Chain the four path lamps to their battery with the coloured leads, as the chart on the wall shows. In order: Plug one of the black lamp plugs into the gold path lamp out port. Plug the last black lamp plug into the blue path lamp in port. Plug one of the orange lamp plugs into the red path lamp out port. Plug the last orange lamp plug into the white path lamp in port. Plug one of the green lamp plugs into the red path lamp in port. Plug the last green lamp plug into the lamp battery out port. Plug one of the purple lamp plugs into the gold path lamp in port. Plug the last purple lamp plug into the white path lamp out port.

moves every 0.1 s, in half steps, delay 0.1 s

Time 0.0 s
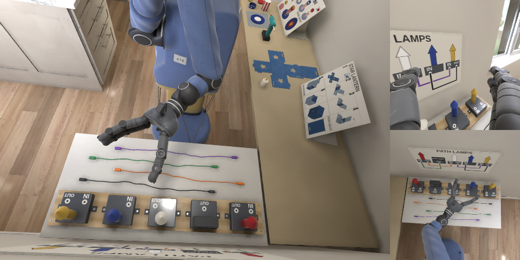C561 R472637301440508420420507560152t500408677i515590678m485590678e495536412

R502498502
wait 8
R504494502t500501500i500499500m500499500
R504484502t500509500i500491500m500491500
R502476502t500512500i500488500m500488500
R502482504t500511499i500489499m500489499
Rt500508499i500490499m500490499
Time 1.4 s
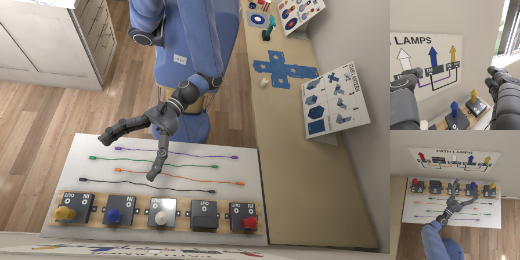C561 R472635301440508420420507560142t500417677i515581679m485581679e494535413

Rt500506500i500489500m500489500
Rt500506500i500488500m500488500
Rt500506500i500488500m500488500
R502496502t500507500i500488500m500488500
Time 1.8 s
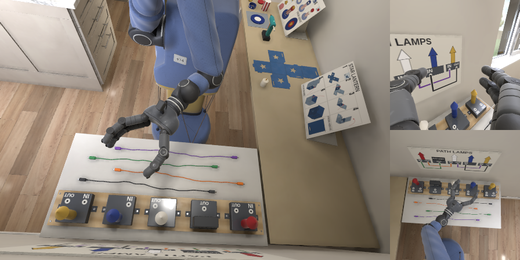C561 R472634301440508420420507560119t500426677i515568678m485568678e493534414

Rt500508500i500488500m500488500
R502494502t500509500i500488500m500488500
R504490502t500509500i500488497m500488497e502494496
R504482502t500509500i500488492m500488492e502486496
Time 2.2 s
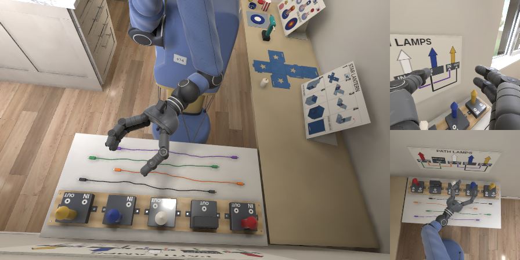C561 R472634301440508420420507560092t500437677i515551678m485551678e493534414

R502474502t500509500i500487486m500487486e502478494
R502470502t500510500i500488486m500488486e500474494
R502464502t500510497i500489490m500489490e500468494
R504458502t500512490i500490495m500490495e498462496
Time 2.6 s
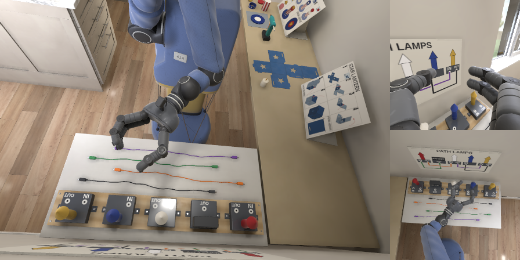C561 R472629301440508420420507560063t500448677i515534663m485534663e494528414

R504450502t500512485e496456498
R504446504t500512486i500496500m500496500e494454500
R502444504t500510491e494454500
R502448502t500508496e496456498
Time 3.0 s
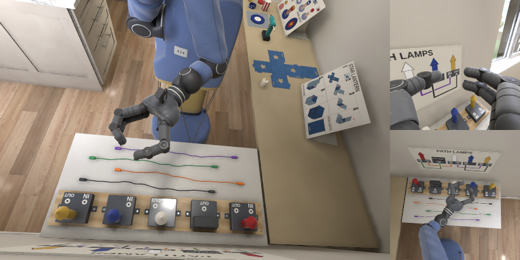C561 R472620301440508420420507560041t500463662i515526660m485526660e493521415

R502450502t500506499e498456496
R504454502t500495503i500498499m500498499e500458494
R504454502t500503500i500499500m500499500e500458494
R502454502e500460494
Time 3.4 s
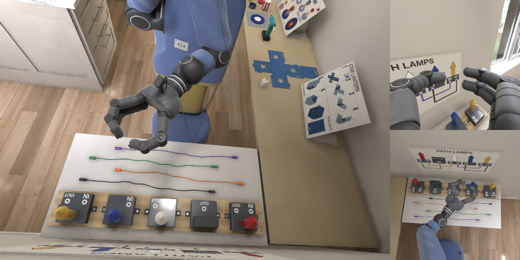C561 R472610301440508420420507560033t500470659i515526660m485526660e493511415

R502454502i500501500m500501500e498458496
R502452502e498458496
R504454502e500460494
R504452502e498458496
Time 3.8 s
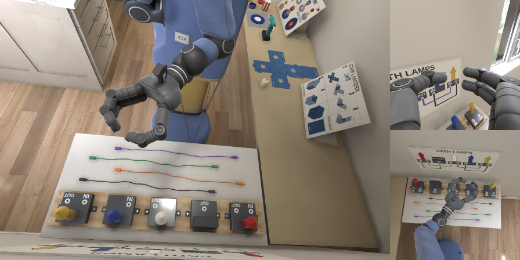C561 R472601301440508420420507560030t500473658i515525660m485525660e492502415

R504456502e498460494
R502456504e500460494
R502458504e502460494
R504456502e500460494
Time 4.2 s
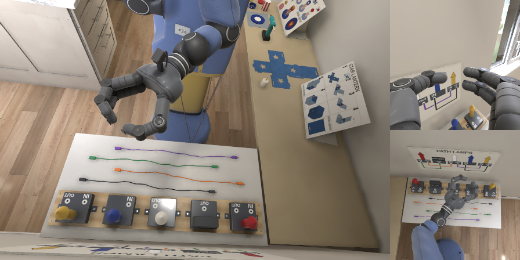C561 R472592301440508420420507560030t500473658i515526660m485526660e492493415

R504456502e500460494
R502452502e498458496
R502452502e498458496
R504454502e498460494
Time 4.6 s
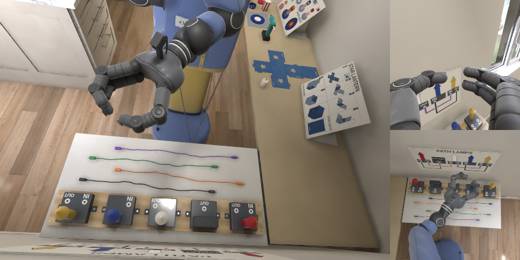C561 R472583301440508420420507560030t500473658i515526660m485526660e493484415

R504458504e500462492
R504454504e498460496
R504454502e498460496
R504456502e500460494
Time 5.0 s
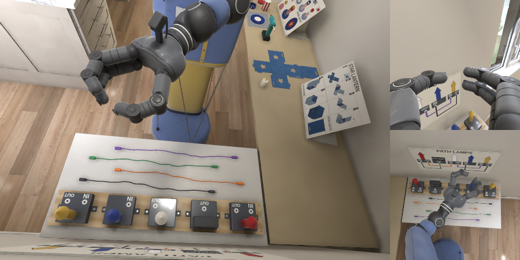C561 R472574301440508420420507560030t500473658i515526660m485526660e493475415

R502456502e500460494
R502456502e500460494
R504454502e498460494
R504454504e498458494
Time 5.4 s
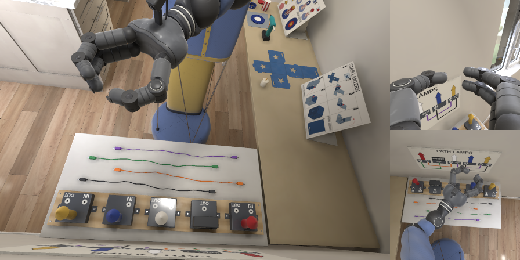C561 R472565300440508420420507560030t500473658i515526660m485526660e493466415

R504454504e500458494
R502450504e500456496
R504452502e498458496
R504454502e498460494
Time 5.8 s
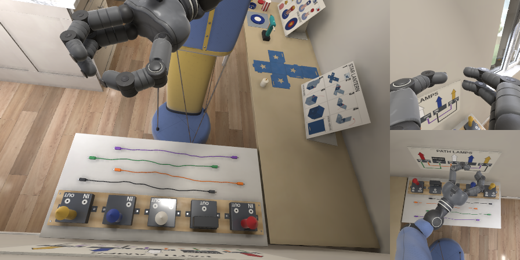C561 R472556301440508420420507560030t500473658i515526660m485526660e493457415

R504458502e500460492
R502456502e500458492
R504454502e500458494
R504452504e498458496
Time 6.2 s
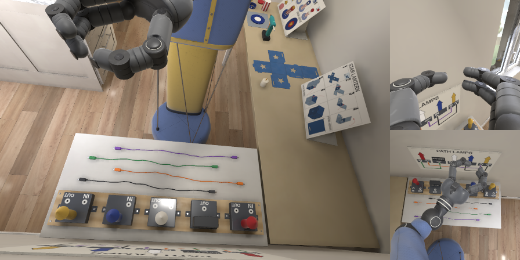C561 R472546300440508420420507560030t500473658i515526660m485526660e493445415

R504454504e500458494
R504458504e502460490
R504466502e506466486
R504474502e504476488
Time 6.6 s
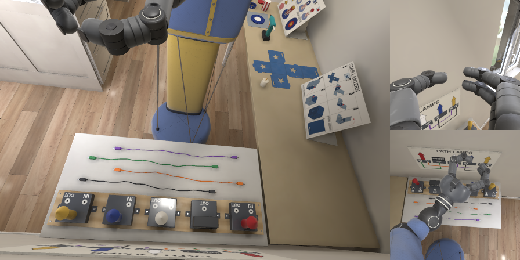C561 R472538301440508420420507560030t500473658i515526660m485526660e493439415

R504480502e502484492
hold
R502492504
hold
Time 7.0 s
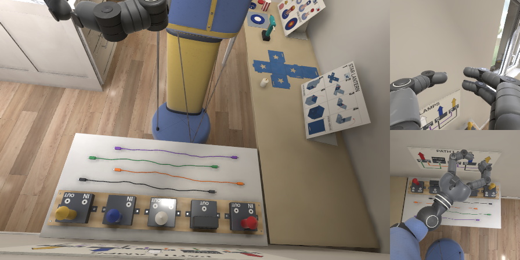C561 R472535300440508420420507560030t500473658i515526660m485526660e494434414

hold
hold
B499501502
B497503512
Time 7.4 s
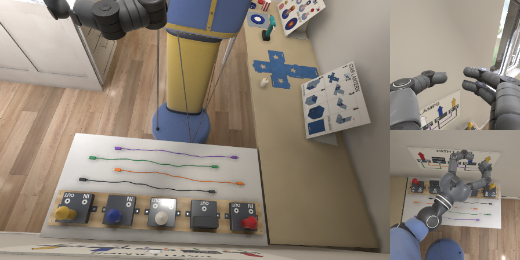C561 R472534301440508420420507560030t500473658i515526660m485526660e494434414

B492506527
B487510544
B483513556
B480515566
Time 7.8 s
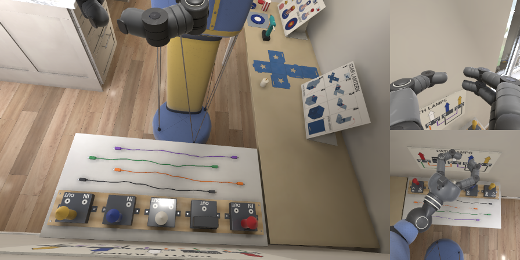C561 R487535300446508416416507554030t500473658i515526660m485526660e501434415

B479516572
B478517573
B479516570
B481514563
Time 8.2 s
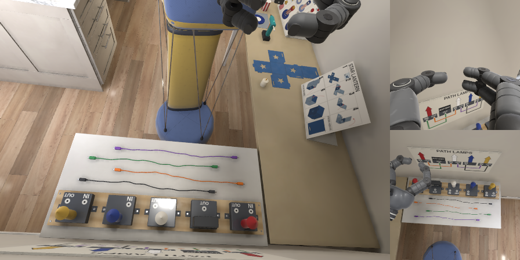C561 R532534305464508407407507537030t500473658i515526660m485526660e522434420

B484512553
B488509539
B494506523
hold
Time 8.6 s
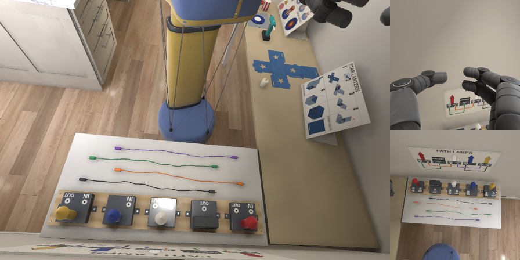C561 R566534315479508402403507521030t500473658i515526660m485526660e538434427

hold
hold
hold
hold
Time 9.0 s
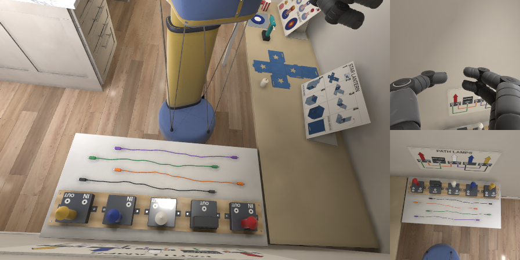C561 R567535315480508402402507520030t500473658i515526660m485526660e538435427

hold
hold
hold
hold
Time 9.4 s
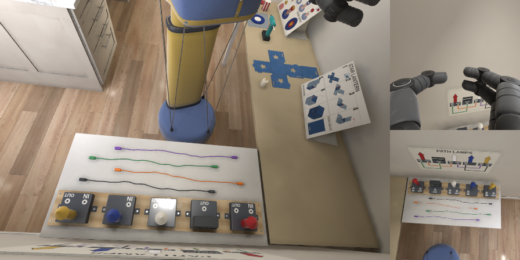C561 R567534316480508402402507520030t500473658i515526660m485526660e538434427

hold
R500542496526496520500
R496588488552490537500
R486616478560482531500e381500397
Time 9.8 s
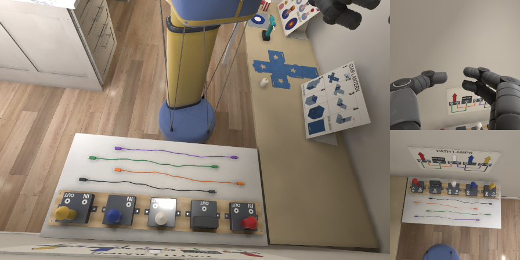C561 R567537315480513403402501520030t500473658i515526660m485526660e535434424

R478620474556480511500e365510390
R472610478542484486500e363518394
R470598482532490468500e367520408
R470590484527496456500e365530410
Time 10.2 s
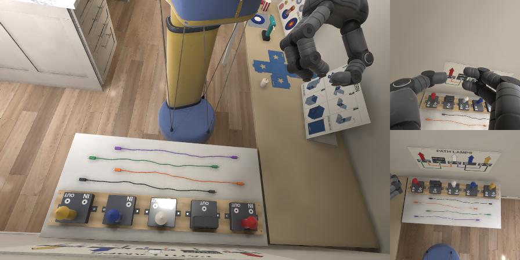C561 R563566309491548413401489504030t500473658i515526660m485526660e506437399

R472582484523504448500
R470582482521510444500
R468582482521514442500e347574404
R468582486521518438500e349584414
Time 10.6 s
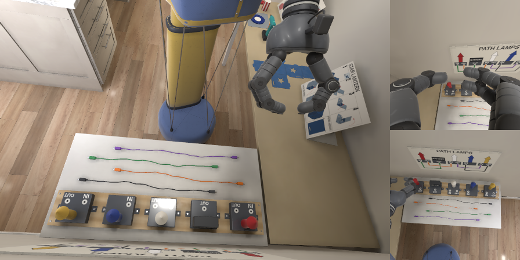C561 R558582305506561421402519507030t500473658i515526660m485526660e485444385

R472580490521522436500e347594420
R476578498523528434500
R478578504525530434500
R480584506527534430500
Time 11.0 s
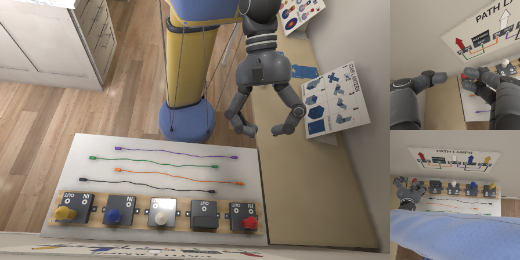C561 R551601302524567429426560531030t500473658i515526660m485526660e451467365

R482590504529538428500
R486594504533544426500e371652452
R492594502533546426500e388650463
R500590504533548428500e406648467
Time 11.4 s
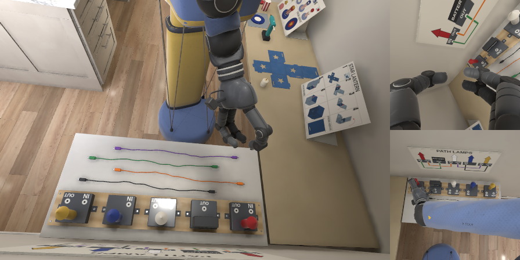C561 R548621302538566435476575562030t500473658i515526660m485526660e427495354

R504590504533550430500e428644469
R510586504533550434500e448634471
R516584504529550436500e466628472
R520582504529552438500e482622470
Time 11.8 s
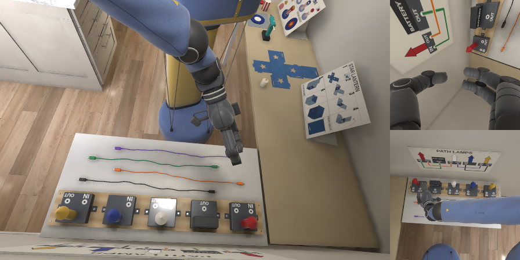C561 R548637302544562435527560575030t500473658i515526660m485526660e420515349

R524580504527554440500e500616466
R526576504525554440500e514610466
R528574504525556440500
R530568504523558440500
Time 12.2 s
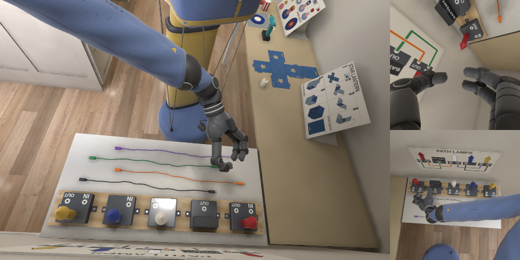C561 R552654302543557430574522563030t500473658i515526660m485526660e422537341

R528564504523558440500e526612476
R524560504523558440500e524608482
R516536504514540458500e514574492
R508512504e506534498
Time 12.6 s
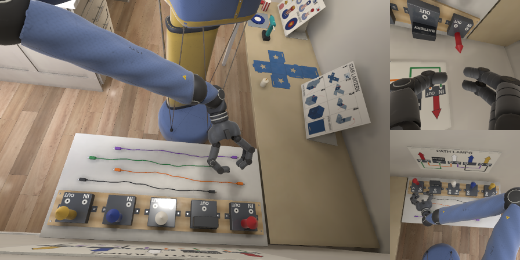C561 R557668302535553423594477527030t500473658i515526660m485526660e428560336

Re500502500
hold
R504500502500500498500
R506534504508512488500
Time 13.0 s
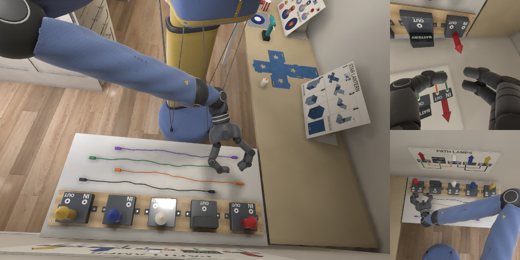C561 R557670302533552422593469519030t500473658i515526660m485526660e429564335

R508578508520524476500e502584506
R500594520526536464500e492604514
R490576532529544454500e476604528
R482556542529550448500e458600540
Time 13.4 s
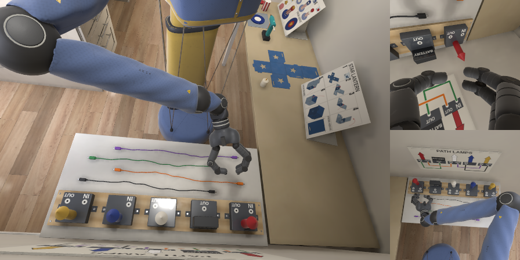C561 R558683303530557423589454500030t500473658i515526660m485526660e430578336

R477536544527554442500e453592547
R480522542525556440500e453584551
R486516536523556440500
R490514526521556440500
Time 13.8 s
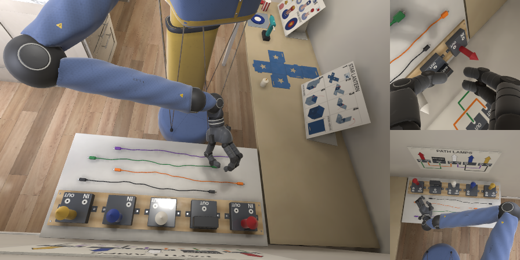C561 R553693312524562425556428458030t500473658i515526660m485526660e420599346

R494512520521558438500
R496510514519558436500e473568550
R498510508517556438500e481558544
R500508504517556438500e485558546
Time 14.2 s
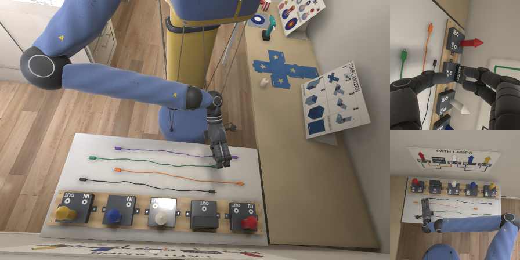C561 R551697316521565426492426433030t500473658i515526660m485526660e413620360

R498510502517558438500e485564554
R496510498517558438500e487562554
R492510494515558440500e487556554
R486508492515558440500e487550554
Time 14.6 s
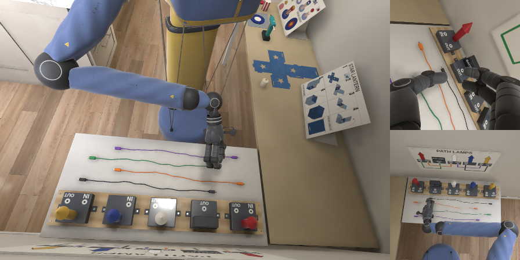C561 R550699316519566427442448438030t500473658i515526660m485526660e411632369

R480510496513558440500e483544554
R472508496511558438500e479538556
R462508496511560438500e475534560
R452506495509558440500e469528564
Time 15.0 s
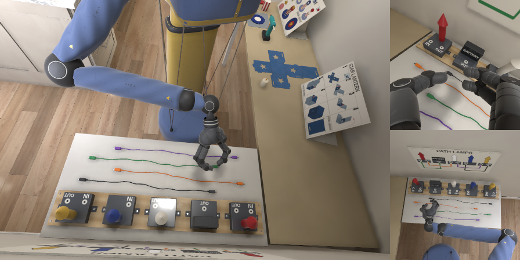C561 R545702314517567427406488467030t500473658i515526660m485526660e408643382

R448506499507554442500e467526568
R456502501505544452500e471522562
R474498500502526472500e483518544
R490498500500512490500e494514526
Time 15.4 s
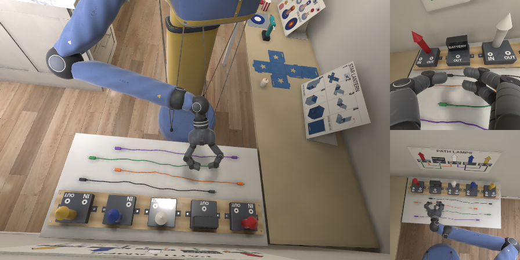C561 R535704313516565426404529505030t500473658i515526660m485526660e402649395

hold
hold
hold
R502498504500500500500
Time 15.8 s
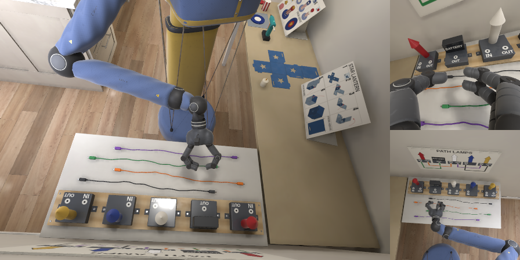C561 R533704313515565425406534510030t500473658i515526660m485526660e402651398

hold
hold
R502496504
hold
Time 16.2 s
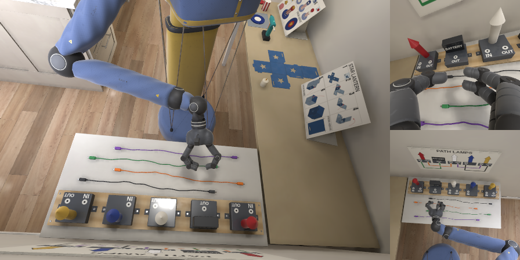C561 R533704313515565426406534510030t500473658i515526660m485526660e401651398

hold
R504496506
R504494508
hold
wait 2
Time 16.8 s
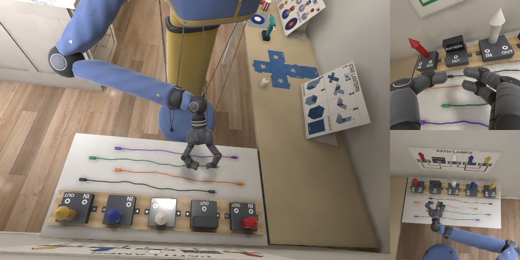C561 R534703313515565426406534510030t500473658i515526660m485526660e401651398

R472494502498500502500e480502534
R440492501498502504500e461506566
R414492505498502508500e445492575
R406490503496502508500e435464553
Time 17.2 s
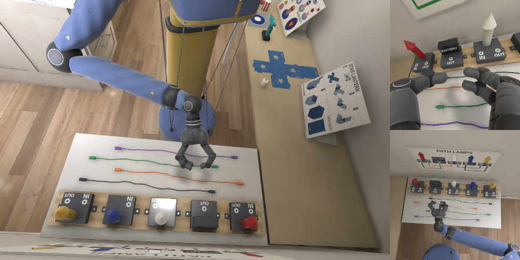C561 R525702313513565425406532511030t500473658i515526660m485526660e398651404

R402488499496502508500e428436533
R400492499496502510500e426424523
R392492499496502510500
R388492501496502510500e428420537
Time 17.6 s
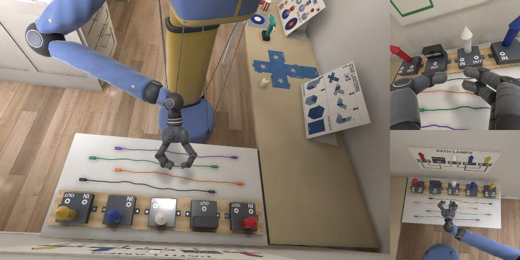C561 R504701312509564423404526511030t500473658i515526660m485526660e384641412

R392494503498502510500e437436551
R392498503498502510500e445444557
R394502501496502510500e451446553
R392506499496504510500e455444549
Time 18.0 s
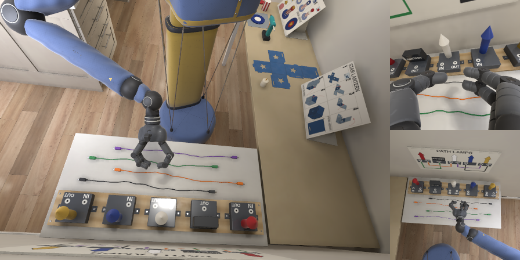C561 R481700312504563422403520511030t500473658i515526660m485526660e370627422

R388512499498504510500e459442544
R388516499498504510500e464440538
R384522499496504510500e466440534
R384524499496504510500e472444528
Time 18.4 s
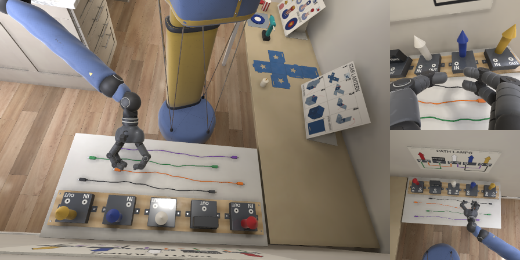C561 R457704311499561421402514513030t500473658i515526660m485526660e362615431

R380530501498504510500e476448524
R382534501498504512500e480454520
R382538501496504512500e486466516
R388538499496504510500e492492534
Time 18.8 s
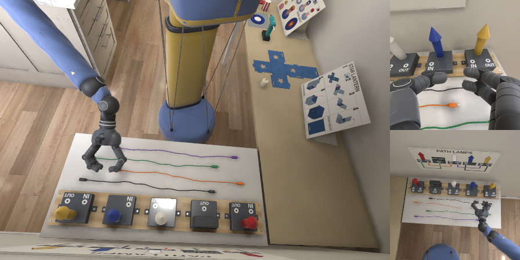C561 R428712310492559420401507515030t500473658i515526660m485526660e356601436

R398538495498504508500e501538570
R410542495498502508500e513578598
R426544493498502508500e527600596
R444548489e539606580
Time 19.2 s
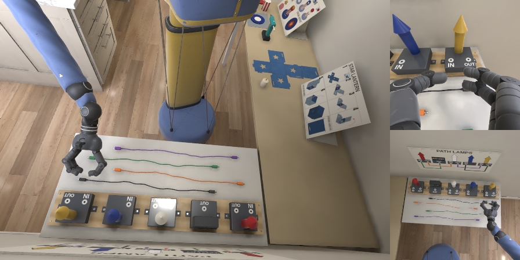C561 R410720308489558419401502515030t500473658i515526660m485526660e356608447

R466548482e545604557
R484548482500502502500e548596539
R496530488e538570524
R500514494e526546518
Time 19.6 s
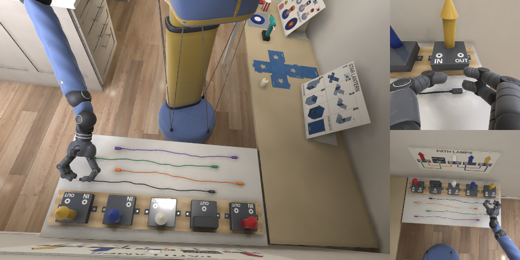C561 R403730304486557419401500517030t500473658i515526660m485526660e364628460

hold
R502498502
hold
hold
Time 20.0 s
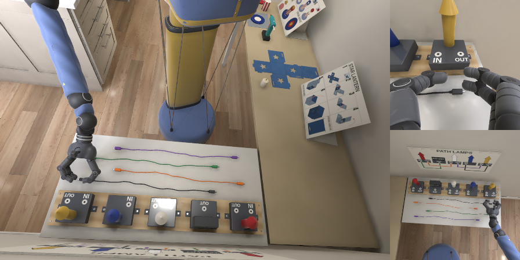C561 R403731304486557419401500517030t500473658i515526660m485526660e367634463

hold
hold
R502496500
hold
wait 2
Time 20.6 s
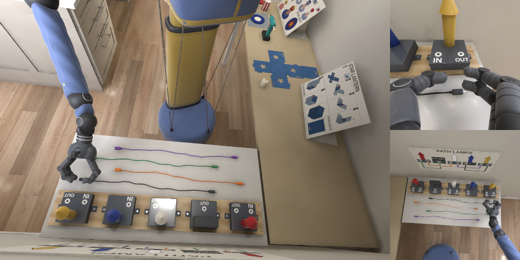C561 R403731303486557419401500517030t500473658i515526660m485526660e367634463

R516514480e536554504
R528534462e560586497
R526544470e552572489
R510538488e528536490
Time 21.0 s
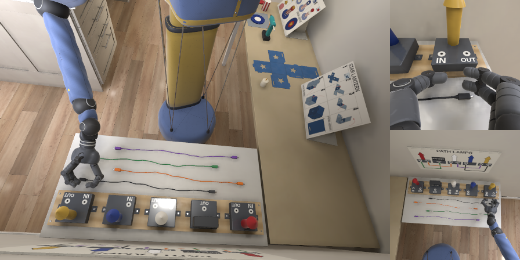C561 R407736298486557419401500517030t500473658i515526660m485526660e374643463

R502526500e512518496
R502510504e506508498
R502500508e500502502
R502498514e500498506
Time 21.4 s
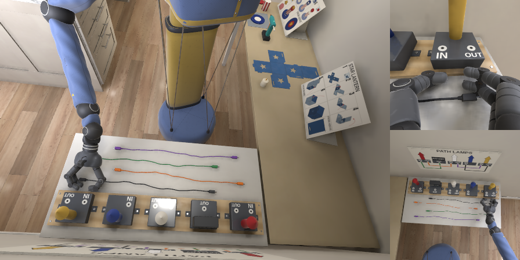C561 R407741298486557419401500517030t500473658i515526660m485526660e377648462

R502498522e496496512
R502498530e496494518
R504498534e494492522
R504498536m500500501e496492524
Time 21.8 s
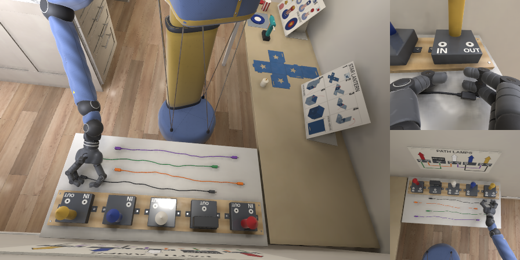C561 R408741303486557419401500517030t500473658i515526660m485526660e376646466

R504498536e496492522
R504500534e496492522
R504504522e500500512
R502510508e504506502
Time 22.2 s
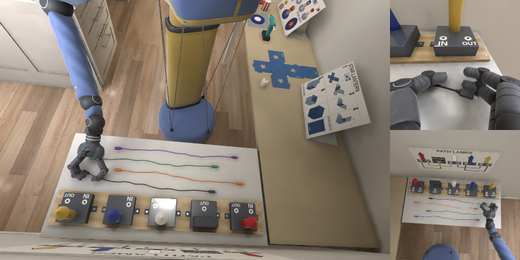C561 R408741309486557419401500517030t500473658i515526660m485525660e375645470

hold
hold
hold
R502486502
R500464500500500500500m500501502
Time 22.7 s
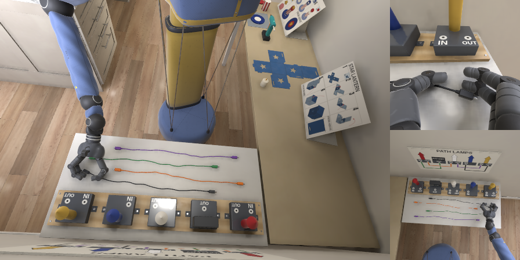C561 R408741309486557419401499517030t500473658i515526660m485525659e375645470

R500444498502496504500e472460492
R502444502510490510500m500500499e458440480
R500452508522480522500m500500499e445416455
R498464508532470532500e439398431
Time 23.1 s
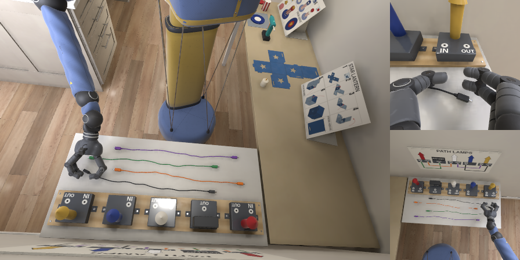C561 R408733309487559421401496513030t500473658i515526660m485526661e370638468

R498474508538462536500e439382409
R498480508542456538500e449380395
R496484510544452537500e461384390
R496486510544450535500e477396384
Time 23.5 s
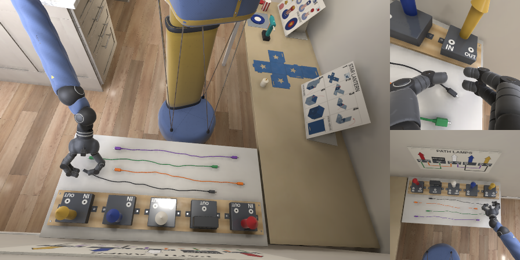C561 R408728311488574433406471484030t500473658i515526660m485526660e358615452

R496490510544448531500
R494492512544446529500e503452414
R494496512542448522500e515510452
R496500512540450518500e522556476
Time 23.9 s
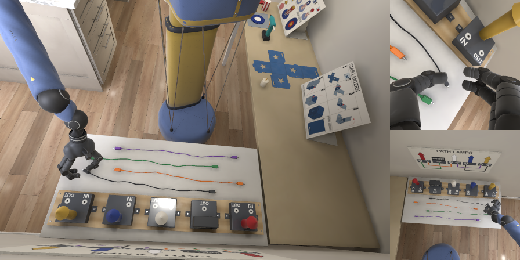C561 R407728313491588453427462443030t500473658i515526660m485526660e355598432

R498506510536454514500e526560472
R500506508532458512500e524540458
R500506506530458510500
R500510508530456506500
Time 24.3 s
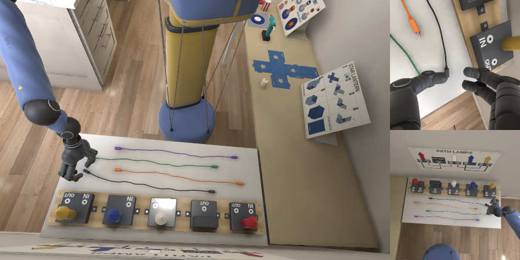C561 R406729315493596472456472415030t500473658i515526660m485526660e359605426

R500514508530456504500
R498516508530454504500
R500516506526460502500
R502520506520468500500e530534458
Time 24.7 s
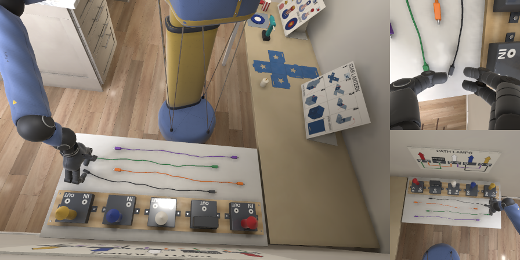C561 R406733317494599490487490401030t500473658i515526660m485526660e365611417

R502518506514480500500e518514470
R500508504e510500476
R500500502502498500500e504496484
hold
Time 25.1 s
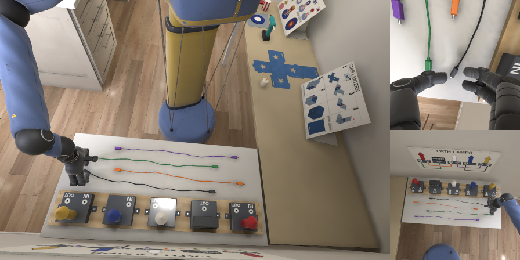C561 R406737318495600500503500400030t500473658i515526660m485526660e368613410

R500496502500500500500
hold
hold
hold
R506504498500542500500t500504500i500496500m500496500
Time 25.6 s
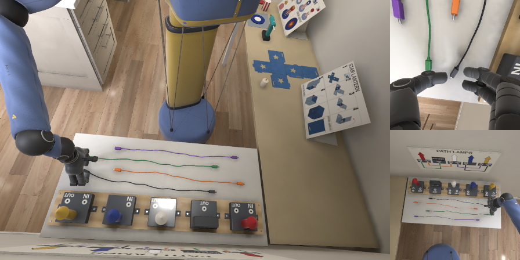C561 R406737317495600500503500400030t500473658i515526660m485526660e368612410

R512512494500576500500i500495500m500495500
R512518496500562500500t500504500i500495500m500495500e522538490
R506518498t500503500i500496500m500496500e512514490
R502518500t500502499i500497499m500497499e506502490
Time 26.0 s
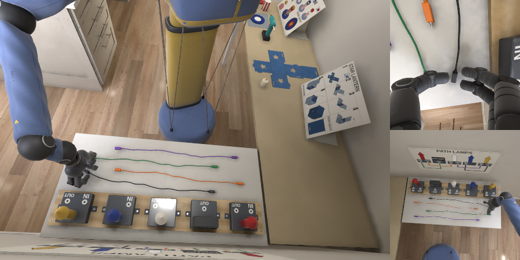C561 R407740316496600502466501406021t500478658i515521660m485521660e371618409

R500520504t500501500i500499500m500499500e506504490
R500516504t500503499i500496499m500496499e506508494
R502512502t500508496i500492497m500492497e508510496
R502508502t500501500i500499500m500499500
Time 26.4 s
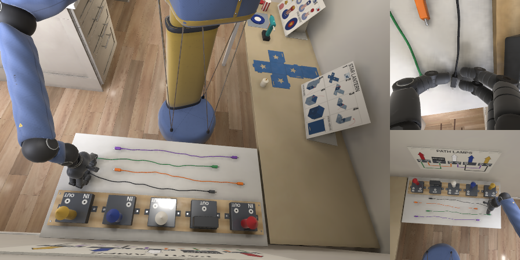C561 R407744316496600502466501406015t500480658i515518659m485518659e372618408

R502506502t500497502i500503502m500503502
Rt500495503i500505502m500505502
hold
Ri500504502m500501500
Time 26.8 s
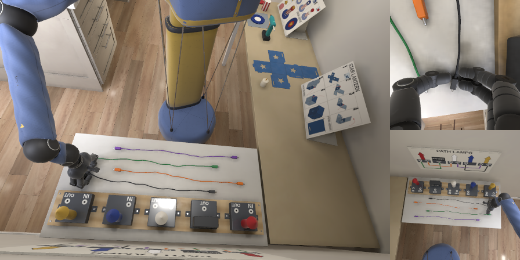C561 R407746316496600502467500406016t500480658i515517659m485519660e372619408

hold
Rt500504501i500498502m500496500
R502502502t500505500i500497501m500495500
Rt500505500i500496501m500495500
Rt500504500i500496501m500495500
Rt500498500i500496501m500501500
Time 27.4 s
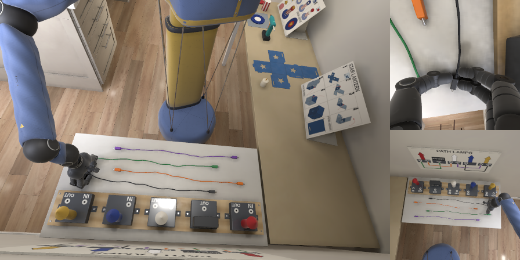C561 R407746316496600502466500406008t500484658i515515659m485515660e372619408

Ri500496501m500501500
R502502506i500496501
R502500506i500496501
Ri500496501
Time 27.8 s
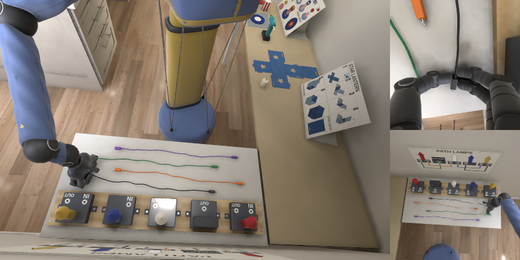C561 R407746316496600502466500406009t500482658i515511659m485516660e372619408

R502494506i500496501
R502486506i500496501
R500478504i500495500
R500470502t500501500i500499499m500499499
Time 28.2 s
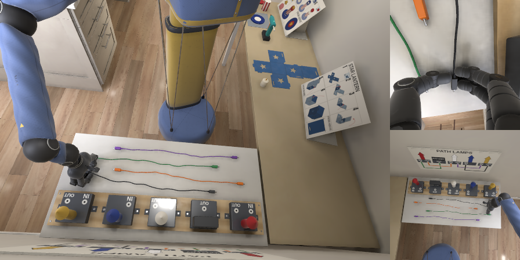C561 R407745316496600502467500406008t500481658i515508661m485516660e372618408

R502464502t500508496i500494496m500493497
R502464502t500515492i500489493m500488494
R500474502t500519488i500485490m500484491
R500486502t500518489m500485492
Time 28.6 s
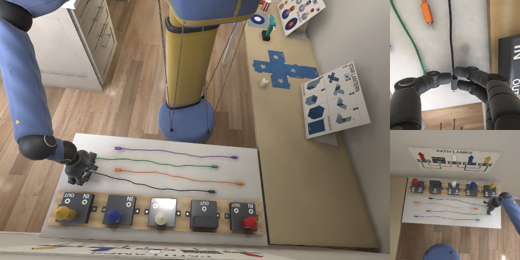C561 R407738316496600502467500406004t500484658i515506660m485514659e370614408

Rt500518489
hold
R502496502i500486491m500485493
Rt500518489
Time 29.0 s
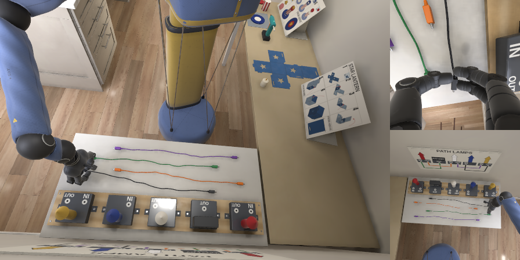C561 R407737316496600502467501406002t500485658i515505659m485514659e370614408

R502490502
R500458502496500502500
R496422500490498502500
R492412498484494500500
R492424498480492500500
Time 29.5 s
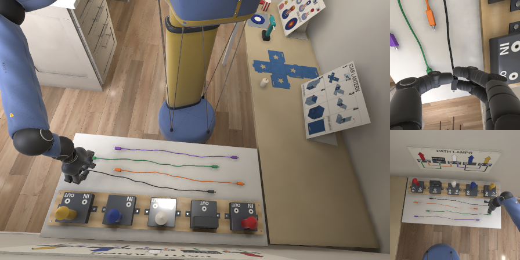C561 R407730316495600499467497406002t500485658i515505659m485514659e366607409

R492434498476492500500
R492444494474492500500e466362510
R490452494474494500500
R492458494472496500500
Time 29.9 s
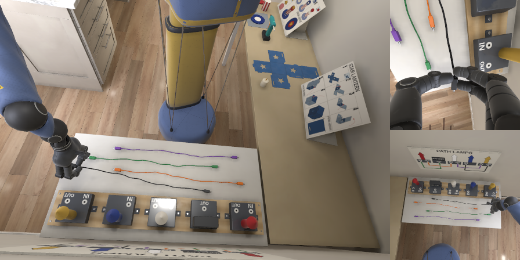C561 R405716314495598483473482406002t500485658i515505659m485514659e358583413

R494464496468502498500
R496470498466510496500
R492476498460520490500
R490482498454526485500
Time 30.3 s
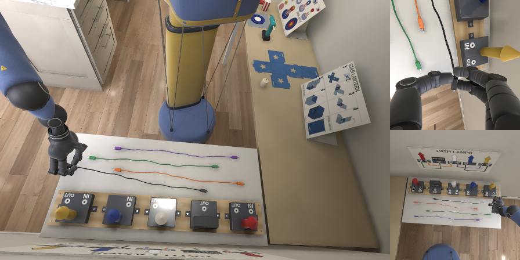C561 R403709312494593463471463412002t500485658i515505659m485514660e359553408

R488486498452532479500
R490492498450536473500
R490498498450538467500
R490504498448536463500
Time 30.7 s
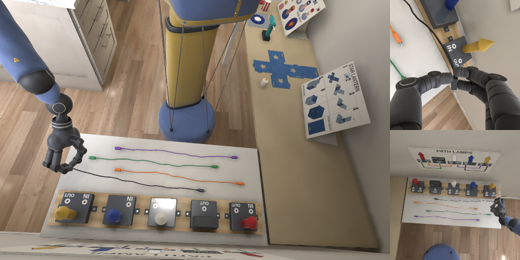C561 R402706310495577437447444436002t500485658i515505659m485514660e359546407

R492506498448536459500
R492508498449534455500
R492510498451530453500
R492512498451526451500
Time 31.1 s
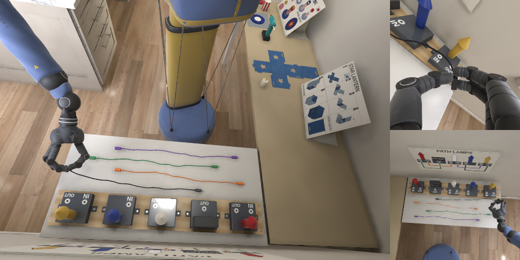C561 R400707308495554416419449472002t500485658i515505659m485514660e356564413

R492512498451522449500
R494514492451518449500
R494516484453514453500
R494522472462510462500
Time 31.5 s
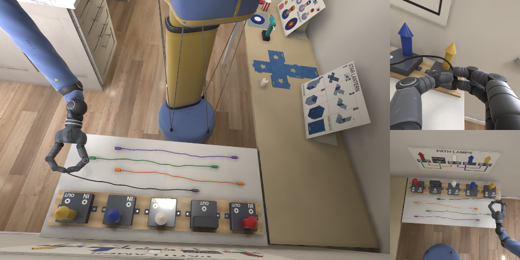C561 R398709306495523403402481500002t500485658i515505659m485514660e358600426

R494524462472506472500
R497526446484502484500
R497532434
R497530432
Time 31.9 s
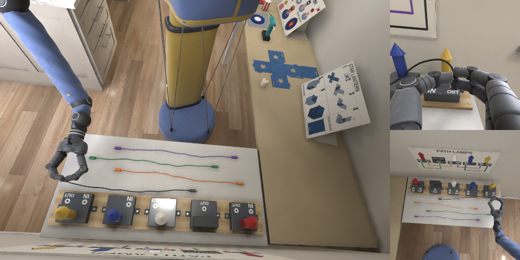C561 R397714296495507400400499505002t500485658i515505659m485514660e364619429

R497528442500502500500
R498516464
R500506486500500500500
R500500498
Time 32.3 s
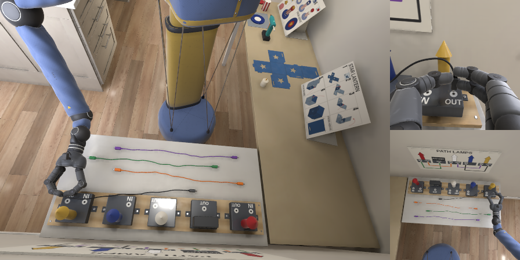C561 R396719286494507400400500506002t500485658i515505659m485514660e368626428

R502498502
hold
hold
R502504500500500504500
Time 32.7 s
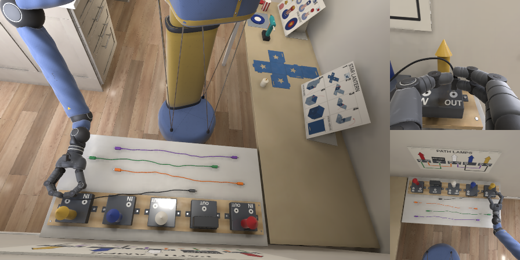C561 R396720285495507400400500505002t500485658i515505659m485514660e368626428

R502512498500500508500
R502514494
R502512490
R502510490
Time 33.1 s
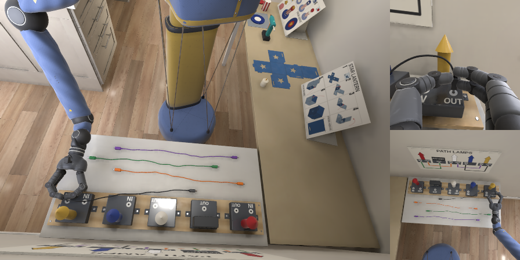C561 R397722284494507400400496505002t500485658i515505659m485514660e370629427

R500510492
R500506498
R502506506
R502512512
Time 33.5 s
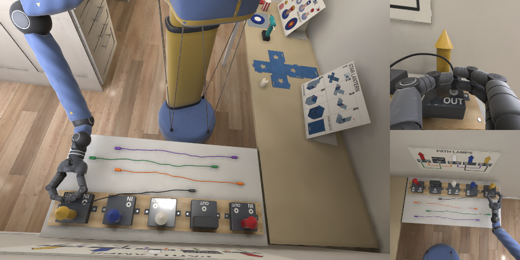C561 R396725282494507400400496505002t500485658i515505659m485514660e372632427

R502518512
R502516510t500519488i500486492m500483491
R504514508
hold
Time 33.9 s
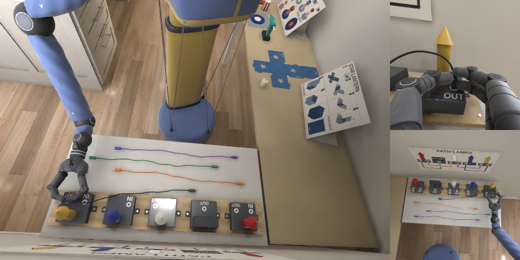C561 R396727283494506400400496505002t500485659i515505659m485514661e373634428

hold
hold
R502502504
R502494502e496492492
R504492502e498492492
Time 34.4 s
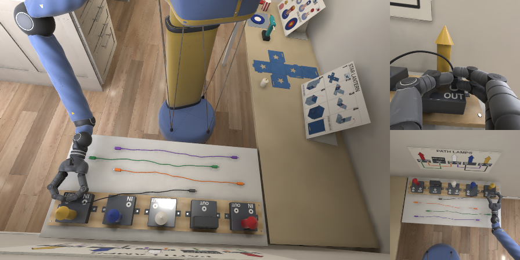C561 R396727283494506400400496505002t500485659i515505659m485514661e373634428

R504492502e500496496
Re502500500
hold
hold
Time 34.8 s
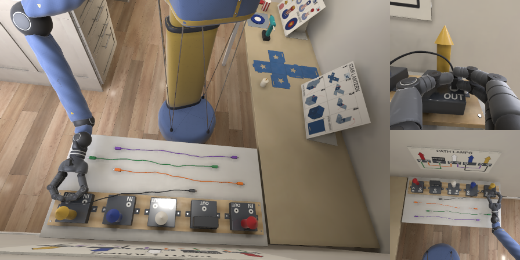C561 R396727283494507400400496505002t500485659i515505659m485514661e372633427

R502502502t500516489i500488493m500485491
R502508502t500505496i500501498m500495496
R502510504t500493499i500513500m500507499
Rt500488501i500520501m500511500
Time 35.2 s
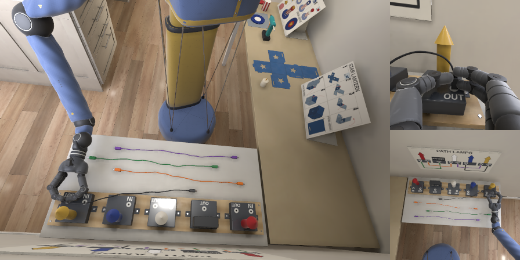C561 R396727283494506400400496505003t500485659i515506659m485514660e373634427

R502504504t500487502i500518502m500512500
R502490504t500492501i500512501
R502486518t500498499i500504500m500506500
R504484532m500502500
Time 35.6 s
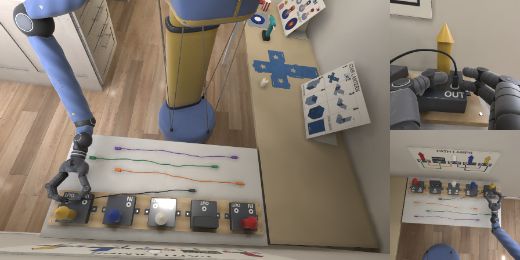C561 R397728283494507400400496505032t500472659i515526660m485527660e372633427

R503482544m500499500
R503474550m500498500
R505460552
R509442548
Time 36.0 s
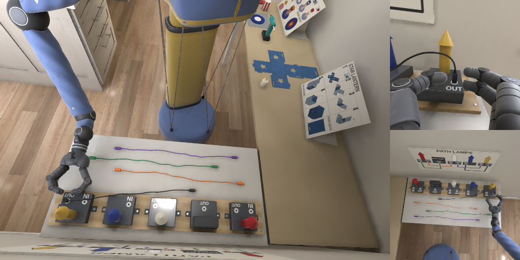C561 R397724292494507400400496506031t500473658i515526660m485526660e368627431

R526438538502500500500
R550446527504498500500e480456490
R586458515506498500500e494480486
R618468509508498500500e506506490
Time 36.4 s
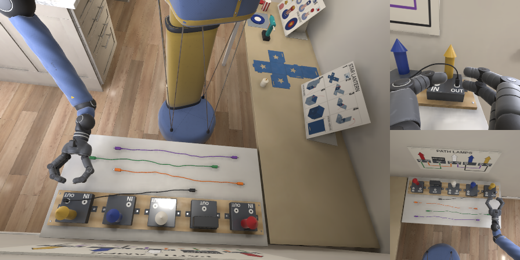C561 R402714299495509401400496505031t500473658i515526660m485526660e363618430

R632474504508500498500e514526492
R636480500510498498500
R634486498510498498500
R632490500510498498500
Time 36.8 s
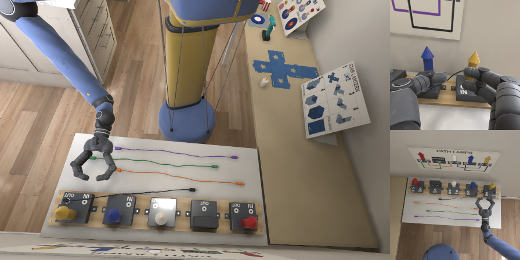C561 R428709300495516401400496505031t500473658i515526660m485526660e366621428

R632492500510498498500e538560490
R632496500510496498500e542562486
R632498498510498498500e550570487
R630504500510498498500e558576489
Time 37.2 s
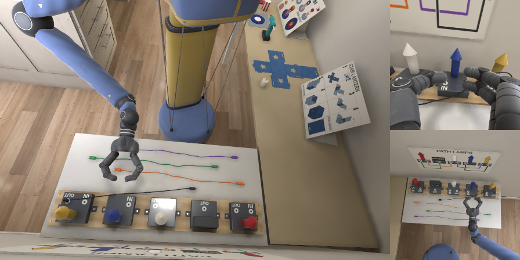C561 R455708299495523403400497504031t500473658i515526660m485526660e374635427

R630504500510498498500e566578487
R630510500510498498500e574580487
R630514498510498498500e580580485
R630516498512498498500e588578483
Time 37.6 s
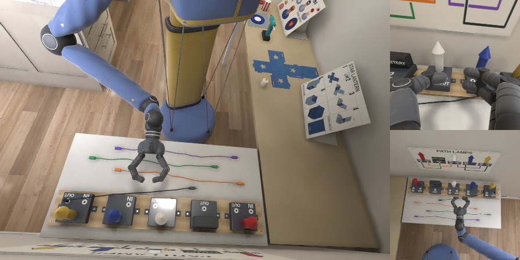C561 R482711299496531405400498503031t500473658i515526660m485526660e389653425

R630520500512498498500e594574481
R626520499510498498500e596568481
R616524497510498498500e592560481
R602528495508500498500e586548483
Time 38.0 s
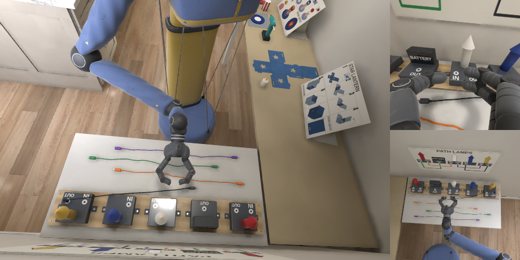C561 R509715299497538408400499502031t500473658i515526660m485526660e410670422

R582534491506500498500e572536483
R564540487506498498500
R538546482
R522546482
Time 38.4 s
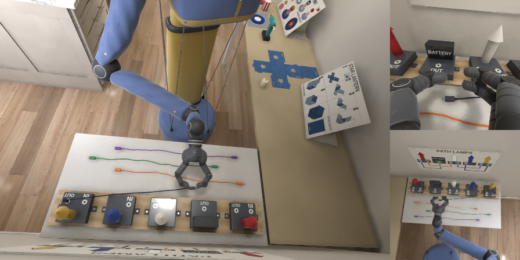C561 R526723296498543410400500502031t500473658i515526660m485526660e427679419

R508530488
R504512496
hold
hold
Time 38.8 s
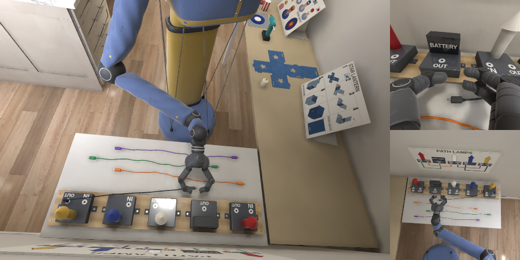C561 R529731293498543410400500502031t500473658i515526660m485526660e431681419

hold
R520518492518500500500e508498482
R534538486532500500500e520500476
R526540488526500500500e518502486
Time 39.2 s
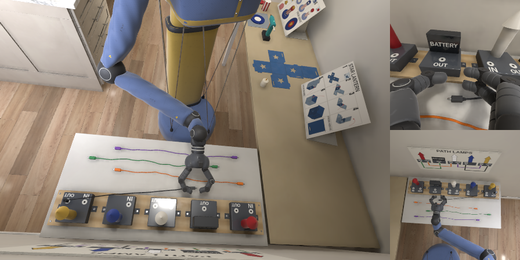C561 R531732293499547412400500501031t500473658i515526660m485526660e431681417

R510534498e506504502
R500520504e500502506
R500508506
R502500506
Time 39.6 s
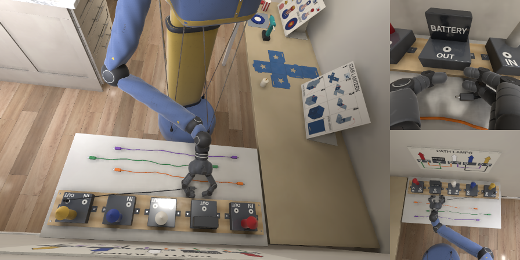C561 R534740291498557418400499502031t500473658i515526660m485526660e435682416

R504498512
R504498524
R504498534
R504496540
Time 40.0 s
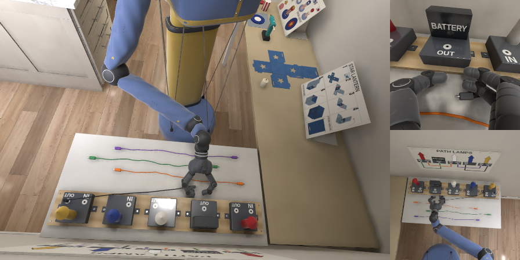C561 R534741294499557418400500501031t500473658i515526660m485526660e434683418

R504496542e490500514
R504498540e490500512
R504498540e494502512
R504498540e496504516
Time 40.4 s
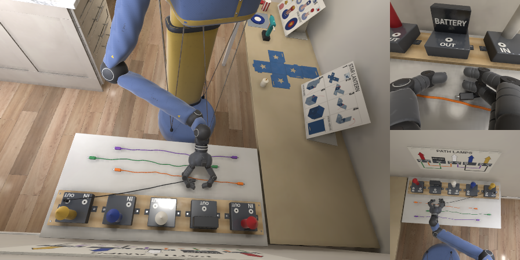C561 R534741303499557418400500501031t500473658i515526660m485526660e433683421

R504494536e496502514
R504484522e496500506
R502470504500502498500e494498496
R500456498504506494500e492496494
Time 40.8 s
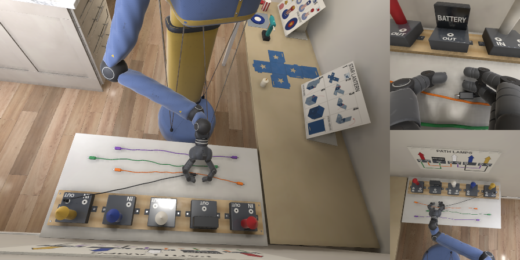C561 R535739308499557418400500501031t500473658i515526660m485526660e432683422

R498452500508510486500e494496500
R496458506514522472500e498504518
R494466508520532458500
R494474510525540452500
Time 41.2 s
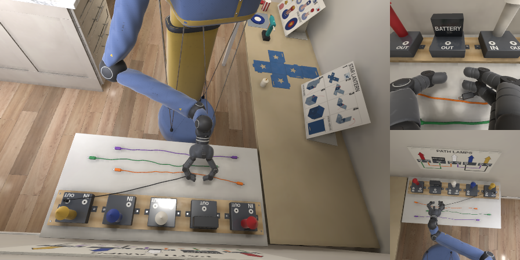C561 R534732308499562422401511510031t500473658i515526660m485526660e431683423

R492480510527546452500
R492486508529546456500e575546575
R492486508526546460500e591544569
R490488508528546464500e605540559
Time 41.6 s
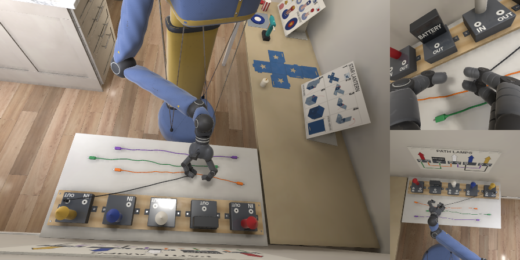C561 R532728310500578438421538548031t500473658i515526660m485526660e446693441

R490494510532550466500e626536541
R488496510536552468500e614524503
R492502512538550472500e582512469
R490510510542548480500e547500441
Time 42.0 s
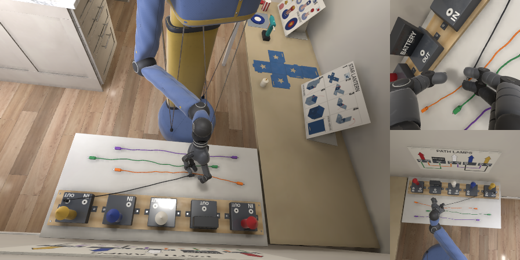C561 R530728312502589455449540577031t500473658i515526660m485526660e465698447

R486520510550546485500e529490422
R482526508552542489500
R490530508542532492500
R494526506530522498500
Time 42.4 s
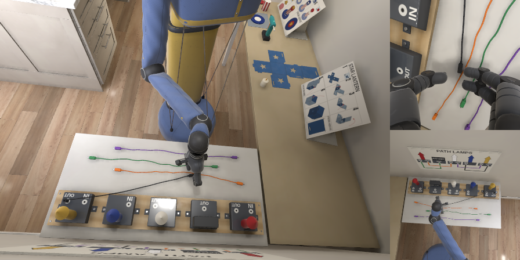C561 R527732315504599486483515597031t500473658i515526660m485526660e474698435

R498516506516512500500
R498506504506504500500
hold
hold
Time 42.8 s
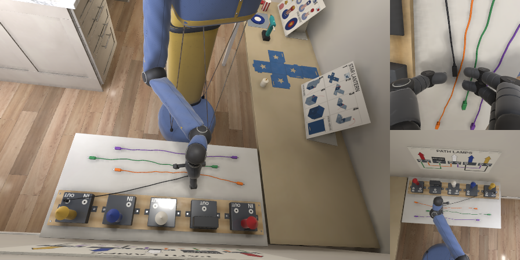C561 R526737316505600500494501600031t500473658i515526660m485526660e476697430

hold
R506506496484478500500
R510516492472460500500
R510520498476468500500
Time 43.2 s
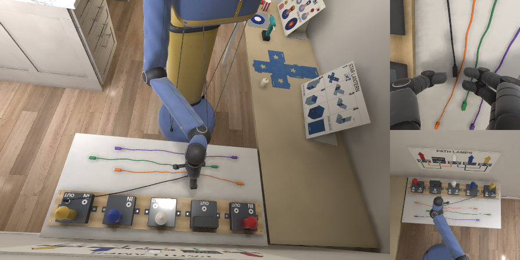C561 R526737315505600496488504599031t500473658i515526660m485526660e478697432

R504518500
R502514500
R502510494
R502504490
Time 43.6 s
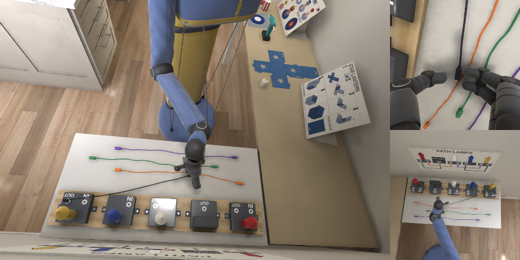C561 R527742314507599487474514596031t500473658i515526660m485526660e485699440

R502500486
R504496484
R504496484
R504496486
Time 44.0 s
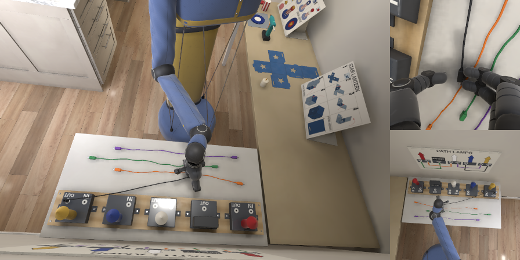C561 R527743311507599487474514596031t500473658i515526660m485526660e487699438

R502496492
R502490502
R500484512
R500478516
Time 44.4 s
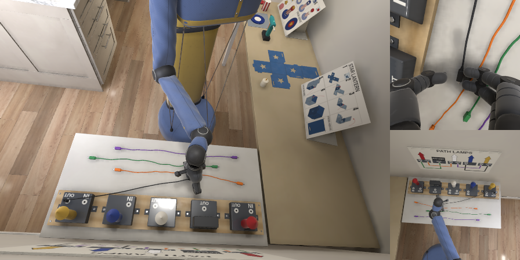C561 R528742310507599487474514596031t500473658i515526660m485526660e486699436

R498478516
R500484510
R500492506
hold
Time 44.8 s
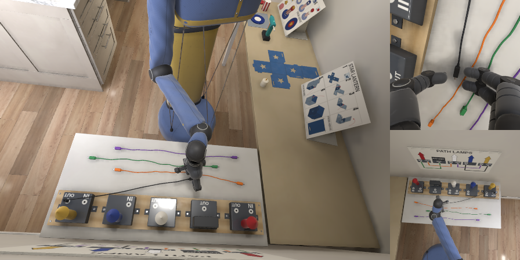C561 R527739312507599487474514596031t500473658i515526660m485526660e483699437

hold
hold
R490498500516502502500t500504500i500495500m500495500
R482500500528506502500
R482506496522506502500t500504500i500495500m500495500
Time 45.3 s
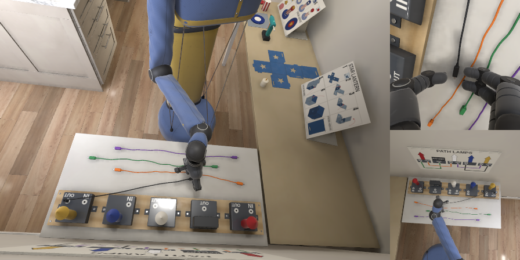C561 R527739312506599491475511596029t500474658i515525660m485525660e482698434

R496516502t500503500i500496500m500497500
R502518504t500503500i500498500
R502518504t500502499i500497499m500497499
R500518502t500501500i500499500m500499500
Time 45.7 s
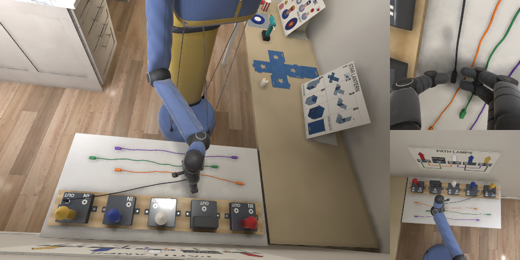C561 R525742312505600500477501597019t500478658i515520660m485520660e482697429

R500516502t500503499i500497499m500497499
R500510502t500500501i500501501m500501501
R500504500
hold
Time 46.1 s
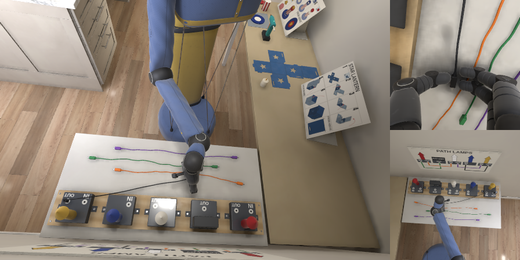C561 R525746312505600500477501597015t500480658i515518659m485518659e484697430

R500500502
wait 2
R500502502t500505500i500496501m500496501
hold
Rt500505500i500496501m500495500
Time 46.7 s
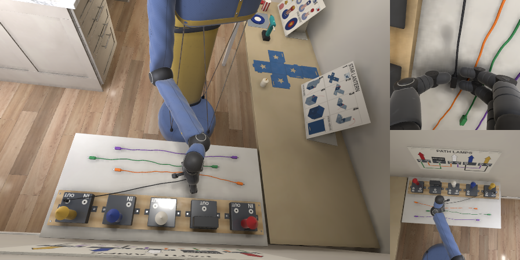C561 R525746312505600500477501597013t500482659i515517659m485518660e484697430

Rt500504500i500496501m500495500
Rt500499500i500496501m500499500
Ri500495501
Ri500495500
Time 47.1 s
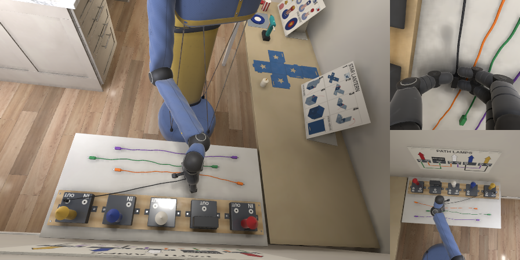C561 R524746312505600500477501597008t500484659i515513660m485516661e484697430

R502500500i500495500
R502494502i500495501
R502488502500500500500t500504498i500498499m500496498
R500478502t500512494i500493495m500490495
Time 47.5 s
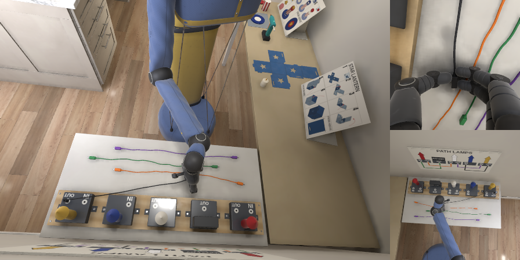C561 R525745312505600500477501597008t500482659i515509661m485516660e484697430

R500468502t500518489i500487491m500485492
R500464502t500519489i500486491m500484492
R502466504t500518488
R502476502i500486491
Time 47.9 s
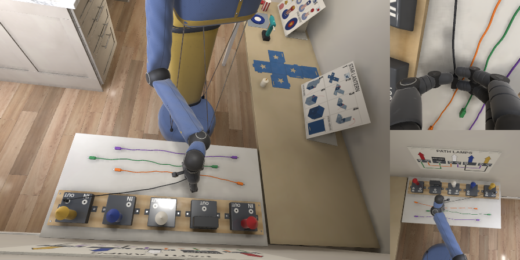C561 R525740312505600500477501597004t500485658i515509660m485514659e481697428

R500488502t500516490i500488493m500487493
R500494502t500513492i500490494m500489495
hold
hold
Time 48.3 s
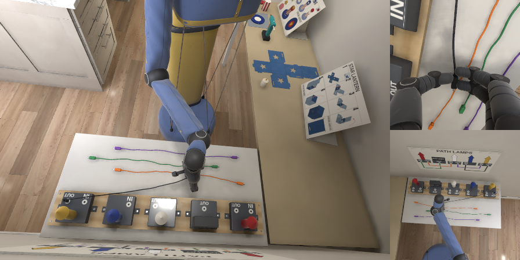C561 R524738312505600501477501597004t500485658i515509660m485514660e479696427

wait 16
R500492504
R498468504496496500500e492500500
R492440502490494502500e476498500
R480428502480488504500
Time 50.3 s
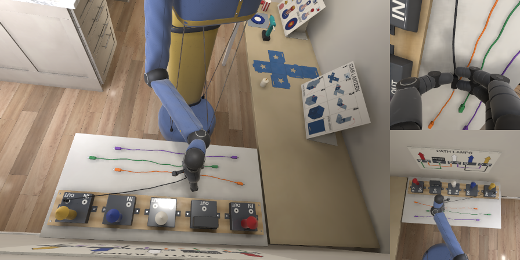C561 R524735312505600500476502597004t500485658i515509660m485514660e478696427

R468432504470482504500
R458442504458474508500t500515491i500488494m500487494
R448448501448470511500t500517489i500487492m500486492
R440454499442468517500t500519488i500485491m500484492
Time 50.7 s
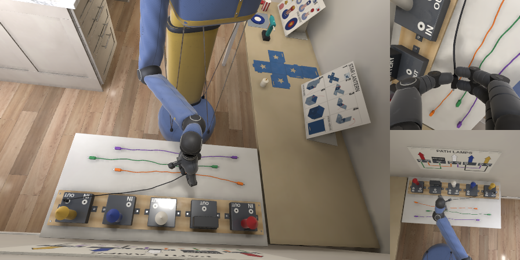C561 R517721311503597475461524589004t500485659i515509660m485514660e466698440

R436458499438466521500
R430460499436466527500e548514677
R426464501434468533500e530502676
R422470497436470537500
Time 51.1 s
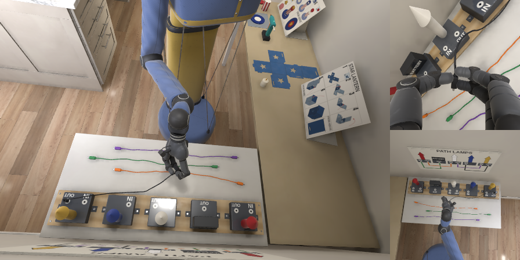C561 R505713309501582442440546565004t500485659i515509660m485514660e471700463

R422478497440472539500
R424486495446476541500
R424494495451478543500e389462561
R422502493455482545500e397462543
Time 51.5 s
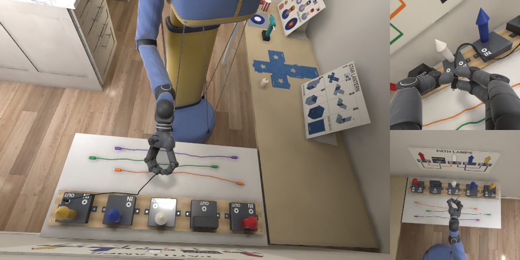C561 R488707307497552414417547531004t500485659i515509660m485514660e458696486

R418508491459484548500
R412518485461488554500
R410524477463490554500
R426526465471494544500
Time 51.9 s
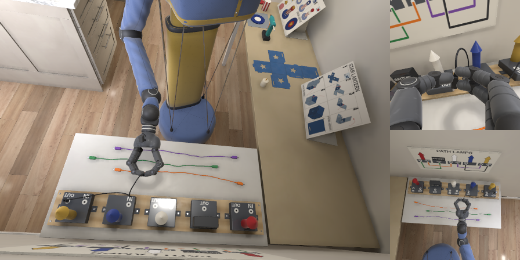C561 R471708304495524403403521510004t500485659i515509660m485514660e439689492

R447526453480498530500e471498454
R471530440490500516500
R487532430496500506500t500516490i500488493m500486493
R495528434t500515491i500489494m500487494
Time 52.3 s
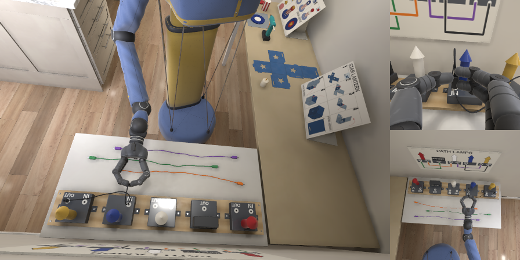C561 R459715292495507400400499505004t500485659i515509660m485514660e434689480

R499524448t500516490i500487493m500486493
R500514468t500518488i500486492m500485492
R500504488
R500498498t500516490i500488493m500486493
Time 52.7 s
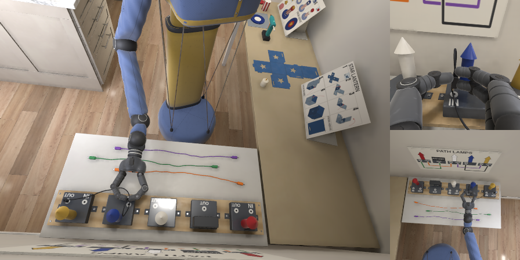C561 R458720282495506400400499505004t500485659i515509660m485514660e436691472

R500496502t500514492i500489494m500488494
hold
hold
R506476532502500500500
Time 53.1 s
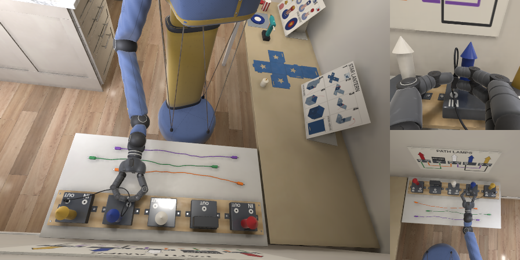C561 R458720282495507400400499505004t500485659i515509660m485514660e436691472

R511456560504500496500e481488554
R523450572510502490500e483486564
R533454562516502482500t500516490i500488493m500487493
R547462549526504474500t500518489i500486492m500485492
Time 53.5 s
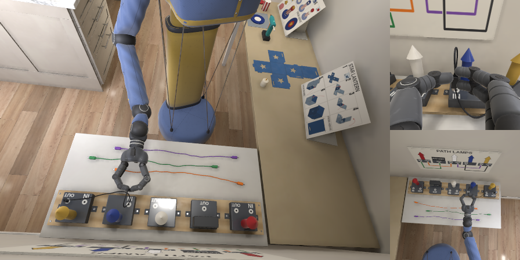C561 R461713293495513401400503506004t500485659i515509660m485514660e434689481

R558468537534506468500t500519487i500485491m500484491
R572472527542510460500
R578476521547514457500e550524467
R582484519551520455500e569530447
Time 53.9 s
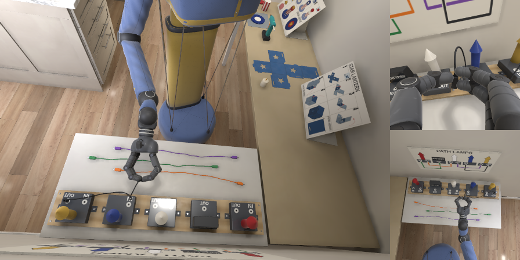C561 R474707300496539408405525515004t500485659i515509660m485514660e439691485

R584490517553524457500e593536431
R584498515554528459500e619538419
R582508515554530463500e627532407
R584516513556534465500e599520395
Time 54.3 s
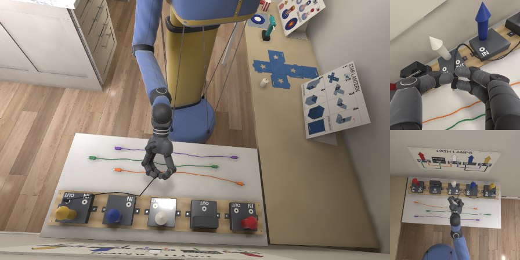C561 R490708305498571429421542544004t500485659i515509660m485514660e458698474

R586526513556536467500e571508387
R582534513556540473500e551500383
R588544515556542475500
R578548513554542483500
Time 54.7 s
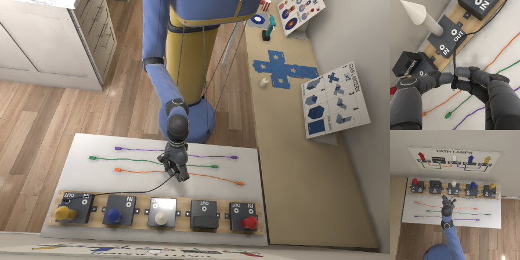C561 R510716309501594466450530581003t500485659i515509660m485514660e474700447

R574552511550538485500
R560556509542532490500
R548560507534526494500
R528558504520516496500
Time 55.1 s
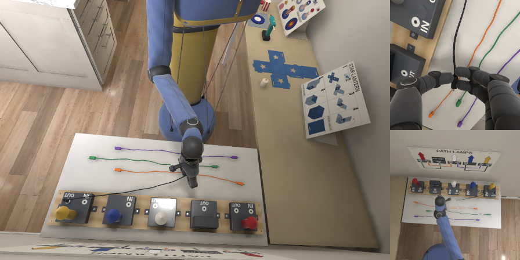C561 R522729312504600495473505596003t500485659i515509660m485514660e483698433

R516552504510508498500
R506534504504504500500
R502514502502502500500
Rt500516489i500488493m500486493
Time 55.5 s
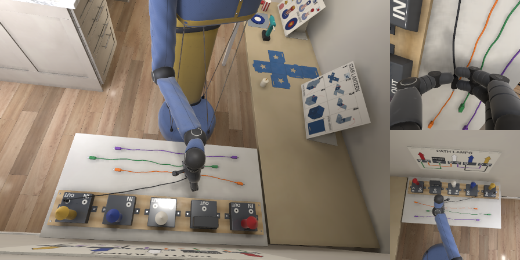C561 R524737312505600501477501597003t500485659i515508659m485514660e487698433

Rt500514491i500490494m500488494
hold
hold
R500506502
R500516502
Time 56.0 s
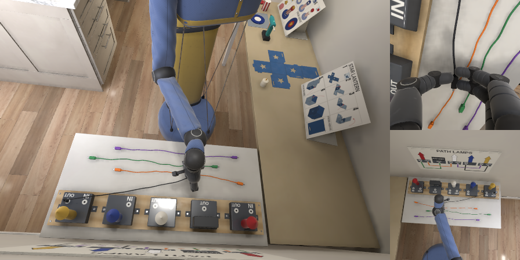C561 R525737312505600501477500597004t500485659i515508659m485514660e488698433

R502520502e502500500
R502518502e498500498
R502514502
R502510502
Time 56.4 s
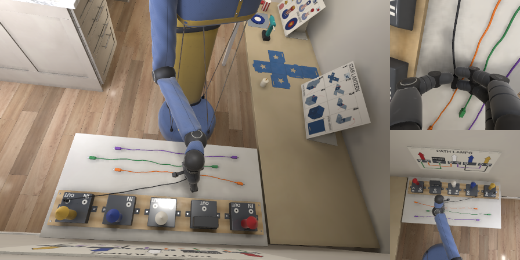C561 R525741312505600501477500597004t500485659i515508659m485514660e488698433

R502504502
hold
hold
hold
Rt500512492i500492496m500490495
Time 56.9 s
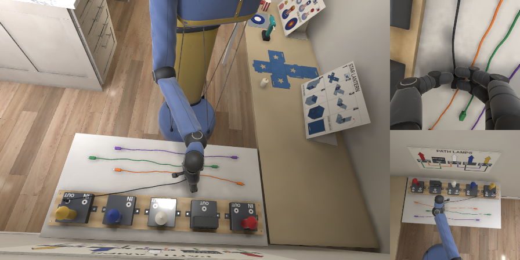C561 R525743312505600501477500597004t500485659i515508659m485514660e488698434

Rt500503496i500502499m500499498
Rt500492500i500513501m500508500
Rt500488502i500514501m500511500
Rt500487502i500515501m500511500
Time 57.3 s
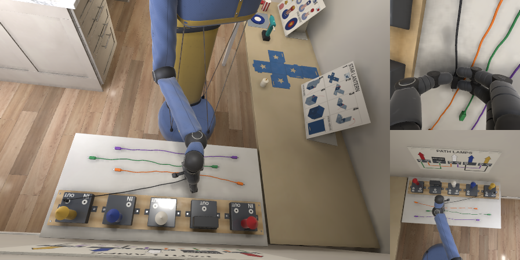C561 R525743312505600501477500597013t500481658i515515659m485518660e488698434

Rt500493500i500508500m500506500
Rt500498499i500504500
Rt500501499
hold
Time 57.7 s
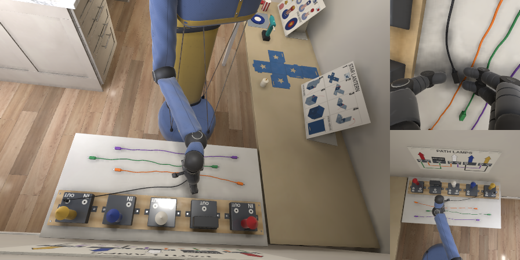C561 R525743312505600501477500597031t500472659i515526660m485526660e488698434

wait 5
R500494502
R500486502
R500478502
R502472502
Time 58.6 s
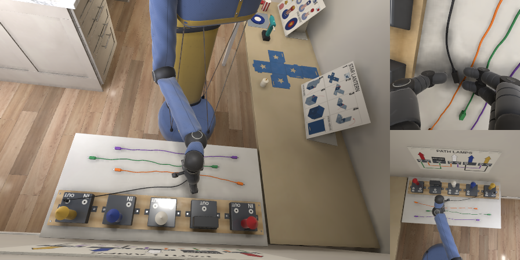C561 R525742312505600501477501597030t500473659i515526660m485526660e487698433

R502472504
R500478502
R500486502
hold
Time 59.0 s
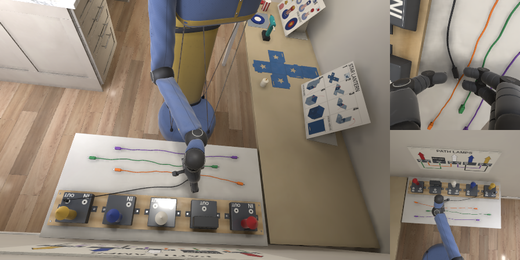C561 R525737312505600500477501597030t500473659i515526660m485526660e486698432

hold
hold
R508502502492478498500
R512506500486456494500
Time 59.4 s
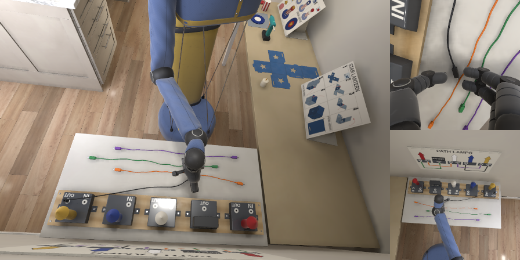C561 R525737312505600500476501597030t500473659i515526660m485526660e486698432

R516510502482446494500
R516512502480448496500
R510516502486466498500
R504518502
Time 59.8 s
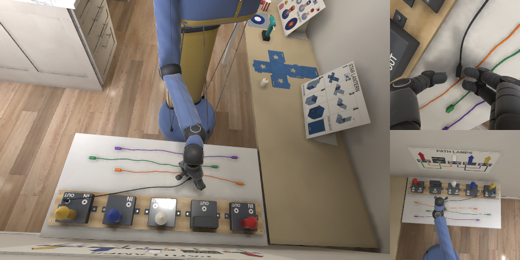C561 R528740312511599491443514581030t500473659i515526660m485526660e495699441

R500514500
R502508500
R504502496
R508500494
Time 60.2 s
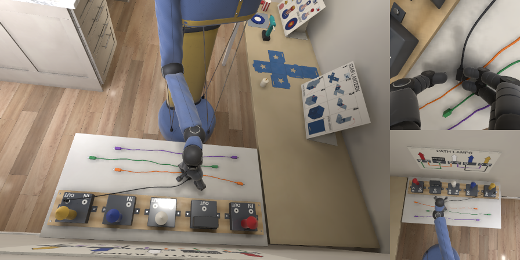C561 R528743311511599491441514580030t500473659i515526660m485526660e498699443

R508498492
R506496494
R500490502
R496484510
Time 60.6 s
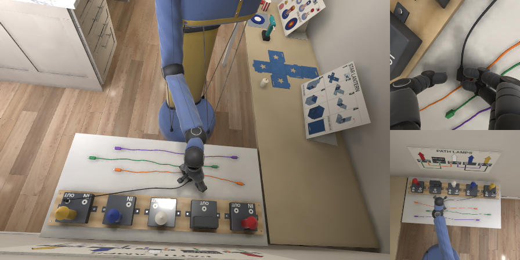C561 R529743310511599491441514580030t500473659i515526660m485526660e499699441

R494478516
R494478516
R496484510
hold
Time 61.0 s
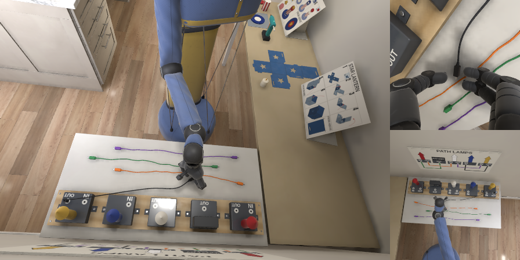C561 R528739312511599490441514580030t500473659i515526660m485526660e497699443

hold
R500496502
hold
hold
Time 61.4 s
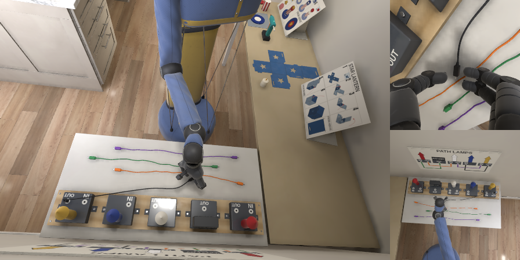C561 R527739312511599491441514580030t500473659i515526660m485526660e496700443

R490498494512494508500t500504500i500496500m500496500
R480500486524490514500t500505500i500495500m500495500
R480508486520492512500i500495500m500495500
R492516496t500499500i500499500m500499500
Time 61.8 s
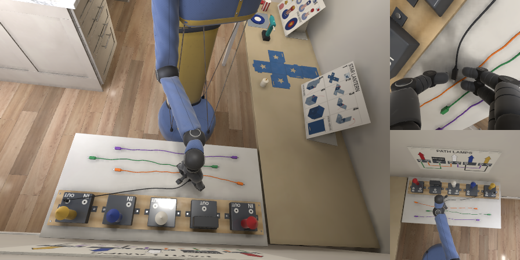C561 R524740310505600502437501578022t500477659i515521660m485522660e490698432

R500518504t500503498i500497499m500497499
R502516504500500500500t500501500i500498500m500498500
R502516504t500503499i500496499m500496499
R502516500t500508496i500492497m500492497
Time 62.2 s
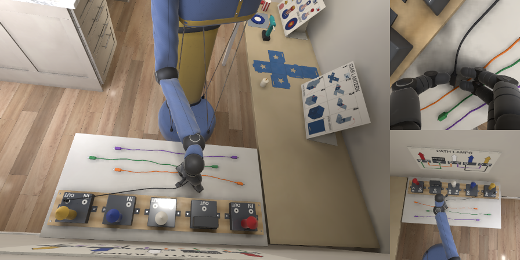C561 R524744310504600503437500578018t500479658i515519660m485519660e491698433

R500512500t500501500i500499500m500499500
R500506500i500503501m500502501
Rt500496503m500505502
Ri500504502m500503501
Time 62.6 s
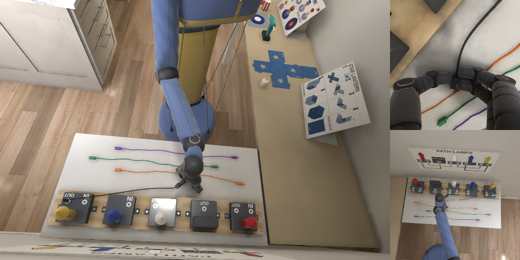C561 R524746310504600503437500578013t500481657i515516658m485517659e492698433

R502500504i500504503
Rt500498501
Ri500504503
Rt500505501i500497502m500495500
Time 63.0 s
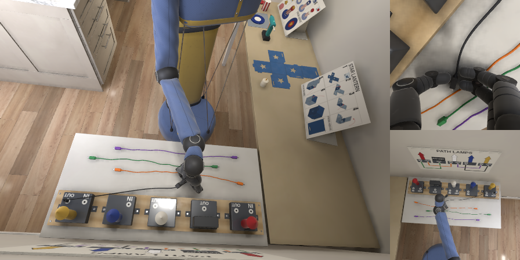C561 R524746310504600503437501578016t500480658i515518659m485519660e492698433

R502502504
Ri500496501
Rt500503500i500496501m500495500
Rt500498500i500496501m500501500
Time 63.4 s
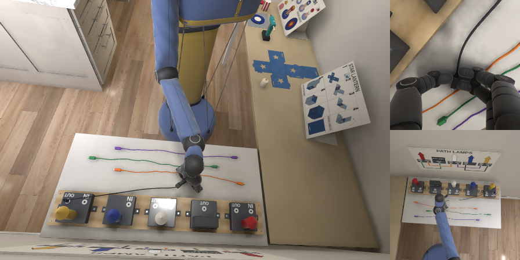C561 R524746310504600503437501578009t500484659i515515659m485515660e492698433

Ri500496501m500501500
Ri500496501
R502502502i500496501
R502498502i500496501
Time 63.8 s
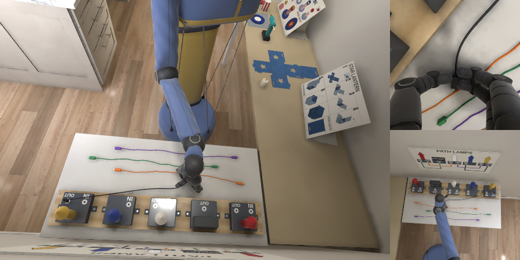C561 R524746310504600503437500578009t500482658i515511659m485516660e491698433

R502492502i500496501
R502484502i500495500
R500474502i500495500
R500468502i500494500e504498494
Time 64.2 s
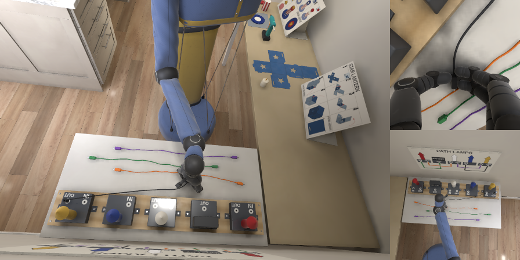C561 R524744310504600503437500578008t500482659i515508661m485516660e491698433

R500466502t500507497i500495497m500495498
R502468502t500515492i500490492m500489494
R502478502t500521487i500485488m500484491
Rt500519488i500485490
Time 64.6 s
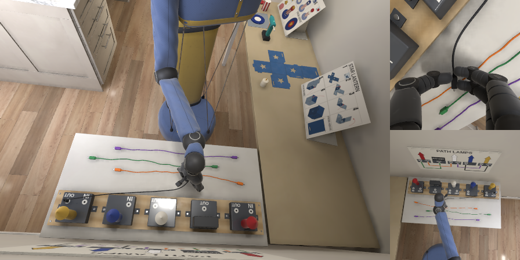C561 R524738310504600502437501578004t500484658i515507660m485514659e491698432

R500496502
Rm500486493
Rt500519488
hold
hold
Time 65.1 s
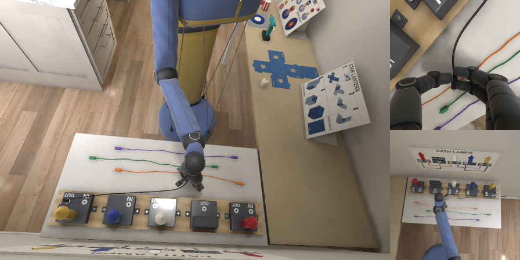C561 R524738310504600503437501578003t500484658i515507660m485514659e491698431

hold
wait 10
R494464502496498500500
R486430502488498502500
R466414502476498504500
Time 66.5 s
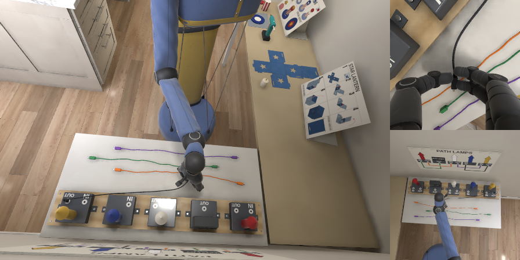C561 R524736310504600502437501577003t500484658i515507660m485514659e490698432

R448420503464498504500
R426420501450496505500
R414426499440494507500
R410440499436490509500
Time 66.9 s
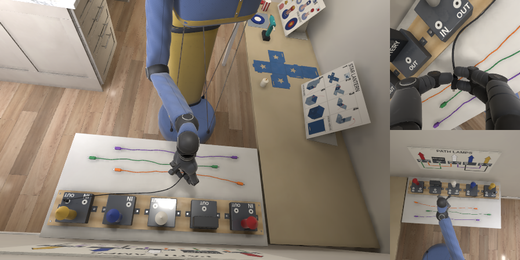C561 R513719309502597478435518574003t500484658i515507660m485514659e477699440

R412454499438486511500
R416466497440482519500e504502644
R416476497438480525500e474492640
R412488497438476533500e423480627
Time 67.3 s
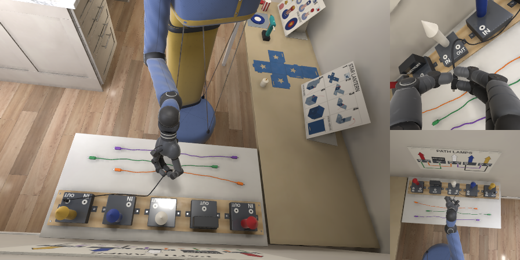C561 R495708307499580439426541554003t500484659i515506660m485514659e473700466

R414500499442476537500e405470613
R418506497443476545500e397464591
R420514495443476551500
R424518491445482553500
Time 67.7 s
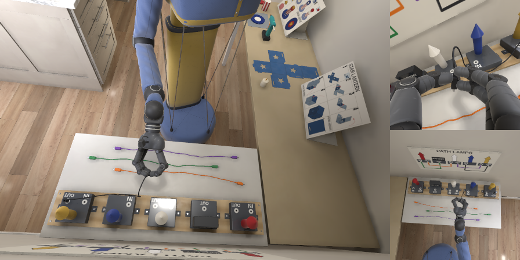C561 R477707305496548413409535524003t500484659i515506660m485514659e455695488

R428522485449486551500
R442526473460492542500
R454528459472496532500e476500462
R475528442484500518500e493510440
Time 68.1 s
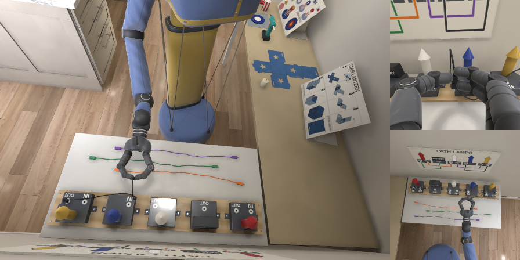C561 R461711299495512401400504505003t500484659i515506660m485514659e442691490

R487532430e503514426
R497530432e511514428
R497526444500500500500
R498516466
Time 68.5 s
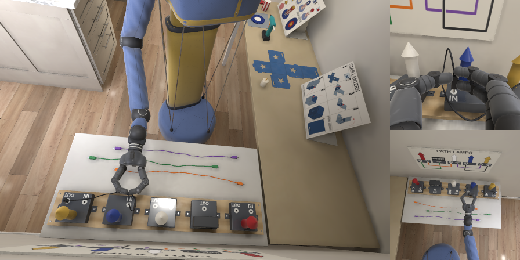C561 R458718285495507400400499505003t500484659i515506660m485514659e443693476

R500506486
R502500498
R500498502
hold
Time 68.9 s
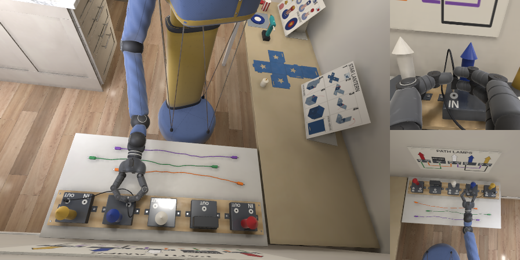C561 R458720282495507400400499505003t500484659i515506660m485514659e444694474

hold
R500508502500500502500
R498518500
R498520496500500502500
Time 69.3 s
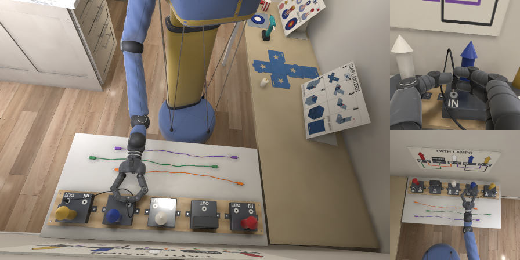C561 R458722282495507400400498505003t500484659i515506660m485514659e444694474

R500512490
R500510488
R500508490
R502508500
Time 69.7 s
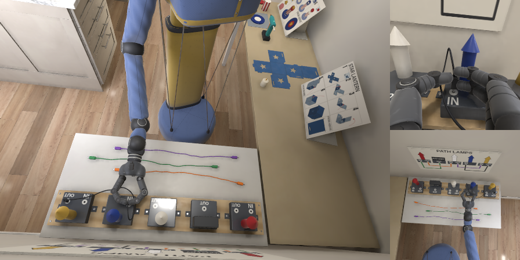C561 R458725279495507400400498505003t500484659i515506660m485514659e445694471

R502508510
R502512516
R502520516
R502520514i500484491m500484491
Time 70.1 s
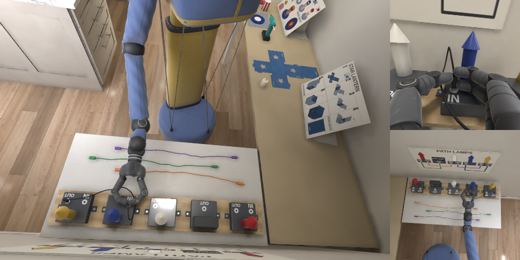C561 R458727280495506400400498505003t500484659i515506659m485514660e446695471

R502518510
hold
R502516508
R502510508
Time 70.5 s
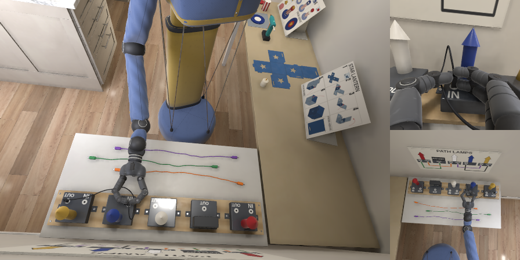C561 R458728280495506400400498505003t500484659i515506659m485514660e446695471

hold
hold
R502502506
R502496502
R502494502
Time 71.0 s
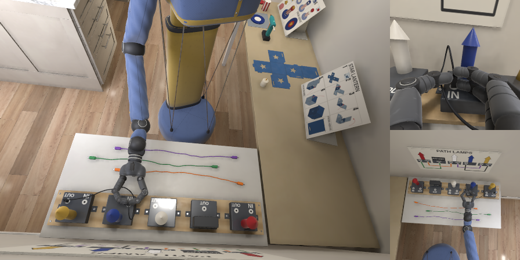C561 R458728280495507400400498505003t500484659i515506659m485514660e446695471

R502492504
hold
hold
hold
R502502504t500518489i500488493m500487492e496498494
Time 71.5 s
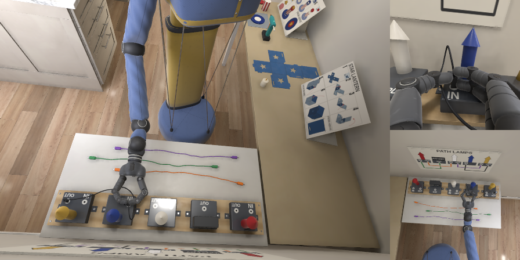C561 R458728280495507400400498505003t500484659i515506659m485513660e446695472

R502510504t500507494i500500498m500497496e496500494
Rt500494500i500513500m500508499e498500494
Rt500489500i500517501m500512500
R502504502t500487500i500518501m500512500
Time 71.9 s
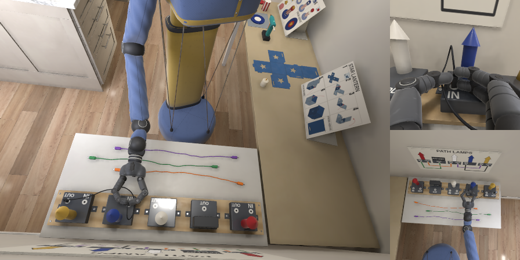C561 R458728280495506400400498505007t500483658i515509658m485516660e445695471

R500496504t500492500i500511501m500511501
R500492518t500498499i500505500m500509501
R500488534t500501500m500506501
R503484544
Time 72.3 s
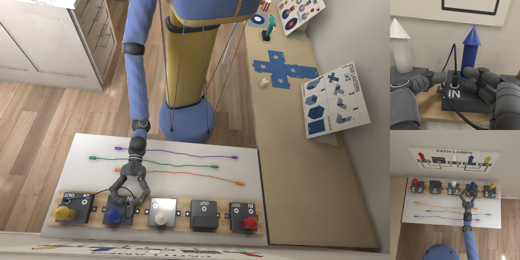C561 R458728282495508400400498505032t500472658i515526660m485528660e445694474

R505478550m500499500
R505458552m500496500
R507442550500500498500e481486550
R522440540504498492500e482488540
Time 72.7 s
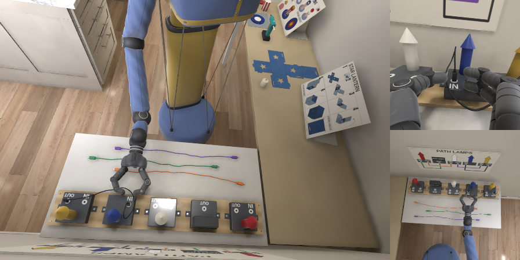C561 R458724291495508400400498505032t500473659i515526660m485528660e444693482

R544446531512496484500e492492530
R576456525524494468500e506498518
R606462519533492456500e516504502
R622472515541494448500e526512484
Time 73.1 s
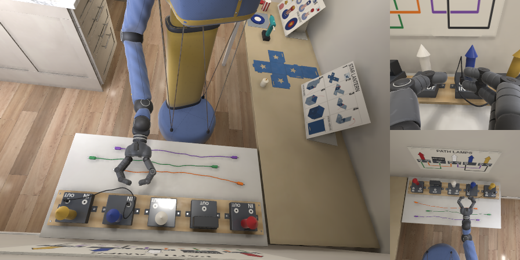C561 R467713298498518402401510503030t500473659i515526660m485526660e443691489

R624478511545498447500e534518464
R622484509547502447500e545522451
R622486507547506449500e559524437
R622492507549512451500e585526431
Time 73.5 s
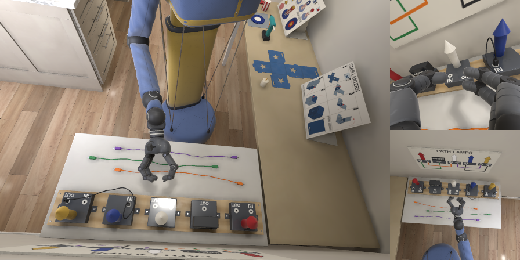C561 R493710301511544411411544511030t500473659i515526660m485526660e452695484

R620496507551518455500e615528425
R618502507550522459500e643524426
R614504505548526465500e669516432
R614508505546530471500e671504436
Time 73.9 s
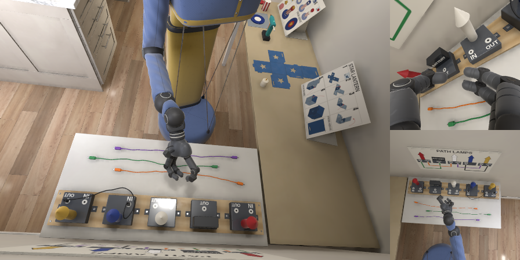C561 R517710303520567428432562539030t500473659i515526660m485526660e474700471

R616514505548534475500e631498430
R612516505546536479500e555496415
R604518505544536485500
R594520505540536490500
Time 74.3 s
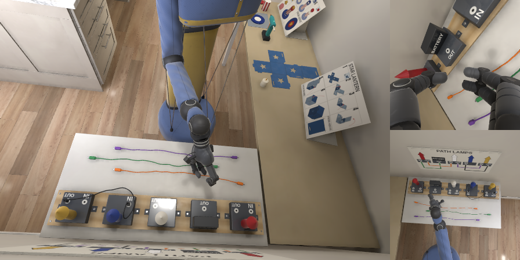C561 R543714305519585451461552576030t500473659i515526660m485526660e496701452

R590520505536534494500
R586520505534532496500
R584520505534530498500
R586526505534532500500
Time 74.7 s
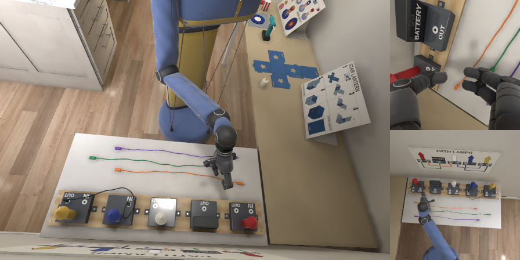C561 R559719306514594468481534592030t500473659i515526660m485526660e492698433

R590530505536534502500e530448352
R582536503532532504500e546446371
R572542503528528504500e563454407
R550548505520520502500e567472457
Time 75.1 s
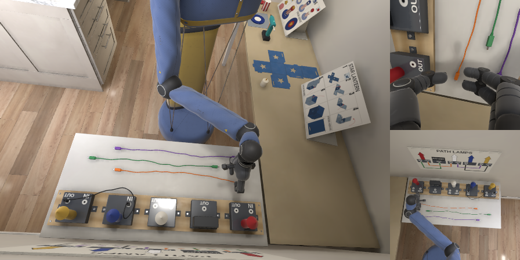C561 R579727308506599491506509599030t500473659i515526660m485526660e500687402

R532550504512512500500
R514540504506504500500
R506520504
R502506500500500502500
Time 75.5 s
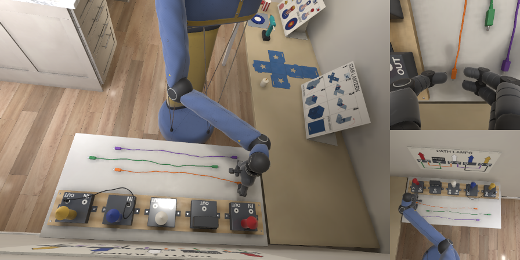C561 R585736308505600499514501599030t500473659i515526660m485526660e508685402

hold
hold
hold
R500498502m500499500
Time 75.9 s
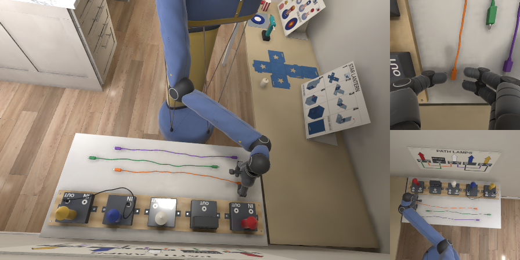C561 R585737308505600499514500599030t500473659i515526660m485526660e509685402

R502506502500502500500t500504500i500495500m500495500
R504516500
R504522500t500504500m500495500
R502522502t500503500i500496500
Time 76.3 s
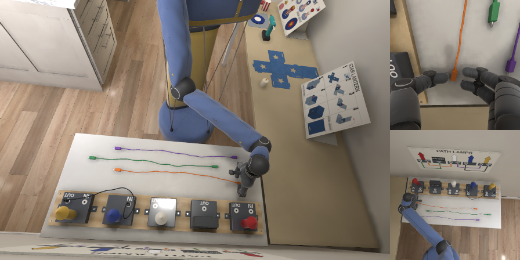C561 R585740308505600499515500599023t500476659i515522660m485522660e511685403

R502518502t500500499i500499500
R500516504t500506497i500494498m500494498
R498514502t500501499i500499500m500498500e522498504
R502512502t500505498i500495498m500495498e522496502
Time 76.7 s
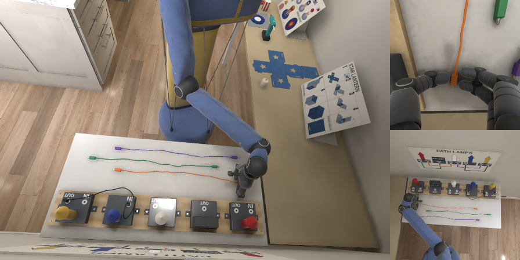C561 R585745308505600499515500599015t500480657i515518659m485517659e515686406

R504508502t500498502i500502501m500502501e522496502
R502506504i500502501e516498504
R500500502t500498502i500503502e510500502
Rt500498501e510500502
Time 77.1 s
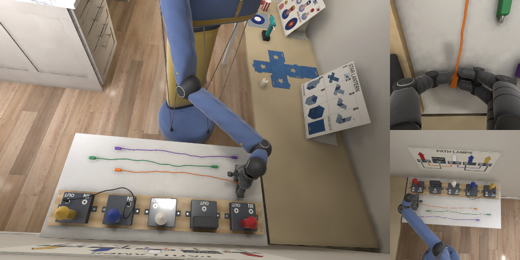C561 R585746308505600499515500599014t500481658i515517658m485518659e518686407

Ri500503503m500502501
Rt500498502i500504503
Rt500503501i500499502m500497500
R500504502t500505501i500497502m500495501
Rm500495500
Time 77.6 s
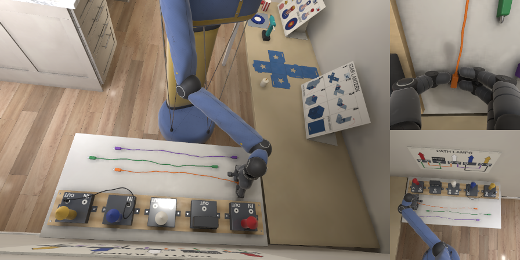C561 R585746308505600499515500599015t500480658i515518659m485519660e518685406

Rt500504500i500496501m500495500
Rt500498500i500496501m500500499
R498504502i500496501
Ri500496501m500501500
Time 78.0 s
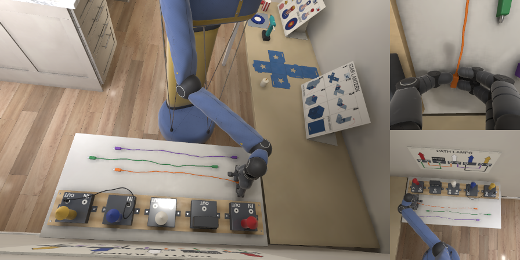C561 R585746308504600499515500599008t500484658i515514659m485514660e518685406

R498502502i500496501
Ri500500501
R498496502t500507497i500497498m500495497
R498488502t500514493i500491495m500489494
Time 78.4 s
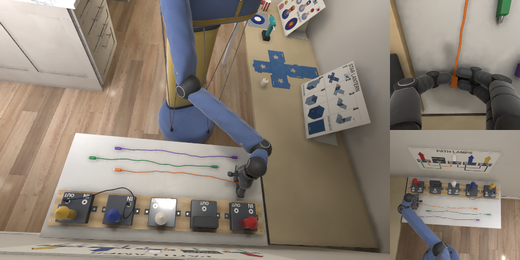C561 R585746308504600499515500599009t500482658i515511659m485516660e518685406

R500478502t500518489i500487493m500485492
R502470502t500517490
R500466504i500487493m500485493
R500466504i500487493
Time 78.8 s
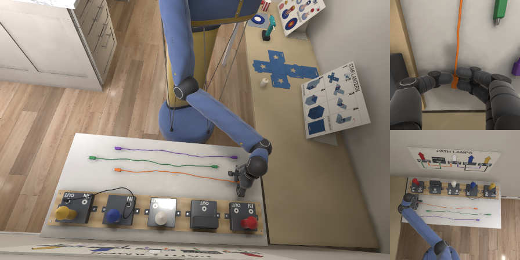C561 R585742308504600499515501599005t500485658i515510658m485514659e513685403

R502474502t500517489
R502486502t500518489i500486493m500485492
R502492502
hold
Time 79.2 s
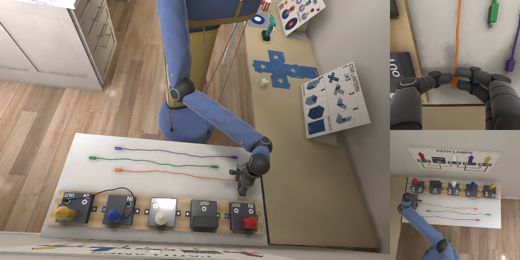C561 R585738308505600499515501599004t500485658i515510659m485514659e510684401

Rt500517490i500487493m500485493
Rt500514492i500490495m500488494
Rt500513492
Rm500488494
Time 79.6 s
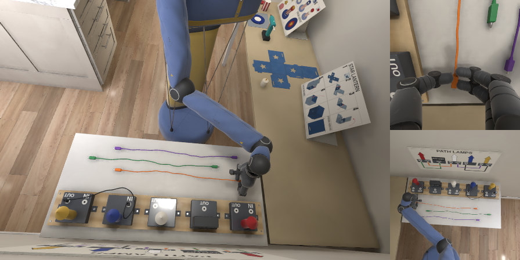C561 R585738308505600499515500599004t500485658i515510659m485514660e510684400

hold
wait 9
R500492502
R500466502496498500500
R500440502494492498500
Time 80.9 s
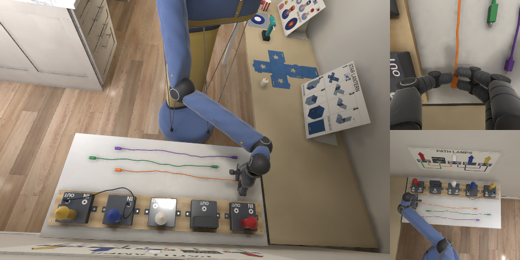C561 R585738308505600499515500599005t500485658i515510660m485514660e510684400

R498430502488482498500
R496436500482470496500t500515491i500488494m500487494
R496446500472458496500t500517489i500487492m500485492
R496454500466450498500t500519488i500485491m500484491
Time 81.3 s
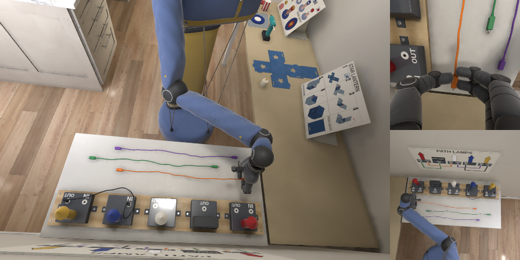C561 R585725307507599491503509600005t500485658i515510660m485514660e501684397

R496460498462448502500
R494464498458444506500
R494466498454442509500
R492466498450442513500
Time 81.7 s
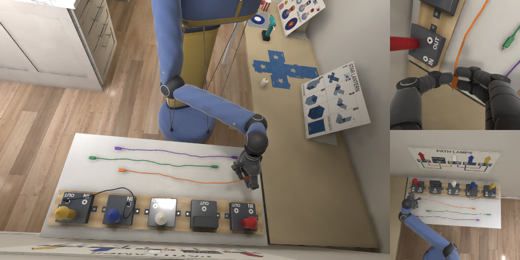C561 R584717306515594470467533588004t500485658i515510659m485514660e500691412

R494468496448444519500
R492472496446446523500e511528624
R492476494446452527500
R492482494444458529500
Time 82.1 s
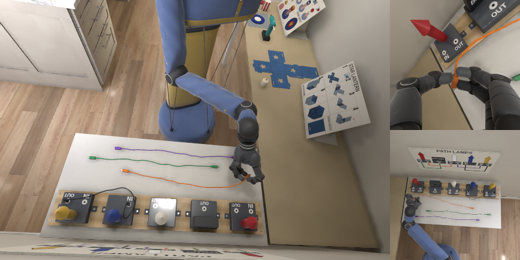C561 R582710304521582447431551552004t500485658i515510659m485514660e503698436

R494486494446464531500
R496492496448468533500
R496496496450476535500
R496502496450484535500e424492479
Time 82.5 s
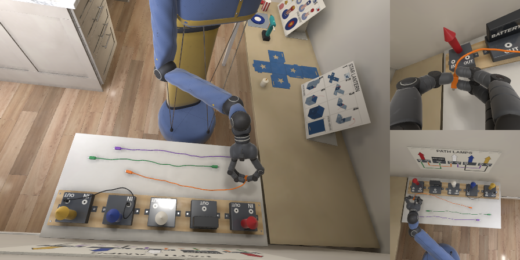C561 R581707302522563425411545511004t500485658i515510659m485514660e487700442

R496508494448490537500
R496512492448496537500
R494518484446500539500
R492522476448504539500e502496472
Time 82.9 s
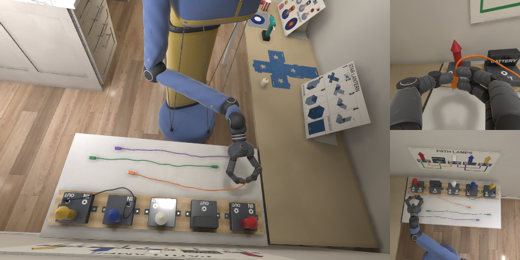C561 R579708299516537409402520491004t500485658i515510659m485514660e476699439

R492524466456506533500e512494462
R495526456468506524500t500517489i500486493m500485492e522494460
R497528440482504514500t500516490i500488493m500486493e525492456
R495532432t500513492i500490495m500488494e523490454
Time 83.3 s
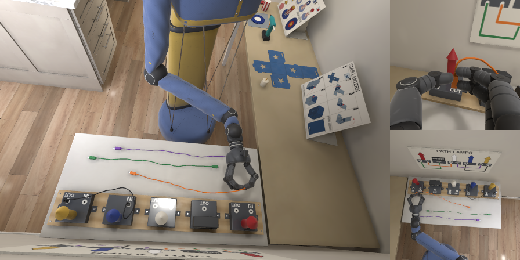C561 R578712292507510401401494492004t500485658i515510659m485514660e478697432

R495528432t500514491i500489494m500487493e519488456
R497526446t500516490i500487493m500486493
R498516466t500518489i500486492m500484492
R498504486t500519488i500485491m500483491
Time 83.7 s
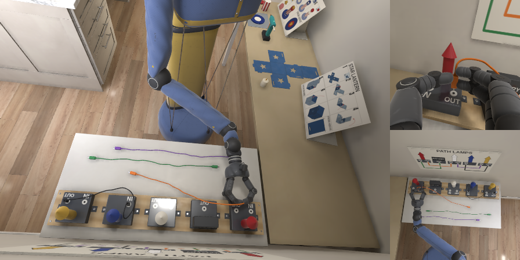C561 R577720277506507400401491493004t500485659i515510660m485514660e483695423

R500498498t500517489i500486492m500485492
Rt500514491i500489494m500487493
Rt500514492m500488494
hold
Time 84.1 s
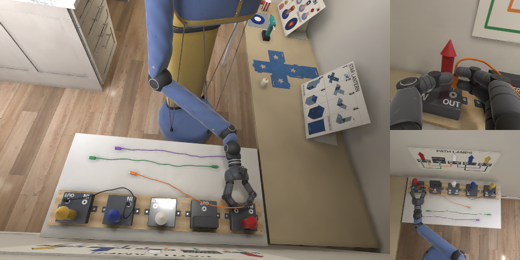C561 R577720276506507400401491493004t500485659i515510660m485514660e483695423

hold
hold
hold
R498510502
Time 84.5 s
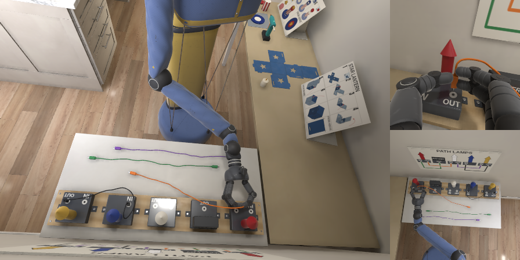C561 R577720276506507400401491493004t500485659i515510660m485514660e483695423

R496520500
R496522496
R500514492
R502510490
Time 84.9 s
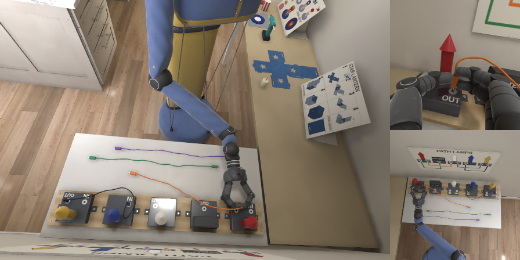C561 R576724275506507400401491493004t500485659i515510660m485514660e484695423

R502510490
R502508498
R502508506
R500514512
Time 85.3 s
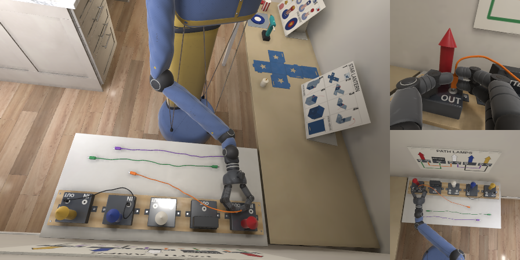C561 R576726273506507400401491493004t500485659i515510660m485514660e486695422

R500518512t500515491m500487493e500500498
R500518510t500517489i500487493m500485492
R500516508t500518488i500486492m500483490
Rt500520487i500485492
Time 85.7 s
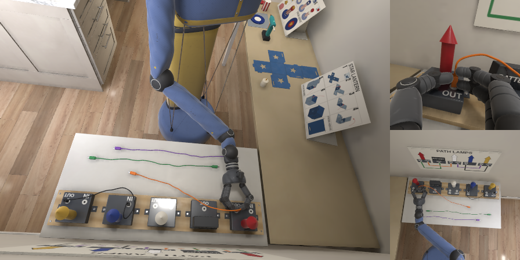C561 R576728274507507400401492493004t500485659i515510659m485514661e486695422

hold
hold
R500502506
R502496504
R502494504
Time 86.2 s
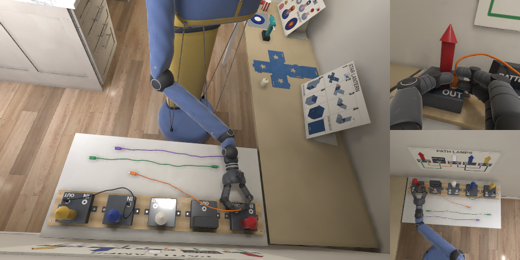C561 R576728274507507400401492493004t500485659i515510659m485514661e486695422

hold
hold
R500494506
hold
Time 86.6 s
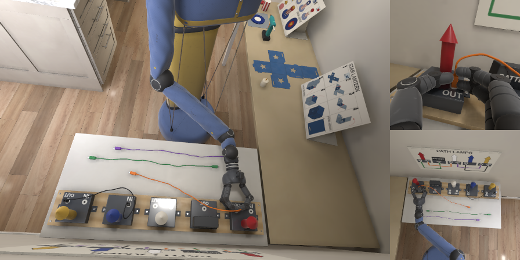C561 R576728274507507400401491493004t500486659i515510659m485514661e486695422

hold
R502502504t500519487
R502510504t500512492i500492495m500489493
Rt500498499i500505499m500502497
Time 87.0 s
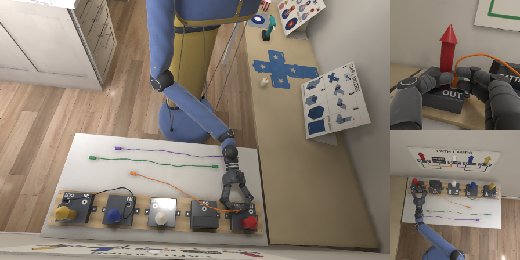C561 R576728274507507400401491493004t500486659i515510659m485514661e486695422

Rt500489500i500514501m500510499
R502506504t500486501i500515501m500512499
R500498506t500489501i500512501m500511500
R496494518t500496499i500505500m500510500
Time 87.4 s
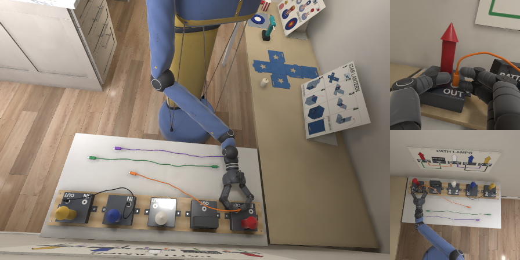C561 R577729274507507400401491493021t500477659i515521660m485520660e487695422

R496490532t500500499m500507500
R497484546m500504500
R497476550m500499500e478506524
R497460552m500496500e472504522
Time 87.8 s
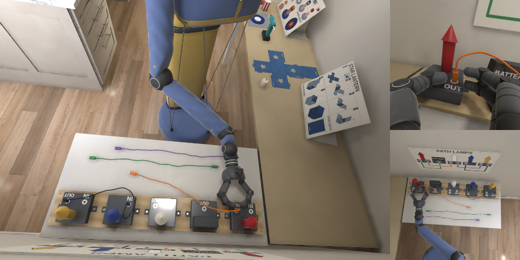C561 R576728279507508401401491493033t500473658i515526660m485530660e484696426

R495444548500500502500
R486440542502496510500
R472450536508490520500
R450460529512482532500e394488509
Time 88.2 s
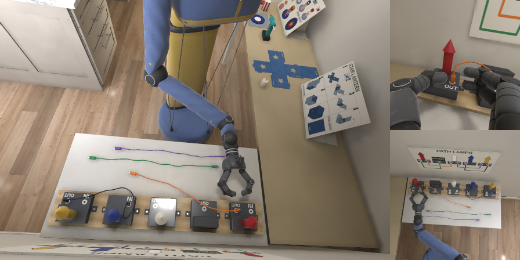C561 R574718289507509401401489492031t500473659i515526660m485526660e476697431

R432468527516476542500
R424478525517470546500e358468502
R424484521517468546500e360460502
R426488517515466544500e356446488
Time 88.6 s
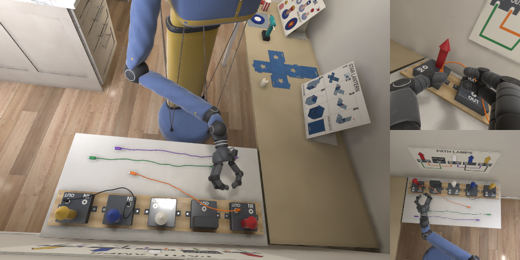C561 R562712295518523404410464474030t500473659i515526660m485526660e451693432

R430488517512466540500e350428468
R432488515510464536500
R432492515510466532500
R426492515510466532500
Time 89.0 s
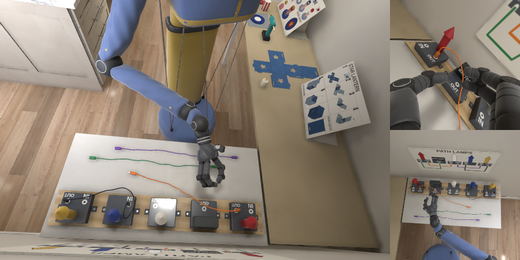C561 R547711298531538413433444451030t500473659i515526660m485526660e422680428

R426494517512466530500
R420496517514466528500e375374451
R414498519516468526500e385366451
R406500519518470524500
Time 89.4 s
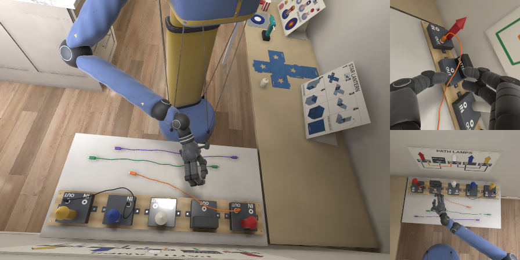C561 R532710302540552425460436435030t500473659i515526660m485526660e397659420

R402504521524474524500
R398508523528480522500
R398510521532486522500
R398516521534494522500
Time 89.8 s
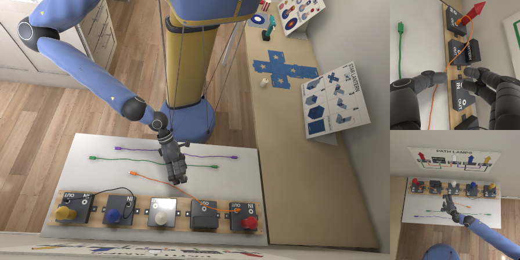C561 R512711306542568440483441421030t500473659i515526660m485526660e379634412

R398520521538502522500
R396524521544508525500
R392526521548514531500e517476442
R390532521550516535500
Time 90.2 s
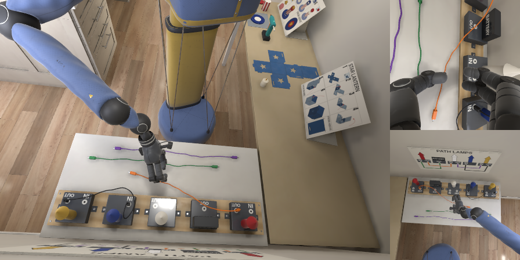C561 R490716311530586460492461408030t500473659i515526660m485526660e374620405

R396538521548516535500
R406542519544514533500e547518437
R424546517536510528500e543504436
R446548511526506522500e537496442
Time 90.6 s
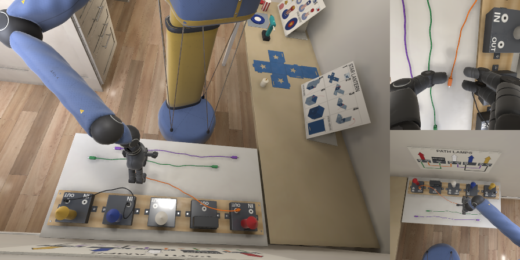C561 R466726316505599490488491401030t500473659i515526660m485526660e382620391

R466552508518504514500e529496456
R484546506510502508500e522498468
R494528504e512496480
R500510502e506494488
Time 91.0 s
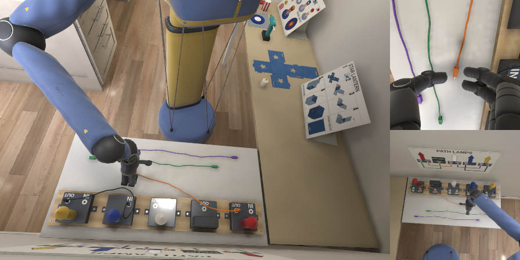C561 R459736317496600501486500401030t500473659i515526660m485526660e386618386

R500500502500502502500
hold
hold
R506506496500502500500t500502500i500497500m500498500
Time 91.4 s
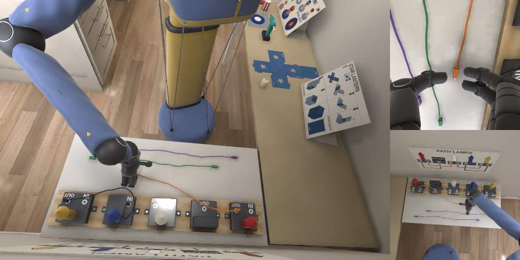C561 R459737317495600501486500401030t500473659i515526660m485526660e386617384

R508514490500504500500t500504500i500495500m500496500
R506518492500504500500t500504500i500495500m500496500
R502516498t500504500i500496500m500496500
R502518502t500503500i500497500m500497500
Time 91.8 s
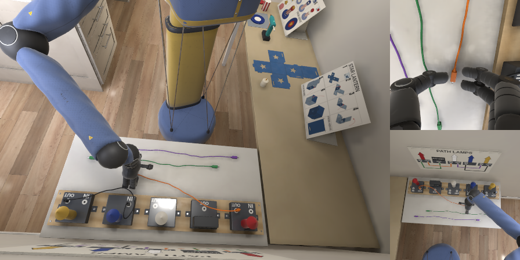C561 R460740316495600502484501401024t500476659i515522660m485523660e388620383

R502520502t500503498i500497499m500497499
R502518502t500501500i500499500m500499501
R502514502t500503498i500496498m500497499
R500508502t500499500i500500501m500501500
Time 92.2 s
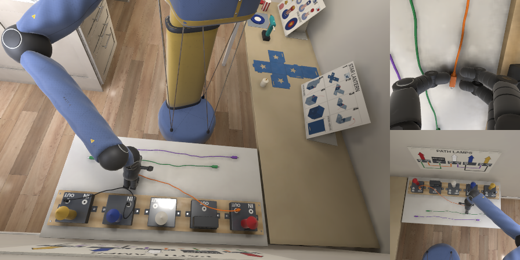C561 R460745316495600502483501401017t500480658i515519660m485519659e390622383

R500506502t500500501i500501501m500500501
Rm500501501
Rt500499501i500503503
Rt500499501i500504503
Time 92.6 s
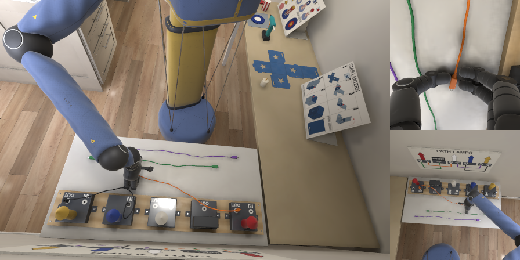C561 R460746315495600501483500401015t500480658i515517658m485519660e390622383

hold
Rt500503502i500499503m500497501
R500506504t500504501i500498502m500496501
R500508504i500497502m500495501
Rt500504500i500496501m500495500
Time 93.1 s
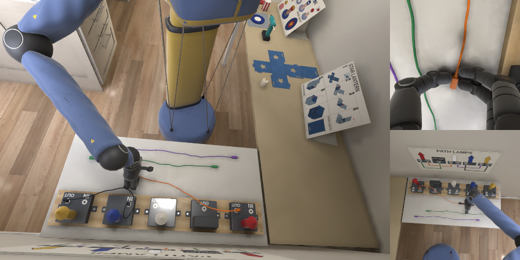C561 R460746315496600501483500401011t500483658i515516659m485516660e390622383

Rt500498500m500495500
Ri500497501m500501500
R500506506t500498501i500497501m500501500
Ri500497501
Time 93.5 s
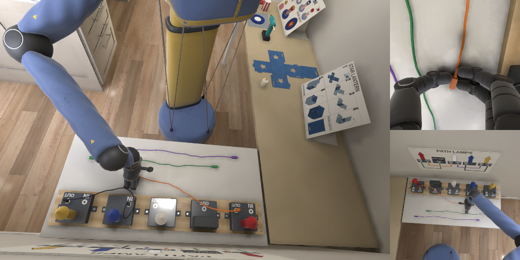C561 R460746315496600501483500401009t500482657i515513658m485514660e390622383

R502504508i500497502
R502498508i500497502
R500492508i500497501
R500482506i500496501
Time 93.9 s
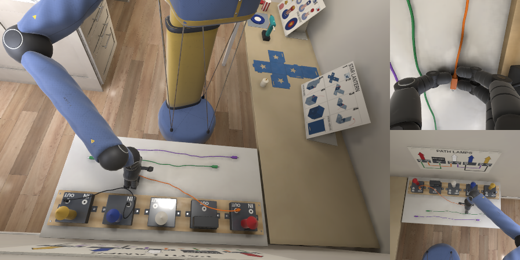C561 R460745315495600501483500401009t500482659i515511660m485515660e389622384

R500472502i500495500
R502464502i500495500
R502464502i500494500
R502474502t500505498i500497498m500497499
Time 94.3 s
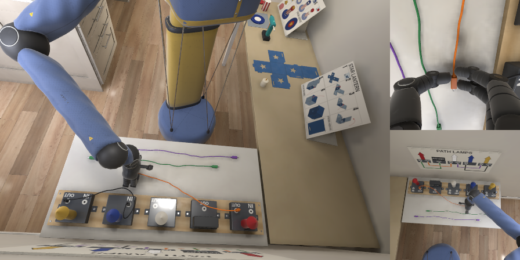C561 R460740316495600501483500401008t500481659i515507661m485515660e388620383

R502486502t500512494i500492494m500491496
Rt500519489i500487490m500486492
Rt500520488i500485490m500484492
Ri500485490m500485492
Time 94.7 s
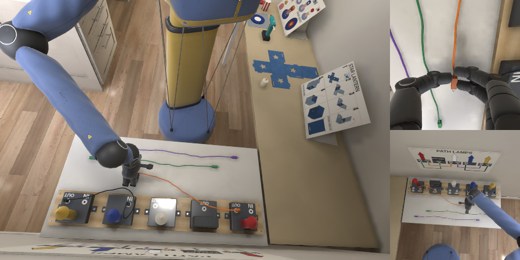C561 R460738315495600501483501401003t500484658i515506660m485514659e388619383

Rt500516490i500487492m500487494
R502492502t500513492i500489493m500489495
R504464502496502498500
R508434500490504494500
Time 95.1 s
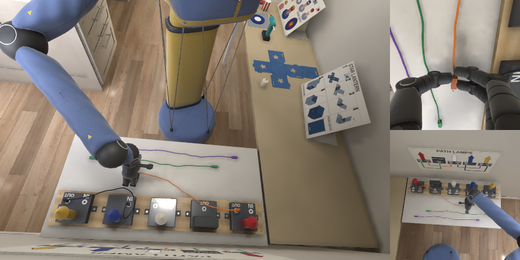C561 R460737315495600501483501401003t500484659i515506660m485514659e388619383

R516422498480508486500
R526428498472512476500t500515491i500487493m500487494
R532438494466512470500t500517489i500486491m500486493
R536446492462512466500t500519488i500484490m500484492
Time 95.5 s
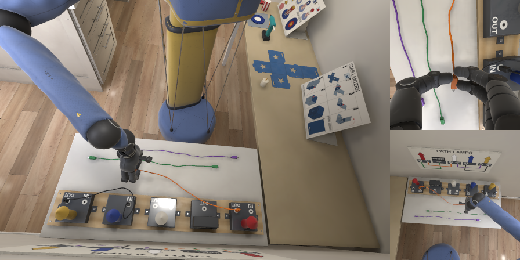C561 R464723314507599486476488404003t500484659i515506660m485514660e378610390

R540454490460510462500
R542458490460508462500
R542462488460508462500
R544466489460510460500e470456540
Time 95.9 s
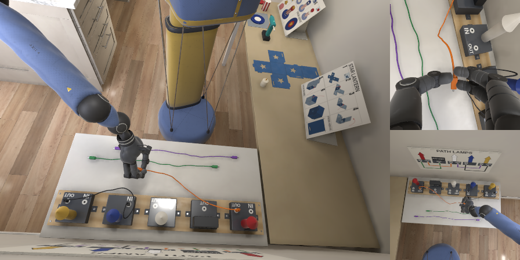C561 R473714311528587460465471411003t500484659i515506660m485513660e366597402

R548470489460514460500
R550474487460520462500
R552484489464526462500
R552492487468532462500
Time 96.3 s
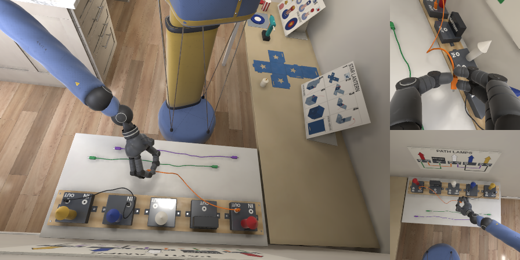C561 R483708308542565437446462425003t500484659i515506660m485513660e363594408

R552500487470538462500
R548506489472540462500e548642531
R544510491474538462500e560646531
R542510488476536462500
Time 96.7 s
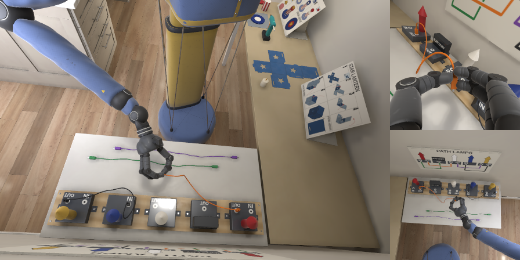C561 R493707304538541417420469448003t500484659i515506660m485513660e369617414

R540516486478534462500
R538516482476532460500
R536520476476528462500
R530524464478524466500
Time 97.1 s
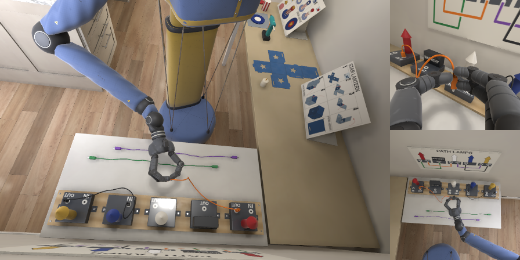C561 R501710300525517405404490473003t500484659i515506660m485513660e389652423

R521528446484516476500e584580501
R509534432492508488500t500518488i500485491m500485492e560546479
R499534428496504496500e540524470
R497532436t500519487i500484490m500484492e532516472
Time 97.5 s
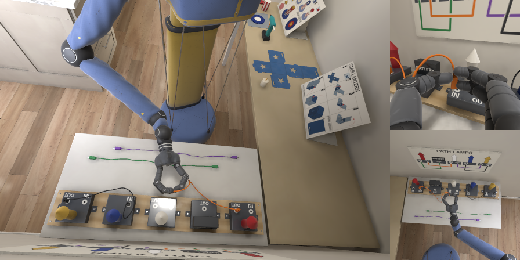C561 R504716288520507402402500480003t500484659i515506660m485513660e400663422

R497520454e522508478
R500510478
R500502494t500518488i500485491m500485492
Rt500515491i500488493m500488494
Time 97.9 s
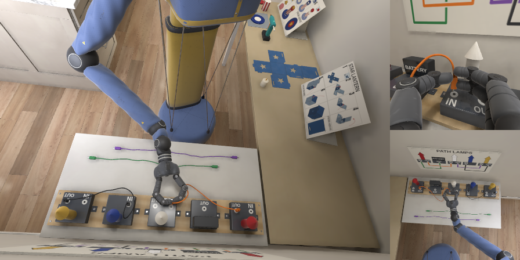C561 R503720280519506402402500481003t500484659i515506660m485513660e406666418

hold
Rm500489494
hold
R500502500500500502500
R498510498498500506500
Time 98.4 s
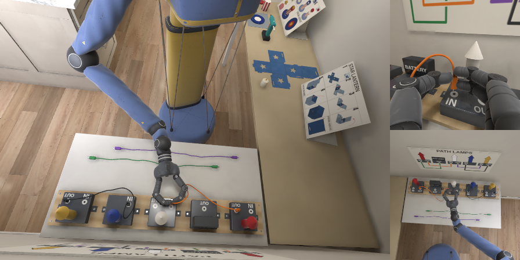C561 R503720279519507402402500481003t500484659i515506660m485513660e406666418

R500514496498500508500
R502514494
R504512490
R504510490
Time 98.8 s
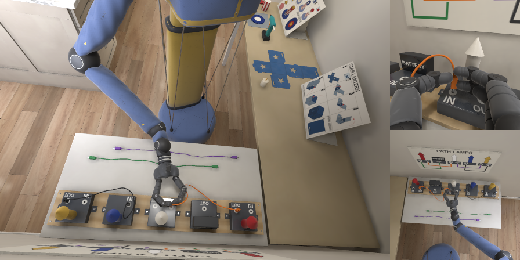C561 R503724278519507402402496481003t500484659i515506660m485513660e408667417

R502508494
R500506502
R500510508
R498518512t500516490i500487492m500487493
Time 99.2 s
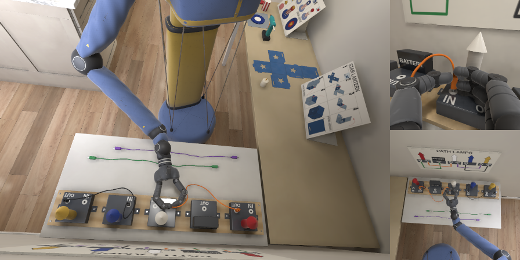C561 R503725277519507402402496481003t500484659i515506660m485513660e409668417

R498520512t500518488i500485491m500485492
R500520510t500520487i500484490m500484491
hold
R500512508
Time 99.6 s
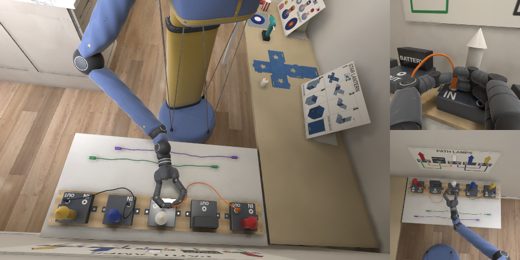C561 R503727277519506402402496481003t500484659i515506660m485513660e410669418

hold
hold
R502502506e494494494
R502496504
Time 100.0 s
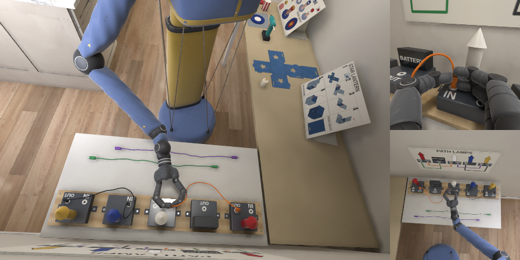C561 R503727277519506402402496481003t500484659i515506660m485513661e410669418

R502494502
R502492504
hold
hold
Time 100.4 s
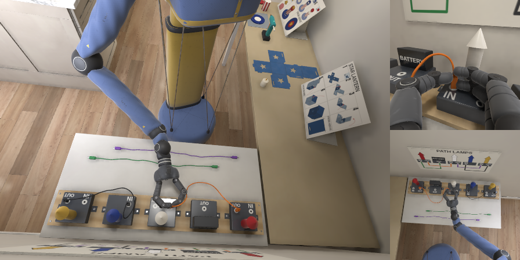C561 R503727277519507402402496481003t500484659i515506660m485513661e409668417

hold
R500502504t500517488i500487492m500486492
R500510504t500506495i500500497m500496496
Rt500494499i500513500m500508499
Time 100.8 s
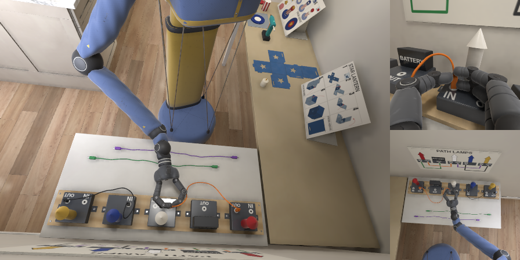C561 R503727277519506402402496481003t500484659i515507660m485513661e410669417

Rt500489500i500517500m500512499
R502504504t500487501i500518501m500512500
R500494504t500492501i500511501m500511501
R498490518t500498499i500504500m500509501
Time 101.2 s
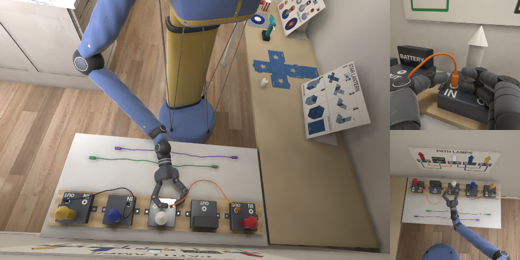C561 R503728278519507402402496481028t500473659i515524660m485523659e410669417

R496486532t500501499m500506501
R493482546m500501500
R491476552m500497500e468482518
R491458552m500496500
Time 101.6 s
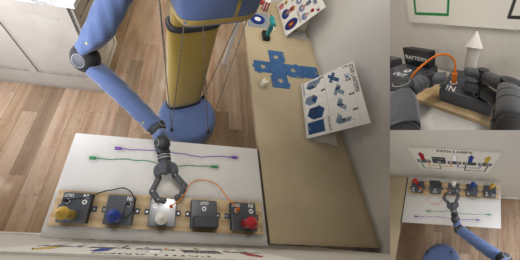C561 R502726284519507402402496481032t500473658i515526660m485529660e407668421

R495442548500500498500
R507438544506502490500
R523446544514504478500
R545454549526510462500e494500516
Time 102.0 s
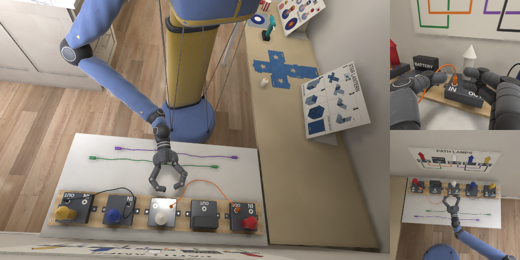C561 R502715294519510402402501481030t500473658i515526660m485526660e399663424

R563462551537516448500e510514516
R571472549541520444500e528528518
R568480543539522448500e536536518
R564488539541524452500e542538512
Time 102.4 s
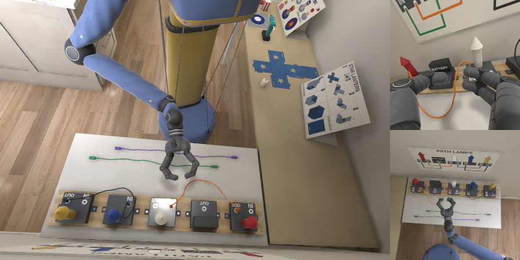C561 R514709304514530406408539498030t500473658i515526660m485526660e401666428

R560494537541524456500e546538509
R560498537544528459500e556540507
R558502535546530461500e562542507
R548504529540524470500
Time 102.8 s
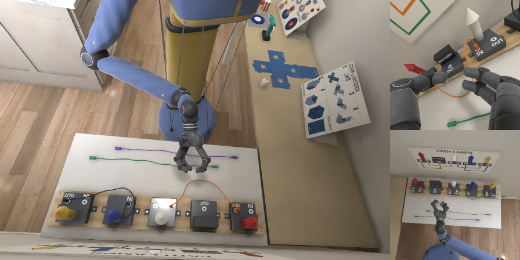C561 R527710312510557418430562535030t500473658i515526660m485526660e416677431

R536506520532520480500
R528506516526516484500e542528510
R530506516526516484500e562540535
R530508518528518484500e597558559
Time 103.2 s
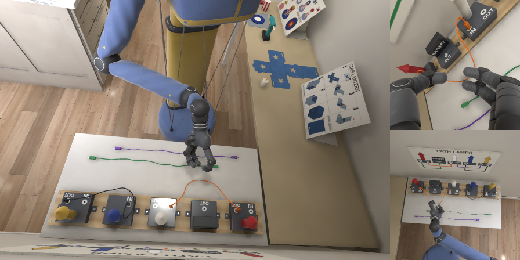C561 R533712316508570429443561554030t500473658i515526660m485526660e424682432

R532512520534522484500
R534516522536524484500
R538518520540528486500
R544524523546534487500e611520453
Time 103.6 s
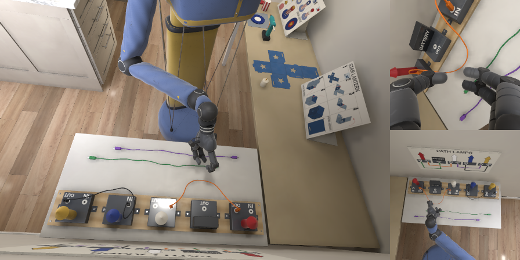C561 R539716320508585447460551576030t500473658i515526660m485526660e446694443

R548530523554538487500e587502409
R550534525554538489500e565488393
R544538521550536495500e551484401
R534542516540528498500e543486428
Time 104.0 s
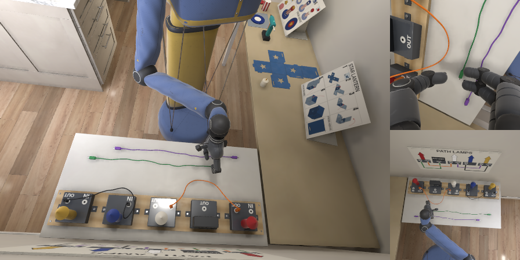C561 R549724326506598479486522597030t500473658i515526660m485526660e465695430

R526546514532522498500e543492454
R518550510520514500500
R510548506510508500500
R504530504504502500500
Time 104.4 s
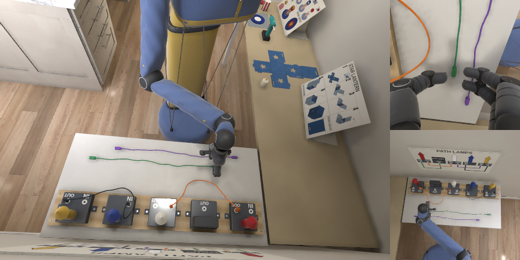C561 R553734329505600498500502600030t500473658i515526660m485526660e474694420

R502512504502500500500
hold
hold
hold
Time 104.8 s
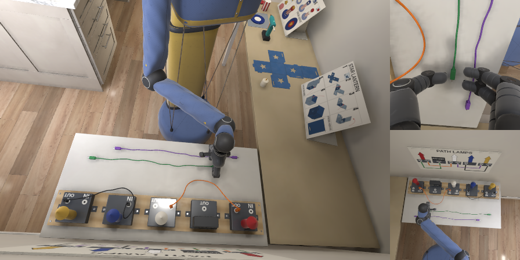C561 R554737329505600500501500600030t500473658i515526660m485526660e477695422

R500508498498496500500i500499500m500498500
R502518496500490500500t500504500i500495500m500495500
R502522498
R502520502t500504500i500495500m500495500
R500518502498500502500t500503500
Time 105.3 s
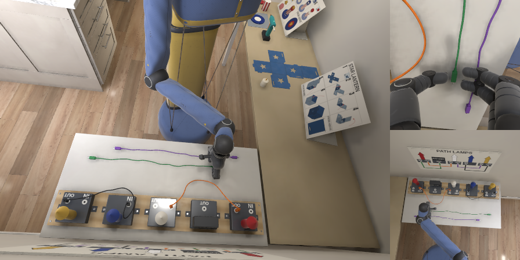C561 R554741328506600500496500600024t500476658i515522660m485522660e480695424

R500516502t500499500i500499500m500499500
R502514502t500505497i500495498m500495498
R502512502t500501500i500499500m500498500
R502508502t500505498i500496498m500495498
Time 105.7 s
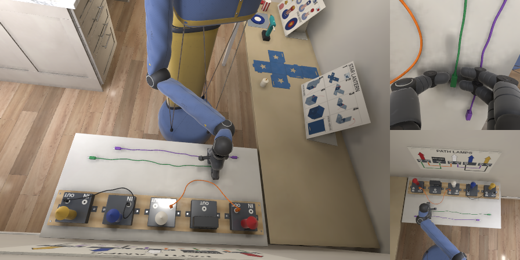C561 R554745328505600500496500600019t500478658i515519659m485519660e482696426

R502506502t500499502i500502501m500502501
Ri500502502
Ri500503503
Ri500504503m500502501
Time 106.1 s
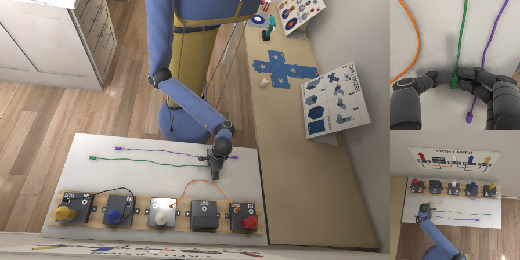C561 R554746328505600500496501600014t500481658i515517658m485518659e483696427

R500502502i500504503m500502501
Rt500503502i500499503m500497501
R500504502t500504501i500497502m500496501
Rm500495500
Rt500504500i500496501m500495500
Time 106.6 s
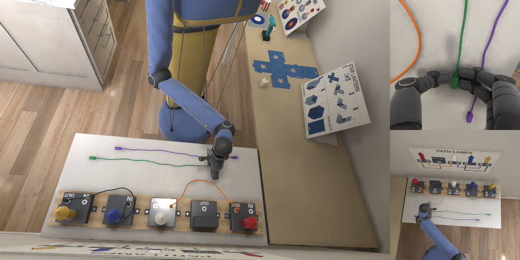C561 R554746328505600500496501600010t500483658i515516659m485516660e483696427

Rt500499500i500496501m500500499
Rm500501500
Ri500496501
R500504502i500496501
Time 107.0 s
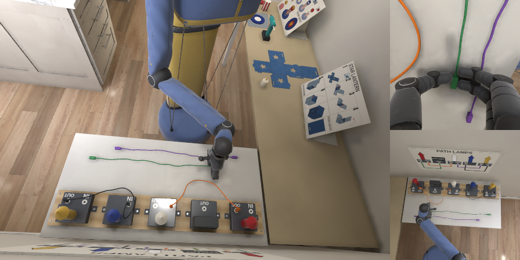C561 R554746328505600500496500600008t500483658i515513659m485515660e483696427

R500502502
R500496502i500496501
R500490500i500496501
R500480500i500496501
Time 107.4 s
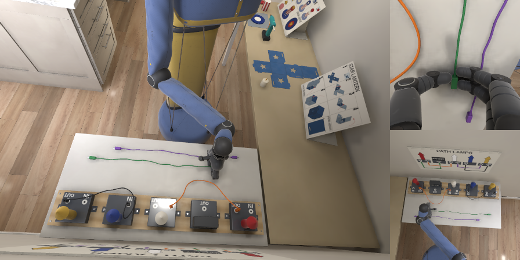C561 R554746328504600500496500600008t500482658i515510660m485516660e482696427

R502470502i500495500
R502464504i500494499
R500466504t500504498i500496497m500497498
R500476502t500512494i500492494m500491495
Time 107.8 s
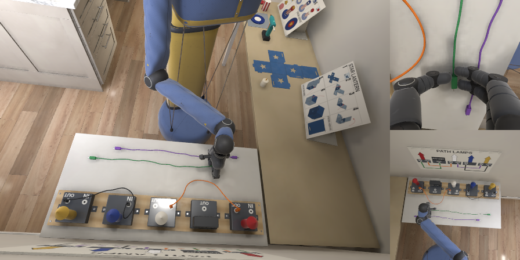C561 R554740328505600499496501600007t500482659i515507661m485516660e479695424

R502488502t500518489i500487490m500485492
R502496502t500519489i500485490m500485492
hold
Rm500486493
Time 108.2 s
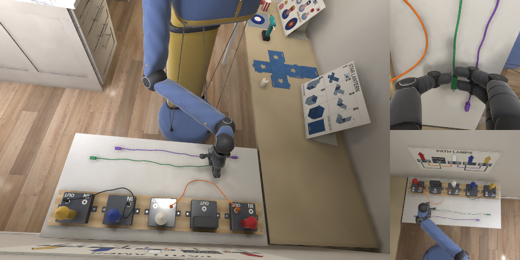C561 R554738328505600500496501600004t500484658i515507660m485514659e477695422

Ri500484491
R502492502
R504464500496498500500
R506436498490496498500t500519488i500484490m500485493
R514422492476492498500
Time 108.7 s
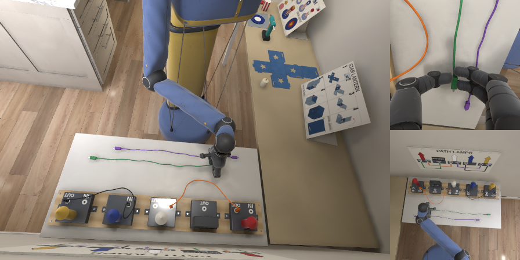C561 R554736328505600499496501600003t500484658i515507660m485514659e476694421

R524430488464486498500
R534436480450480499500e462494494
R540444478440476501500e460492490
R542450474436474503500e478498504
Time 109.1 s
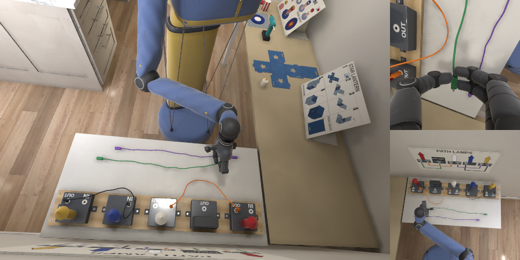C561 R558721324507597475487526596003t500484659i515507660m485513659e468692418

R542456474436474507500e517520556
R544462475436474513500e547536597
R544466477438474521500e553538609
R544472477442476527500e529520560
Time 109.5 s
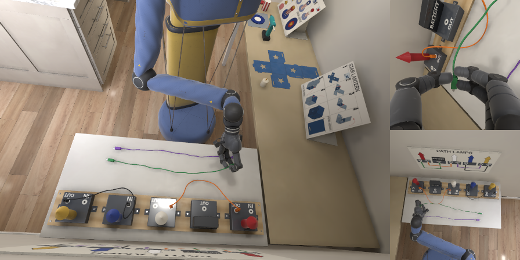C561 R567712317512577437468563571003t500484659i515507660m485513659e467694424

R544478473446478535500e504502506
R542488468449480543500e506492470
R542494468453482549500e522492460
R544498471459486556500e552500481
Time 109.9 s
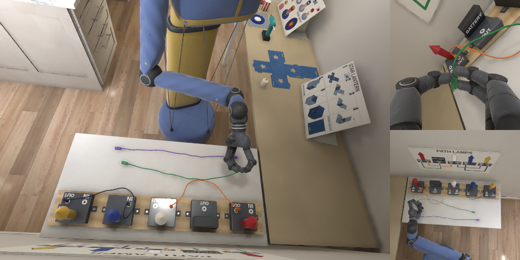C561 R576707310509551414441572537003t500484659i515507660m485513659e472696428

R546502471465492560500e580508503
R546506473471498564500e606510527
R544508469473502566500e620510541
R544512463477504568500e629502544
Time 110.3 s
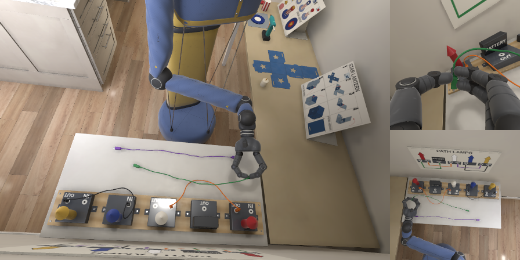C561 R584707303498528404414548516003t500484659i515507660m485513659e487697427

R540520458481508566500e630494530
R533524452485508554500e604484493
R523526444492506538500
R507528430496504520500
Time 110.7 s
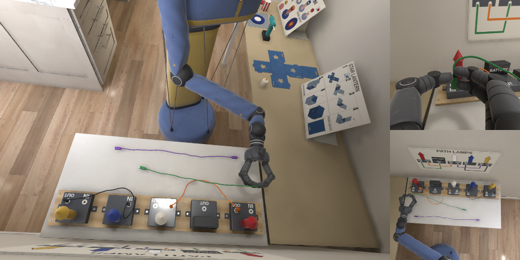C561 R593710294486510402401507515003t500484659i515507660m485513659e512696433

R499532426500502508500
R497532432
R497528444e519482456
R498518468
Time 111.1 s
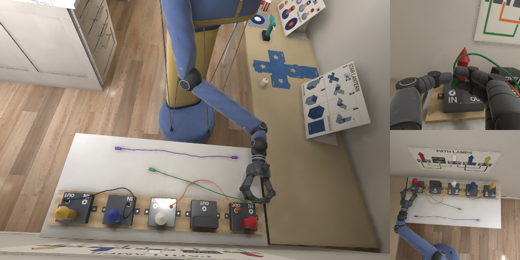C561 R593717279482506402402498517003t500484659i515507660m485513659e520691423

R500508486
R502500498
R500496500
hold
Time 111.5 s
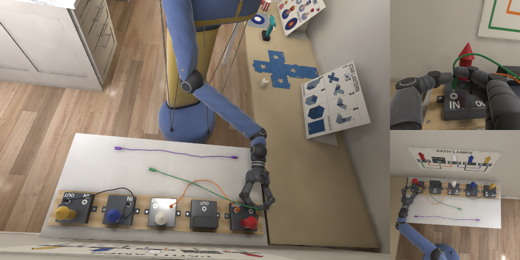C561 R593720274483507402401498517003t500484659i515507660m485513660e522690419

hold
R500508504
R498520504
R498520500
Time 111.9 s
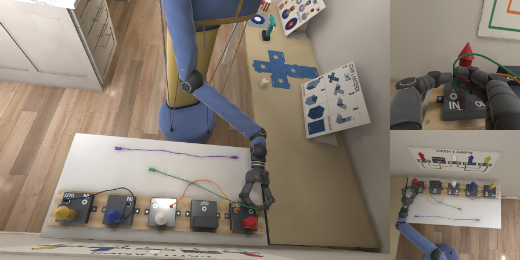C561 R593720274483507402401498517003t500484659i515507660m485513660e521690419

R498514494
R498508490
R498510490
R502508498
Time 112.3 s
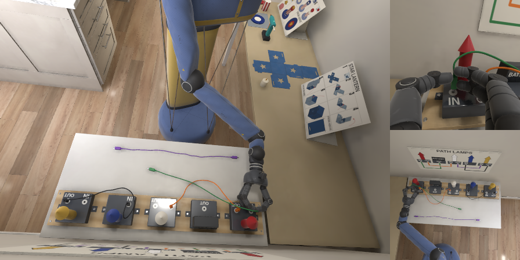C561 R592724273483507402402498517003t500484659i515506660m485513660e523689419

R504508508500500498500
R504514514
R504518516500500500500
R504516514
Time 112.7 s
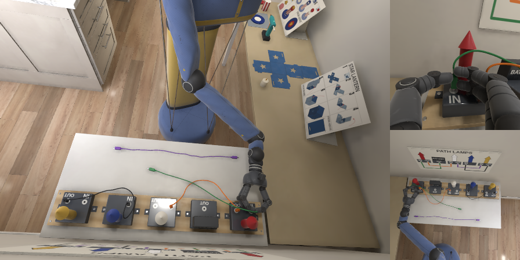C561 R592726273483507402402499517003t500484659i515506660m485514660e524689419

R502514510t500520487i500484491m500484490
hold
hold
hold
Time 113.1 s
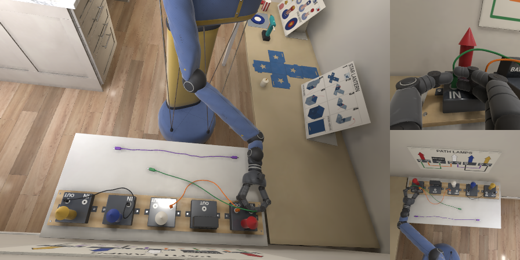C561 R593728273483506402402499517003t500484659i515506660m485514661e525689419

R502500506
R502494504
hold
R502492506
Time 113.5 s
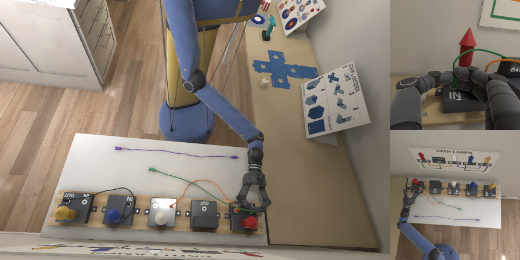C561 R593728273483507402402499517003t500485659i515506660m485514661e525689419

hold
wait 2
R502502506t500518488i500486492m500486491
R502508506t500507493i500499496m500496495e506496492
R502510506t500494499i500513499m500507498
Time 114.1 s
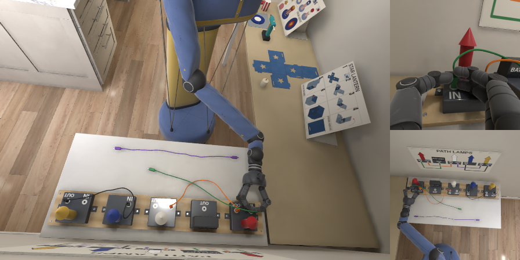C561 R592728273483506402401499517003t500485659i515506660m485514661e525689419

Rt500489500i500513500m500511499
R502504504t500487501i500518501m500512500
R500498506t500492501i500511501m500511501
R500494516t500498500m500510501
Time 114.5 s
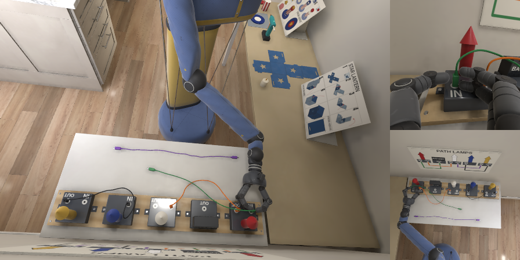C561 R593729273483507402401498517023t500475659i515520659m485520659e525689419

R502490528m500507501
R506486540
R507480546m500500501
R509468550m500496500
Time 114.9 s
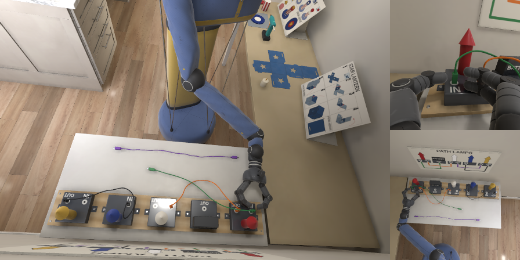C561 R593727278483507402401498517033t500473659i515526660m485530660e523690422

R509452548i500499500e482512522
R497442544504498502500e464514520
R480444540514496504500m500498500e444518523
R452452535526492506500e416522527
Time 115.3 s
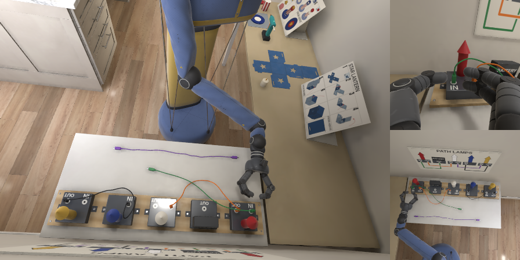C561 R594718289484510402401497516031t500473659i515525660m485527660e514694429

R430462537538486506500e398522529
R410468535548482507500e394520537
R398474533554478507500e402514537
R392480531556476507500e404508521
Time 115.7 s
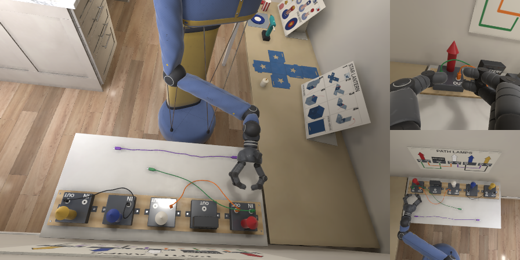C561 R581712295492534406401491506030t500473659i515525660m485526660e498698435

R386482529556474505500e400500503
R384486529556472505500
R384492529554470509500
R384498529550470513500
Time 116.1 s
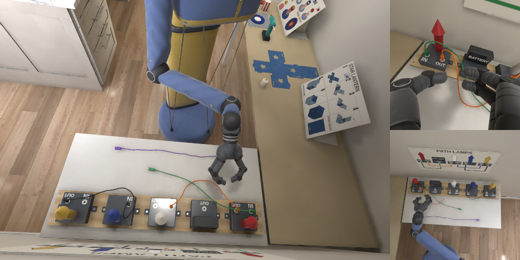C561 R558709301506567426402489482030t500473659i515525660m485525660e478699438

R382502531546468517500
R382510533542464518500
R386516531536460520500
R388524531532456522500
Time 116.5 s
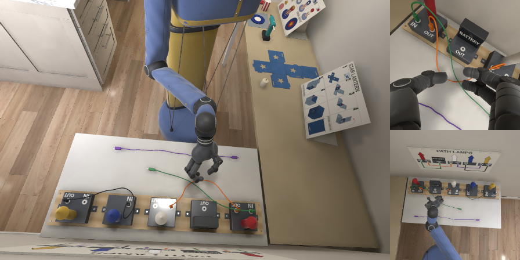C561 R533710308512588454411489455030t500473659i515525660m485525660e479700446

R386530529530450526500
R386534529528446528500
R388536529526444526500
R392538529524442524500
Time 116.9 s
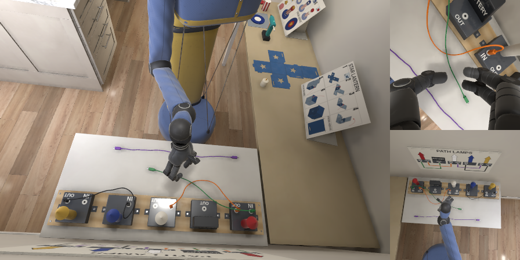C561 R510716314508597477435488425030t500473659i515525660m485525660e481700447

R404538527524446520500
R416542525522452518500
R432548519518460512500
R452550513512472508500
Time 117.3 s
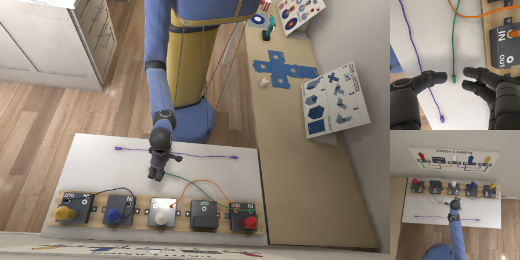C561 R489725320499600495471495405030t500473659i515525660m485525660e475700446

R472552510508482506500
R486544506504492504500
R494528504502496502500
hold
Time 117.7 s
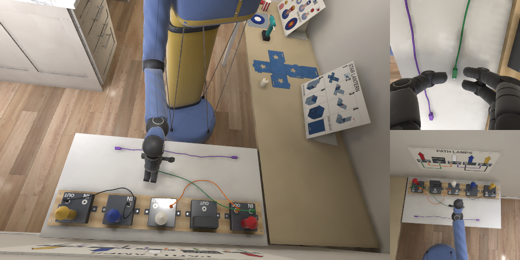C561 R481736322495600501485500401030t500473659i515525660m485525660e473700448

R500500502
hold
hold
hold
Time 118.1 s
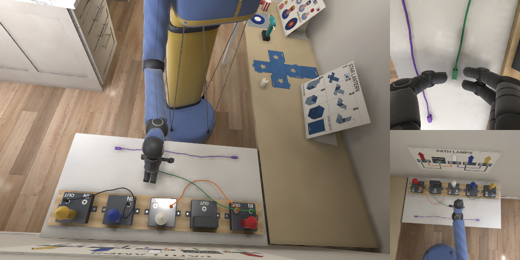C561 R480738322495600501486501401030t500473659i515525660m485525660e473700448

R504508500500496500500t500504500i500495501m500495500
R504518498500492500500
R504520498t500504500i500495500m500495500
R502518500t500500499i500499500m500499500
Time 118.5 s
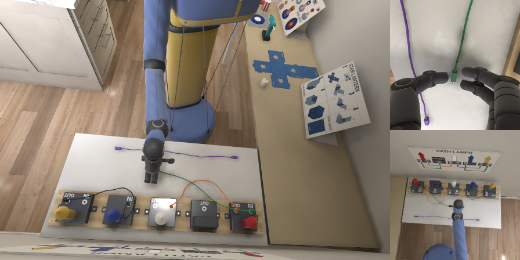C561 R481740322495600501489501401023t500476659i515521661m485522660e474700448

R500518502t500503498i500496498m500497498
R500516504t500502500i500499500m500499500
R500514502t500503499i500496499m500497499
R502512502t500507497i500494498m500493498
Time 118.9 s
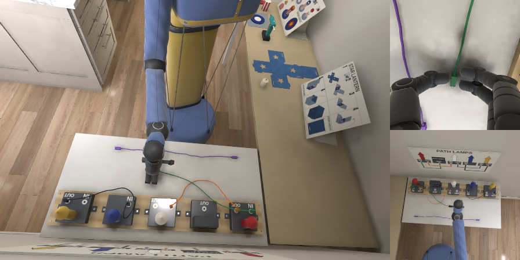C561 R481745322495600501489501401018t500479658i515519660m485519660e475700449

R502510502t500500501i500501500m500500501
R502506502m500502501
Rt500497502i500505502
Ri500505503m500503501
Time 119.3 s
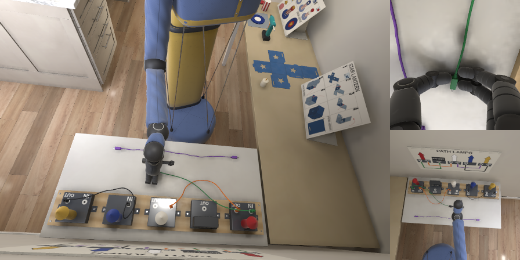C561 R481746321495600501489500401013t500481657i515516658m485517659e475700449

Rt500497502i500505503
Rm500502501
Rt500497502i500506504m500502501
Rt500504501i500498502m500496500
R502506504i500497502
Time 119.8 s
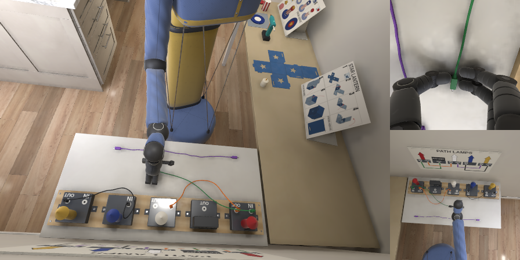C561 R481746321495600501489500401015t500481658i515517658m485519660e476700449

Rm500495500
Rt500503500i500496501m500495500
R500506504t500498500m500501500
Ri500496501
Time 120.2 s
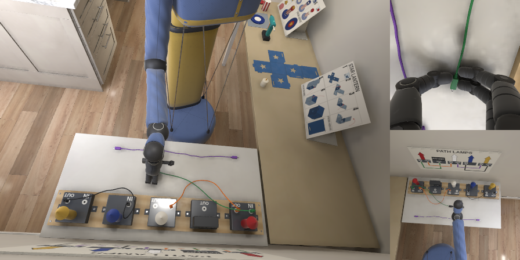C561 R481746321495600501489500401008t500484658i515515659m485515660e476700449

R500504506
Rt500499501i500497501
R502500506i500497501
R502494506i500497501
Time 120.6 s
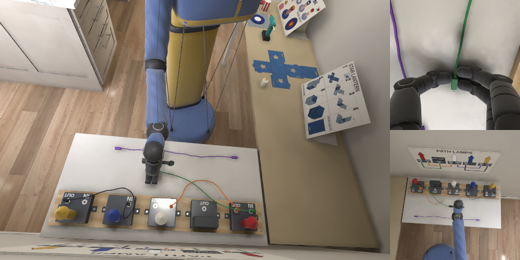C561 R481746321495600501489500401009t500482658i515511659m485516660e476700449

R502486504i500496501
R502476504i500496500
R502468502i500495500
R500464502i500495500
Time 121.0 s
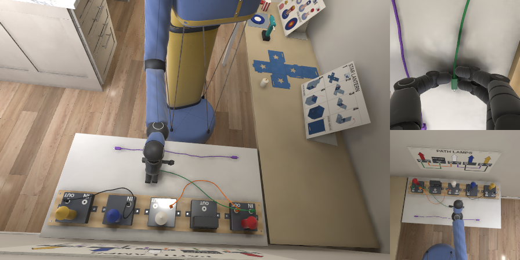C561 R481744322495600501489501401009t500482659i515509660m485517660e475700449

R500468502t500501500i500498500
R500480502t500508497i500495497m500495498
Rt500515492i500490493m500489495
Rt500520488i500485490m500484492
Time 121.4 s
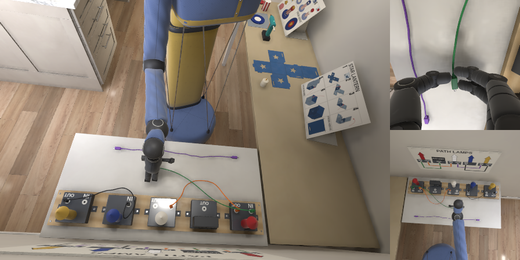C561 R481738322495600501489501401006t500483658i515506661m485516660e474700448

R502496502i500485490m500484492
hold
Rt500517489
R500496502i500485490
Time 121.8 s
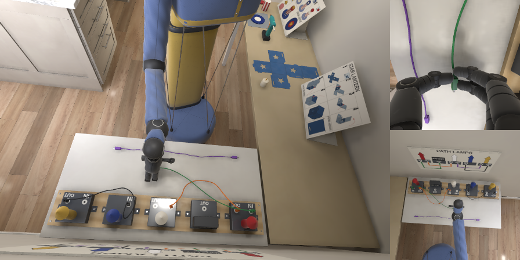C561 R481738322495600501489501401002t500486658i515506660m485515659e474700448

R504472500496502500500
R510440500492506500500
R522424496484514498500
R534426492476524496500
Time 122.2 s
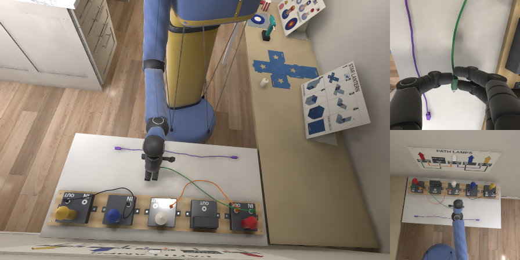C561 R482733321495600499488498401002t500486658i515505660m485515659e473700448

R550432489466534494500
R560438485456542489500
R566444481450546485500
R568450479446548479500
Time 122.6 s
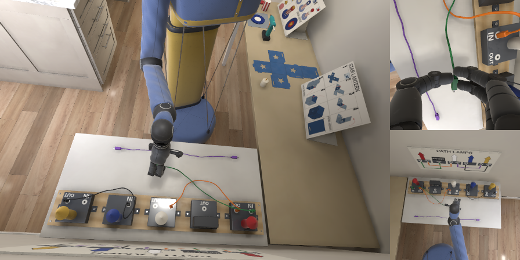C561 R491719318497597477465477409002t500486658i515505660m485515659e469700452

R570456479446544475500
R570462479446540471500
R572470477446538465500e480496536
R574478475446536463500e559516565
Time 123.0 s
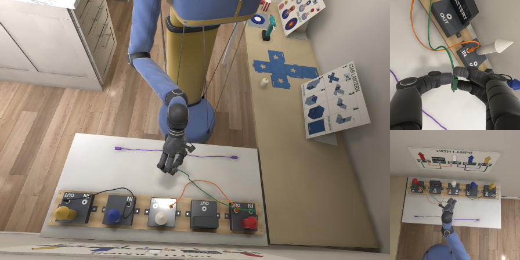C561 R505710313498583444434457438002t500486658i515505660m485515659e451696457

R578486479446532459500e607524593
R578494483446530457500e595516595
R574502479447524455500e567506581
R570512475447520453500e551502559
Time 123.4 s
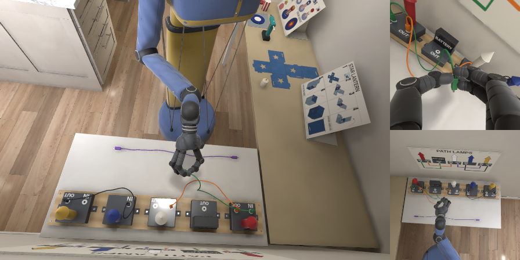C561 R522706306502554416409466476002t500486658i515505660m485515659e469700474

R568518471447514451500e542502534
R570524465447510451500e542504510
R561526457454506457500
R545528449466500468500
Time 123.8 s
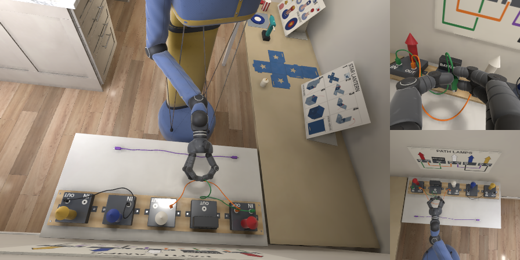C561 R534709300505524403401490493002t500486658i515505660m485515659e476700478

R523532438480498482500
R507534426
R499532430498500498500
R497528440e505500440
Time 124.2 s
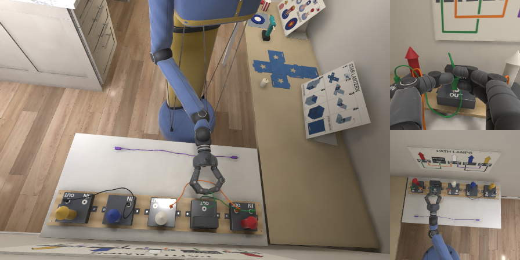C561 R540716285506507400400504494002t500486658i515505660m485515659e483701465

R498518462
R498506482
R500502498
hold
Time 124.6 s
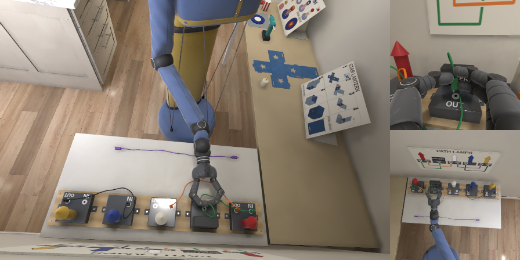C561 R540719277506507400400505494002t500486658i515505660m485515659e484701460

hold
hold
R500504502500500508500
R498512502500498514500
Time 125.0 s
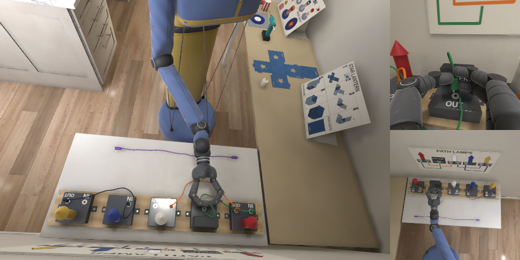C561 R540720277506507400400504494002t500486658i515505660m485515659e484701460

R498512504498498512500
R498508502498500508500
R502508498500500506500
R504508492
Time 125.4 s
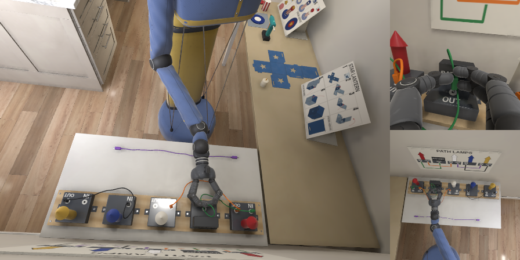C561 R539723277506507400400496493002t500486658i515505660m485515659e482701459

R504508490
R502510490
R500508498
R500508506
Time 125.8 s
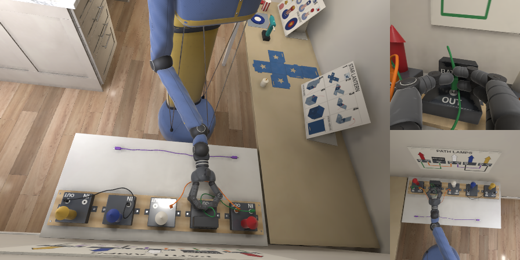C561 R540725275507507400400495493002t500486658i515505660m485515659e483701456

R500514512
R500520514
R500522512
R500520508t500518488i500485491m500484491
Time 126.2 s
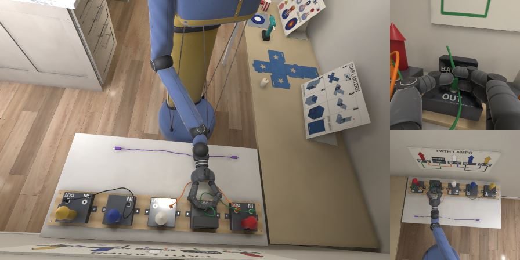C561 R540727276507506400400496493002t500486658i515505659m485515660e483701457

hold
hold
hold
hold
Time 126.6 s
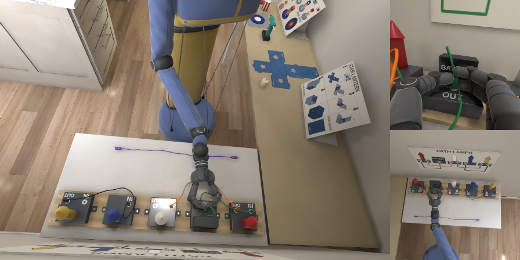C561 R539728276507506400400496493002t500486658i515505659m485515660e484701456

R500514510
R500516512
R500518512
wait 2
R500506508
R502496504
R502494504
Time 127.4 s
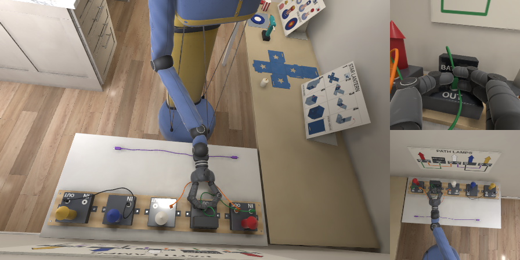C561 R539728276507507400400496493002t500486658i515505660m485515660e484701456

hold
R502492506
hold
hold
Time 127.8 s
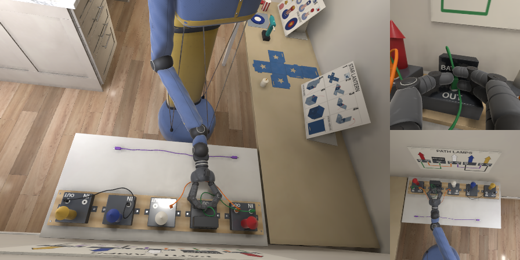C561 R539727275507507400400495493002t500486658i515505660m485515660e484701457

R502502504
R502510504t500511493i500493495m500490494
Rt500497500i500509499m500501498
Rt500489501i500517500m500509500
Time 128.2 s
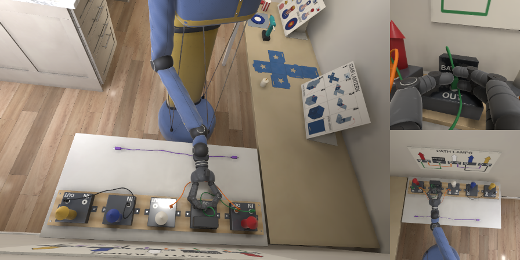C561 R540728276507506400400496493003t500486658i515506660m485515660e484701456

R500506504t500486502m500510500e494500496
R500496506t500489501i500516501m500510500e492500500
R496492518t500496500i500508501m500509501e490500512
R498488534i500504500m500507500e490502528
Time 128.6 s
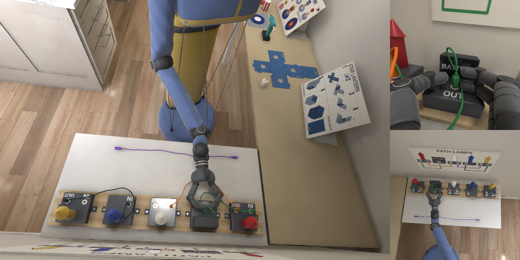C561 R540728276507507400400495493027t500473659i515522660m485523659e483701456

R499482546m500501500e488500538
R499476552m500498500e488500542
R499460552m500497500e483498546
R495442550500500502500
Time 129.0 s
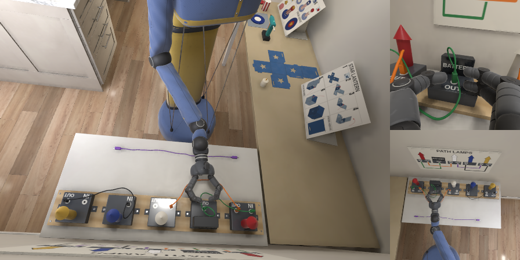C561 R539725285507507401400495493032t500473659i515526660m485527660e480701467

R477438550506494508500
R457446552514488516500
R431458553522480524500e409484555
R415468555528474530500e397476555
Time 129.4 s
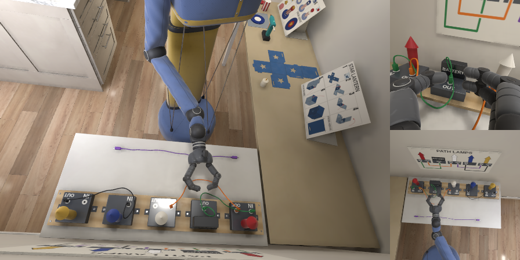C561 R534715294510513401401490489031t500473659i515526660m485526660e470700474

R411476557530470530500e364466534
R417482549526470526500
R426488541522470522500
R428490537522472522500
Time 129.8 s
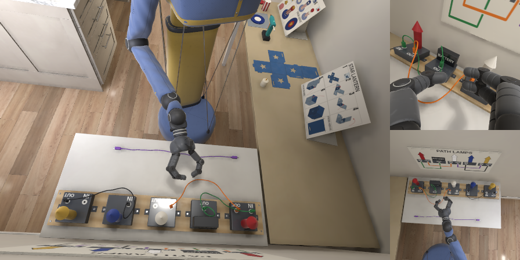C561 R517710305524535409409475467031t500473659i515526660m485526660e445693481

R426492539522472522500
R426494541522472520500
R421498543522472520500
R419500545522474522500
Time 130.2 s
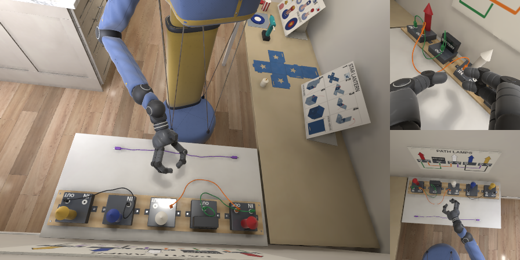C561 R502709313533552421422468446031t500473659i515526660m485526660e413679476

R415502545524474524500e357384442
R413508547526476526500e367376432
R413512547526476528500
R411516547528474532500
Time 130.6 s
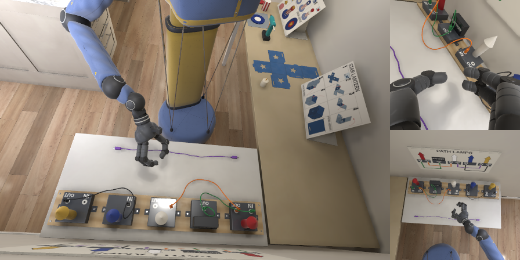C561 R485710323536569437439466429031t500473659i515526660m485526660e386657466

R409520549532474536500
R405524549534474538500
R403530553536470542500
R399534555539466544500
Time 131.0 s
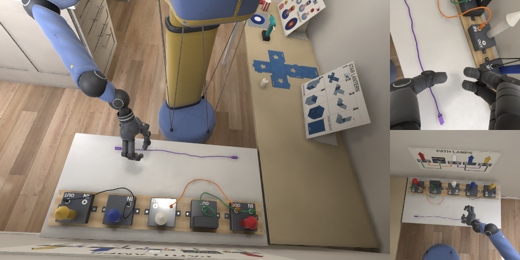C561 R464716335524588460465470411031t500473659i515526660m485526660e365628445

R401538551540466542500
R407540547540466538500
R426546541536470530500e507466412
R444548531530476522500e511472422
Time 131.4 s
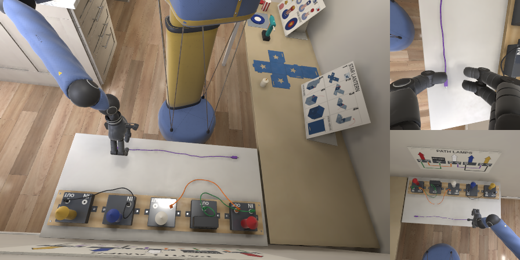C561 R446724344506599484492485401031t500473659i515526660m485526660e363618430

R462552520520484516500e513484440
R478550512512492510500e512500464
R490534508e508506484
R496514504
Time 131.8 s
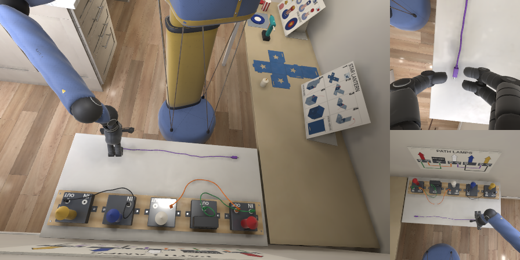C561 R437735349496600499506499400031t500473659i515526660m485526660e365614418

R500502504
hold
R502498502
hold
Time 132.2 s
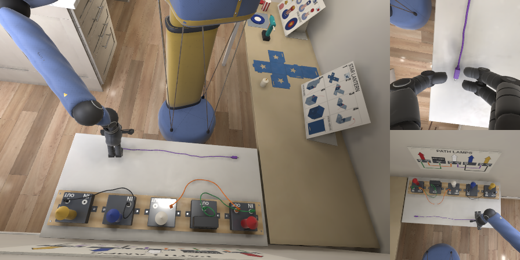C561 R436738349495600500506500400031t500473659i515526660m485526660e366614418

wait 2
R506504494t500505499i500495500m500495500
R510512486500504500500
R508518488
R504518496t500502500i500496500m500497500
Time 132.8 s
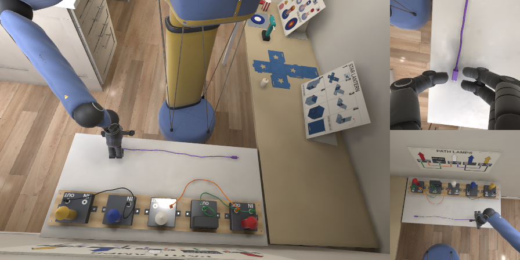C561 R437739348495600500505500400024t500476658i515523660m485523660e367617417

R502520502t500498500i500500501m500500501
R502520504t500503499i500497499m500496499
R502518504t500502500i500499500m500499500
R502514502t500504498i500496498m500496498
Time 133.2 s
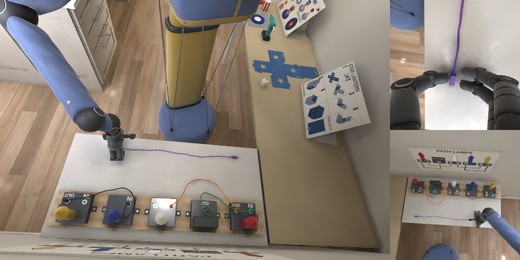C561 R438744347495600500504501400021t500477658i515520660m485520660e369621418

R502510502t500500501i500500501m500500501
R500506502t500500501
Rm500501501
R500506504i500502503
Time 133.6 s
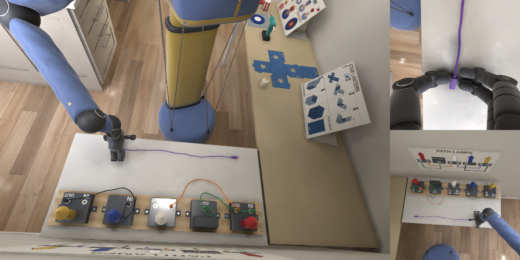C561 R438746347495600500504500400015t500480657i515518658m485518659e369622418

Ri500503503m500502501
Rt500498502
Rt500503502i500499503m500497501
Rt500504501i500497502m500496501
R500508504
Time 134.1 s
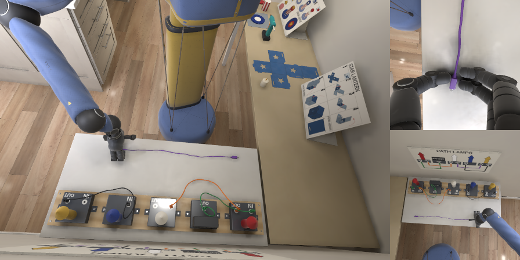C561 R438746347496600500504500400014t500481658i515517659m485517660e369622418

Rt500504500i500496501m500495500
Rt500498500m500500501
Rt500498501i500497501m500501500
Ri500497501m500501500
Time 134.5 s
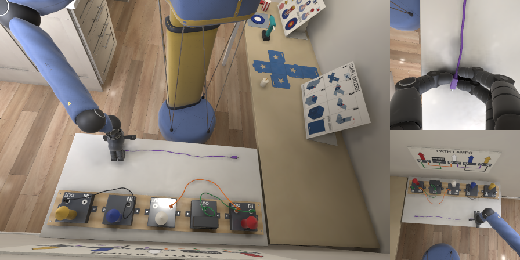C561 R438746346495600500504500400008t500483658i515514659m485514660e369622418

R500506508
R500504508i500497501
R500500506
R500492506t500506498i500497499m500495498
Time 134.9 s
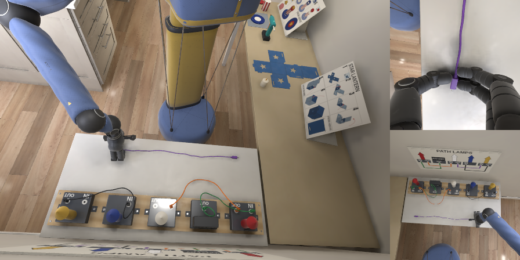C561 R438746347496600500504500400008t500483658i515512659m485515660e369622418

R500482506t500513494i500492496m500489495
R500472504t500518489i500487493m500484492
R502466502t500517489i500487493
R504466502t500517489m500484492e490470486
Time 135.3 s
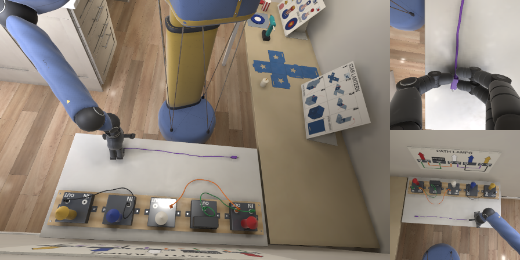C561 R438742347495600500504500400004t500485658i515509658m485514660e368619418

R502474500i500488494e492468482
R500484500e494472484
Rt500518489
Rt500517490i500489494
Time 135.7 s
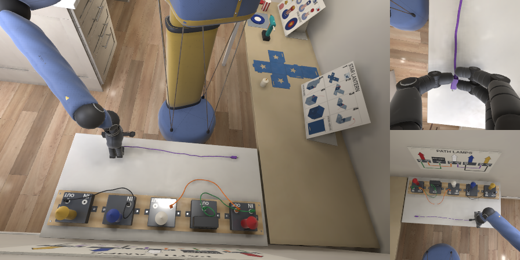C561 R438738347495600500504500400003t500486658i515509659m485514660e367614415

Rt500514492i500492495m500487494
Rt500513492
Ri500492495
hold
hold
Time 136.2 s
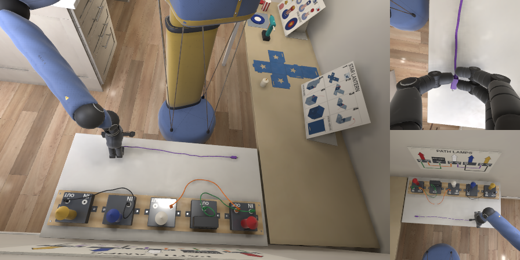C561 R438738347495600500504500400004t500486658i515509659m485514660e367614415

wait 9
R500466500498504500500
R498438498494508498500
R492426490486518496500t500514492i500491495m500486493
R490434488480526494500t500516490i500489494m500485492
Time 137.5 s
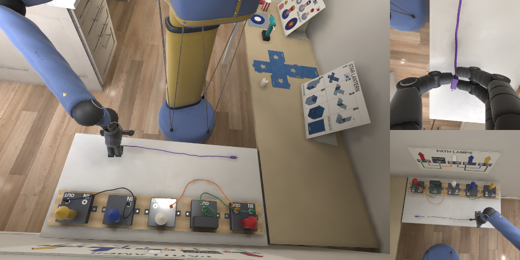C561 R437731346496600497500497400004t500486658i515509659m485514660e363604415

R488444482476534492500t500518489i500488493m500483491
R488456480474536490500t500518488i500487492
R486464480472536486500
R486468478472536484500
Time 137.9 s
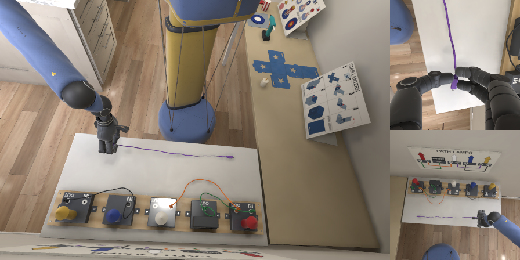C561 R435721343498599483478483404003t500486658i515509659m485514660e358588416

R488468478470536482500
R488470476470538480500
R482468474466540474500
R478466472462542472500e508426488
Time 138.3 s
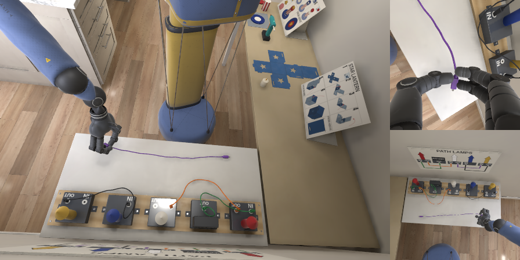C561 R432715337503593464452470418003t500486658i515509659m485514660e358560409

R476468468460542470500
R476470464456544467500
R472476464454540469500
R474484464454536473500
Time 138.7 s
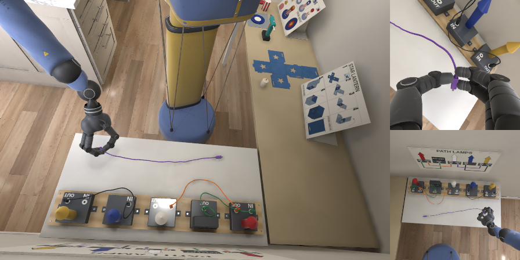C561 R428709329507580440424466445003t500486658i515509659m485514660e359551408

R476492462452532475500
R476498460450530479500
R476506466454528483500
R480508468456526487500
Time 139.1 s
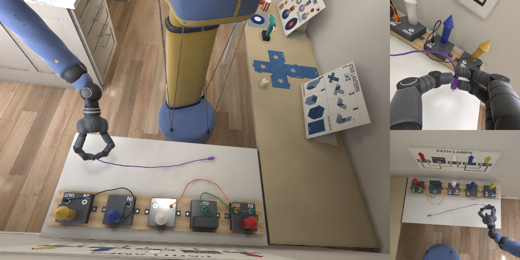C561 R423706320503557418408469475003t500486658i515509659m485514660e356569414

R482510468456522489500
R484514464458522490500
R482516458458520488500
R485520454460520488500
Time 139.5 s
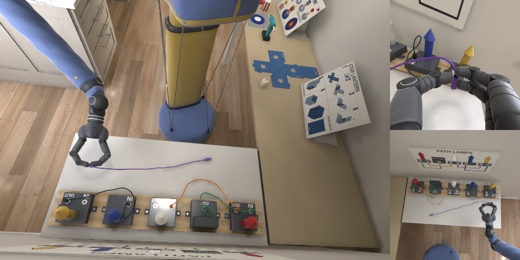C561 R418708310491528405403476502003t500486658i515509659m485514660e360609429

R487524446464516490500
R489528438472512492500
R491530430484506496500
R495532428
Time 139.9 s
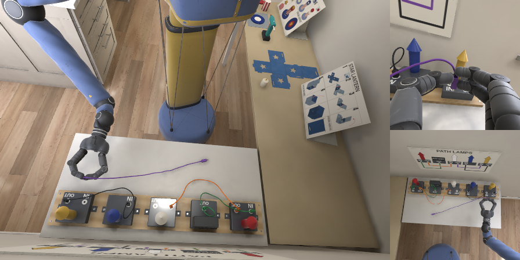C561 R415712300484509402402484514003t500486658i515509659m485514660e368629433

R497530434
R499526448
R500514472
R500504490
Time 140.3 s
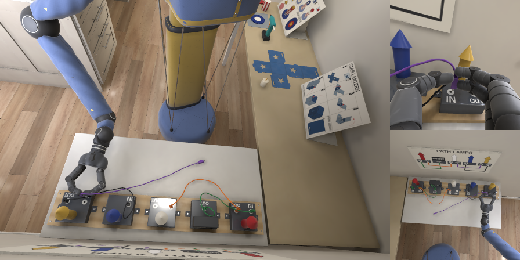C561 R414719286483506402402485516003t500486658i515509659m485514660e376639430

Ri500488493
Rt500515491i500491495m500485493
Rt500513492i500492496m500487494
hold
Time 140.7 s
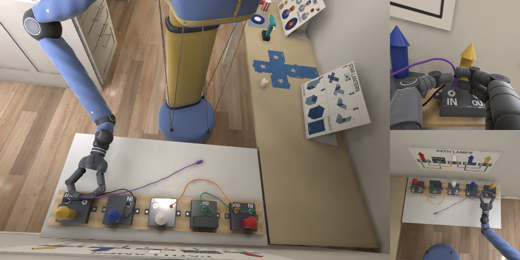C561 R414720285483507402402485516003t500486658i515509659m485514661e376640430

Rt500514492m500487493
hold
hold
R500506500498502494500
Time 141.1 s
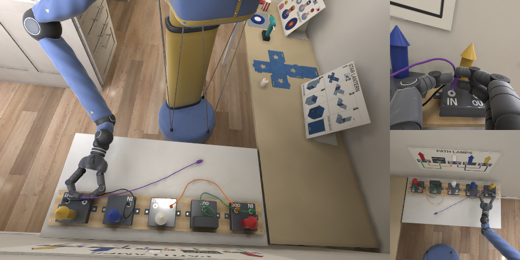C561 R414720284483507402402485516003t500486659i515509659m485514661e376640430

R498514498498502490500e512514496
R498516494
R498510490
R498510490
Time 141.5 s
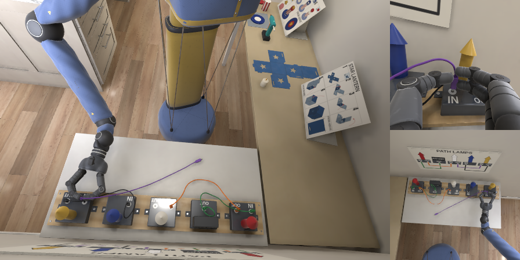C561 R414723283483507402402490517003t500486659i515509659m485514661e378642429

R498508490
R500506498
R502508504
R504514508t500516490i500489493m500485492
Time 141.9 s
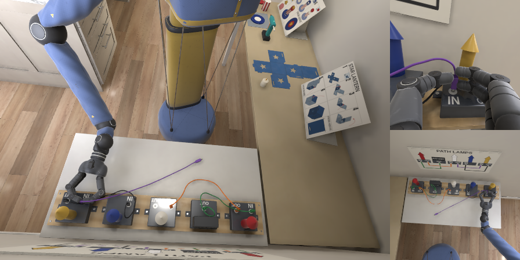C561 R413725281483507402402490517003t500486659i515509659m485514661e380644429

R504522510t500517489i500488493m500484491
R504522508t500519487i500487492m500482490
R504520506
R502514506
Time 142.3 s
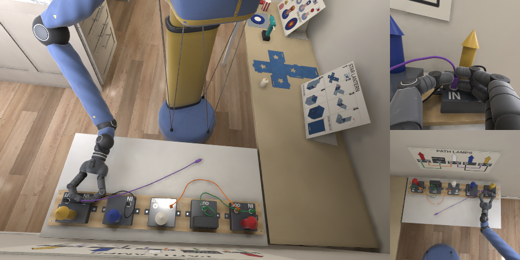C561 R413727282483506402402490517003t500486659i515509659m485514661e381646429

hold
hold
R502504504
R502496502
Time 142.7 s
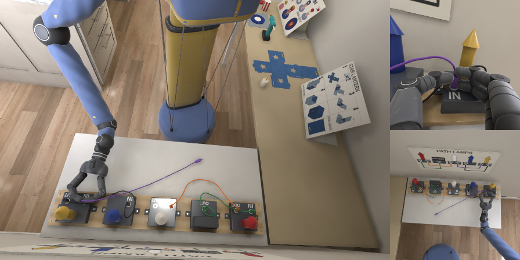C561 R413727282483507402402490517003t500486659i515509659m485514661e381646429

R502494502
hold
R502492504
hold
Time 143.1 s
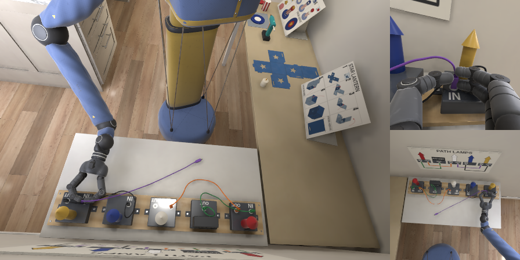C561 R413727282483507402402490517003t500486659i515509659m485514661e381646429

Rt500517489i500488494m500483491
Rt500519488i500487493m500482490
Rt500519487
Ri500487492
R502496502
R502502502t500512492i500494495m500489493
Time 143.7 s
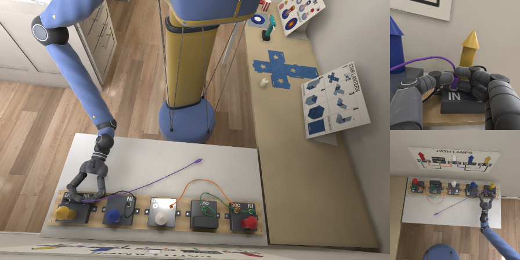C561 R413727282483507402402490517003t500486659i515509659m485514661e381646430

R502510504t500498497i500507499m500502497e508508494
R502512504t500488501i500514501m500511499
R502510504t500486502i500516501m500512499
R500498502t500488502i500513502m500511501
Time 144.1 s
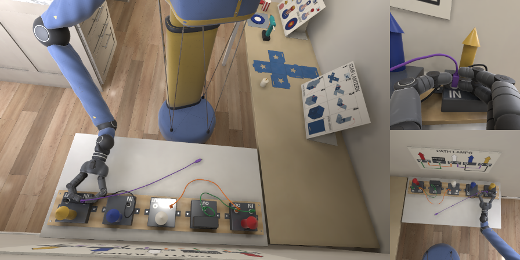C561 R414729282483507402402490517021t500477659i515521659m485521659e382647429

R500492504t500496500i500506501m500508501
R502488516i500501500m500506501
R506486530t500501499m500501500
R509482544m500498500
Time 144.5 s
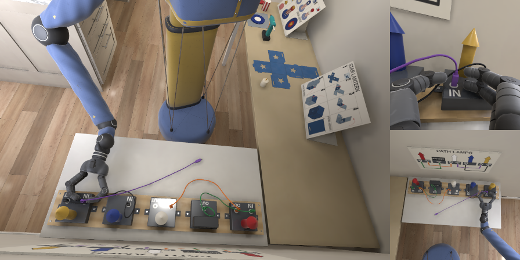C561 R413728284483507402402490517032t500473659i515526660m485529660e381646429

R509478550m500497500
R511460550e474470514
R513444548500500498500e466456510
R526440542506502492500e464450506
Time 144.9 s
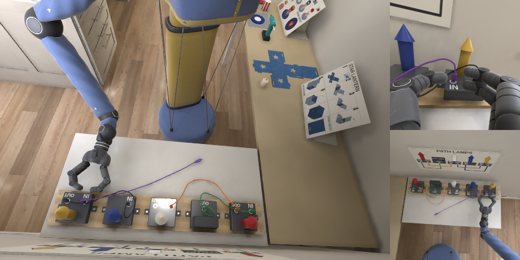C561 R415722294483508402402490517031t500473658i515526660m485526660e376641433

R542446538512506484500e468450502
R572452539526514470500e474454494
R598460539538520458500e482462488
R616468537545526453500e494482484
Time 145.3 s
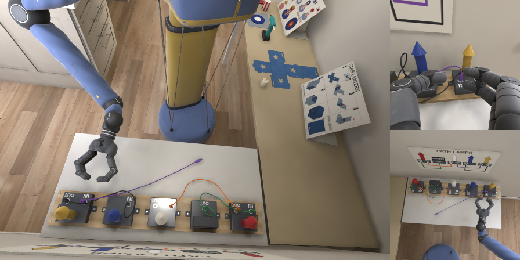C561 R426712302479524405403503523030t500473658i515526660m485526660e369631433

R616478533545530455500e508506482
R596484527536528466500e516522484
R574486521528524476500e520530494
R564488517524520480500e526546514
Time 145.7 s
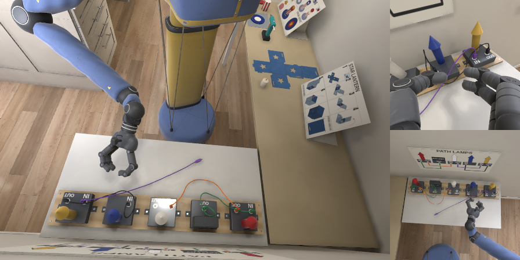C561 R447709309472556422413519545030t500473658i515526660m485526660e371633431

R562492517522518482500e541576544
R558492517520516486500e559600563
R556494517518514488500
R556496517516514488500
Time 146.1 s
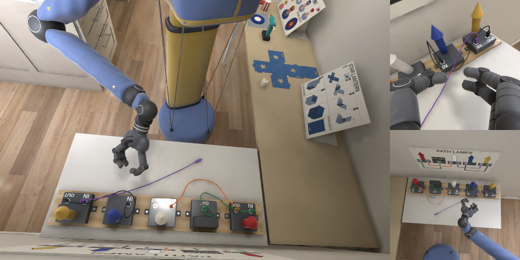C561 R458708312470570435422521559030t500473658i515526660m485526660e378643433

R554500517516514488500
R566500519520516486500e620614523
R592506525526520482500e628604483
R612510527530522480500e627584457
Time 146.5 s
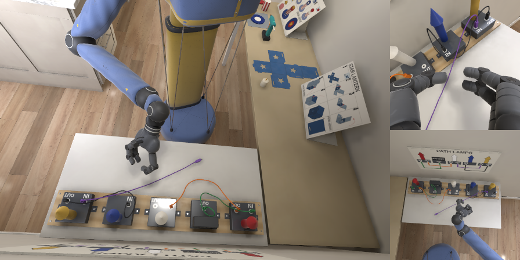C561 R473710317472583452433518572030t500473658i515526660m485526660e405672440

R616514527532518480500e627574457
R618518531530514480500e634572476
R616524533528512480500e632566492
R616528535526510478500e638560504
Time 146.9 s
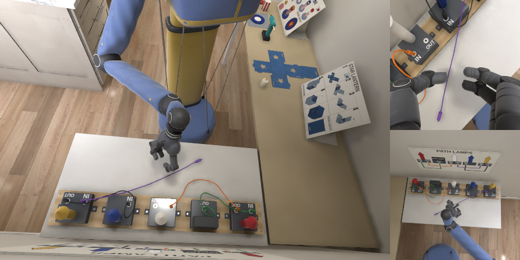C561 R494714323478594472442511581030t500473658i515526660m485526660e423682434

R616530533524506476500e640556514
R612536531524504476500e636548520
R604540529522504476500e630540520
R594546527520506480500e616530523
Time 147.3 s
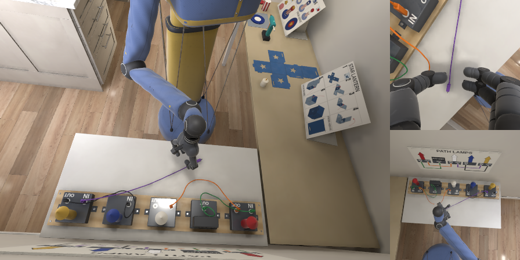C561 R520723331496600493448504585030t500473658i515526660m485526660e458696437

R574548523514506486500
R550550517510504490500
R530552510506502492500
R514542504
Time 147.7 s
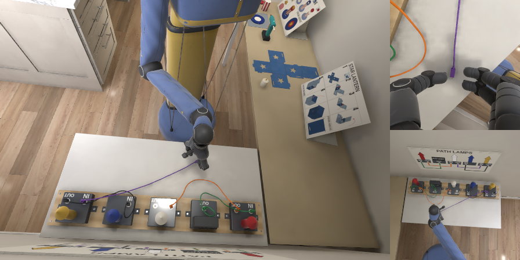C561 R531732334504600501451501587030t500473658i515526660m485526660e471698441

R506524504
R502508502
hold
hold
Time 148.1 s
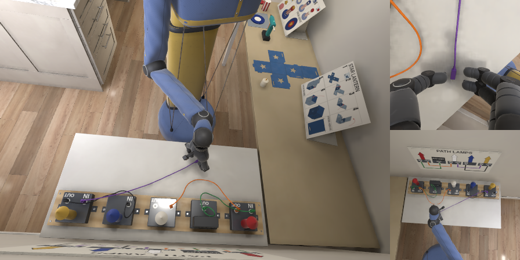C561 R533737335505600502451501587030t500473658i515526660m485526660e475699444

hold
R502508500500498500500t500504500i500495500m500495500
R502518498500496500500
R502522500i500495500m500495500
R502520502t500503500i500497500m500497500
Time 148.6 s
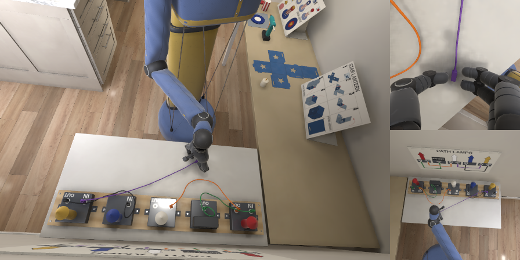C561 R533741334505600502449501586022t500477658i515521660m485521660e477700445

R502518502t500498500i500500501m500499500
R502516502t500503498i500497499m500496499
R502514502t500502500i500499500m500499500
R500514502t500504499i500496499m500497499
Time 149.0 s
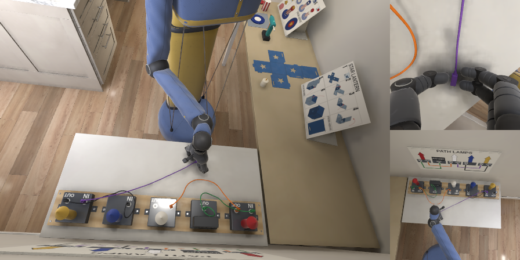C561 R533745334505600502449501586018t500479658i515519660m485518660e479700447

R500510502t500501501i500500501m500501500
R502504502
R502502500m500501501
Ri500502502
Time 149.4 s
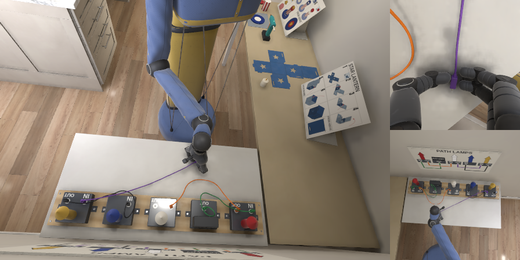C561 R533746334504600502450501586016t500480658i515518659m485519659e479700447

Ri500502502
Rt500499501i500502502
Rt500504501i500498502m500496500
R500504502i500496501m500495500
R500506502t500504500m500495500
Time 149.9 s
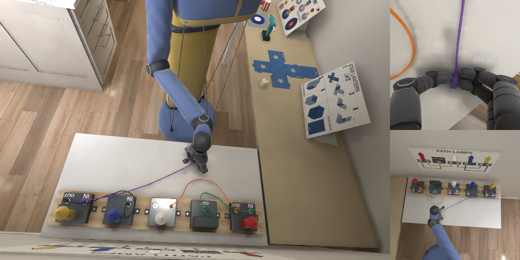C561 R533746334504600502450501586014t500482659i515518659m485517660e479700447

Rt500503500i500496501m500495500
R502504504t500498500i500496501m500501500
Rm500501500
Ri500496501
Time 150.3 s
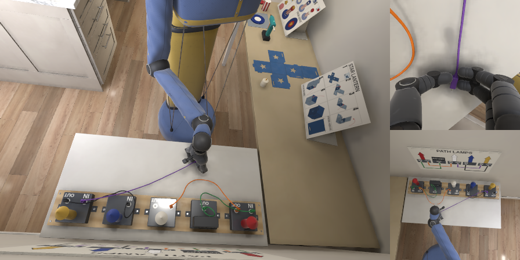C561 R533746334504600502450501586009t500483658i515514659m485514660e479700447

R502502502
Ri500497502
R502496502i500497502
R502488502i500496501
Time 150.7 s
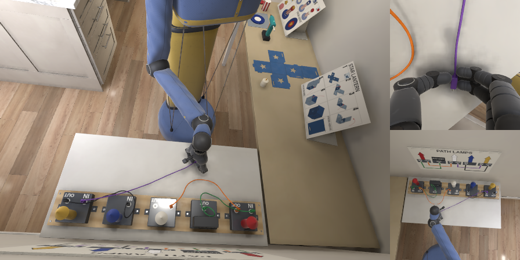C561 R533746334504600502450501586009t500482658i515511659m485515660e479700447

R502480502i500496500
R502470502i500495500
R500466502i500495500
R500466502t500501500i500499499
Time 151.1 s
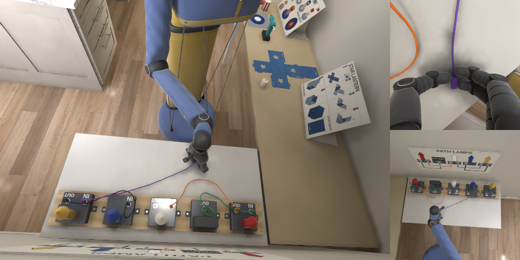C561 R533742334505600502450501586008t500481658i515507661m485516660e478700446

R502474502t500509496i500495496m500494497
R502486502t500516492i500489492m500488494
Rt500519489i500485490m500484492
hold
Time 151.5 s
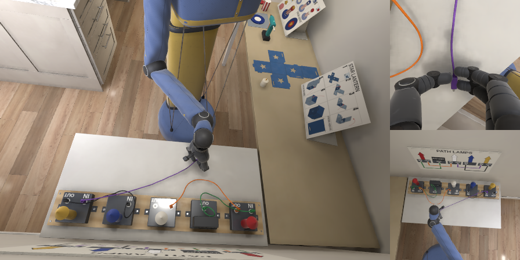C561 R533738334505600502449501586004t500484658i515507660m485514659e476699444

Rt500518489i500484491
hold
R500492502m500485493
R496464500496498500500t500519488i500484490
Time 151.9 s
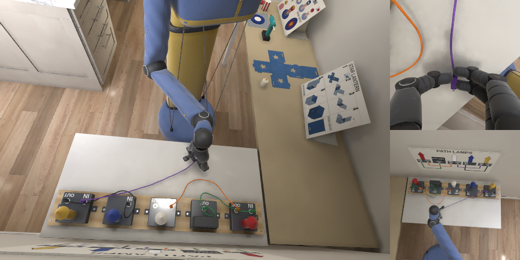C561 R533738334505600502449501586003t500484658i515506660m485513659e476699444

R492436496490494500500
R480422490480486502500
R470424484470480504500
R454428475456472505500
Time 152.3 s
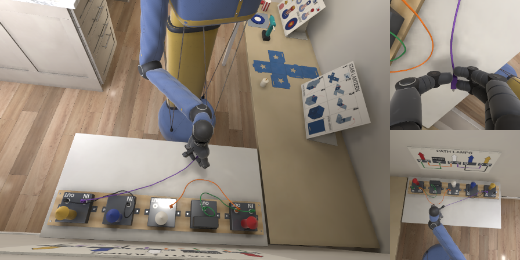C561 R530726332504600492444509582003t500484659i515506660m485513660e470699443

R446434469446466507500
R442440467442464511500
R442450465440464517500
R440460463438466521500e479498618
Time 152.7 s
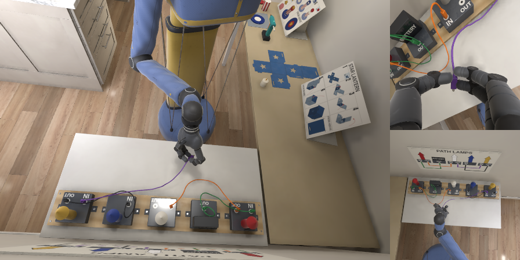C561 R519712324505590457425531558003t500484659i515506660m485513660e457698453

R440470463438468525500e481494626
R438482463436470529500e443478605
R440490463436472531500
R438504463436474533500
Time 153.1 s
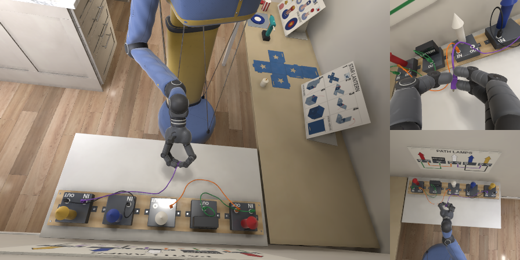C561 R506706315504565424409534525003t500484659i515506660m485513660e449695474

R438512461436478535500
R439520455436482537500
R441524449438486539500
R451528445450490531500e468490470
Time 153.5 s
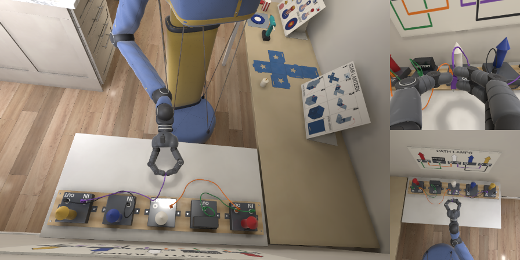C561 R493708304505528404401514499003t500484659i515506660m485513660e432688481

R463530442466494524500e485500452
R477532432480498514500e505508438
R487532426
R495530432
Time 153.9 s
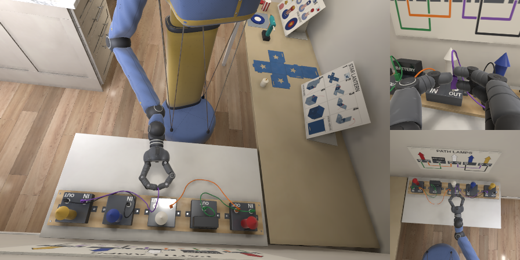C561 R487714291507507400400499493003t500484659i515506660m485513660e428688472

R497526444500500500500
R498516466
R498506486
hold
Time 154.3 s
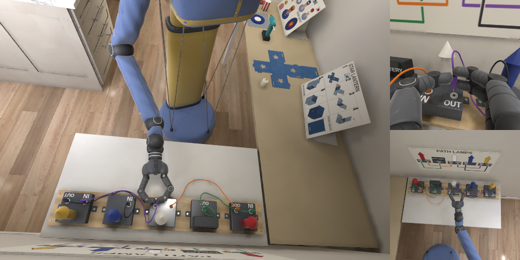C561 R486720280507506400400499493003t500484659i515506660m485513660e433690462

hold
hold
hold
R500510500
R498520498500500498500
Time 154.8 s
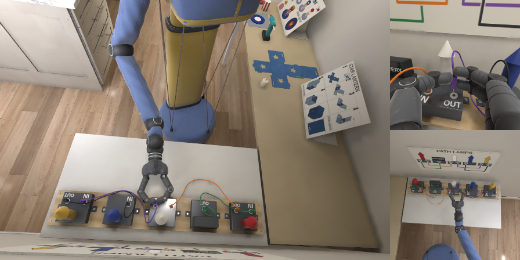C561 R486720280507507400400499493003t500484659i515506660m485513660e433690462

R498520496
R500512492
R502512490
R502510490e502500484
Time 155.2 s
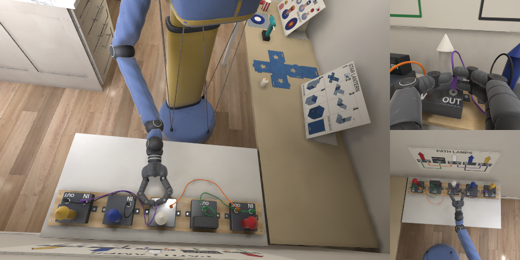C561 R486724279507507400400500493003t500484659i515505660m485513660e435691461

R502508498e498500490
R502506506e498500498
R502514512e502502504
R502522514e504502504
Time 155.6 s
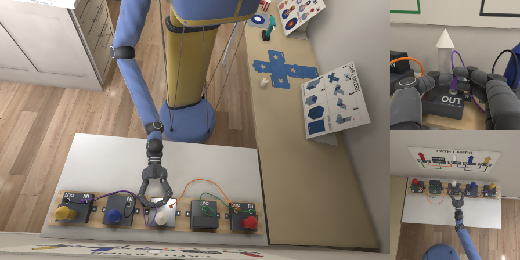C561 R486726277507507400400500493003t500484659i515505660m485513660e435691459

R502522512
R502522510t500520487m500484491
hold
hold
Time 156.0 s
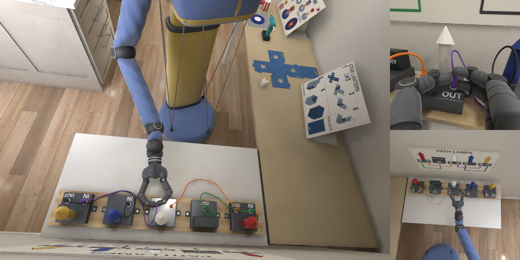C561 R486728278507506400400500493003t500484659i515505659m485513661e436691459

R502504504
R502494504
R502492504
hold
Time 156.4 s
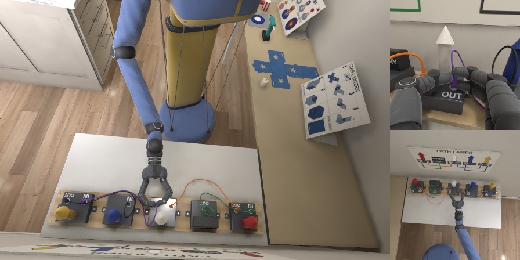C561 R485728278507507400400500493003t500484659i515505659m485513661e435691460

R502492504
hold
hold
R502500504t500517489i500488493m500487492
R502508504t500504496i500504498m500500496
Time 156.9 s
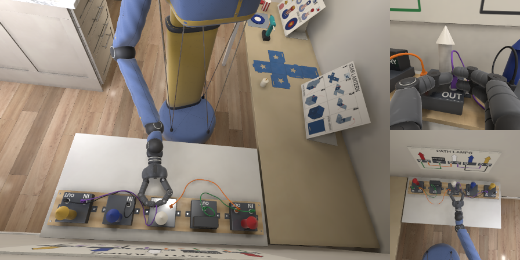C561 R486728278507507400400500493003t500484659i515505659m485513661e435691460

R502510504t500488499i500521501m500513499
Rt500481501i500527501m500518499
R500502502t500480502i500523501m500518500
R498496504t500490501i500512500m500518501
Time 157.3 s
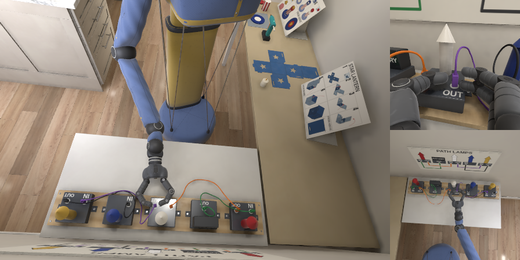C561 R486729279507507400400500493032t500471659i515526660m485524659e436691460

R498492512i500504500m500513501
R500488522t500501500m500503500
R500486534t500501499m500497500
R499484544m500495500e482492532
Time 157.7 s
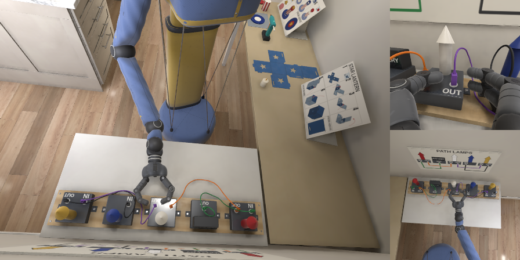C561 R485727282507507400400500493047t500465659i515533660m485537660e434691463

R499472550e478490538
R499458550e474486540
R499444546502500500500
R499434544506500500500
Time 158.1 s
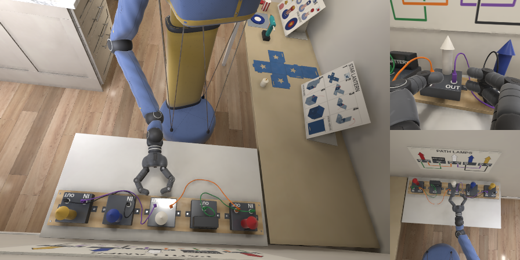C561 R485722291507508401400500493045t500465659i515533660m485533660e431689470

R501426550516500500500
R503422556528500498500
R505422562540500496500e473482544
R505420566548500497500e476482530
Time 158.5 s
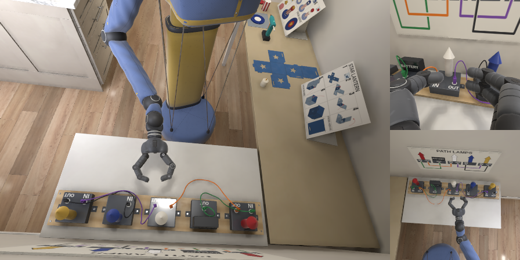C561 R485706303507526404400502494045t500465659i515533660m485533660e422684481

R505422566550500497500
R505428560548498497500
R502450542536500498500
R498474522
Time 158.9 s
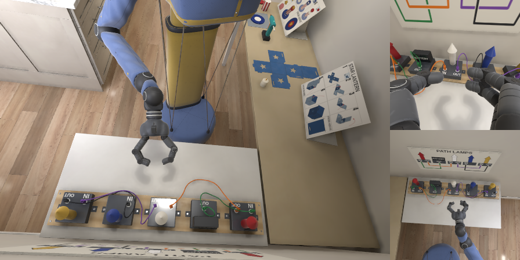C561 R486693315508553416400506494045t500465659i515533660m485533660e415680480

hold
hold
hold
hold
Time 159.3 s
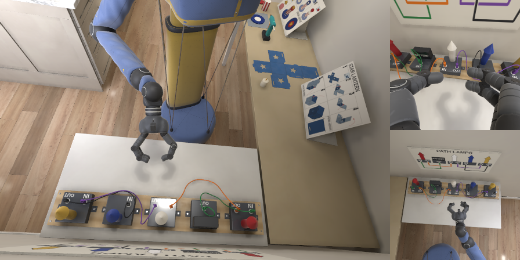C561 R485692316507557418400506495045t500465659i515533660m485533660e411678477

hold
R502498502
hold
hold
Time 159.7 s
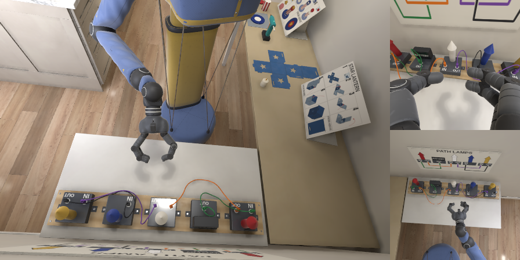C561 R485692316508557418400506495045t500465659i515533660m485533660e411678477

hold
hold
hold
hold
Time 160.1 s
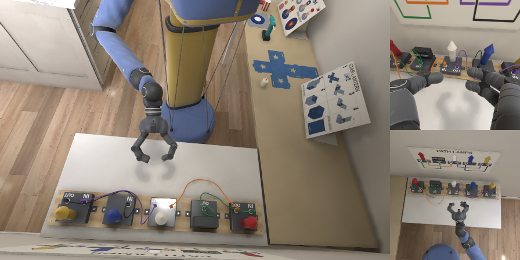C561 R485692316508557418400506495045t500465659i515533660m485533660e411678477

done
